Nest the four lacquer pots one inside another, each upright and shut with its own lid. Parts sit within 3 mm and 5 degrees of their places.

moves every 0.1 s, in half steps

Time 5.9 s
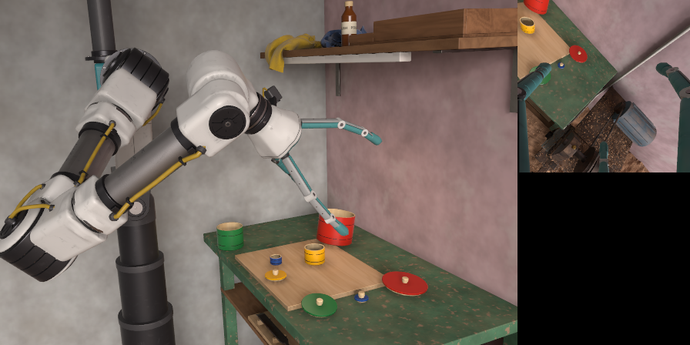C513 R533554460564563545565488425175t500404700i583548700m417548700e416563430

R499498502
R503496510498498499500
R510488537498488495500
R521476586496472488500e539494486
R528460643495454479500e563486478
R522448696493436472500e587476469
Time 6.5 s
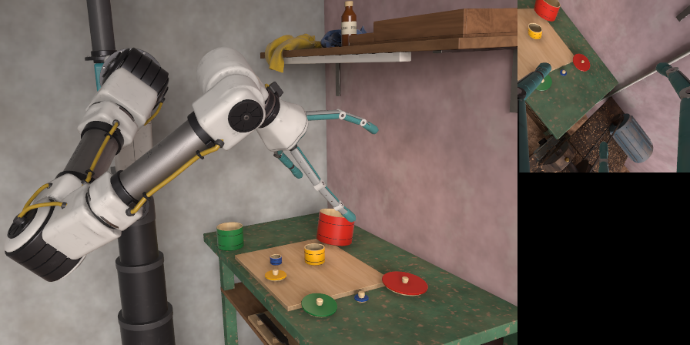C513 R536551472561560552574482435175t500404700i583548700m417548700e422562428

R500442735492422468500e606468465
R468442754493414466500e616458466
R432448748494414468500e614450470
R404458725497416471500e604444475
R388472685499426478500e590446485
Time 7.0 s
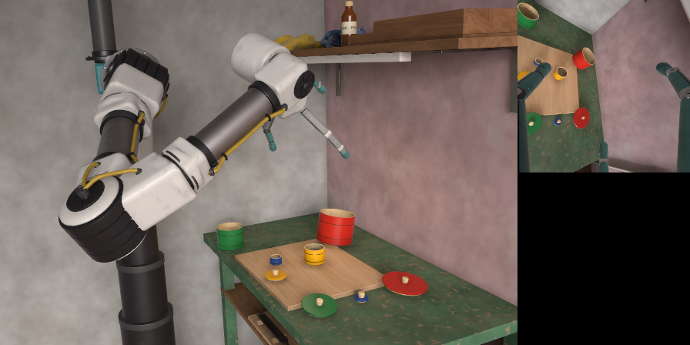C513 R526539525533553578591460489175t500404700i583548700m417548700e447551420

R391482642502438484500e567454490
R408488599501454490500e548468496
R439494559502470494500
R469496529
R488498511
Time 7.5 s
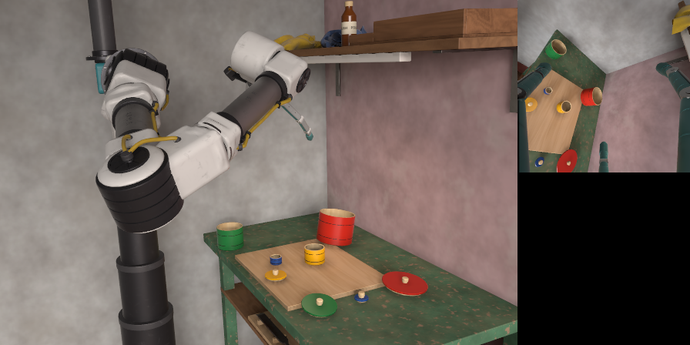C513 R508537547510551586586453518175t500404700i583548700m417548700e459541418

R495496502500498500500
hold
hold
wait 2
R496498505
hold
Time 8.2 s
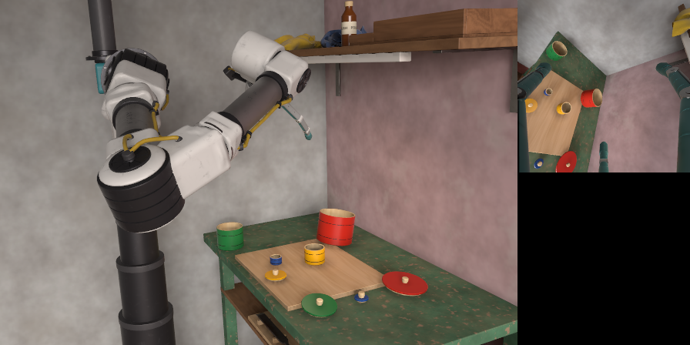C513 R507537547509551586586453519175t500404700i583548700m417548700e459541418

hold
R496498505
hold
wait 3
R497496503
hold
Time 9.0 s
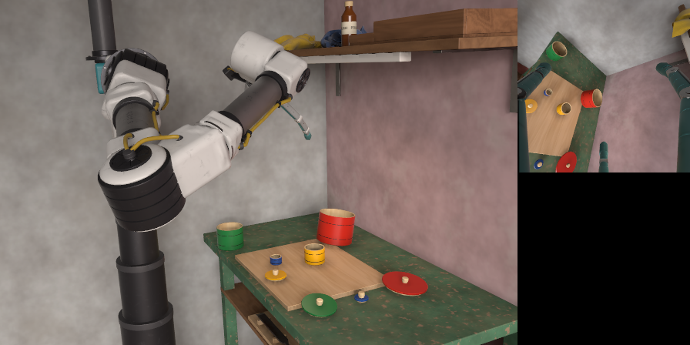C513 R507537547509551586586453519175t500404700i583548700m417548700e460541418

R496494505502500501500
R495494507501500503500e499522508
R495492509e503524510
R495492509501500504500e507524511
R494490511502498505500e509522512
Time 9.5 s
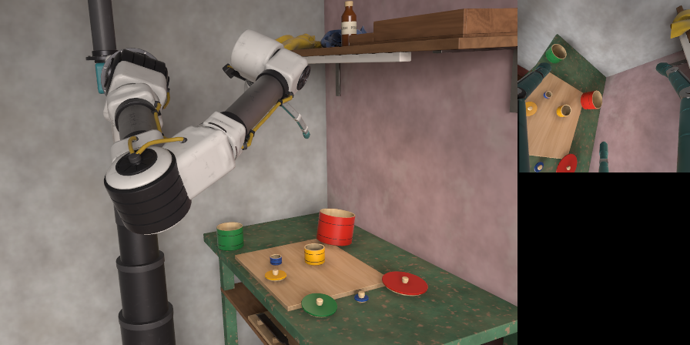C513 R506536548508550586587455519175t500404700i583548700m417548700e461542419

R493488513502498507500e513524511
R493486513502498507500e516524514
R493486514e517526517
R492486516502498507500e519528517
R490486518502498507500e523526519
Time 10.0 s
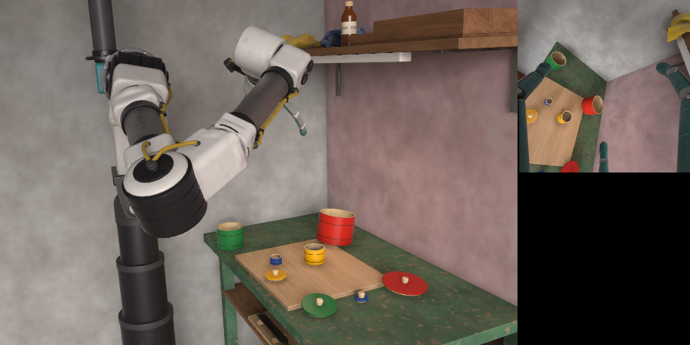C513 R505533551504549587589459519175t500404700i583548700m417548700e467545422

R489484519501498509500e529526521
R487482519499498508500e533524522
R486480521499496508500e536522525
R486480521499496508500e538520526
R484482522497496508500e541518527
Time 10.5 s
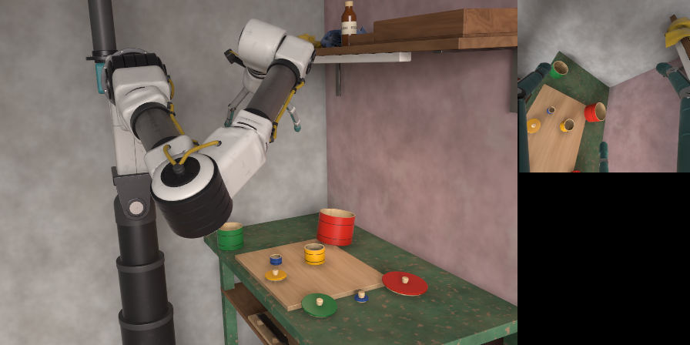C513 R502530554499550587591465521175t500404700i583548700m417548700e475547426

R484480522497496508500e544516530
R483480524495496509500e548512532
R485480524495496509500e550508532
R484482526494496506500e552502533
R484482528494496504500e551500535
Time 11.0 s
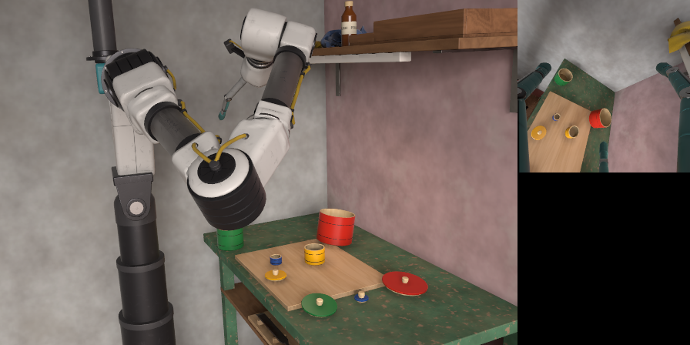C513 R500527558494553585592471525175t500404700i583548700m417548700e487547432

R484482533493494502500e555496536
R485486537493494502500e554492538
R485488542492494499500e558486541
R485488543492494499500e558482541
R484490545491494497500e558474541
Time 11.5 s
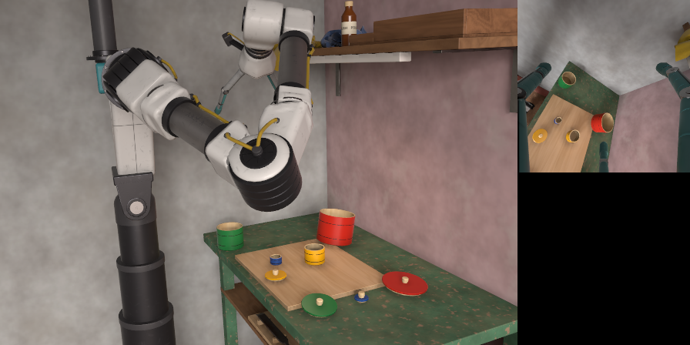C513 R496524566490558581591473531175t500404700i583548700m417548700e502543442

R482492545489494494500e554466538
R482494545488494492500e552458539
R482494545488494492500e548452538
R483496543486496491500e547446540
R486500540485496488500e542440532
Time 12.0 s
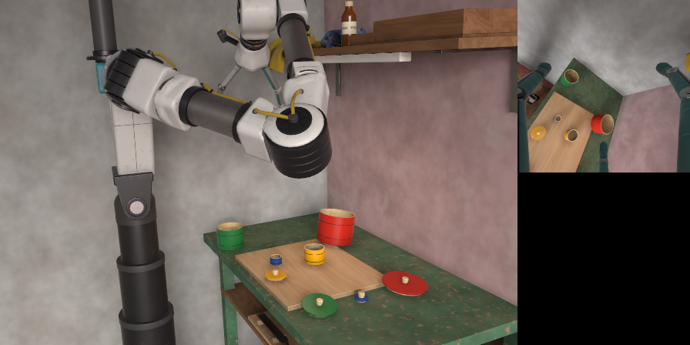C513 R493524575490566575588471537175t500404700i583548700m417548700e516533454

R487502536483498488500e538434530
R489504532484500486500e532430530
R489504530484502486500e527428524
R495506528484502486500e522428527
R498506523482504485500e519424526
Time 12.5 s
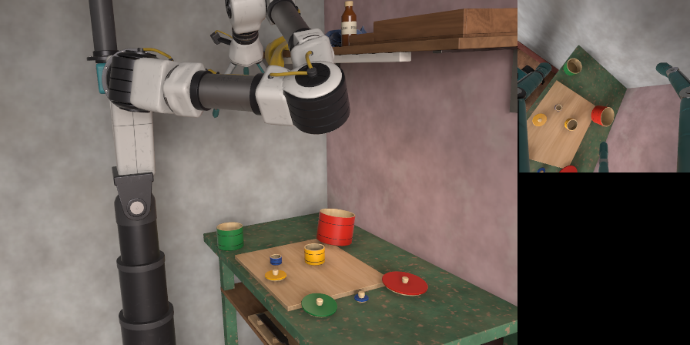C513 R493526581498575566585467541175t500404700i583548700m417548700e525517463

R502506520483504483500e515424522
R503506516483506483500e509422518
R506506513483506481500e504422514
R509506510485508482500e499428515
R513504507485508482500e496430511
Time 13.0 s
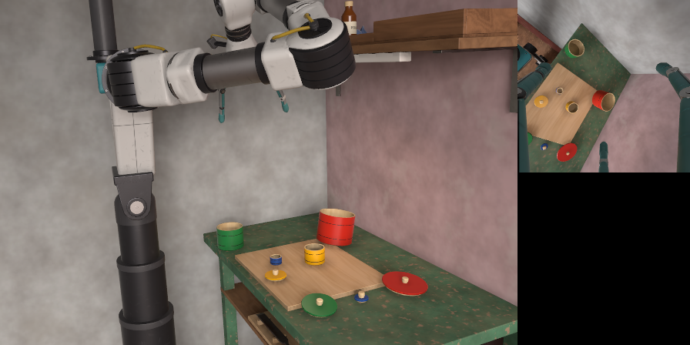C513 R496529583511583555583462541175t500404700i583548700m417548700e528499470

R513504505486508485500e492434506
R516502503486508485500e489436507
R515502501488510485500e489444507
R515500501488510485500e490446503
R515500499490510486500e488452504
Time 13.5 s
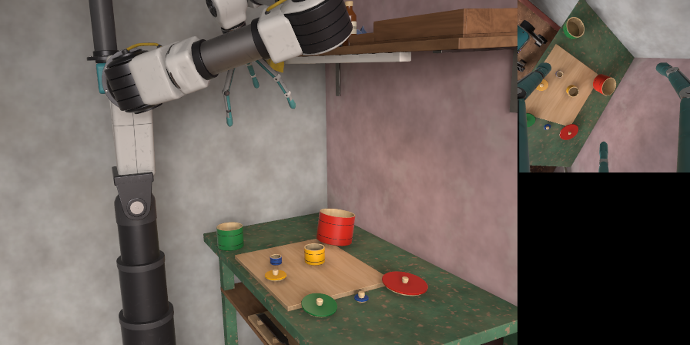C513 R500530582523585547581457540175t500404700i583548700m417548700e527484474

R515498499492508487500e486456497
R513498498493506489500e487466495
R511496498495506490500e489474496
R510498497494506492500e491478495
R507498498e490484492
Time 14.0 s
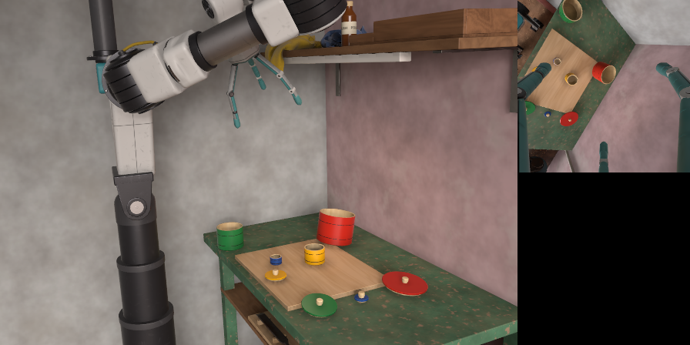C513 R505530581533585540579452538175t500404700i583548700m417548700e524476476

R504498499498504495500
R500496500499502497500
hold
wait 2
R497500503
R497506503e504522495
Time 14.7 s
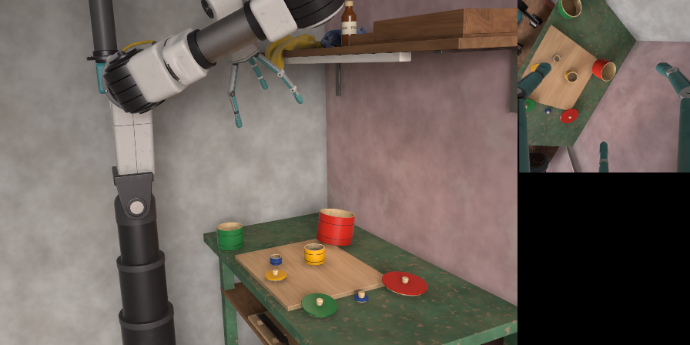C513 R506530581534585539579451537175t500404700i583548700m417548700e524474476

R497516503e511542500
R497528503e514564503
R497540501e513576505
R496552501e513584505
R496558501e514586503
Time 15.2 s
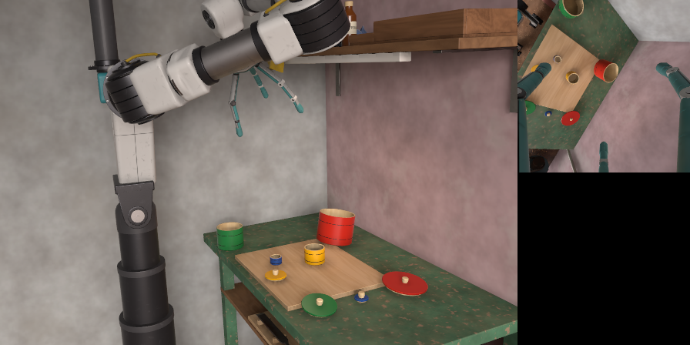C513 R506535581534585539579451537175t500404700i583548700m417548700e527486478

R497556503e512580502
R497550503e508572501
R497548503e507570498
R496548501e507570498
R497548501e507568498
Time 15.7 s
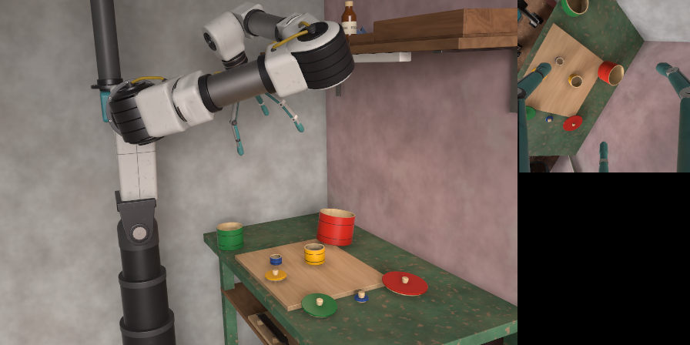C513 R506548581534585539579451537175t500404700i583548700m417548700e529501481

R497546501e504562499
R497544501e505560498
R495544502e507560498
R497544503e506560500
R497544503e506560500
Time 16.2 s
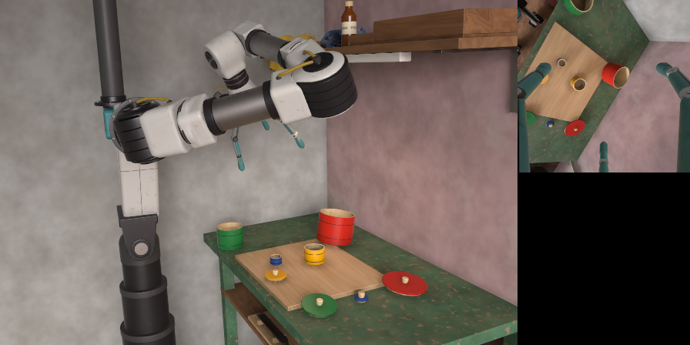C513 R506559581534585539579451537175t500404700i583548700m417548700e531514482

R497550501e508566501
R497544501e508562501
R497544501e508562501
R497544501e509564503
R497548501e509564503
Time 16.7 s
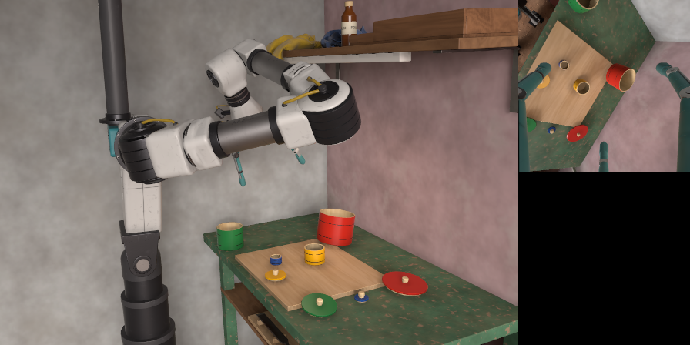C513 R506570581534585539579451537175t500404700i583548700m417548700e533527485

R497550501e513568507
R495540502e509554505
R495538502e513556507
R495536502e514556509
R497530501e514556509
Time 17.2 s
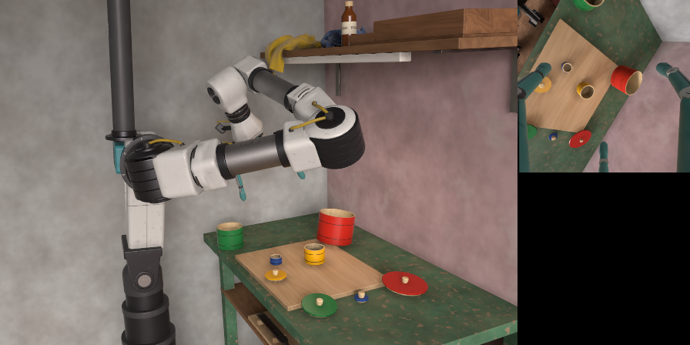C513 R506580581534585539579451537175t500404700i583548700m417548700e536539488

R497518501e510542508
R496504501
hold
hold
hold
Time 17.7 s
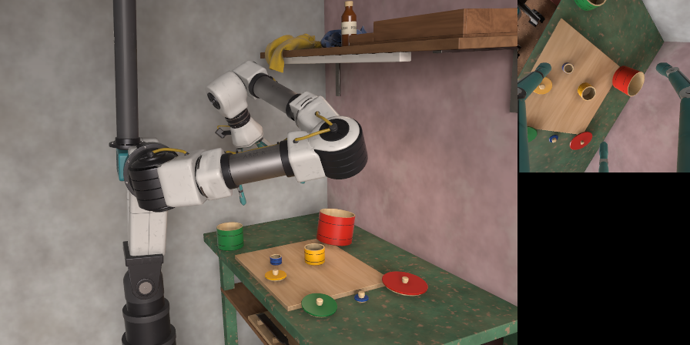C513 R506582581534585539579451537175t500404700i583548700m417548700e537544490

hold
Rt500522508i490495505m510494505
Rt500571515i470486512m529483512
Rt500613504i442473514m555468514
Rt500631474i433468508m564462509
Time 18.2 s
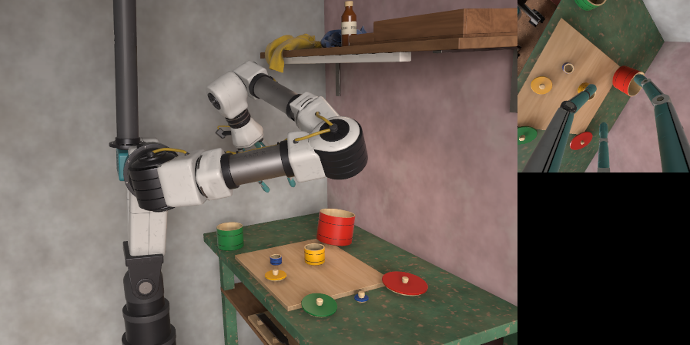C513 R506582581534585539579451537053t500503712i539528714m458524714e537544490

Rt500599460i452476502m546472502
Rt500551470i478489499m522487499
Rt500518485i490495499m514492498
Ri490494498
Ri510498500m493505500
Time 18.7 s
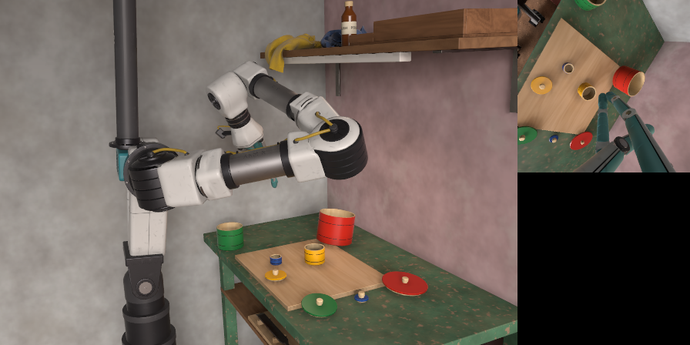C513 R506582581534585539579451537049t500579673i502509713m496500714e537544490

Ri511499500m493506501
Ri511500500m493506500
Ri509503500m492505500
Ri508504499m492505500
Ri508505499m492505499
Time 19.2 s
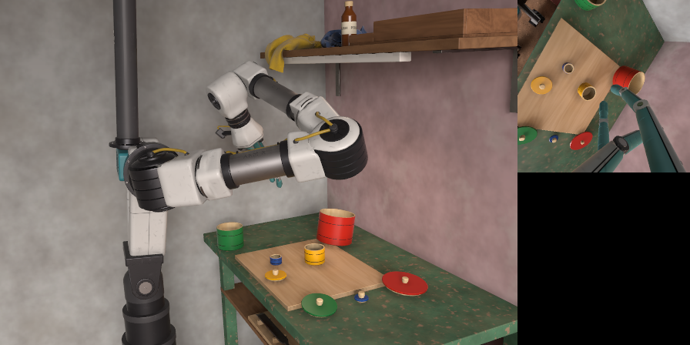C513 R506582581534585539579451537068t500579673i519511713m483510714e537544490

Ri508505499m492505499
Ri508505498m492505499
Ri508504498m492505499
Ri508504498m492504498
Ri508504498m492504498
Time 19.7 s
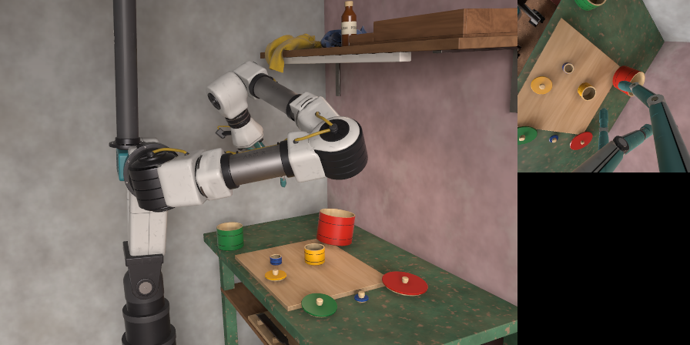C513 R506582581534585539579451537086t500579673i531518710m471517711e537544490

Ri507505497m492504498
Ri507505497m493505498
Ri507504497m493505497
R497500503i506503497m494504498
R505504510i506503497m494503497
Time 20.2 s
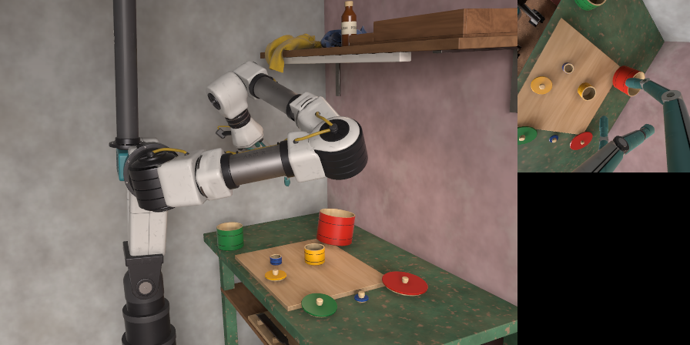C513 R506582581534585539579451537103t500579673i541524705m460523708e537544490

R516512520498500499500i504503497m494503497
R539526539497500497500i501501498m494503497
R559540557495500496500i498499498m496503497
R573550570494500494500i496497498m499500498
R579554577494500494500i496497498m502499498
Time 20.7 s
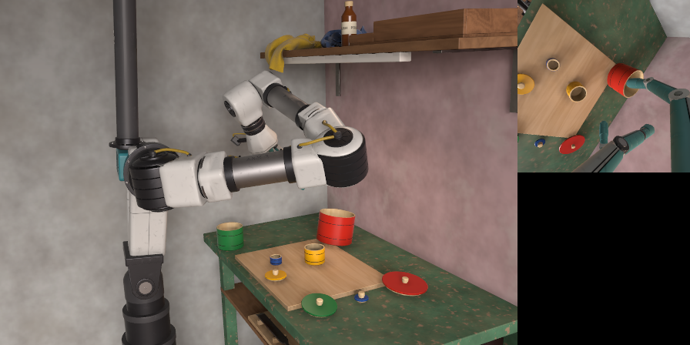C513 R517590591536586536578451539106t500579673i540523701m455526703e539549494

R581554577494500494500i496497498m504498498
R581556577494500494500m504498498
R583556578494500494500m505497498
R583556578494500494500m505497498
R583554578496502494500
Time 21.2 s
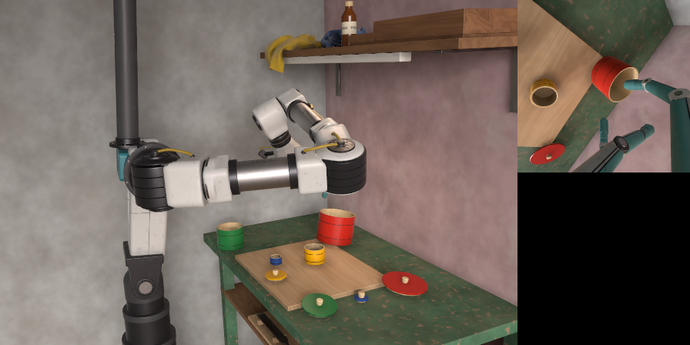C513 R536602608539586531576450542097t500579673i537521700m462522700e541556504

R584554576496502494500
R578558574496500494500
R572562568496500494500
R550556550496500494500
R530546530498500495500
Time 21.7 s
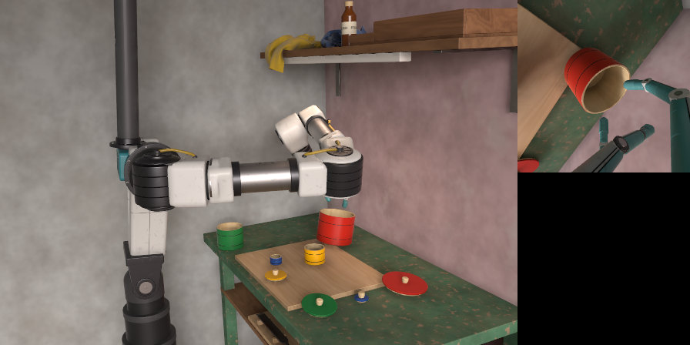C513 R552616621542586528575450543097t500579673i537521700m463522700e541562515

R510526514
hold
hold
hold
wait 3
R496498499
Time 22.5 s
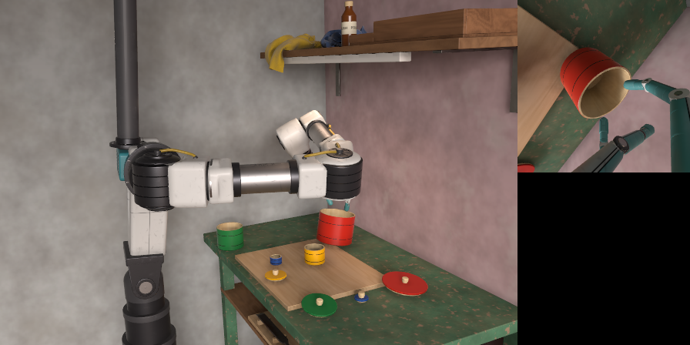C513 R553618622543586528574449543097t500579673i537521700m463522700e541563516

hold
hold
R497498501
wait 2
R496504501
R491512501
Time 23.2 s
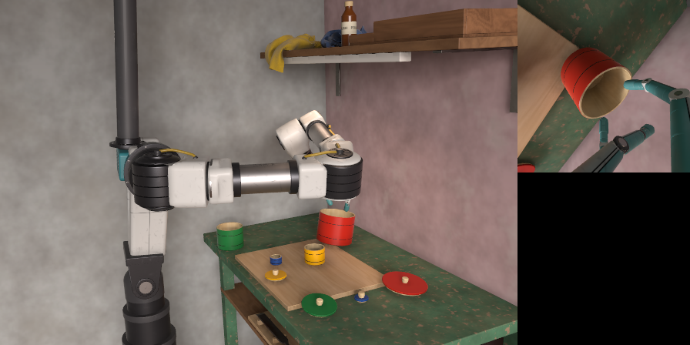C513 R553618622543586528574449543097t500579673i537521700m463522700e541563516

R489522500
R489526500
R492526499
R496520501
R497514501
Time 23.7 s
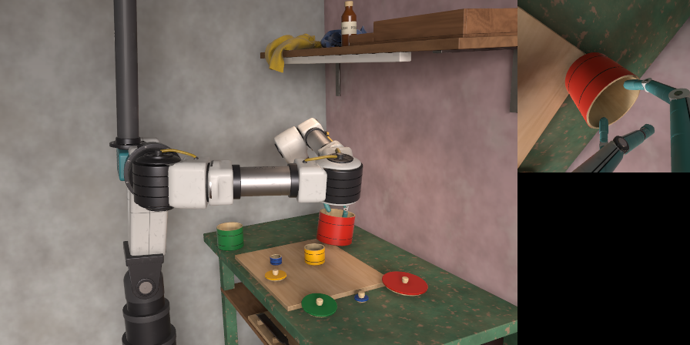C513 R552624622543586528574449543097t500579673i537521700m463522700e541566516

R497508501
R497504501
hold
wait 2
Ri506504500m493504500
hold
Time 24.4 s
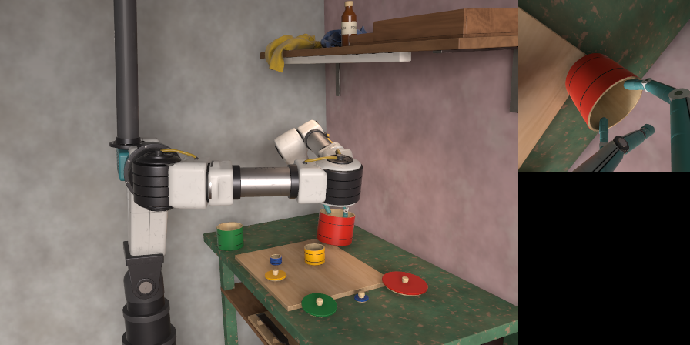C513 R552625622543586528574449543099t500579673i538522700m462522700e541567516

Ri506504500m494504500
Ri505503500m495503500
Ri506503500m493503500
Ri507503500m492503500
Ri508502500m492502500
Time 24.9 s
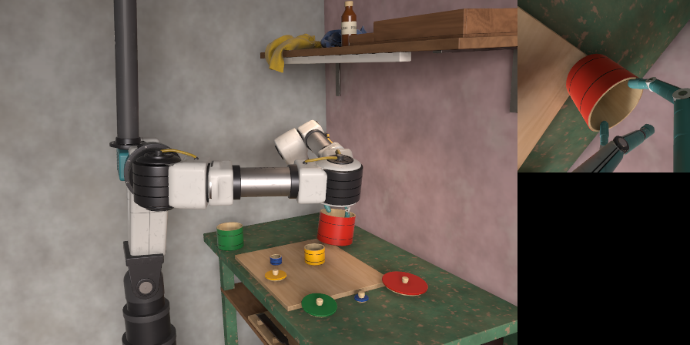C513 R552625622543586528574449543106t500579673i542526700m457526700e541567516

Ri509501500m491501500
Ri509500500m491500500
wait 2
R497496501
R497492501
R499484502
R498476506501498498500
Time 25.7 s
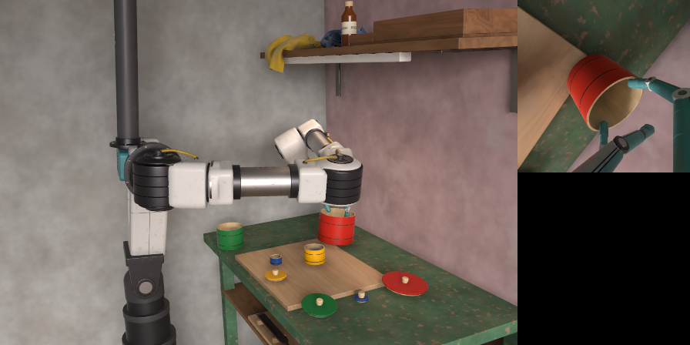C513 R552624622543586528574449544106t500579673i542525700m457525700e541566516

R497470516502496494500
R489468530503494492500
R480480550504492489500
R472496568507490487500
R467514582507488486500
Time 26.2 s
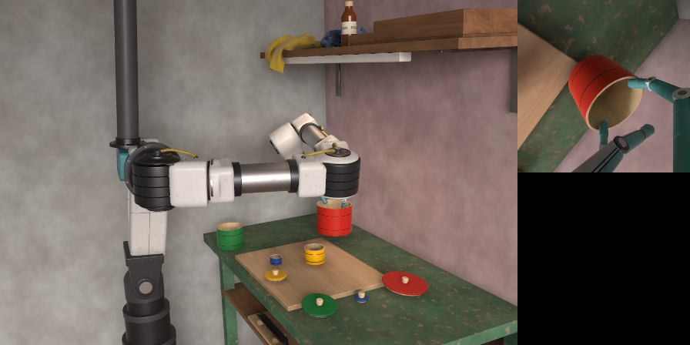C513 R550620630547582532569443546106t500579673i542524700m457525700e540564522

R464522585509488486500
R470526568507490487500
R478524545505492491500e493524527
R489514519504496495500
R495506507
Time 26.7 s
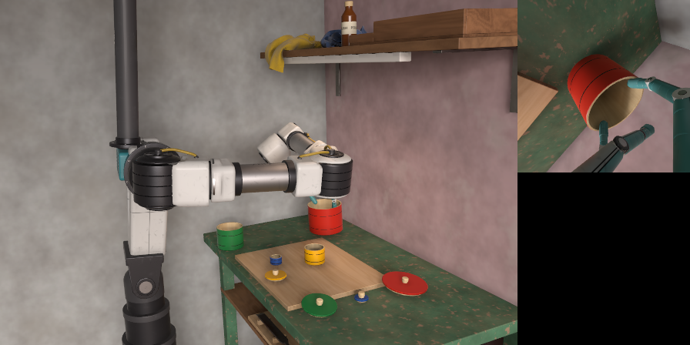C513 R545624643550577539561436547105t500579673i542524700m457525700e538567531

hold
hold
R497502501
R499506502
R499510502
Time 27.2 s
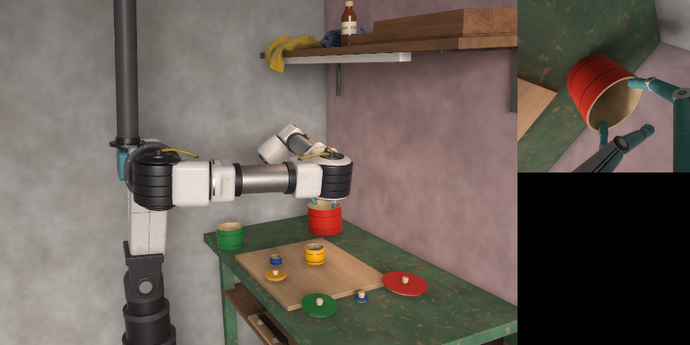C513 R545625644551577539561436547105t500579673i542524700m457525700e538568531

R499510502
R497510501
R497506501
hold
R497500501
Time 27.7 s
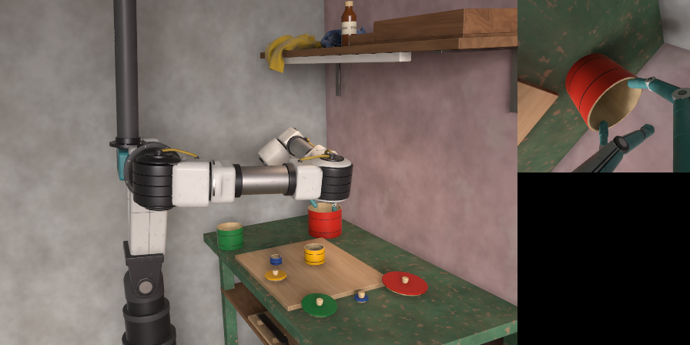C513 R545628644551577539561436547106t500579673i542524700m457525700e538569531

hold
hold
hold
Ri498499500m500499500
Ri499499500
hold
Rm501500500
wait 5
R497494501
R497486501
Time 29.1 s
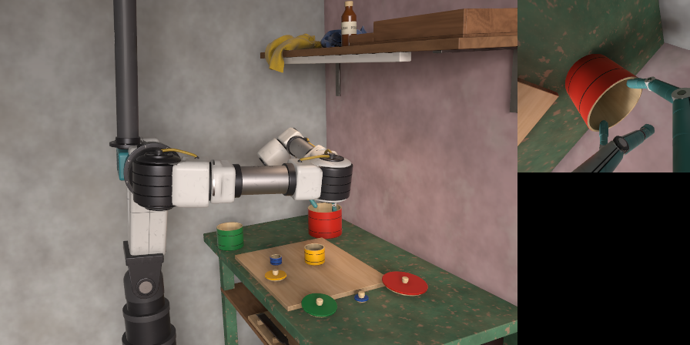C513 R545627644551577539561436547105t500579673i541524700m458525700e538569531

R497474501
R497464501
R497458501
R497462501
R497474501
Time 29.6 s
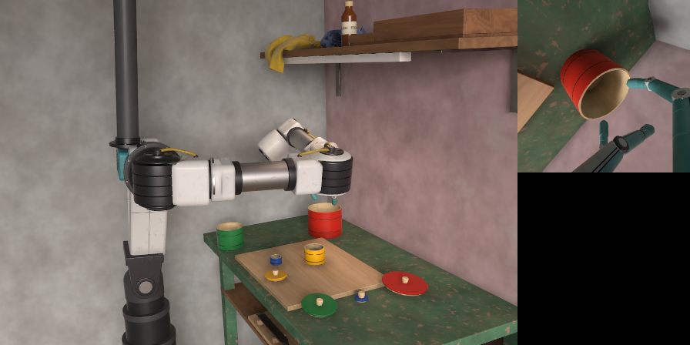C513 R545620644551577539561436547105t500579673i541524700m458525700e538565531

hold
R497494501
hold
hold
R495486496503498503500i471489512m526484512
R491472488506496506500i456482512m543474513
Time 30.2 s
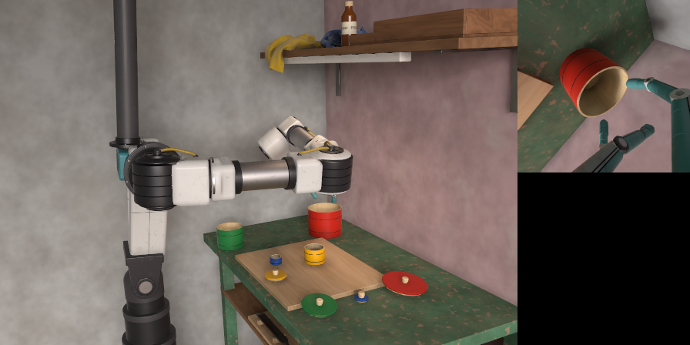C513 R545619644550577540561436547098t500579673i536522704m462522704e538564531

R479466463512494513500i464485508
R461470436516492516500i482492501
R448484414512494519500i493497500
R440498405502498520500i497499500m502499499e508520412
R438506404488500521500m500501500
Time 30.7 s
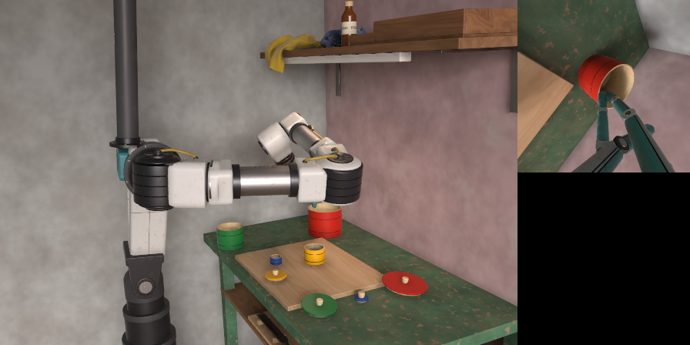C513 R537614630539578548566440544048t500579673i501509713m500497713e541566513

R436510405477502524500i496497499m500501500
R437508408470502525500
R437510408467502527500
R437512408465502526500i497497499
R438512406467502527500
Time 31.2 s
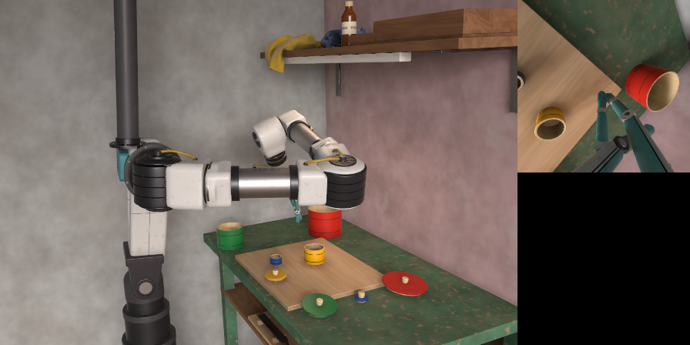C513 R522618608524592531576463553048t500579673i499508713m499497713e541565507

R438510406467502527500
R439512407468502525500
R442518412468502525500
R447524420469502523500
R461528442474502519500
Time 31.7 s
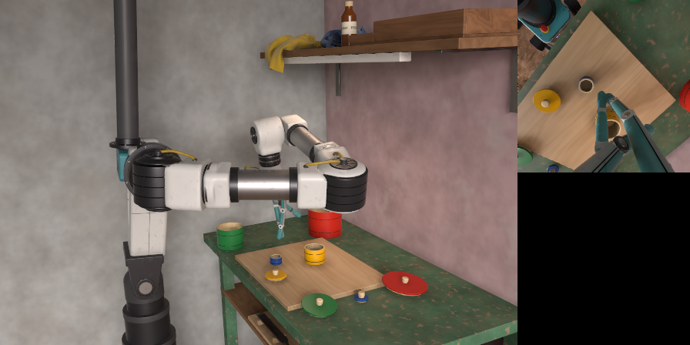C513 R510621588508599510581488557048t500579673i498508713m499496713e541566502

R474530465483500513500e497508490
R488522487491500507500e498500493
hold
hold
R497498501
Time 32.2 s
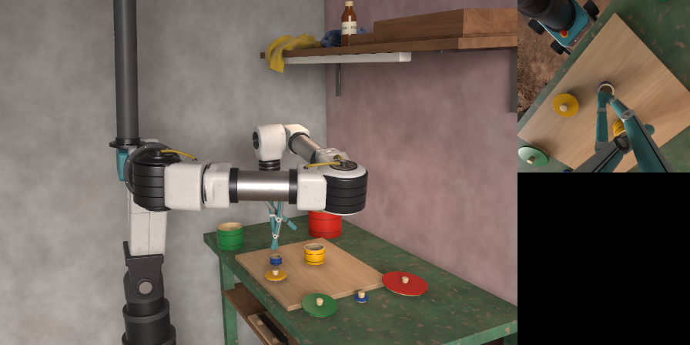C513 R505626581500600500582500558048t500579673i498508713m499497713e541567501

hold
R497498501
R499504502
R501512503
R503522503
R503526503
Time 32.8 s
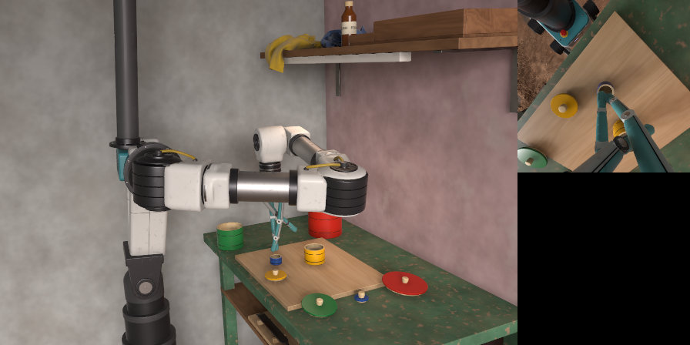C513 R505628581500600500582500558048t500579673i498508713m499497713e540568501

R501526503
R499524502
R497522501
R497518501
R497514501
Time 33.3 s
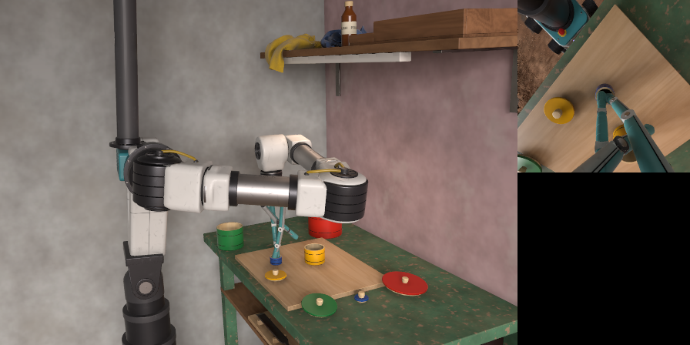C513 R506634581500600500582500558048t500579673i498508713m499496713e540571501

R497508501
hold
hold
hold
Ri503498500
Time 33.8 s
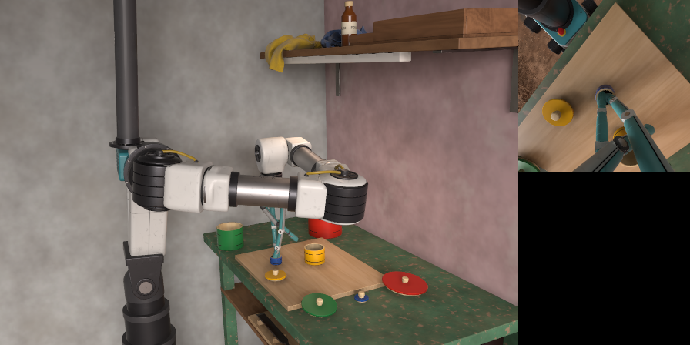C513 R506635581500600500582500558048t500579673i498508713m499497712e540572500

hold
Ri503498500
Ri503498500
Ri503498500
Ri506500501
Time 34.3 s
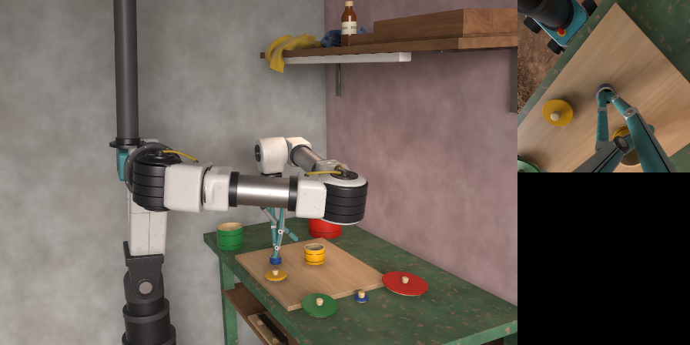C513 R506635581500600500582500558048t500579673i502508713m501497712e540572500

Ri506500501
Ri506500501
Ri506500501
Ri506500501
hold
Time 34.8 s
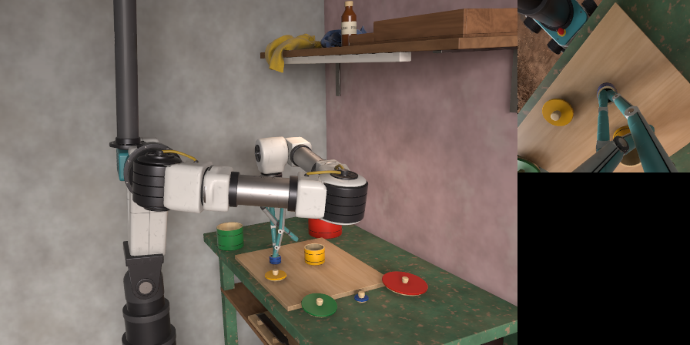C513 R506635581500600500582500558049t500579673i505508713m503498712e540572500

Ri506500501m498501500
hold
Ri506500501
R497496501i506500501m497501501
R497492501
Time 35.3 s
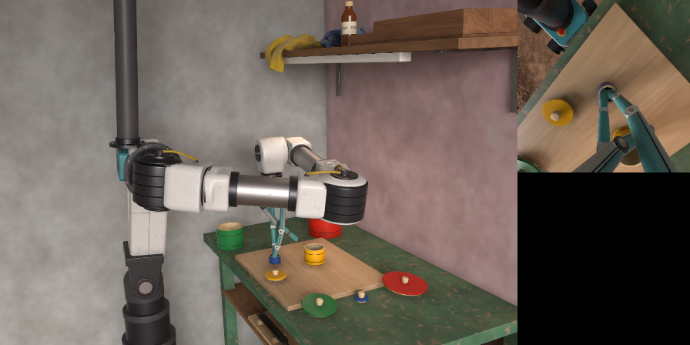C513 R506635581500600500582500558050t500579673i507508714m505498711e540572500

R497484501500502500500i506500501m498500501
R497474501
R500462500498504499500
R506452500498506499500
R523446500500510500500
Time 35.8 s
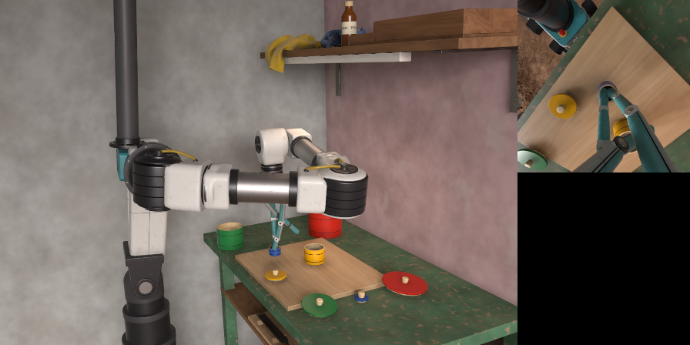C513 R507629581500600500583500556052t500579673i508507714m506497711e540568501

R544446501500512500500
R571452497500514500500
R588462497500514500500
R599472496500516500500
R594480497500514500500
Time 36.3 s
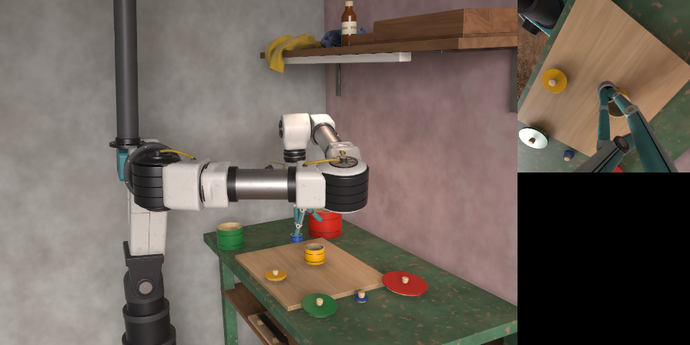C513 R522620580499600500588501547052t500579673i508507714m506497711e540564496

R573494498499512497500
R547506499499508497500
R521508501
hold
R499500502
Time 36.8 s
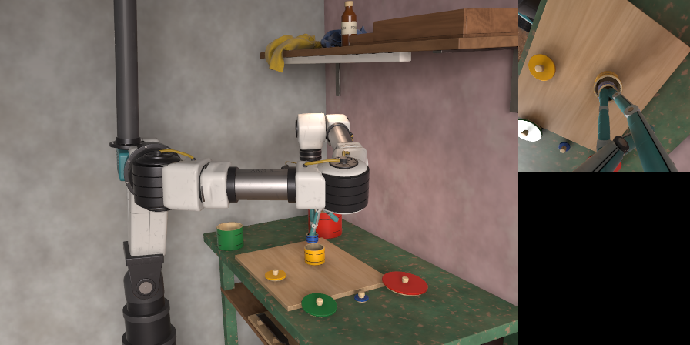C513 R533620580500600499591500542052t500579673i508507714m506497711e540563494

hold
hold
R499508502
R501520503
R503538503
R503548503
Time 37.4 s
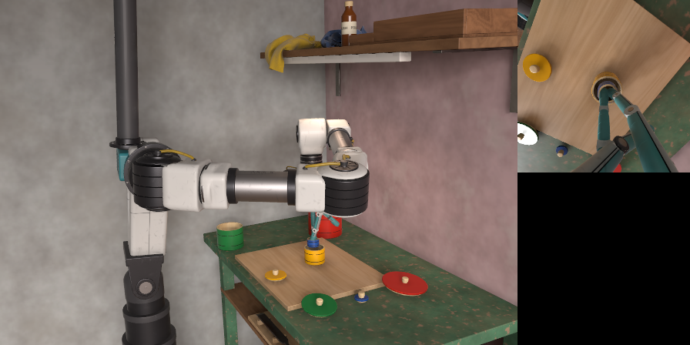C513 R534625580500600499591500542052t500579673i508507714m506497711e540565494

R501550503
R497544501
R497532501
R496522501
R497514503
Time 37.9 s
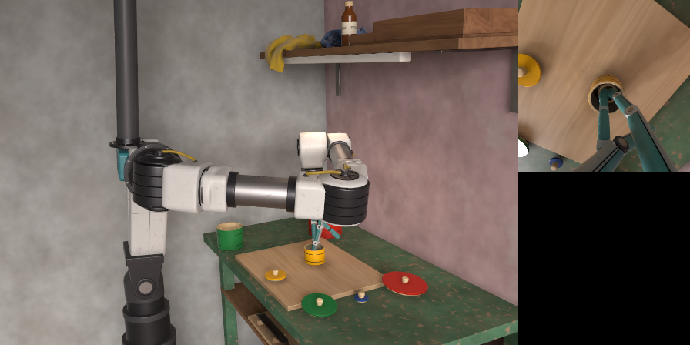C513 R534633580500600499591500542052t500579673i508507714m506497711e539570493

R497508501
hold
R497500501
hold
hold
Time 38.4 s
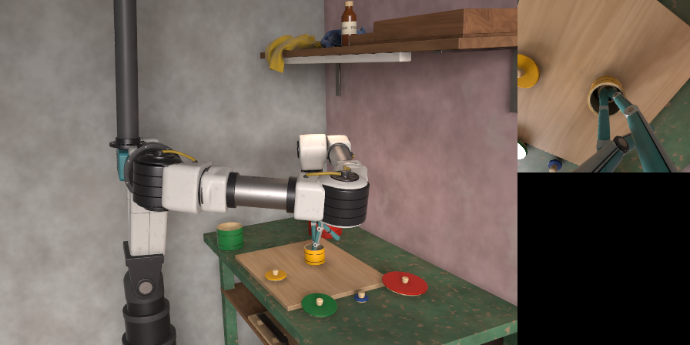C513 R534634580500600499591500542052t500579673i508507714m506497711e539570493

Ri490501499m493502502
Ri488501499m492502502
R497498503
R496498505i493496499m499501500
R497498508i497496499
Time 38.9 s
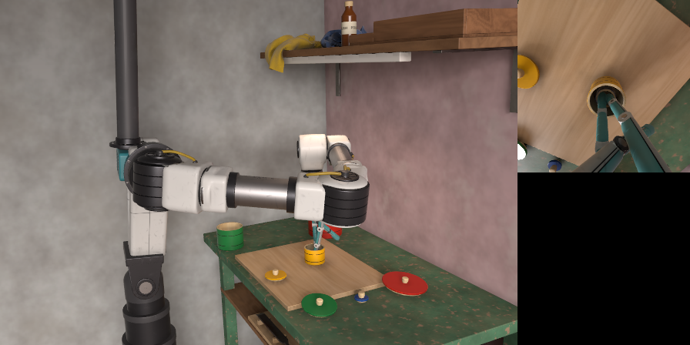C513 R534634581500600499591500542048t500579673i497509713m498497713e539571493

R497498508i500497500m502501500
Ri499497499
R496498505i500498500
R496502505m501502500
R497506503i498497499m500503500
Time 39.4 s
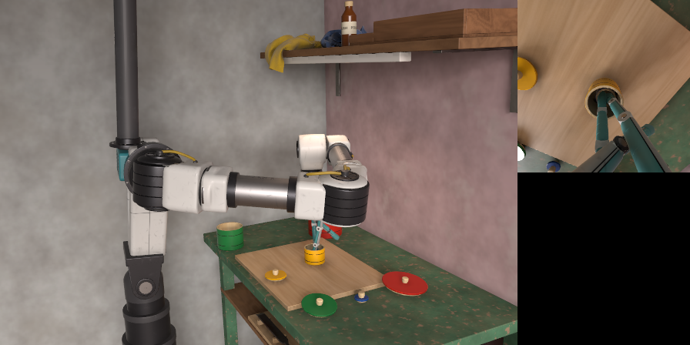C513 R533634582500600499591500542048t500579673i499508714m499497713e539571495

R497506501i500498500m500502500
Ri499498499m501502500
Ri497497499
Ri498497499
R497502501500500500500i496496499
Ri496495499m495507501
hold
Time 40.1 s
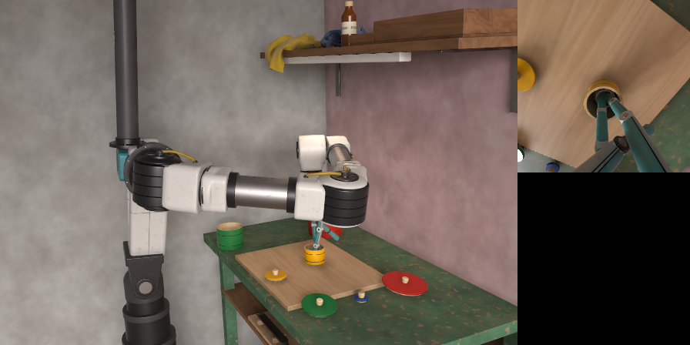C513 R533635582500600500591500542048t500579673i498508713m499497713e539571494

hold
Rm495507500
hold
hold
Rm496507500
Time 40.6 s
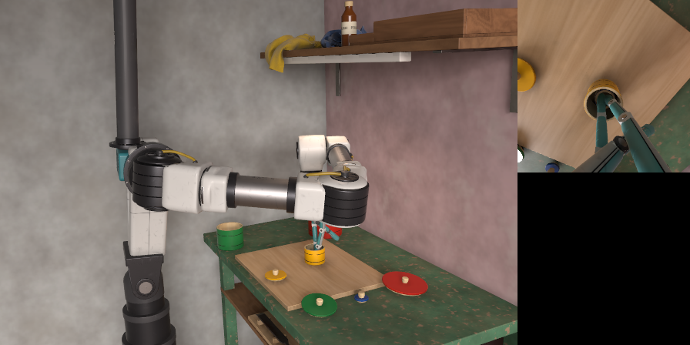C513 R533635582500600500591500542050t500579673i495508713m496498711e539571494

Rm496507500
hold
Rm496507500
Rm496507500
Rm496507500
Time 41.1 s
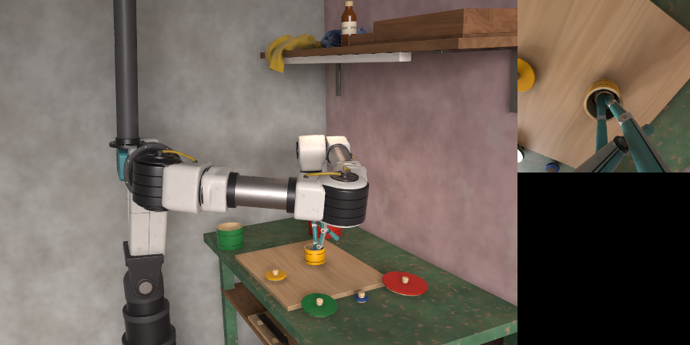C513 R533635582500600500591500542051t500579673i494509712m494499709e539571494

Rm496507500
Rm496507499
hold
Rm499505499
Rm502504498
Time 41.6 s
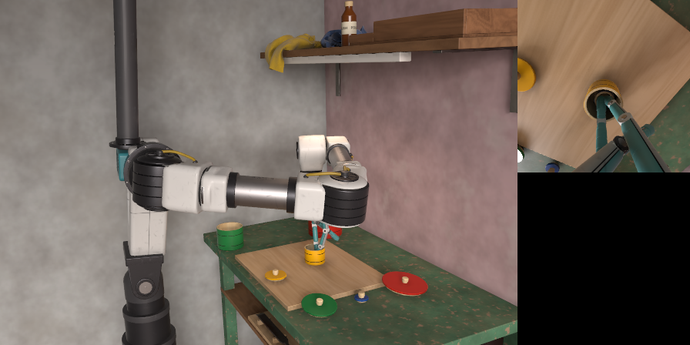C513 R533635582500600500591500542051t500579673i494508712m494499706e539571494

Rm503503498
Rm504502497
Rm505502497
Rm506501497
Rm506501496
Rm506500496
Rm506500496
Rm507500496
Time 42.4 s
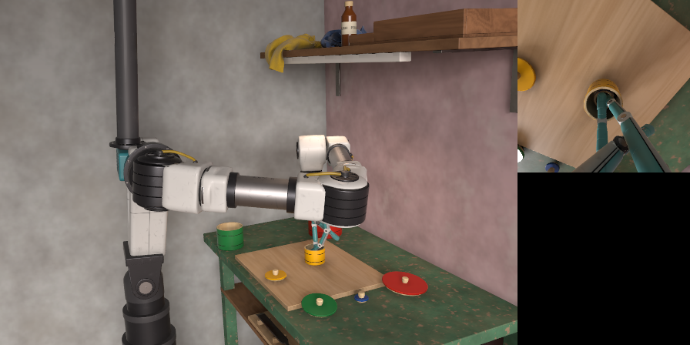C513 R534635582500600500591500542049t500579673i495506712m503495697e539571494

R496500501m506500496
R496496501m506499496
R496490501m507500495
R497480501m505500496
R497468501m504499496
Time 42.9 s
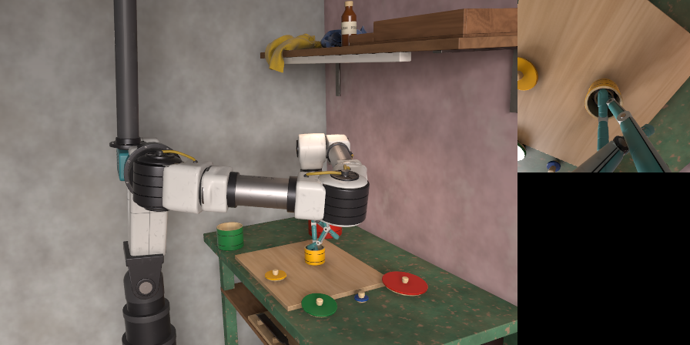C513 R533634582500600500591500542053t500579673i496505712m510493691e539570495

R497454501m504499495
R497448501m504499495
R497450501m504499495
R497460501m504499495
R497474501m504499495
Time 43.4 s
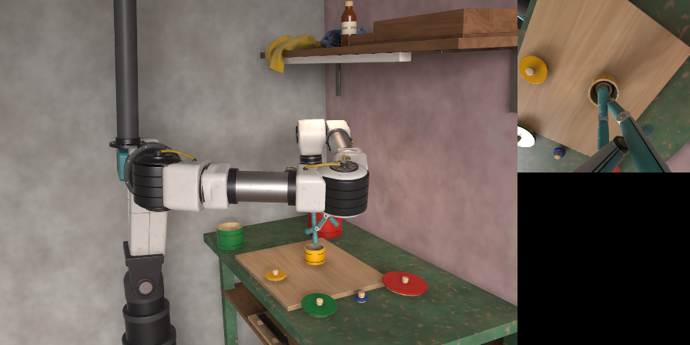C513 R533624582500600500591500542057t500579673i495504712m516490683e540566495

Rm504499495
Rm503499495
Rm503499495
Rm502499496
Ri509499501m490506508
Rm488507509
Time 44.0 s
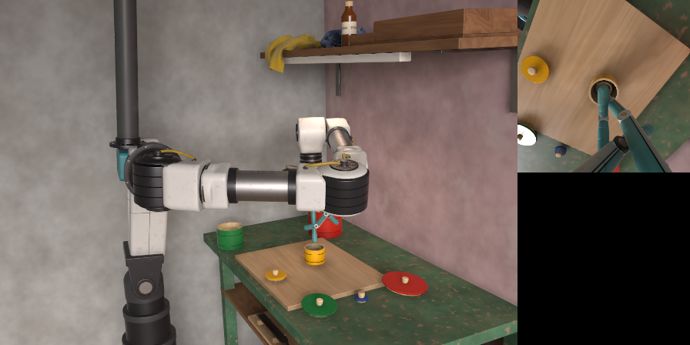C513 R533623582500600500591500542054t500579673i499503713m515491680e540565495

Ri509500501m488508509
Ri507502500m487508508
Ri507503500m487508507
Ri507504500m486508507
Ri506504500m486508506
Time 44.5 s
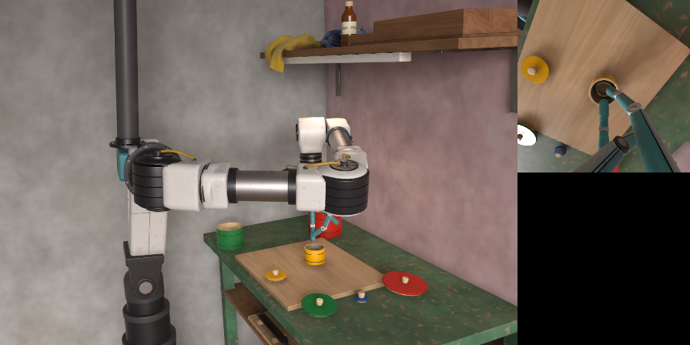C513 R533623582500600500591500542053t500579673i511506713m494504692e540565495

Ri506504500m485508505
Ri506504499m488507505
Ri507503499m491505504
Ri507503499m494503503
Ri506504499
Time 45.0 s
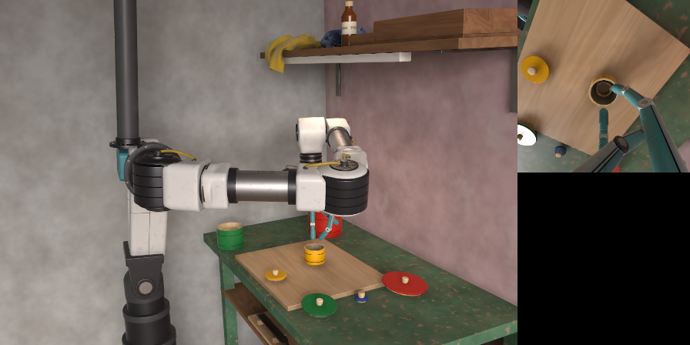C513 R533623582500600500591500542072t500579673i520511712m478512699e540565495

Ri506504499
Ri506504499
Ri506503498e499490496
Ri506503498e500470489
Ri506503498e498450487
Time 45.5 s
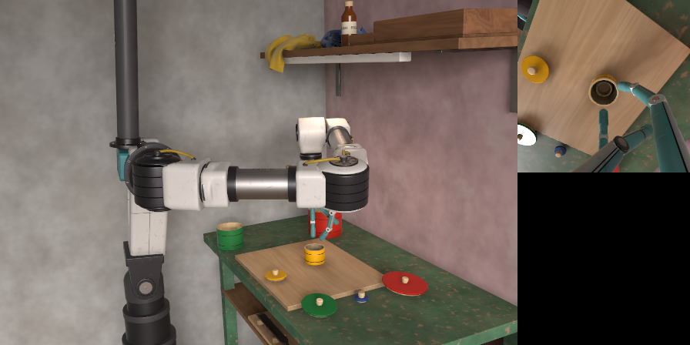C513 R533623582500600500591500542080t500579673i529516709m477513699e540563495

Ri506504498e497440490
Ri506504498e495438490
R492498504502500501500i504502498e494448492
R481496510505496498500i501500498e496468492
R461496520510490495500i498499498
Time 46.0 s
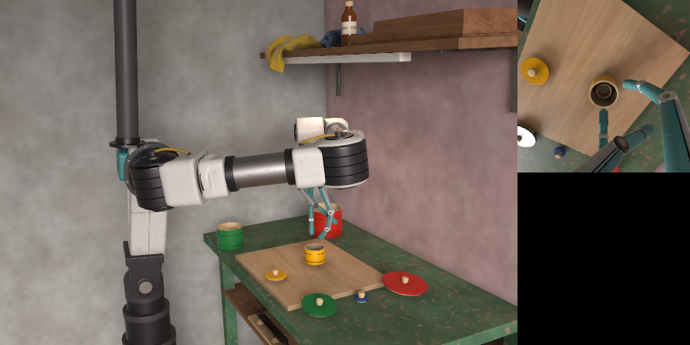C513 R532623583501600501590499543085t500579673i535520706m477513699e539551494

R434496536516482491500i496498498
R415496549521476488500i495497498
R402494557522474485500i495497498
R397494557525472483500i495497498
R395496558524472481500i496497497
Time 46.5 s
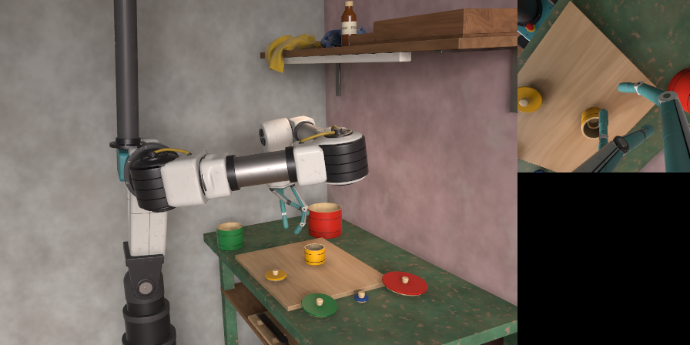C513 R514622594510598518580482557079t500579673i528516702m477513699e540550499

R395496558524472479500i496498497
R393496558522472478500i496498498
R395496558522472478500i498499499e497480580
R395498558522472478500
R395498558521474476500
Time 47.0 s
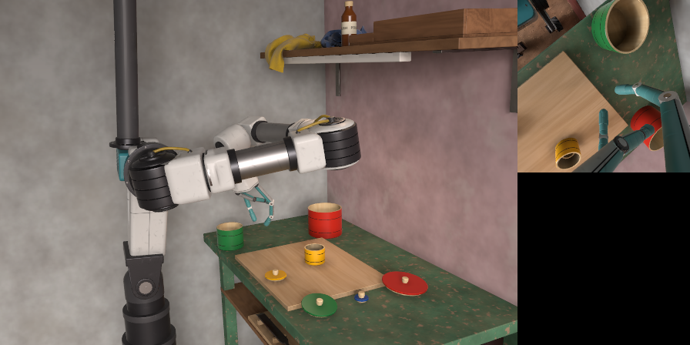C513 R494621607519591536564461566075t500579673i523514700m477513699e539546517

R395498558521474476500
R397500559520476473500
R400508556519476475500
R414516546517480476500
R440522532513484481500
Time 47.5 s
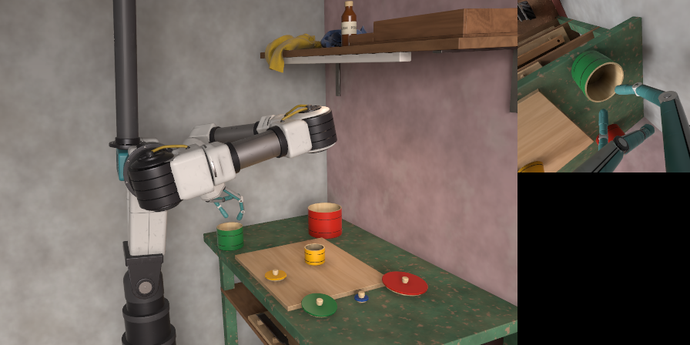C513 R471622621528579554540439569075t500579673i523513700m477513699e531543547

R467522516508490488500
R487514506
hold
hold
hold
hold
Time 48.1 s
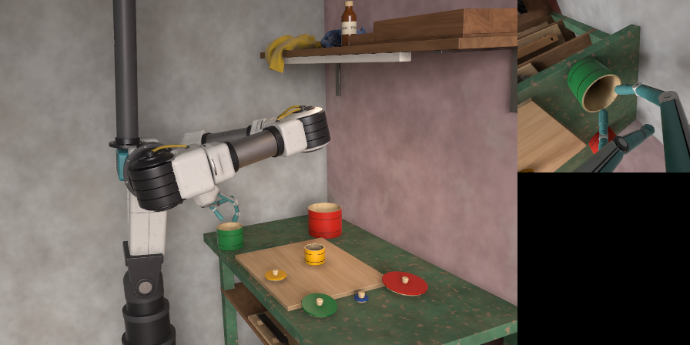C513 R469624623529577557535436568075t500579673i523513700m477513699e528544553

R497500501
R497502501
hold
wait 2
R500506500
R502514501
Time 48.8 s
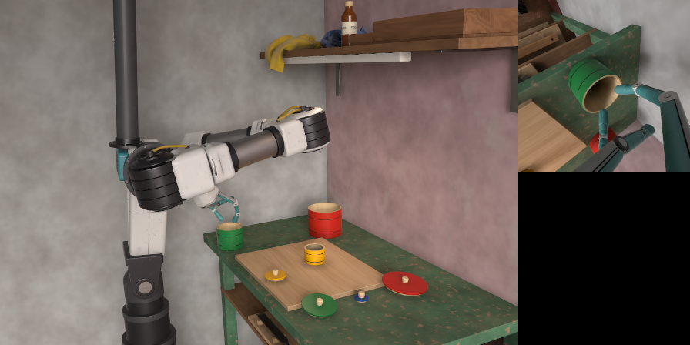C513 R469625623529577557535436568075t500579673i523513700m477513699e528544554

R502524501
R502528501
R499526502
R499520502
R497514501
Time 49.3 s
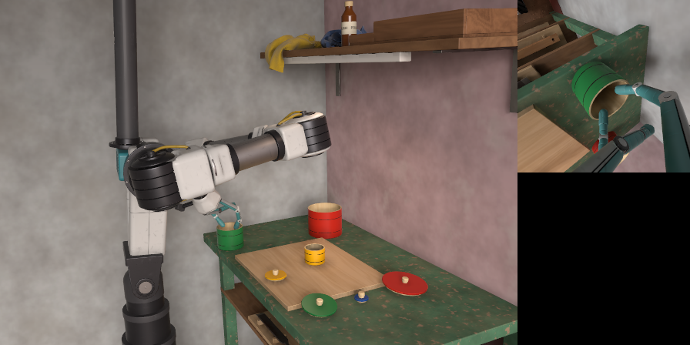C513 R470630623529577557536436568075t500579673i523513700m477513699e529547554

R497510501
hold
hold
hold
Ri504502500m495503500
hold
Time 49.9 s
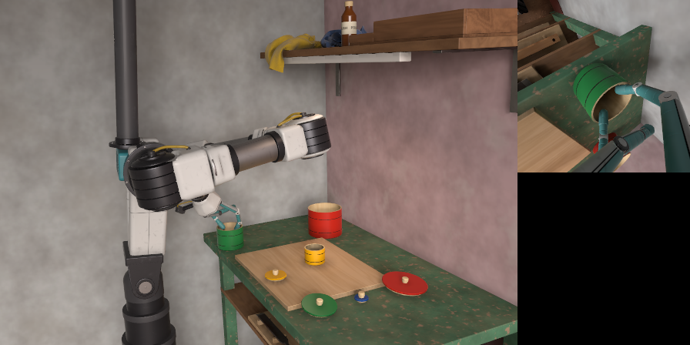C513 R470632623529577557535436568077t500579673i524514700m476514699e528548554

Ri504502500m495503500
Ri504503500m495503500
Ri504503500m495503500
Ri505502500m494504501
Ri506501500m493503501
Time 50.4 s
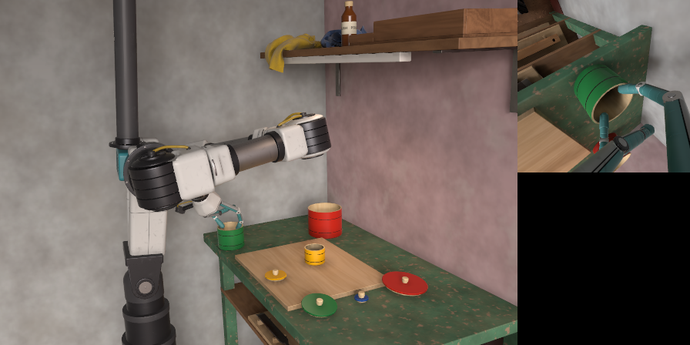C513 R470632623529577557535436568083t500579673i527517699m472518699e528548554

Ri508500501m492502501
Ri509500501m492501501
Ri509500501m491499501
Ri509500501
hold
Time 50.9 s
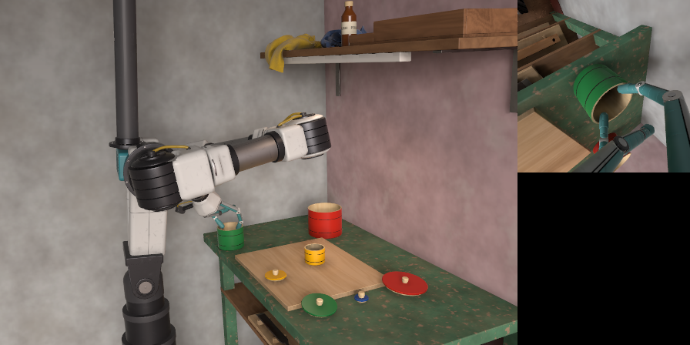C513 R470632623529577557535436568083t500579673i527516699m472516699e528548554

hold
R497496501
R497492501
R497482501501502498500
R501472503
R513460507500506500500
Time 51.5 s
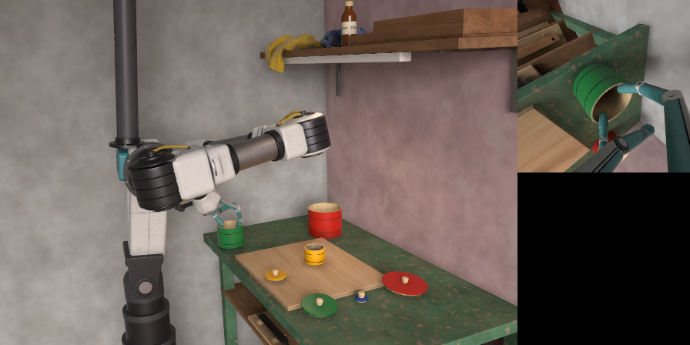C513 R470630623530577557536436568082t500579673i527515699m472516699e528547554

R532452511500508500500
R559452519500512500500
R582456527500514500500
R599460531500516500500
R609460534500518500500
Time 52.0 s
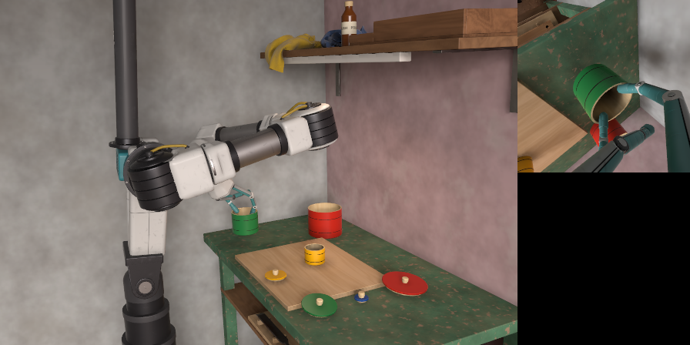C513 R484620627535577554542436564082t500579673i527515699m472516699e532541544

R615458536501518498500
R614456538501518498500
R614456538501518498500
R615458536500518500500
R615458536501518498500
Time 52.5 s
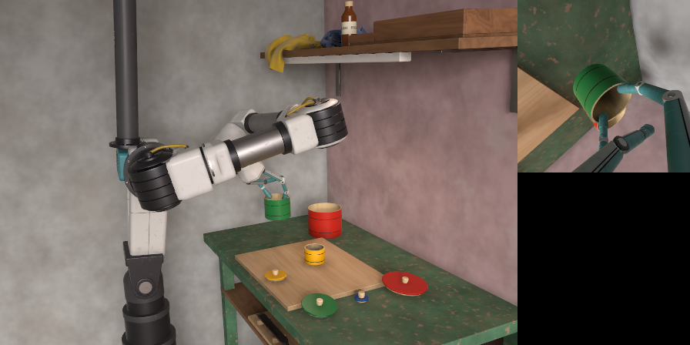C513 R510611634542577549550436558082t500579673i527515699m472516699e535537532

R615458536501518498500
R614456538501518498500
R612458537500518500500
R610472537503518499500
R601490533501516498500
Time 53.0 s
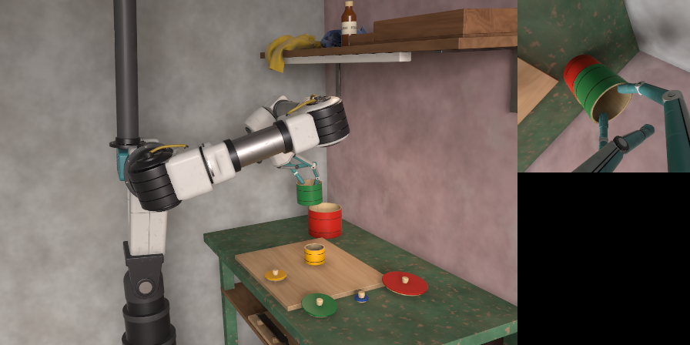C513 R536603642548577542558436551082t500579673i527515699m472516699e535536530

R572512523501512498500
R540522514501508498500
R511520506
R499510502
hold
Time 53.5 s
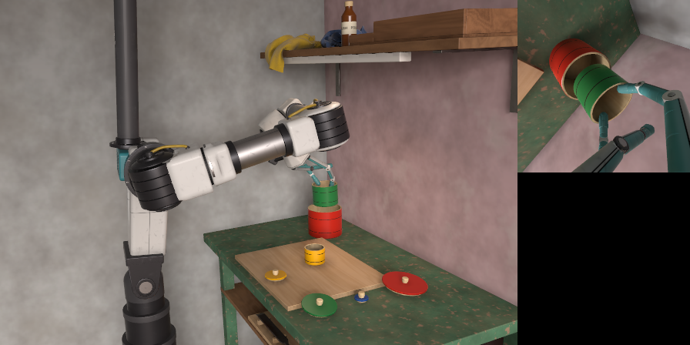C513 R547606645551576540560435547082t500579673i527515699m472516699e535539532

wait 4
R496498501
hold
hold
hold
R497510503499500502500
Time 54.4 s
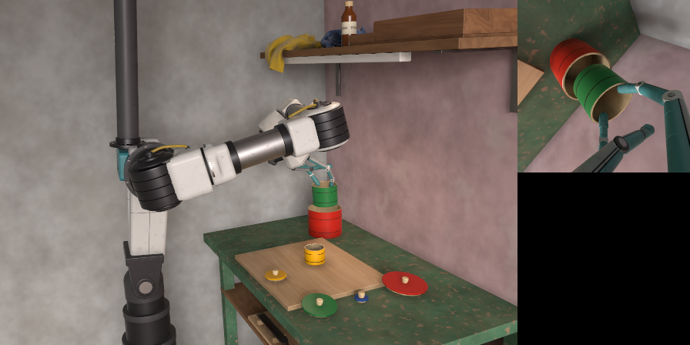C513 R546606644551576540560435547082t500579673i527515699m472516699e536539532

R497528503
R497556501
R497576501499500502500
R497584501
R497578501499500502500
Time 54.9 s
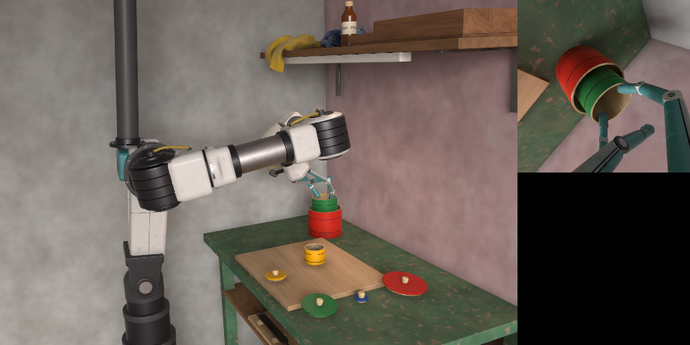C513 R546619645550577539561437547082t500579673i527515699m472516699e536545533

R497564501
R497548501
R497532501
R497520501
R497512501
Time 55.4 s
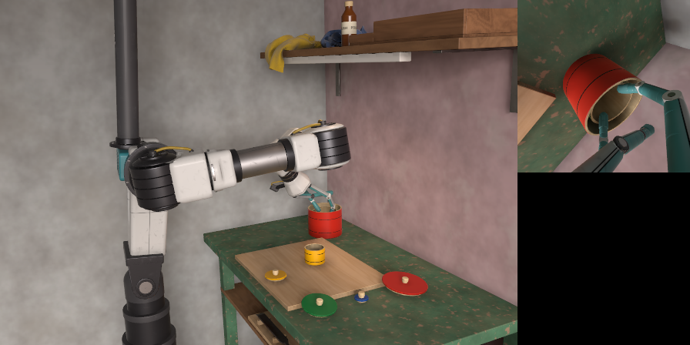C513 R546629645550578539561437547082t500579673i527515699m472516699e537551534

R497508501
hold
hold
hold
Ri498499500m501500500
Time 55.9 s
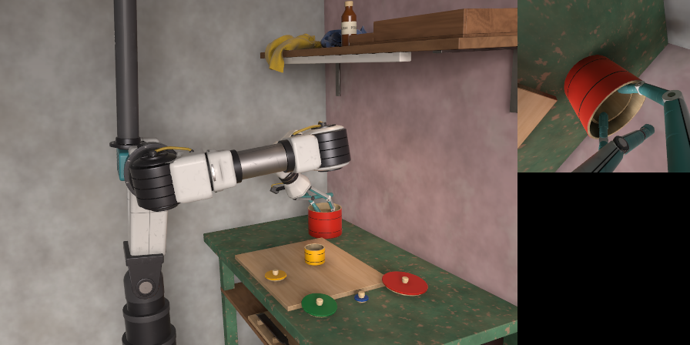C513 R546631645549578539562437547082t500579673i527515699m472516699e537552534

Ri499499500
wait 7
R497496501
R497492501
R497484501
R496476501
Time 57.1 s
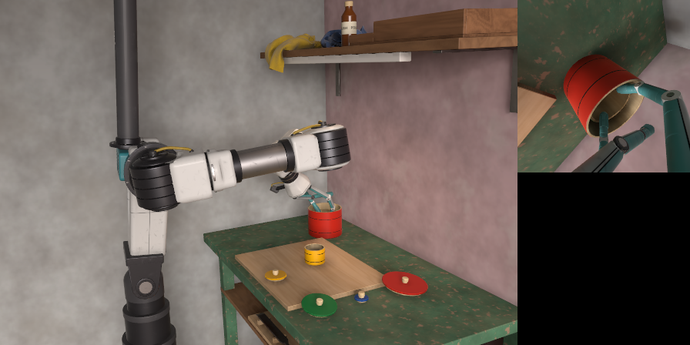C513 R546630645550578539561437547081t500579673i526515699m472516699e537551534

R496462501499502502500
R497448497499504502500
R500436483499510504500
R501434462498514506500
R502456429497518508500
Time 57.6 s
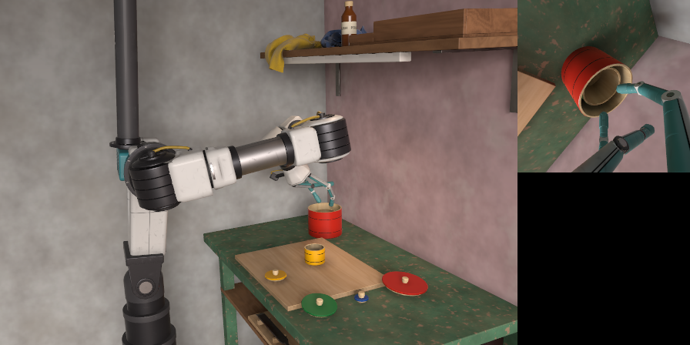C513 R546619642550579536565439545081t500579673i526515699m472516699e537545532

R503482401497518508500
R505502383497520508500
R505508377498522506500
R505510377498522506500
R503510378496522505500
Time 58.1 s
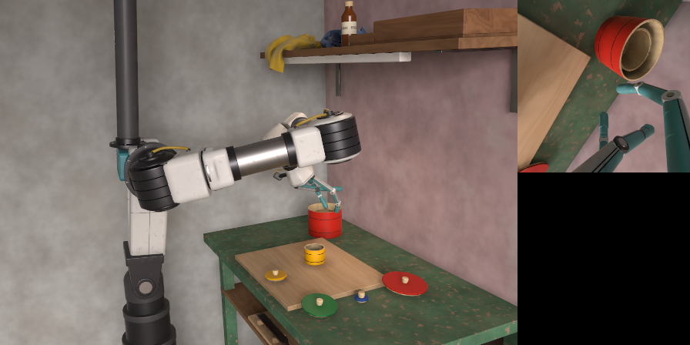C513 R548618617550582528574442535081t500579673i526515699m473516699e539543514

R504510379495522507500
R504510379495522507500
R505510377496522505500
R505510377497522503500
R504510379497524503500
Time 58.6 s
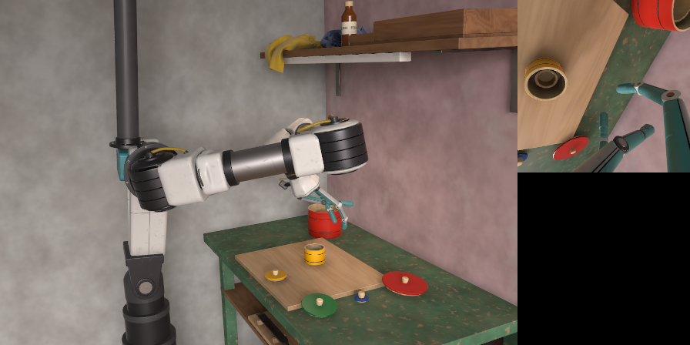C513 R550621589551584518581446523081t500579673i526515699m473516699e538544492

R504510379497524503500
R504510379497524503500
R505510377497522503500
R505510377497522503500
R504510379497522501500
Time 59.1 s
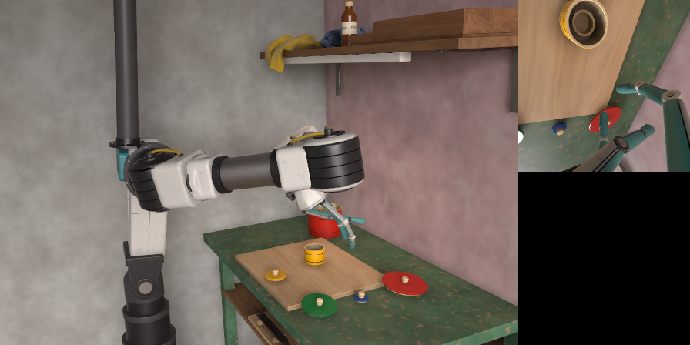C513 R551624560551586508585448509081t500579673i526515699m473516699e531547469

R504510379496524501500
R504510379496524501500
R503514382496522501500e434516405
R504522393498520499500
R502528422498516499500
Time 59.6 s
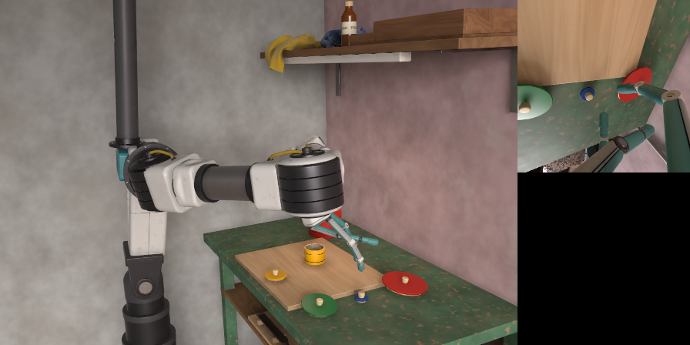C513 R553627533551586498586449496081t500579673i526515699m473516699e518551447

R499530453498512499500
R498520482
hold
R497500501
hold
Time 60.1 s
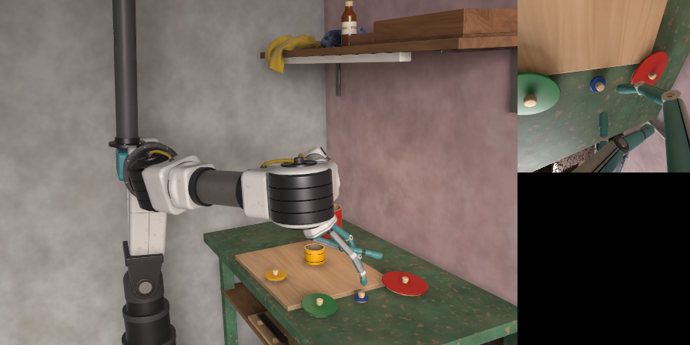C513 R553631527551586495585449492081t500579673i526515699m473516699e515553444

hold
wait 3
R499496504
hold
hold
hold
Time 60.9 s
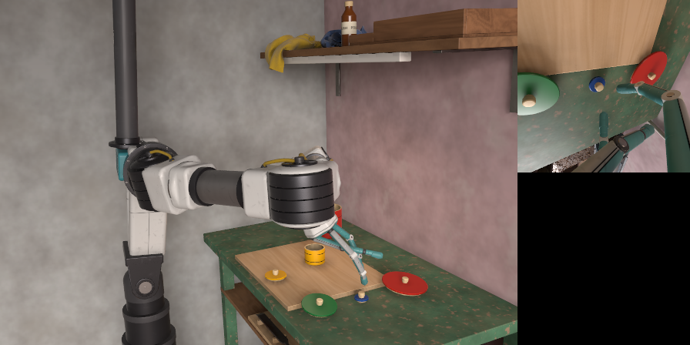C513 R553631527551586495585449492081t500579673i526515699m473516699e515553444

R499508502
R501518503
R501530503
R503534503
R499534502
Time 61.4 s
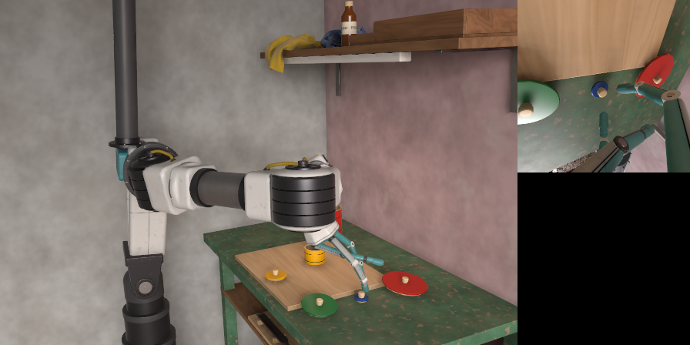C513 R554637527551586495585449492081t500579673i526515699m473516699e516555445

R499526502
R497518501
R497510501
R497504501
hold
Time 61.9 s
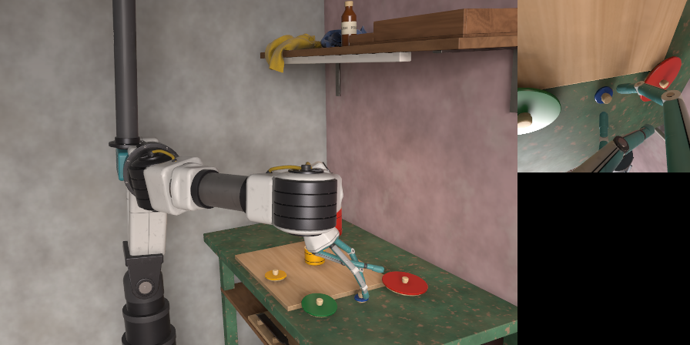C513 R554641527551586495585449492081t500579673i526515699m473516699e517557445

hold
Ri498499501m502499501
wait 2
Ri498499501m502499501
hold
Ri498499501m502499500
Ri497499500m503498500
Ri497498500m503498500
Ri497498500m503498500
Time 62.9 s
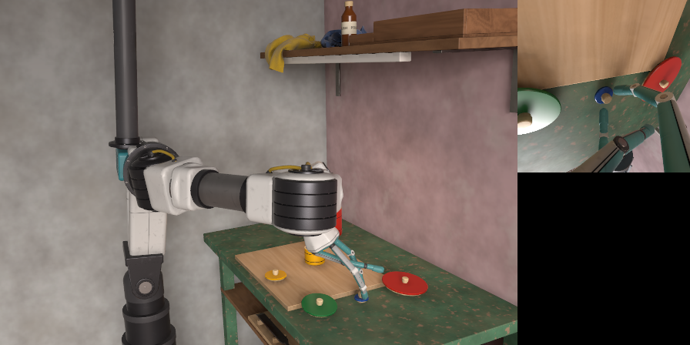C513 R554641527551586495585449492073t500579673i520512701m478513701e517557445

Ri497498500m503498500
Ri497498500m503498500
Ri496498499m503498500
Ri496498499m503498500
Ri496498499m504498499
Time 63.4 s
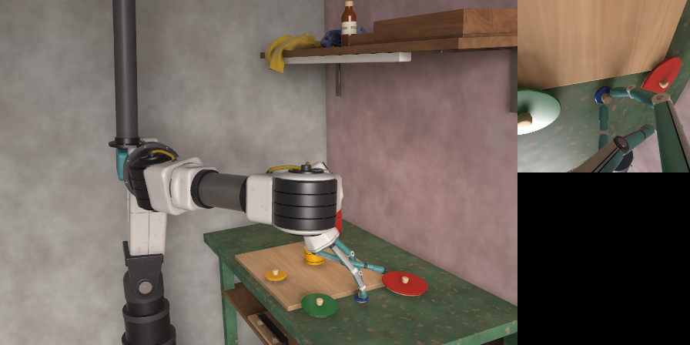C513 R554641527551586495585449492065t500579673i516509700m482510701e517557445

Rm504498499
Ri497499500m504498499
Ri497499500
Ri497498500m503498500
Ri497498500
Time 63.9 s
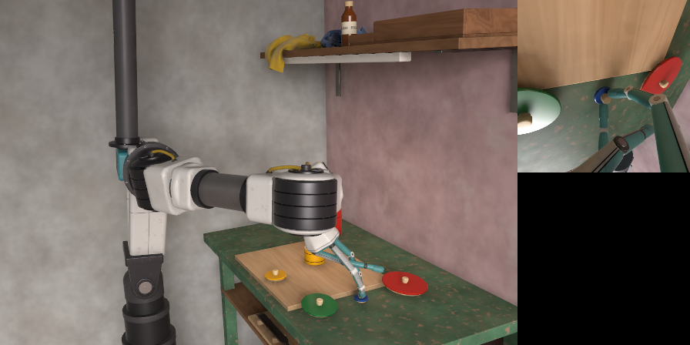C513 R554640527551586495585449492059t500579673i512507700m487507700e517557445

Ri497498499
Ri495498499m504499499
Rm505499499
hold
Rm506499498
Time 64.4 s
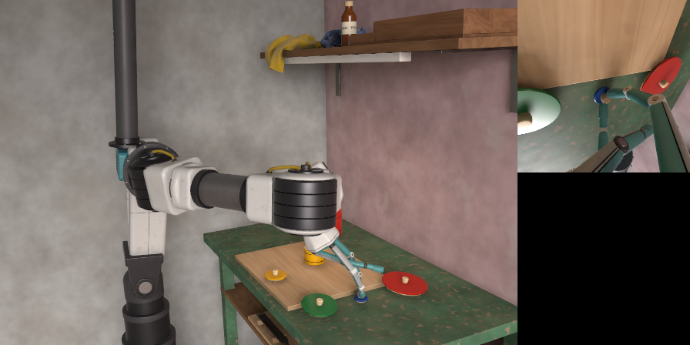C513 R554640527551586495585449492058t500579673i511506700m487507700e517557445

Ri495499498
R497494501
R497484503
R496470505500496500500
R492458516500492500500
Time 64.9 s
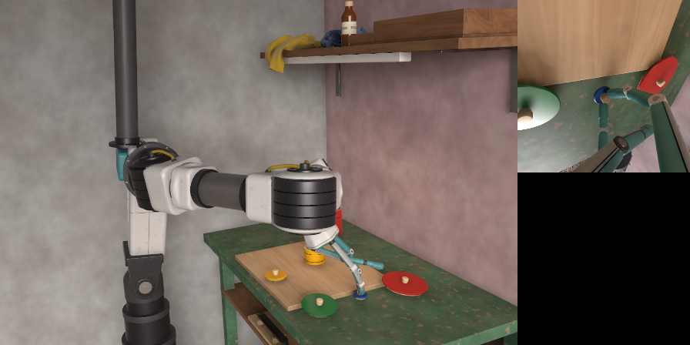C513 R554638528551586495585449493058t500579673i511506700m488507700e517556445

R484454533500486500500
R474456557500482500500e519478524
R466462579500478500500e535472546
R461464594500474500500
R456466601500474500500
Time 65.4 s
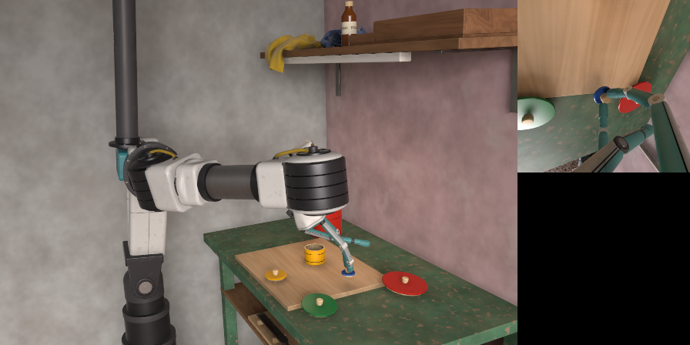C513 R548629543551586503586449506058t500579673i511506700m488507700e522550453

R455468603500472500500
R455468603500472500500
R457466604500472500500
R455466603500472500500e533472581
R455470603500472500500
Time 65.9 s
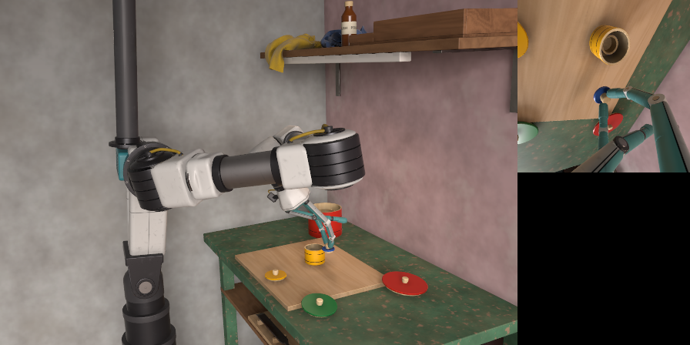C513 R539622566549586514583449524058t500579673i511506700m488507700e532545473

R456474601500474500500
R462486584502478501500
R472502560502482501500
R484510533
R493508514501494498500
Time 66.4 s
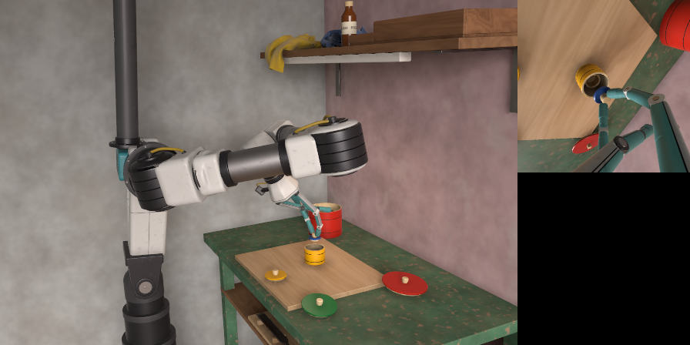C513 R533621581547586521579449535058t500579673i511506700m488507700e537543488

hold
hold
hold
R498506499
R497516501
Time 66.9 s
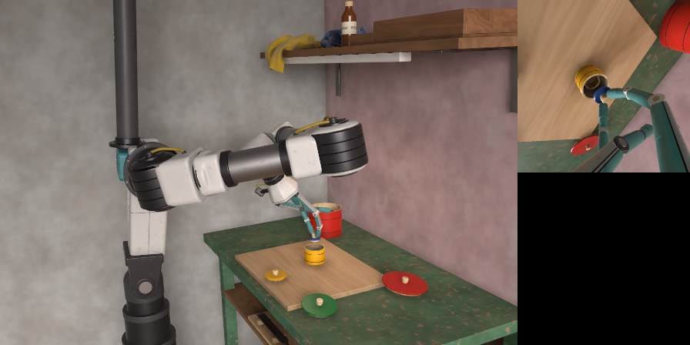C513 R533622581547586521578448535058t500579673i511506700m488507700e537543488

R497530501
R497538501
R496538501
R496530501
R496522501
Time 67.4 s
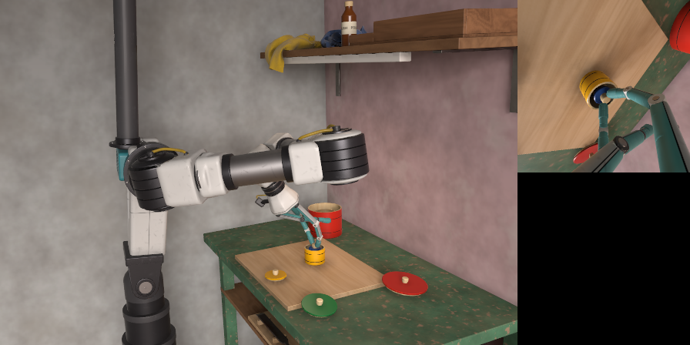C513 R532630581547586521578448535058t500579673i511506700m488507700e538548489

R497518501
R497512501
R497506501
R497502501
R497502501
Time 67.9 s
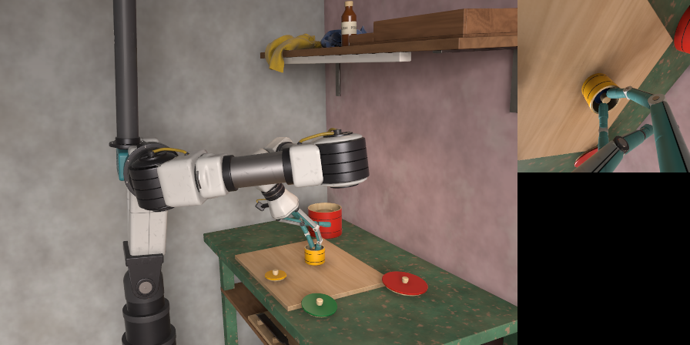C513 R532632581547586521578448535058t500579673i511506700m488507700e538550490

hold
hold
hold
Ri502501499m498501499
hold
hold
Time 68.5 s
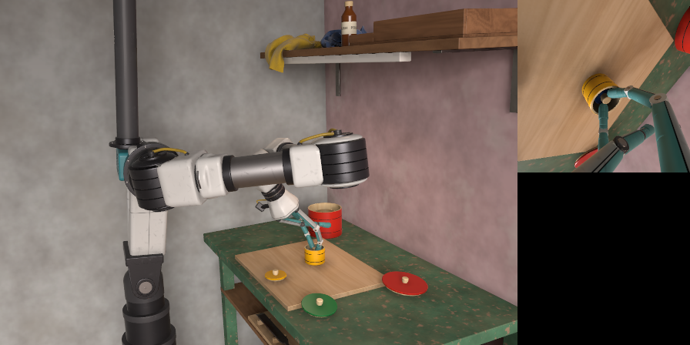C513 R532633581547586521578448535059t500579673i512506699m486507699e538550490

Ri503502500m497502500
Rm497502501
Ri503502500m497502501
Ri504503501m496502501
Rm496502501
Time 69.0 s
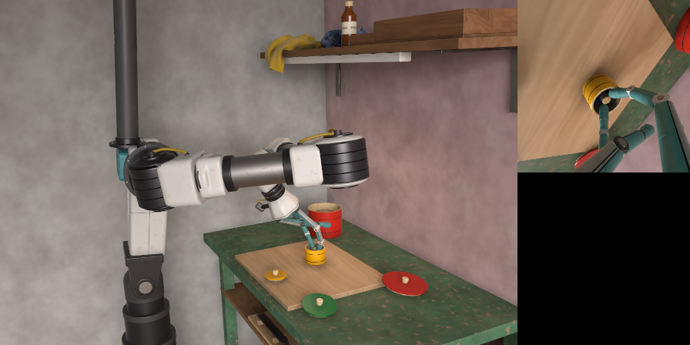C513 R532633581547586521578448535062t500579673i514508699m485509699e538550490

Ri505502501m495501501
Ri506500501
Rm494500501
hold
hold
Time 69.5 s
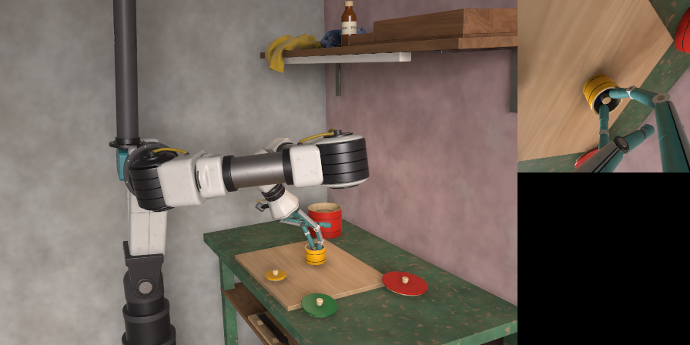C513 R532633581547586521578448535063t500579673i514509699m485509699e538550490

Ri499499500m501499500
hold
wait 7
R496500499
R496502499
R496504499
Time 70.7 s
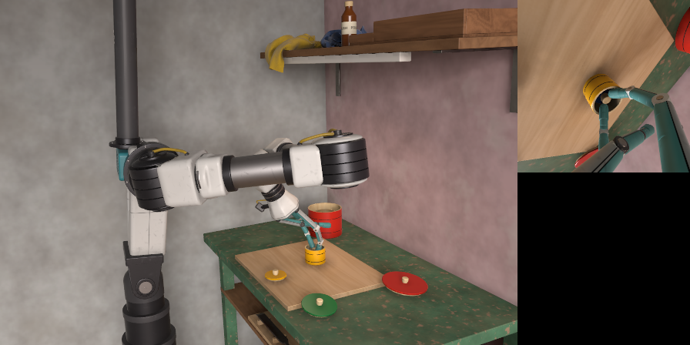C513 R532633581547586521578448535061t500579673i513508699m486508699e538550489

hold
hold
R497498501
Rm500499500
Ri504502501m498501500
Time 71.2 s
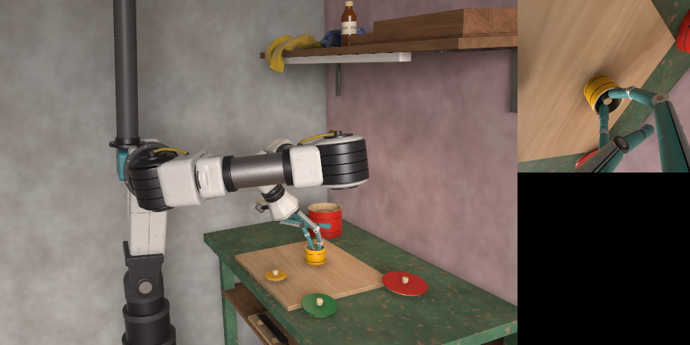C513 R532633580547586521578448535061t500579673i513508699m486509699e538550489

Rm498501499
hold
Ri504501501m497501500
Ri505501501m495502501
Ri505500501
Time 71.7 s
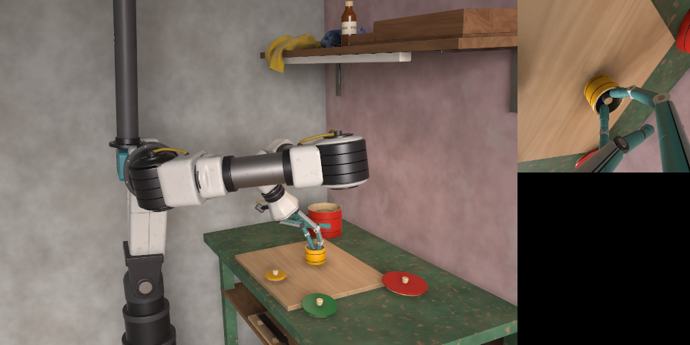C513 R532633580547586521578448535063t500579673i515509699m486509698e538550489

hold
Rm494501501
Rm494500501
hold
hold
R499494502499500504500i505502501m495503502
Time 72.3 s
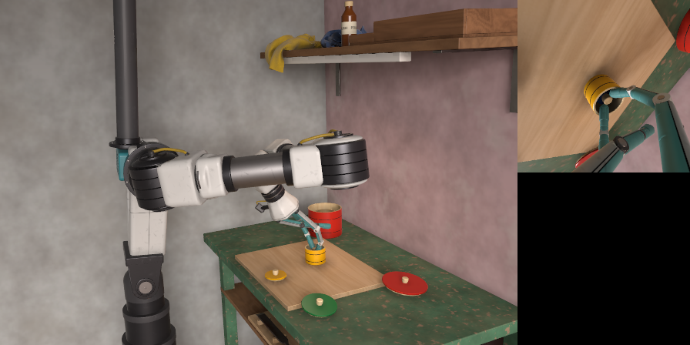C513 R532633580547586521578448535063t500579673i515509699m486509698e538550489

R499488502498500506500i506502501m493503502
R499482502498500506500
R497480501i507500501m492501502
R497484501i509500502m491500502
R497490501
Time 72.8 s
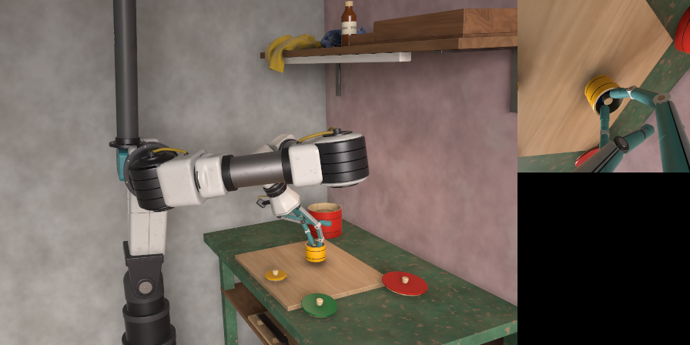C513 R532631580545587520580451536063t500579673i514509699m485510698e538549488

hold
hold
R497490501
R497482501499500502500
R499470504499498502500
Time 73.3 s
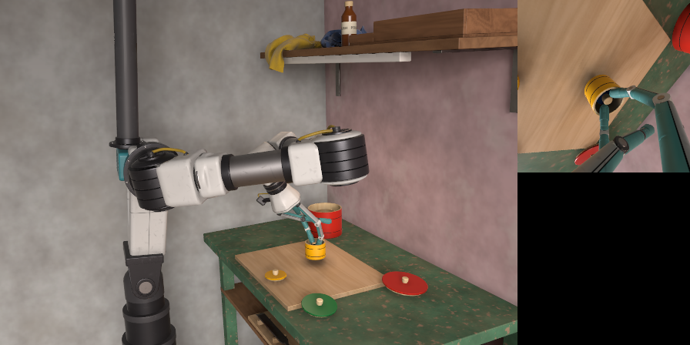C513 R532629580544587520580451536063t500579673i514509699m486510698e538548488

R500462513e496474492
R507452541500494500500
R514446575500492500500
R521450603500490500500
R525456617500488500500
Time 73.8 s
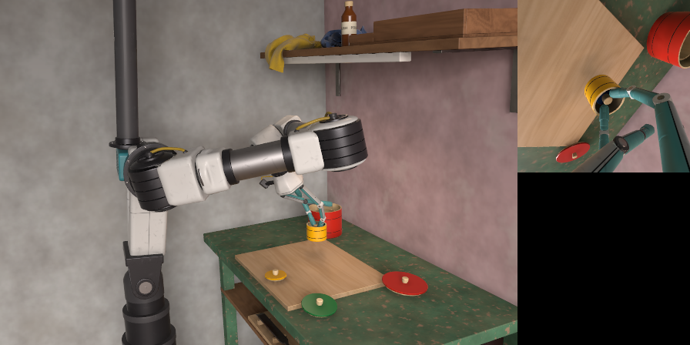C513 R535619593542588522578452540063t500579673i514509699m486509698e538542495

R526458624500488500500
R526458624501488498500
R526458626503488499500
R527460624503488499500
R527460624503488499500
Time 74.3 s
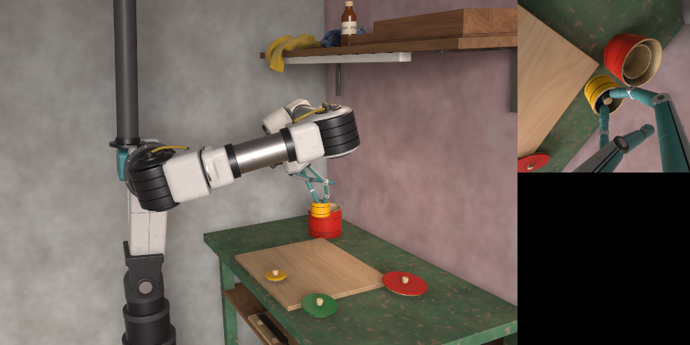C513 R541611618540588526575452546063t500579673i514509699m486509698e538540516

R527464622501488498500
R525474621501488498500
R522490612501488498500
R515512579503490499500
R508524543
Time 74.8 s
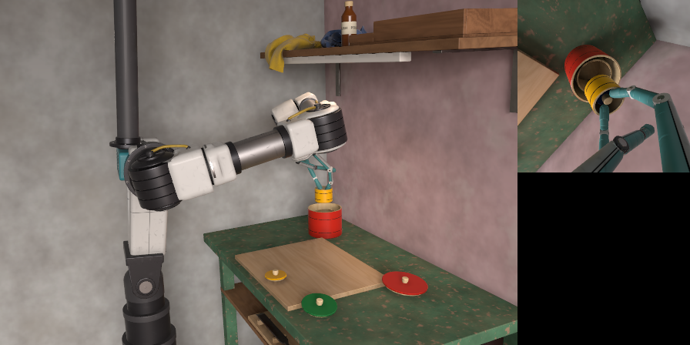C513 R547608644538588529570452553063t500579673i514509699m486510698e535541535

R502522513503496499500
hold
hold
R497498501
hold
R497500503
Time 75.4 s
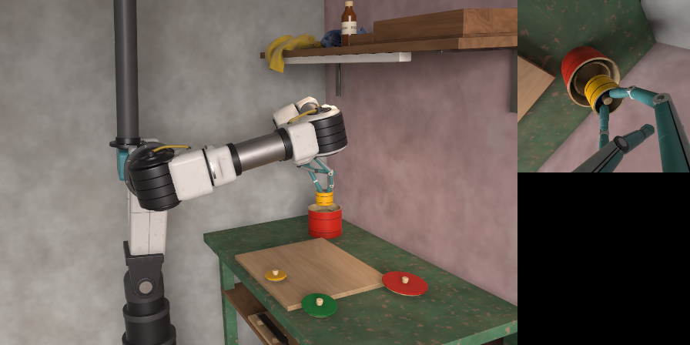C513 R547611645538588530569452554063t500579673i514509699m486509698e535543536

R497510501499500502500
R499526502
R499552502497500501500
R499574502
R497580501
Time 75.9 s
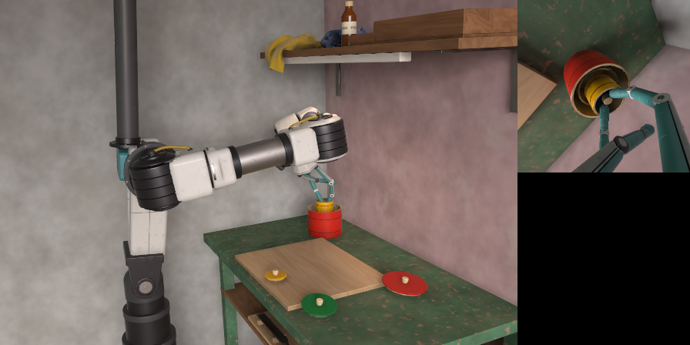C513 R548620645537588529570453554063t500579673i514509699m486509698e536547537

R497574501500500500500
R497558501
R497546501
R497530501
R497520501
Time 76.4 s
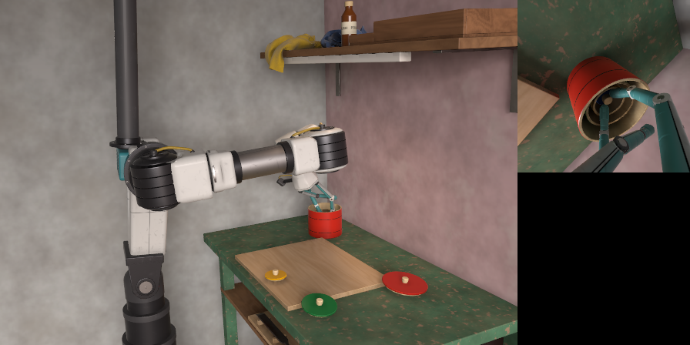C513 R548632645537588529570453554063t500579673i514509699m486509698e536554538

R497512501
R497508501
hold
hold
hold
Ri499499501m502498501
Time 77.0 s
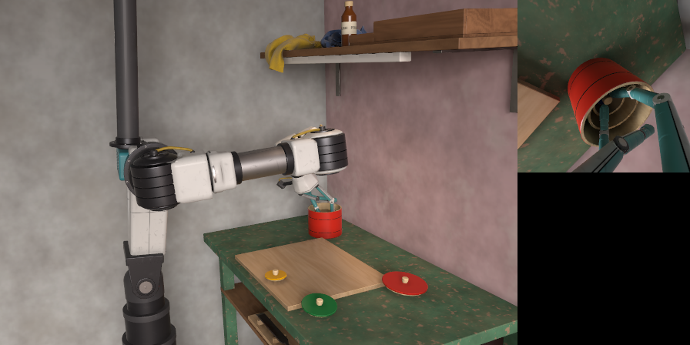C513 R548634645537588529570453554063t500579673i514509699m486509698e536555538

Rm501498501
Ri499499500
hold
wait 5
R497496501
R497492501
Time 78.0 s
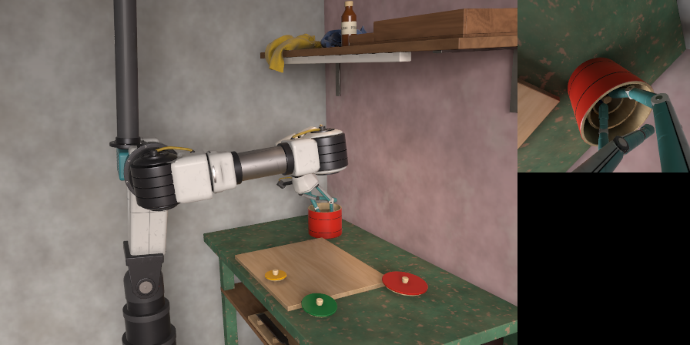C513 R548633645537588529570453554061t500579673i513508699m486508699e536555538

R497484501
R497476501
R496462501
R496448501500502500500
R496428499497508501500
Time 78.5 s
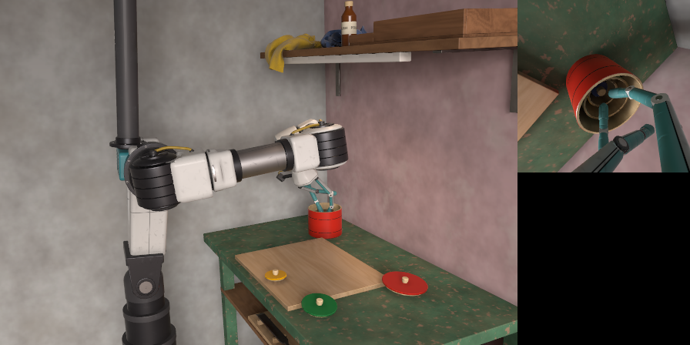C513 R547628645537588529570453554061t500579673i513508699m486508699e536552537

R492416493497518503500
R478430467496528505500
R459454437494538504500
R446482411494542504500
R441498401495544502500
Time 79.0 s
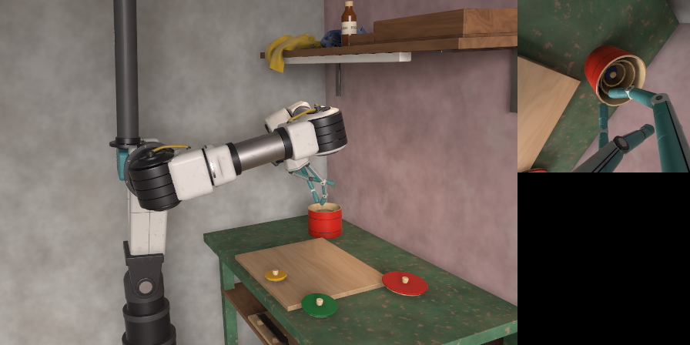C513 R541615633540590517583457536061t500579673i513508699m486508699e535542536

R443508397495544502500
R441512397494544500500
R440512398494544500500
R440512398494544498500
R440512398495544496500
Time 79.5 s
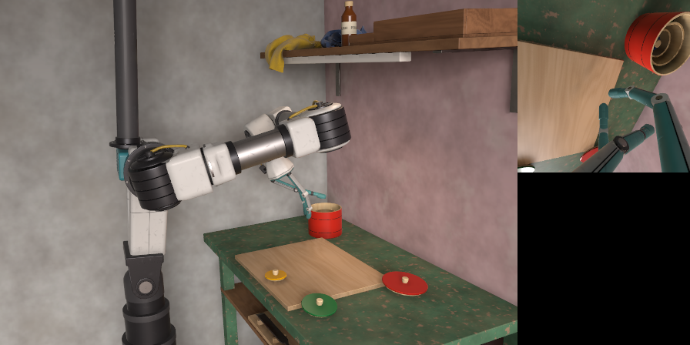C513 R529618609543590501590457508061t500579673i513508699m486508699e536539530

R440514398494544494500
R440514398494544492500
R440514400494544492500e487452502
R442512399497544490500e478428503
R440512398498544489500e479432505
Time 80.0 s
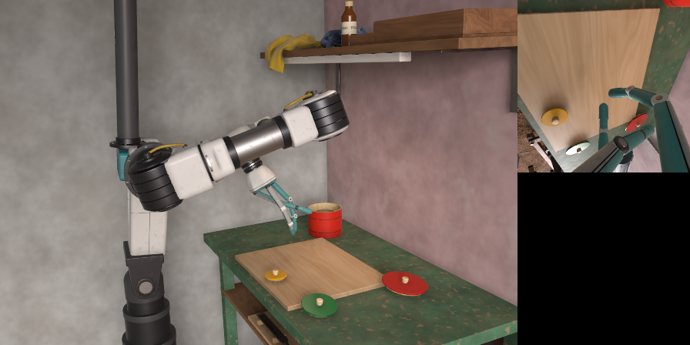C513 R517621585547587484585451481061t500579673i513508699m486508699e534533530

R440512398498542489500e480452510
R442516399496542486500e481458519
R445520402496540486500e483476526
R447526409497538484500e491498531
R461530436498530489500e499516527
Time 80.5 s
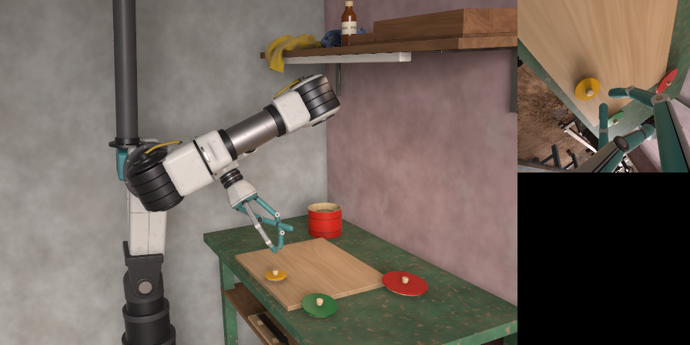C513 R505625562549581469570442458061t500579673i513508699m486508699e530525534

R475530462499522491500
R488520485
R493510495499506497500
hold
hold
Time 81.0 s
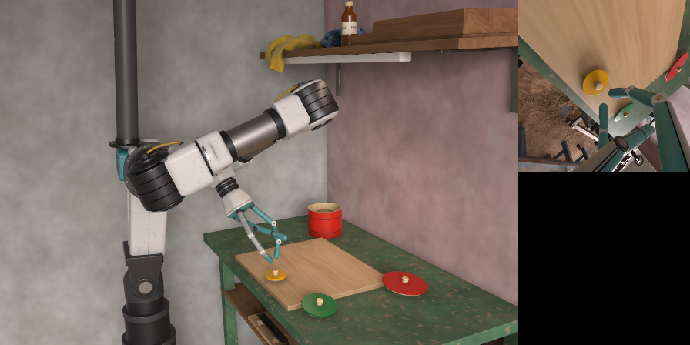C513 R503629559549580465564440453061t500579673i513508699m486508699e530528539

hold
Ri504502500m496502500
hold
Rm497502500
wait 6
R499508502
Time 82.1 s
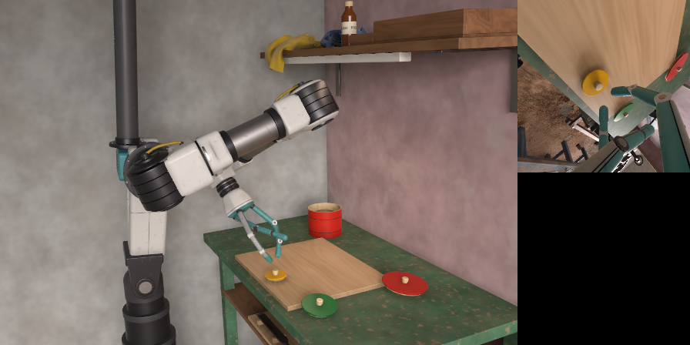C513 R503629559549580465565440453066t500579673i517510699m483510699e530528539

R501518503
R503530503
R502534501
R500532500
R497526501
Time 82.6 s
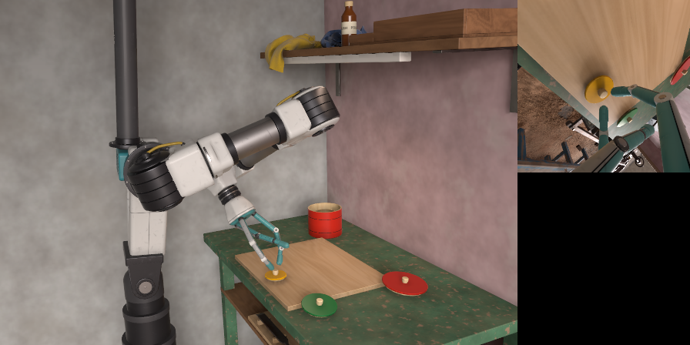C513 R504635559549580464565440453066t500579673i517510699m483510699e531532541

R497518501
R497512501
hold
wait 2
Ri498499501m502499501
hold
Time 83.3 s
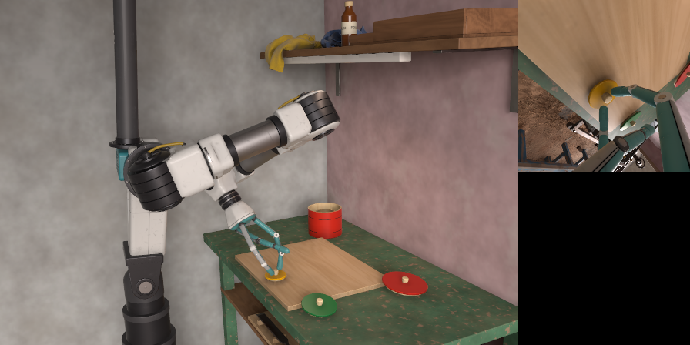C513 R504638559549580465565440453066t500579673i517510700m483510700e531534542

hold
Ri497498500m503498500
Ri497498500m503498500
Ri497498500m503498500
Ri497498499m504498499
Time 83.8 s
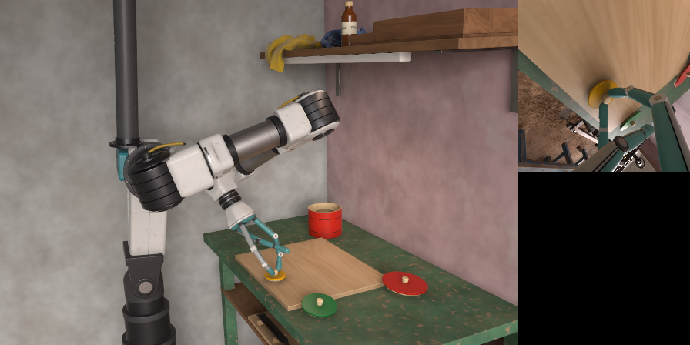C513 R504638559549580465565440453060t500579673i513507700m487507700e531534542

Ri496498499m504498499
Ri495498499m505498498
Ri495499499
Ri494500499m505499499
Rm505500499
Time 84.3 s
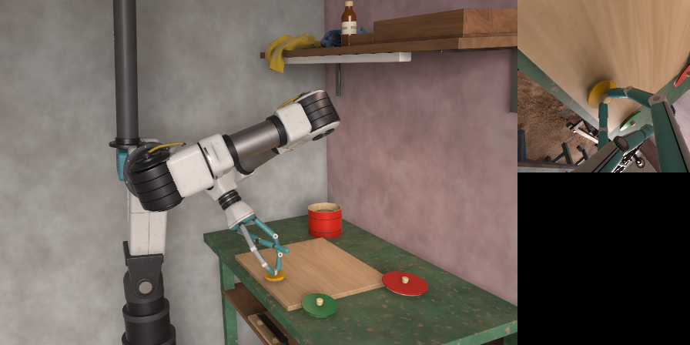C513 R504638559549580465565440453058t500579673i512507700m488506700e531534542

hold
Ri496499499
R497494501
R497488501
R499474504500494500500
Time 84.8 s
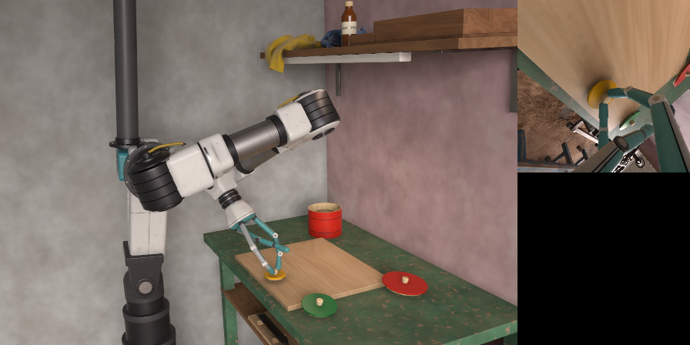C513 R504637559549580465565440453058t500579673i512506700m488507700e531534541

R502462511500488500500
R513456530500478500500
R524458553500472500500
R537462576500464500500
R544468592500460500500
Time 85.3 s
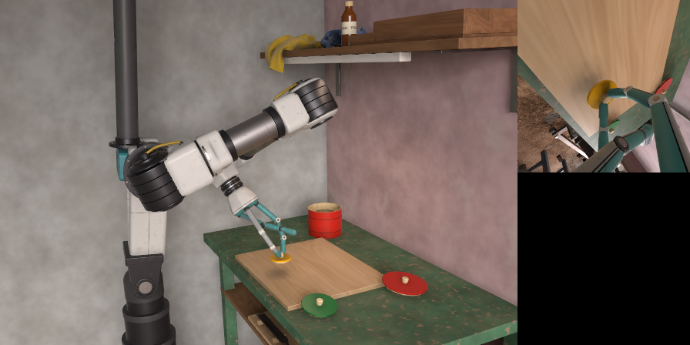C513 R509628569554580475573440466058t500579673i512506700m488507700e529527539

R551470603501456498500
R552472605501456498500
R552470605501454498500
R552470605500454500500
R555472604500454500500e497482484
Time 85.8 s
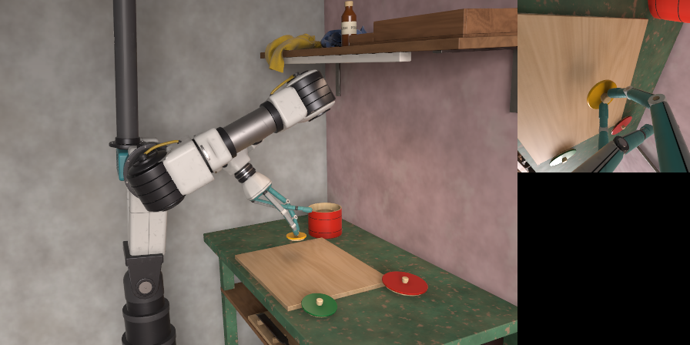C513 R521623593560580494580440493058t500579673i512506700m488507700e528522538

R554472606500454500500
R555470604501454498500
R555470604503454499500
R555470604503454499500
R557472605502454501500
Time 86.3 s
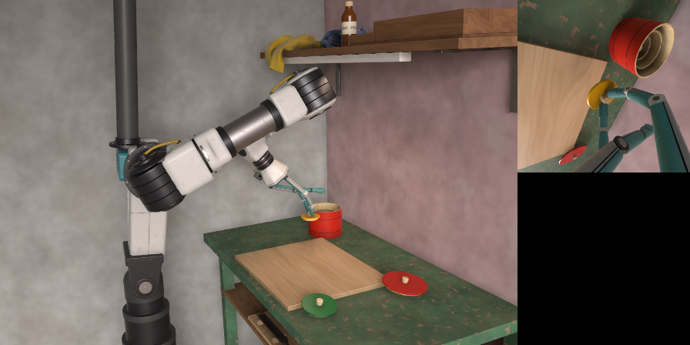C513 R534617618558580515578440520058t500579673i512506700m488507700e528521535

R556472607500454500500
R557472605501454498500
R553476601501456498500
R552482594503458499500
R538496573502466501500
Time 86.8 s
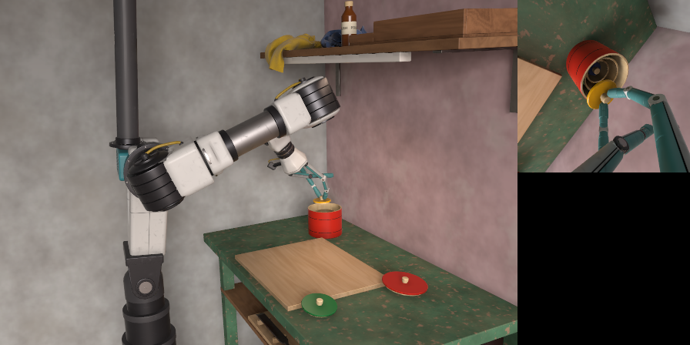C513 R546612641550580532567440544058t500579673i512506700m488507700e530526535

R525508549503476499500
R509510522501488498500
R501506509
hold
hold
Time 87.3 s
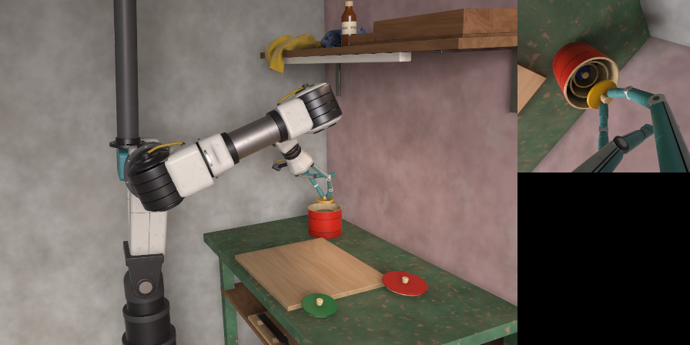C513 R548614646548580537563440549058t500579673i512506700m488507700e531529536

hold
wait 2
R497510501
R495522502
R495544502
R495554502
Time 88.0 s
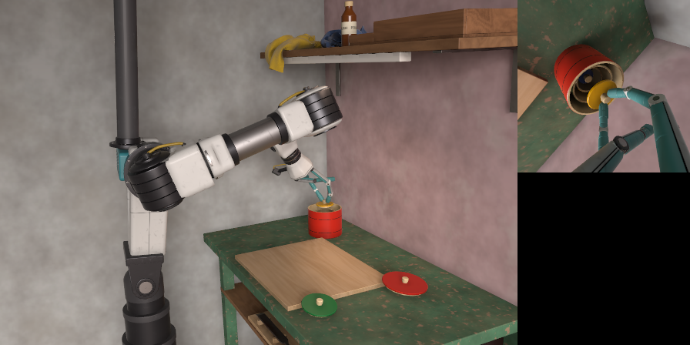C513 R548619646548580537563440549058t500579673i512506700m488507700e532531537

R497556501
R497548501
R497536501
R497526501
R497516501
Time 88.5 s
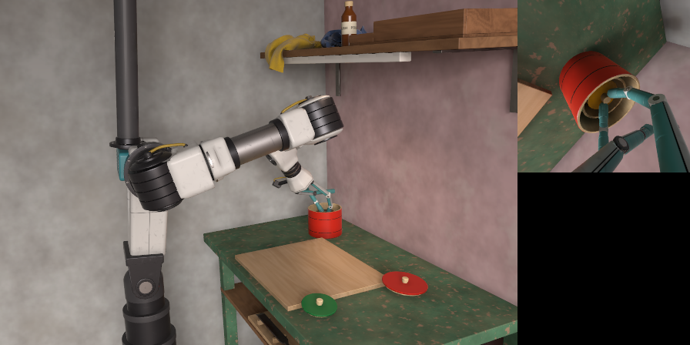C513 R548628646548580537563440549058t500579673i512506700m488507700e533536539

R498508499
R497504501
R497502501
hold
hold
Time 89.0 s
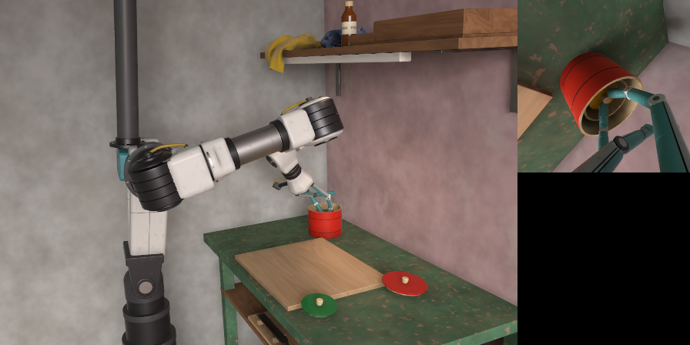C513 R548629646548580537563440549058t500579673i512506700m488507700e533537539

hold
Ri502501499m498501499
hold
hold
Ri503502501m497502500
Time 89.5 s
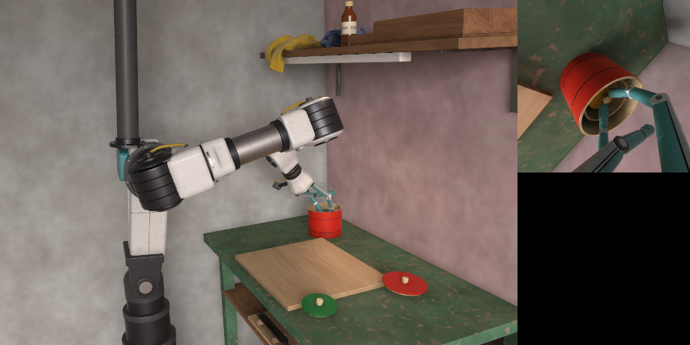C513 R548629646548580537563440549061t500579673i514507699m486508699e533537539

Ri503502500
Rm497502500
Ri502501499m497502500
Ri502502500
Ri502502500
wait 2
R497494501
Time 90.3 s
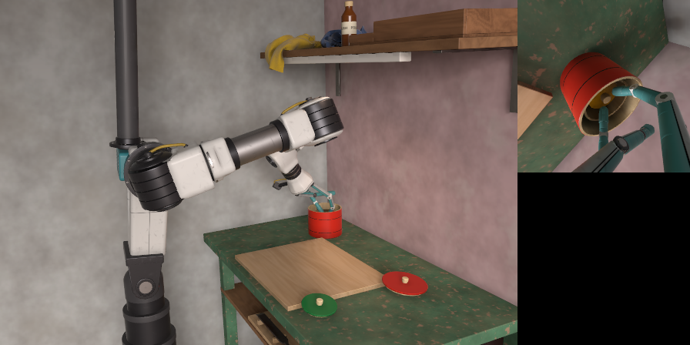C513 R548629646548580537563440549069t500579673i519511699m481511699e533537539

R497488501
R497472501
R498458499
R496436494501508504500
R495424483500518511500
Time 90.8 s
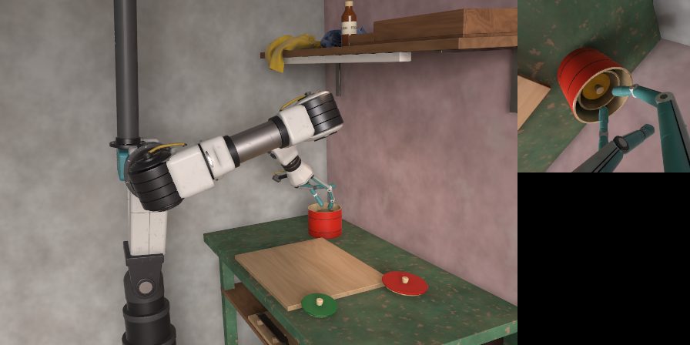C513 R548621645548580536565441547069t500579673i519511699m481511699e532534538

R490438450501530515500e496460469
R486464414500536517500e503468448
R480490387500540517500
R480502376498542518500
R478508376498544516500
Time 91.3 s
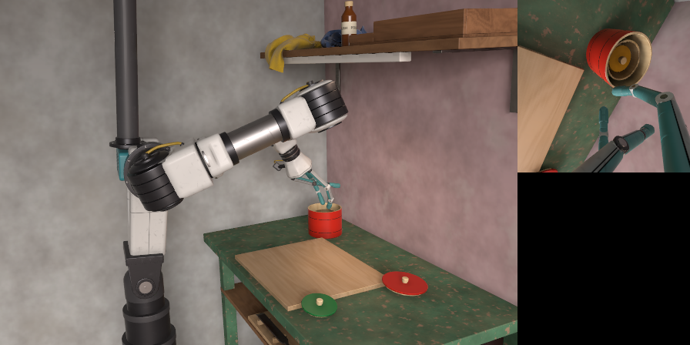C513 R545616624545586523583450526069t500579673i519511699m481511699e533527526

R478508376497544514500
R478508376497544514500
R480508376498544512500e503494425
R480510376496544511500e500492428
R480510376497544509500
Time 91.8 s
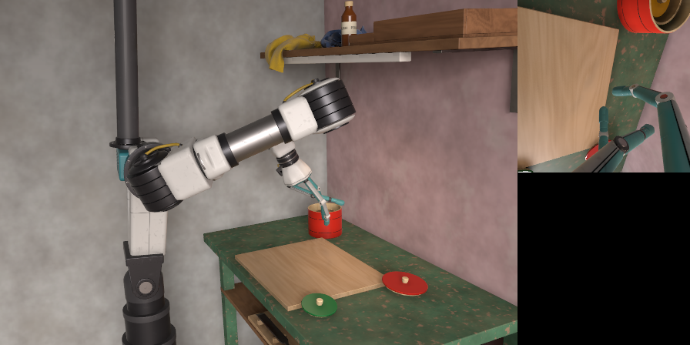C513 R541619595542590508591458497069t500579673i519511699m481511699e534525510

R478510376495546507500
R478510376495546507500
R480510376494546504500
R480510376495546502500e489500424
R478510376495546502500e485500423
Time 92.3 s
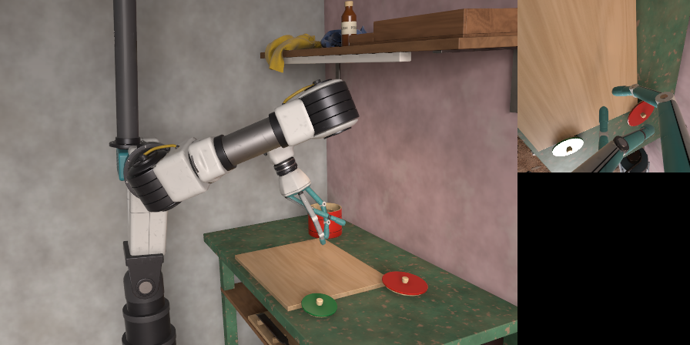C513 R536621566538592492586461466069t500579673i519511699m481511699e533525494

R478510376494546500500
R480508376494544500500
R480510376492544497500
R480510376493546495500
R480512376494546494500e472516418
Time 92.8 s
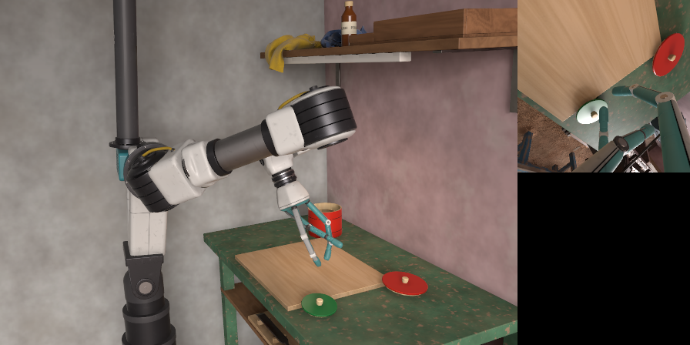C513 R532624540534591477571459443069t500579673i519511699m481511699e529527476

R480516381492544493500
R481520392492540493500
R484526420494532494500
R489528452496522494500
R494522481497512497500
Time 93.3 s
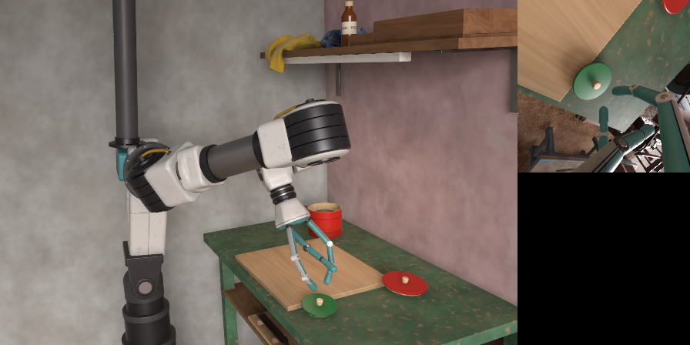C513 R529629517530588464550453427069t500579673i519511699m481511699e524532463

hold
hold
hold
R497506508
R498516512
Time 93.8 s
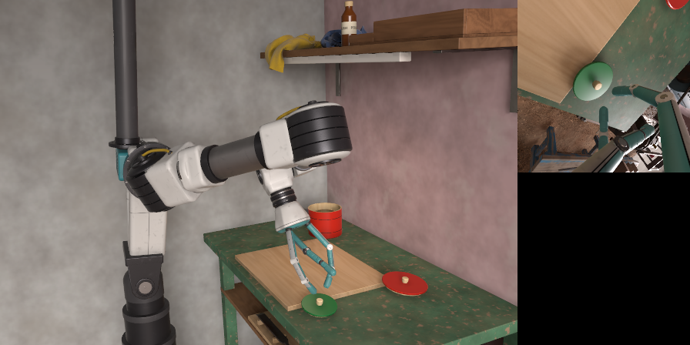C513 R529631517530588463549453427069t500579673i519511699m481511699e525533464

R499528515
R500534513
R497532508
R497526503499500502500e506510508
R497518501e502506501
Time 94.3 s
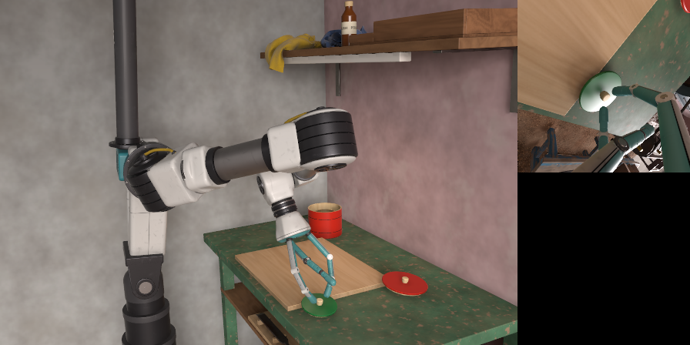C513 R529638518530588463550452427069t500579673i519511699m481511699e528536468

R497510501
hold
R497500501
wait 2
Ri498499501m502499501
hold
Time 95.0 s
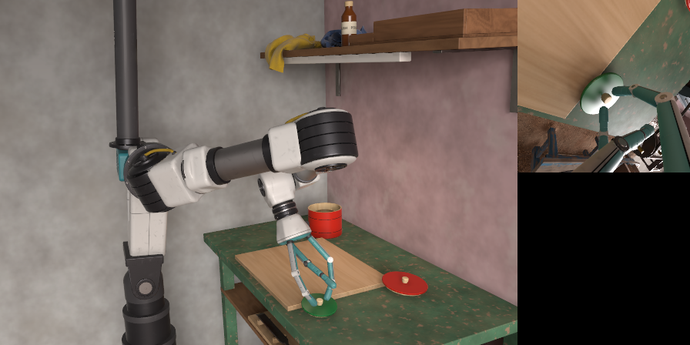C513 R529639519529588463550453427068t500579673i518511700m482510700e529536469

hold
Ri497498500m503498500
Ri497498500m503498500
Ri497498500m503498500
Ri496498500m504498500
Ri496498499m504498499
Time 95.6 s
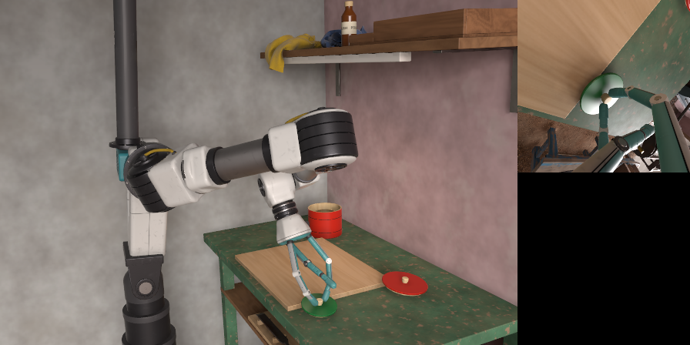C513 R529639519529588463550453427060t500579673i513508700m487507700e529536469

Ri496498499m504498499
Ri495497498m505498499
Rm505498499
Rm506498498
Ri495498499
Ri494499499m506499498
R497494501i494500499
R497488501
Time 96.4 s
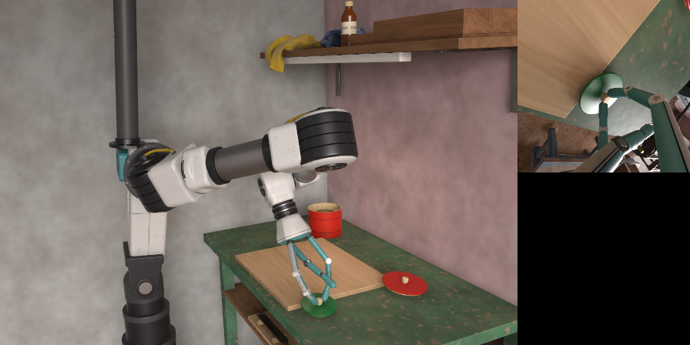C513 R529639519529588463550453427058t500579673i512506700m489506700e529536469

R499474502498494499500
R500462506499488497500
R503458529499480497500
R506460555497474497500
R509468584494468498500
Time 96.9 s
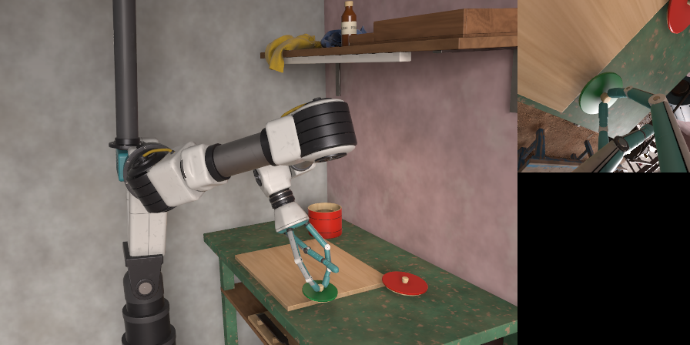C513 R530631524535587466558451435058t500579673i512507700m489506700e528532471

R512474606494462498500e525470591
R510476616496460499500e521474598
R511476618497458497500e516476593
R511478618498458495500e512480587
R511478618498456495500e508484581
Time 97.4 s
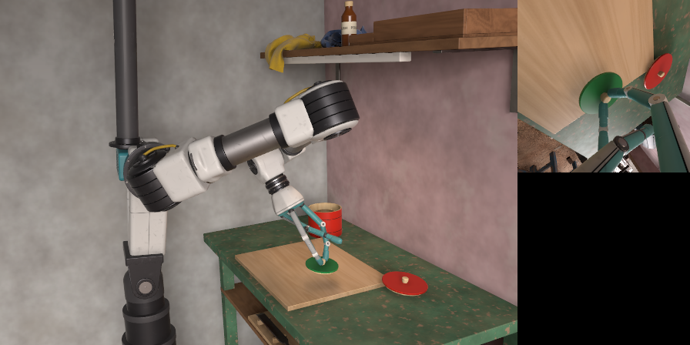C513 R534627550546585475574448457058t500579673i512507700m489506700e533526493

R511478618498456495500e503484575
R513478619499456496500e500486568
R513478619499458496500
R514478617499458496500
R512478617499456496500
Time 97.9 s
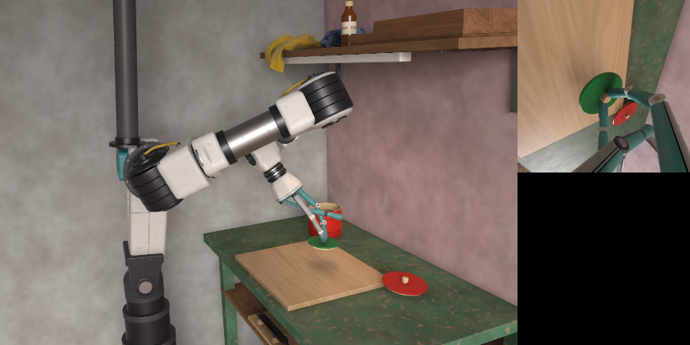C513 R538622577554583490582445483058t500579673i512507700m489506700e533523511

R514478617499456496500
R514476617499456496500
R514476617500456494500
R514476617500456494500
R514478617502456494500e493500538
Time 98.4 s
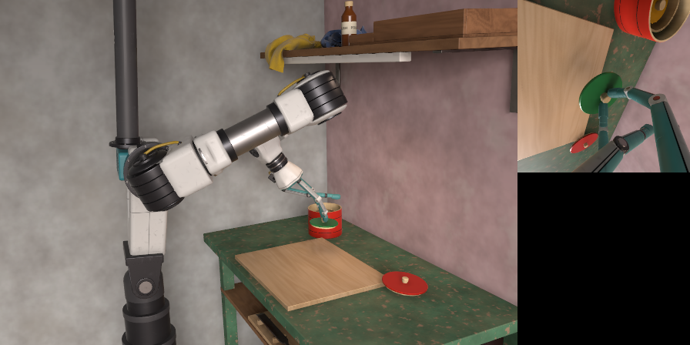C513 R542618601557582506581442509058t500579673i512507700m489506700e532522522

R516478618502458494500
R516478618502456494500
R517476616502456494500
R517478616502456494500
R517482614504458495500
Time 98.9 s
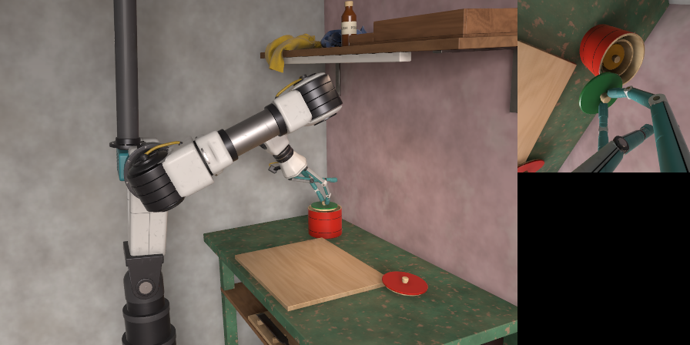C513 R546613631554579527571439536058t500579673i512507700m489506700e531524531

R515488607504460495500
R512500581503468497500
R506510551501478496500
R502512524501488498500
R499506510
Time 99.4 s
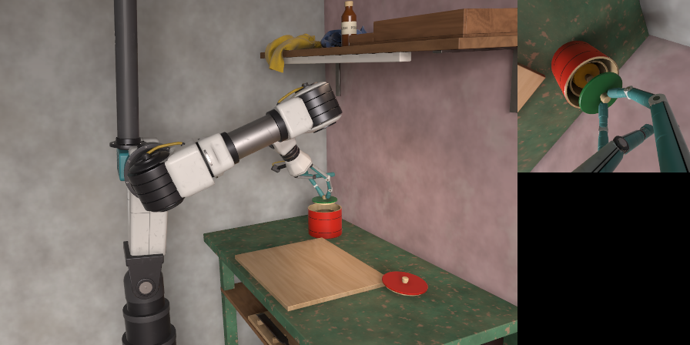C513 R548614646550578538561437548058t500579673i512507700m489506700e531529536

hold
hold
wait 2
R497510501
R497522501
R497538501
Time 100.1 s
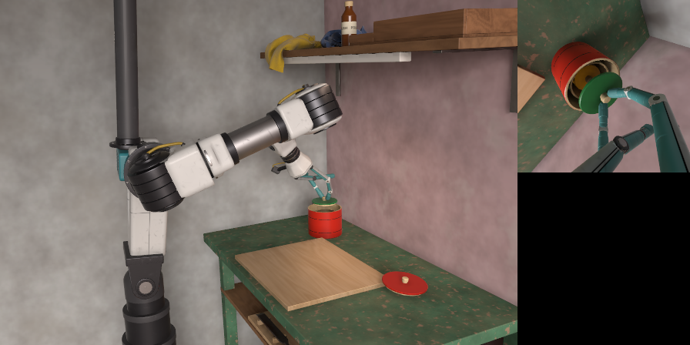C513 R548616646549578538561437548058t500579673i512507700m489506700e531530536

R497544501
R497540501
R497530501
R498518499
R498510499
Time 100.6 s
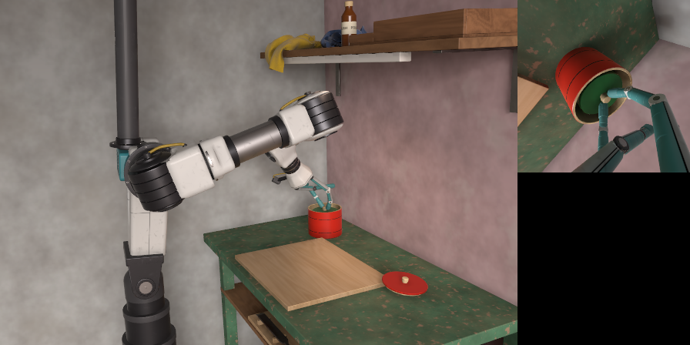C513 R548624646549578538561437548058t500579673i512507700m489506700e532534538

R497506501
R499504502
hold
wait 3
Ri502501500m498501499
Ri502501499
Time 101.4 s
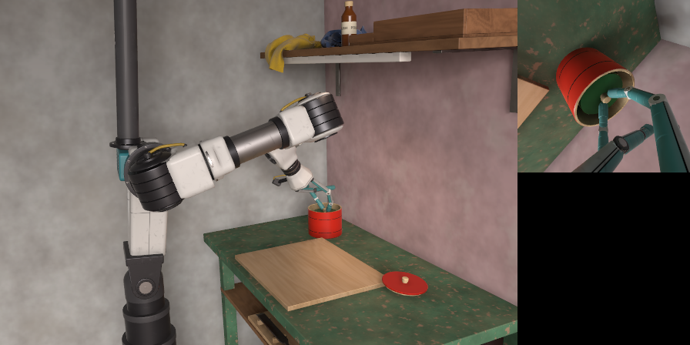C513 R548625646550578538561437548059t500579673i513507700m488506700e532535538

hold
Ri503502500m497502500
Ri504502500m496502501
Ri503502500m496503501
Ri503502500m497503500
Rm498502500
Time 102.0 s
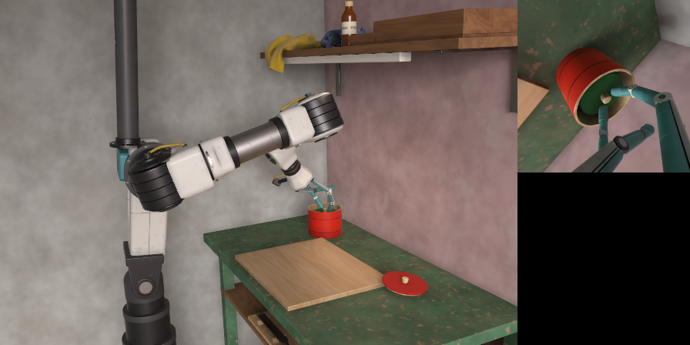C513 R548625646550578538561437548068t500579673i518510700m482510700e533535538

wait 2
R497494501
R497486501
R498472499500502500500
R498462493502504501500
R505462472501508503500
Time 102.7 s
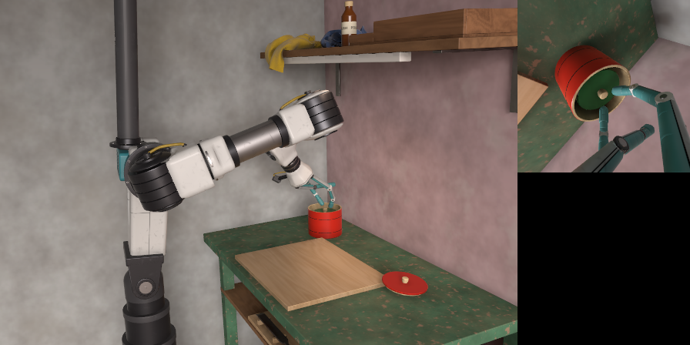C513 R549621645550578538562437547069t500579673i519511700m482511700e532533537

R515470446501512503500
R527486416499516504500e511482434
R535496396499520504500e511482421
R538504386499522504500
R537508382501522504500
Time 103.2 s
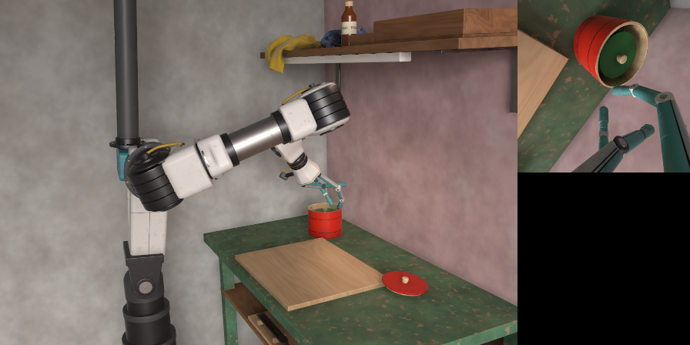C513 R554618630552579533568439540069t500579673i519511700m482511700e534528522

R539510382501524504500
R540508380501524504500
R539508382499524502500
R539508382499522502500
R537510382499522502500e491504404
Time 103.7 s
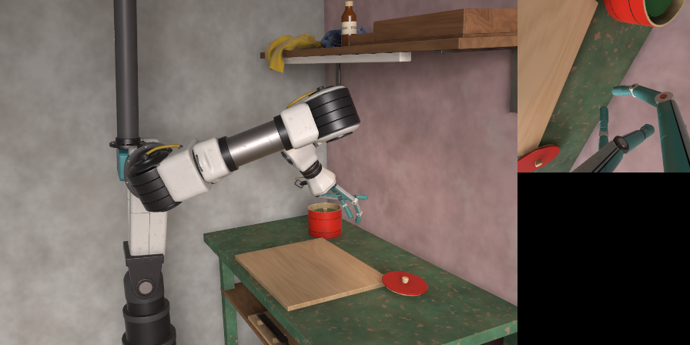C513 R563620603555580525576440527069t500579673i519511700m482511700e535529501

R537510382499522502500
R538510380499524502500
R539508382500524500500
R540508380502524501500
R539508382502524501500e472518405
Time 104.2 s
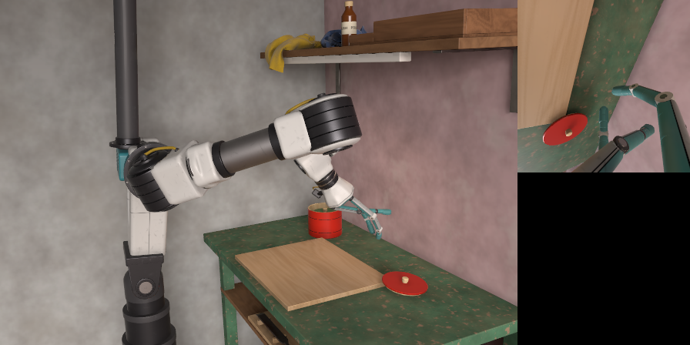C513 R574623573557581515580441512069t500579673i519511700m482511700e531532480

R537508382500524500500e467514406
R539508384501522498500e465516413
R538514386501522498500
R535520396501520498500
R525528424501518498500
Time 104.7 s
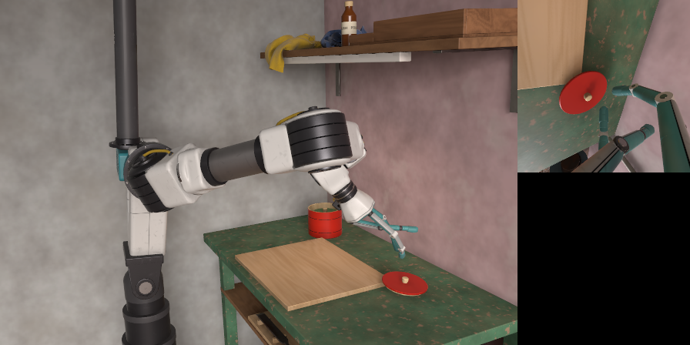C513 R582626549559580507581441498069t500579673i519511700m482511700e524536461

R514528454501512498500
R504520482
R499508496
hold
hold
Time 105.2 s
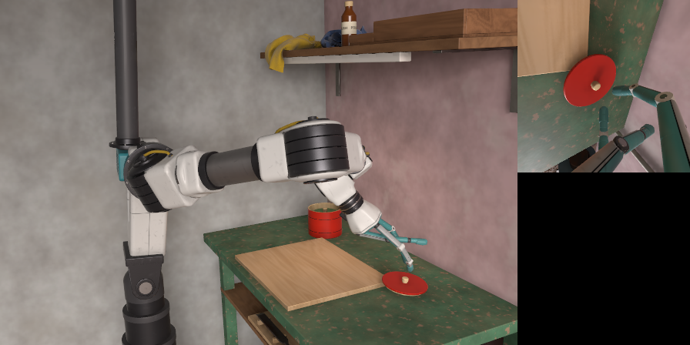C513 R585631540560580503580440493069t500579673i519511700m482511700e523539457

R496506505
R495516507
R495528509498500499500
R497534508
R498532506
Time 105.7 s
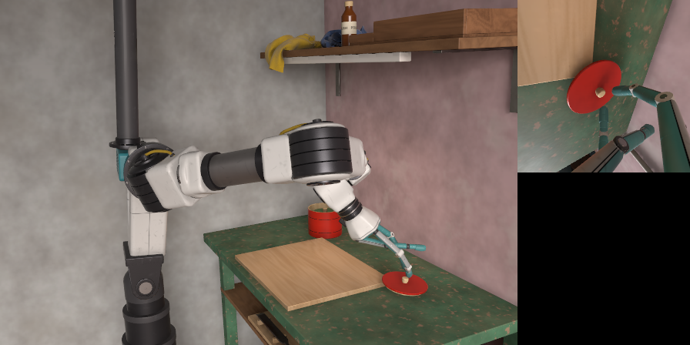C513 R585636541560580503580440493069t500579673i519511700m482511700e525540460

R497526503
R497518501
R497510501
hold
R497500501
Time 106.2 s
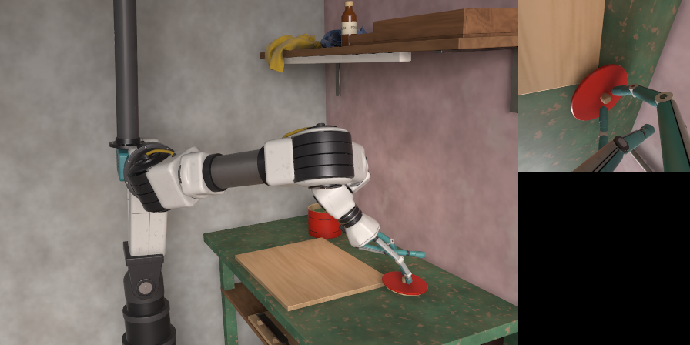C513 R585640541560580503580440493069t500579673i519511700m482511700e526542461

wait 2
Ri498499501m502499501
hold
Ri497499500
Ri496498500m503498500
Ri496498499m504498500
Ri496498500m504498499
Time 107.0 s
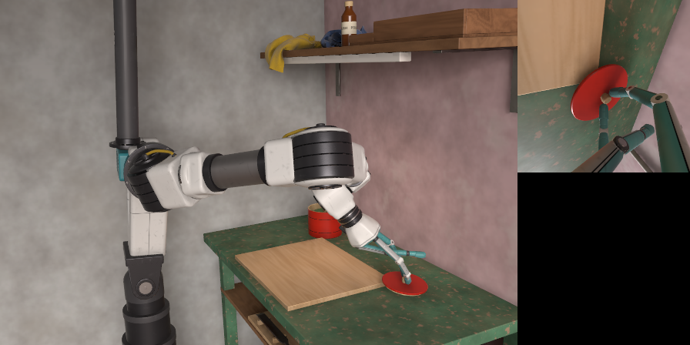C513 R585640541560580503580440493062t500579673i514508700m486508700e526542461

Ri496498499m504498499
Rm504498499
Ri496498499
Rm503498500
Ri496498499m504498499
Ri495499499
Rm506498498
Ri494499499
R497494501
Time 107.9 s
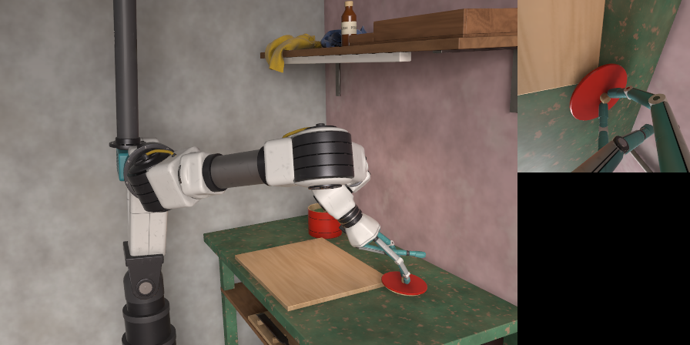C513 R585639541560580503580440493058t500579673i512506700m488506700e526542461

R497488501
R499472504500498500500
R497460509498496499500e492482493
R489454532498490499500e499472510
R480456557499486497500e508470530
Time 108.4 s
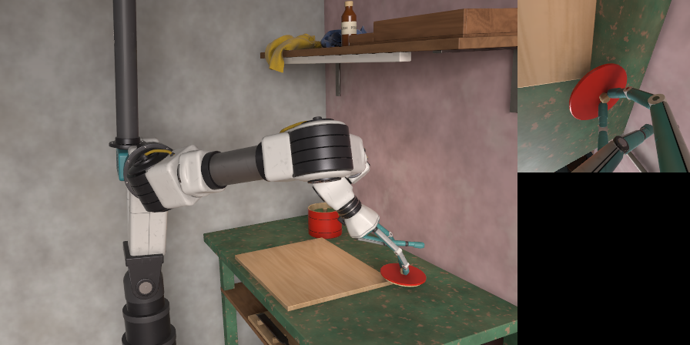C513 R584633544560580505580440497058t500579673i512506700m488505700e525539461

R468462586499482497500e518476545
R462466603499480497500e526482564
R456470614497478497500e529482574
R455472616498478495500e527480580
R454472618499478496500e523478584
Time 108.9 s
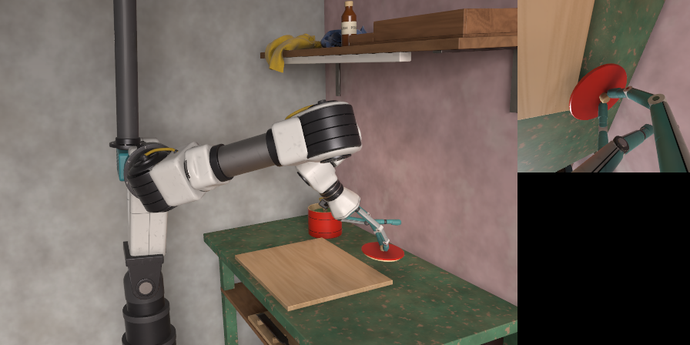C513 R576627567561578513578438510058t500579673i512506700m488505700e531534476

R455470618499478496500e521484579
R455470616499478497500e517484584
R455472616499478497500e514486581
R457472616501478496500e509484582
R456472618501476496500
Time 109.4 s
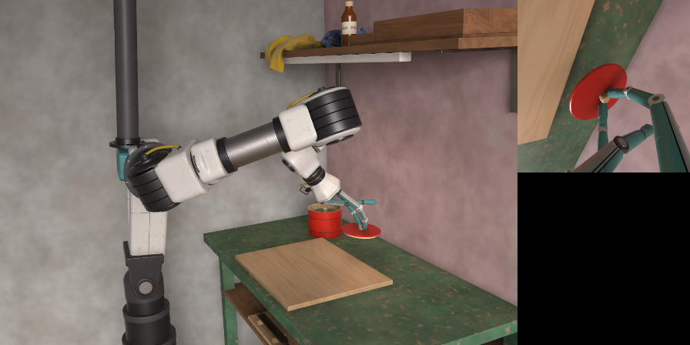C513 R567621594560577522574436523058t500579673i512506700m488505700e534529496

R455472616501476496500
R455470616499476496500
R457470616499478496500
R456470618501478496500
R456472618501478496500
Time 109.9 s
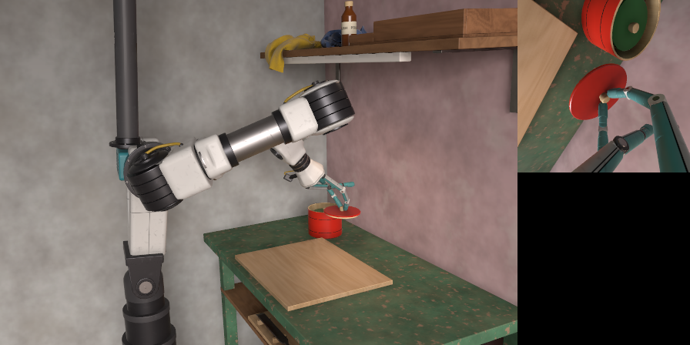C513 R557614620557575532567434535058t500579673i512506700m488505700e534527515

R457472616502478494500
R458472613502478494500
R459474604501478496500e484496571
R466478584501482496500e486500557
R477484560501488498500e491502539
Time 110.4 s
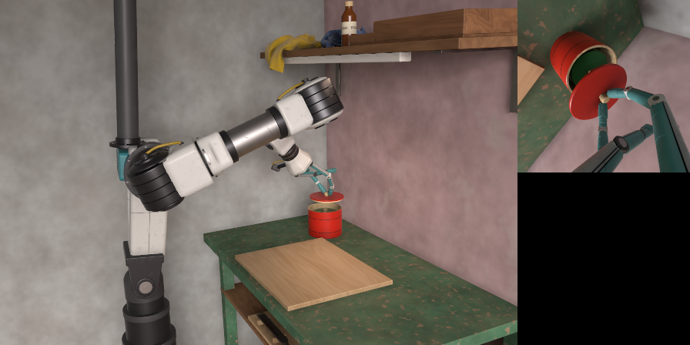C513 R550610642554574540559432544058t500579673i512506700m488505700e531526532

R487490531
R493496513
hold
hold
hold
hold
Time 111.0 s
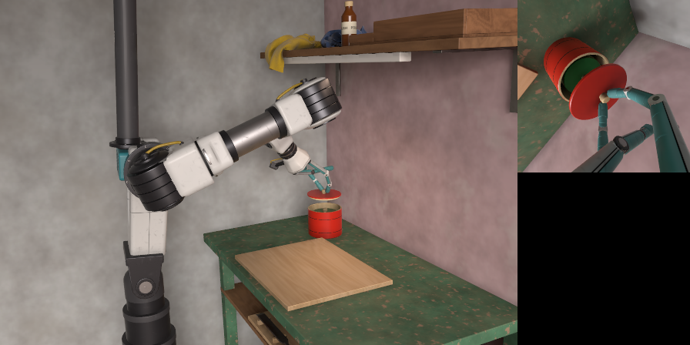C513 R548609646553573542558432545058t500579673i512506700m488505700e531526534

R498498499
hold
R498498499
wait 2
R497508501
R497518501
R497532501
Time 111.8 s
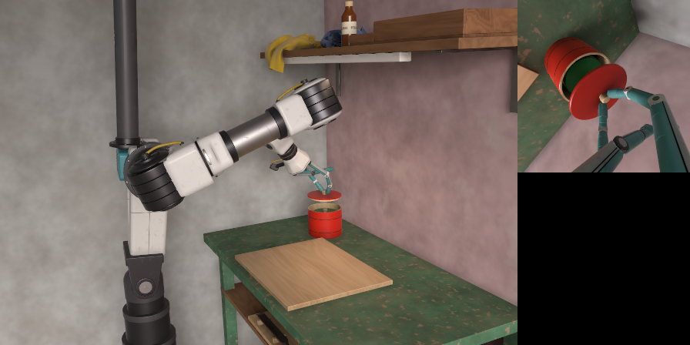C513 R548610645553573542558432545058t500579673i512506700m488505700e531527534

R499536504
R497536503
R497532503
R497524501
R497518501
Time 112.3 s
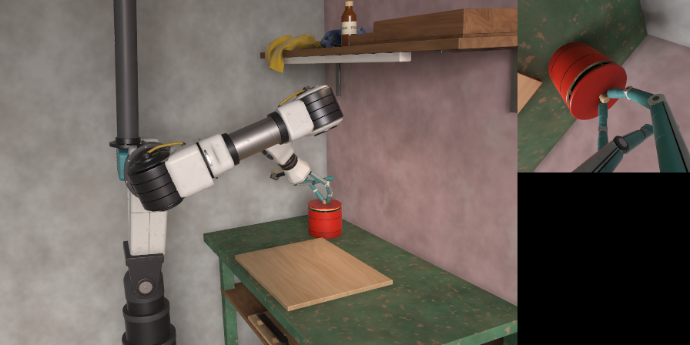C513 R548618646553573542558432545058t500579673i512506700m488505700e532531536

R497510501
R497508501
R497504501
hold
hold
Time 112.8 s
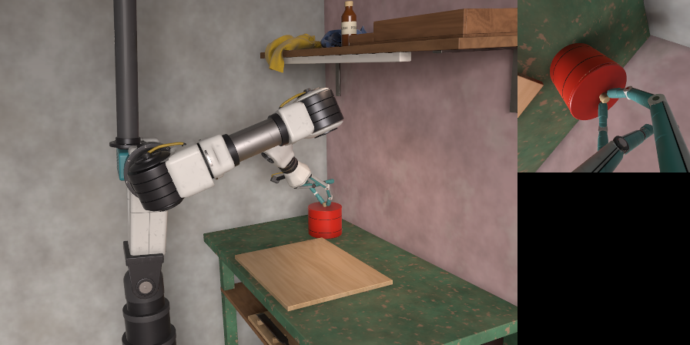C513 R548620646553573542558432545058t500579673i512506700m488505700e532532536

hold
Ri502501499m498501499
hold
hold
Ri504502500m496502501
Ri503502500m497503501
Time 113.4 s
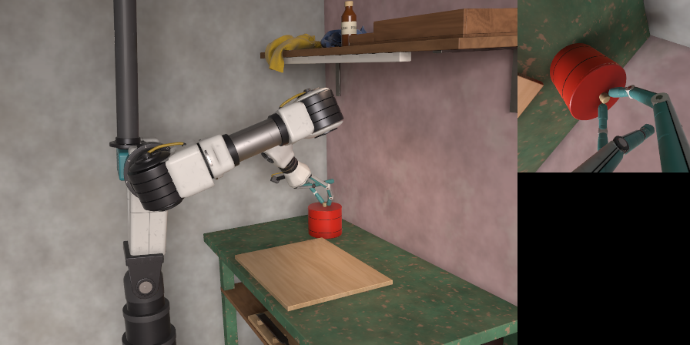C513 R548620646553573542558432545062t500579673i514508700m486507699e532532536

Ri503502500m497503500
R497500501i503502500m498503500
Rm498502500
Rm498501500
hold
Ri500501500
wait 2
R497494501
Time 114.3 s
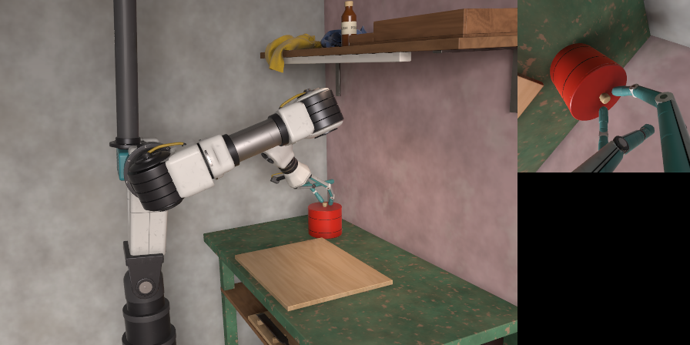C513 R548620646553573542558432545069t500579673i519511700m481511700e532532536

R497488501
R496478501
R496468499
R492456493
R486446485
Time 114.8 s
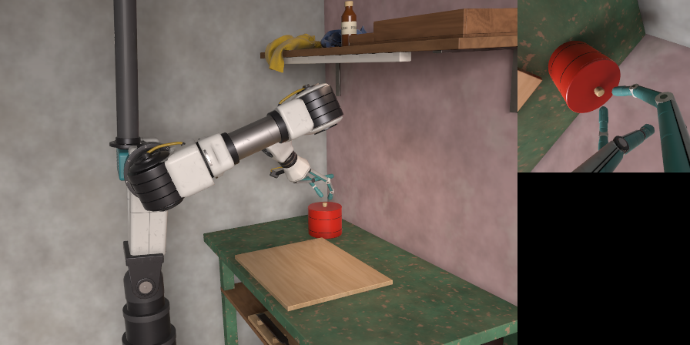C513 R548614645553573542558432545069t500579673i519511700m481511700e532530535

R473440469
R461440454
R454440444
R453444441
R458454451498500499500
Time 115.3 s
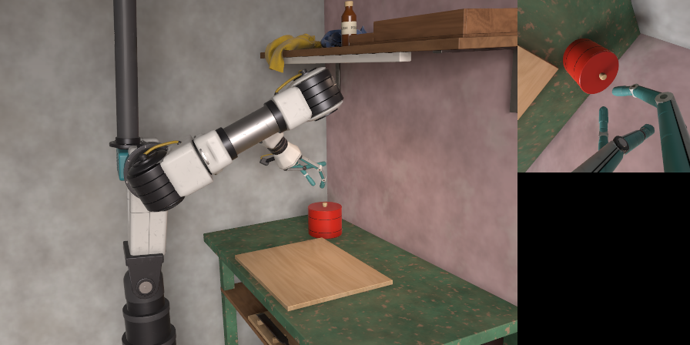C513 R540602634553573542558432545069t500579673i519511700m481511700e530521526

R470470466
R483484483
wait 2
R497498501
hold
Rt500499501i501500500m499501500
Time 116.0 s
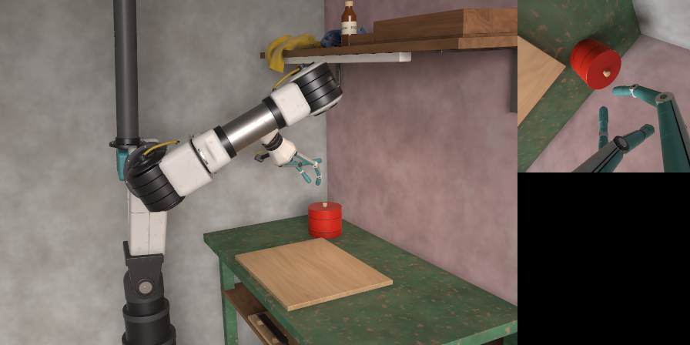C513 R537599631554573542558432545069t500579673i519511700m481511700e529517522

Rt500477518i510505503m491506503
Rt500431537i530517506m470518506
Rt500387536i548528503m452528503
Rt500362507i550529496m449529496
Rt500407492i533520494m467519494
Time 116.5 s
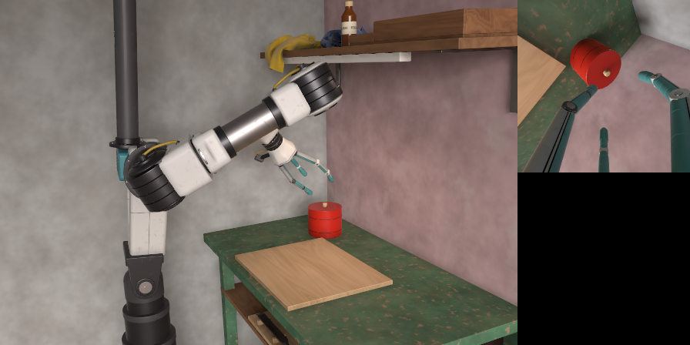C513 R537599631554573542558432545092t500481714i560534705m440535705e529517522

hold
Rt500483493
Rt500490496
hold
hold
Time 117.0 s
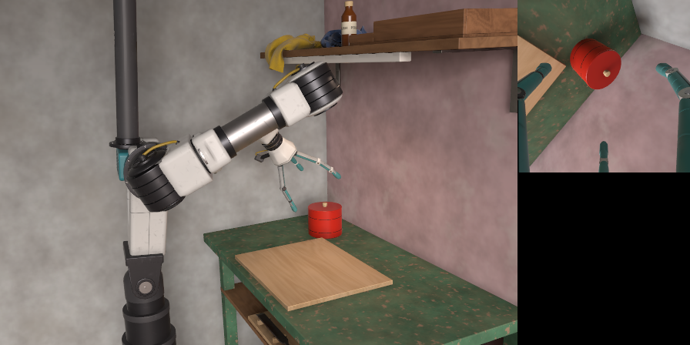C513 R537599631554573542558432545175t500404699i583548700m417548700e529517522

hold
hold
hold
hold
hold
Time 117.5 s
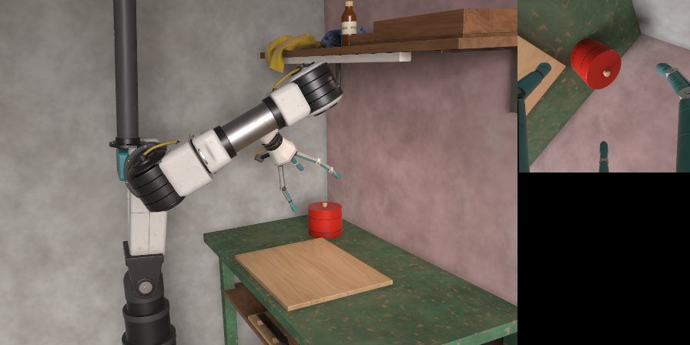C513 R537599631554573542558432545175t500404699i583548700m417548700e529517522

hold
hold
hold
hold
hold
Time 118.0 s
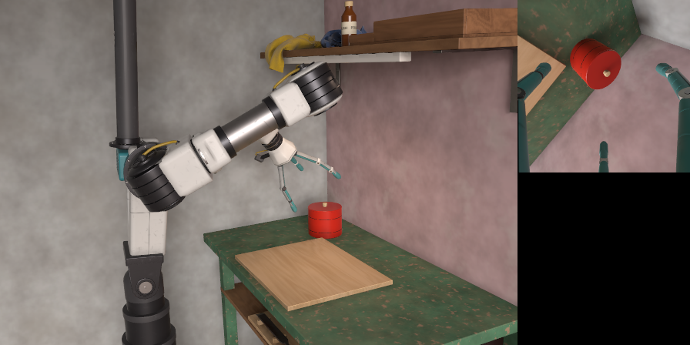C513 R537599631554573542558432545175t500404699i583548700m417548700e529517522

done
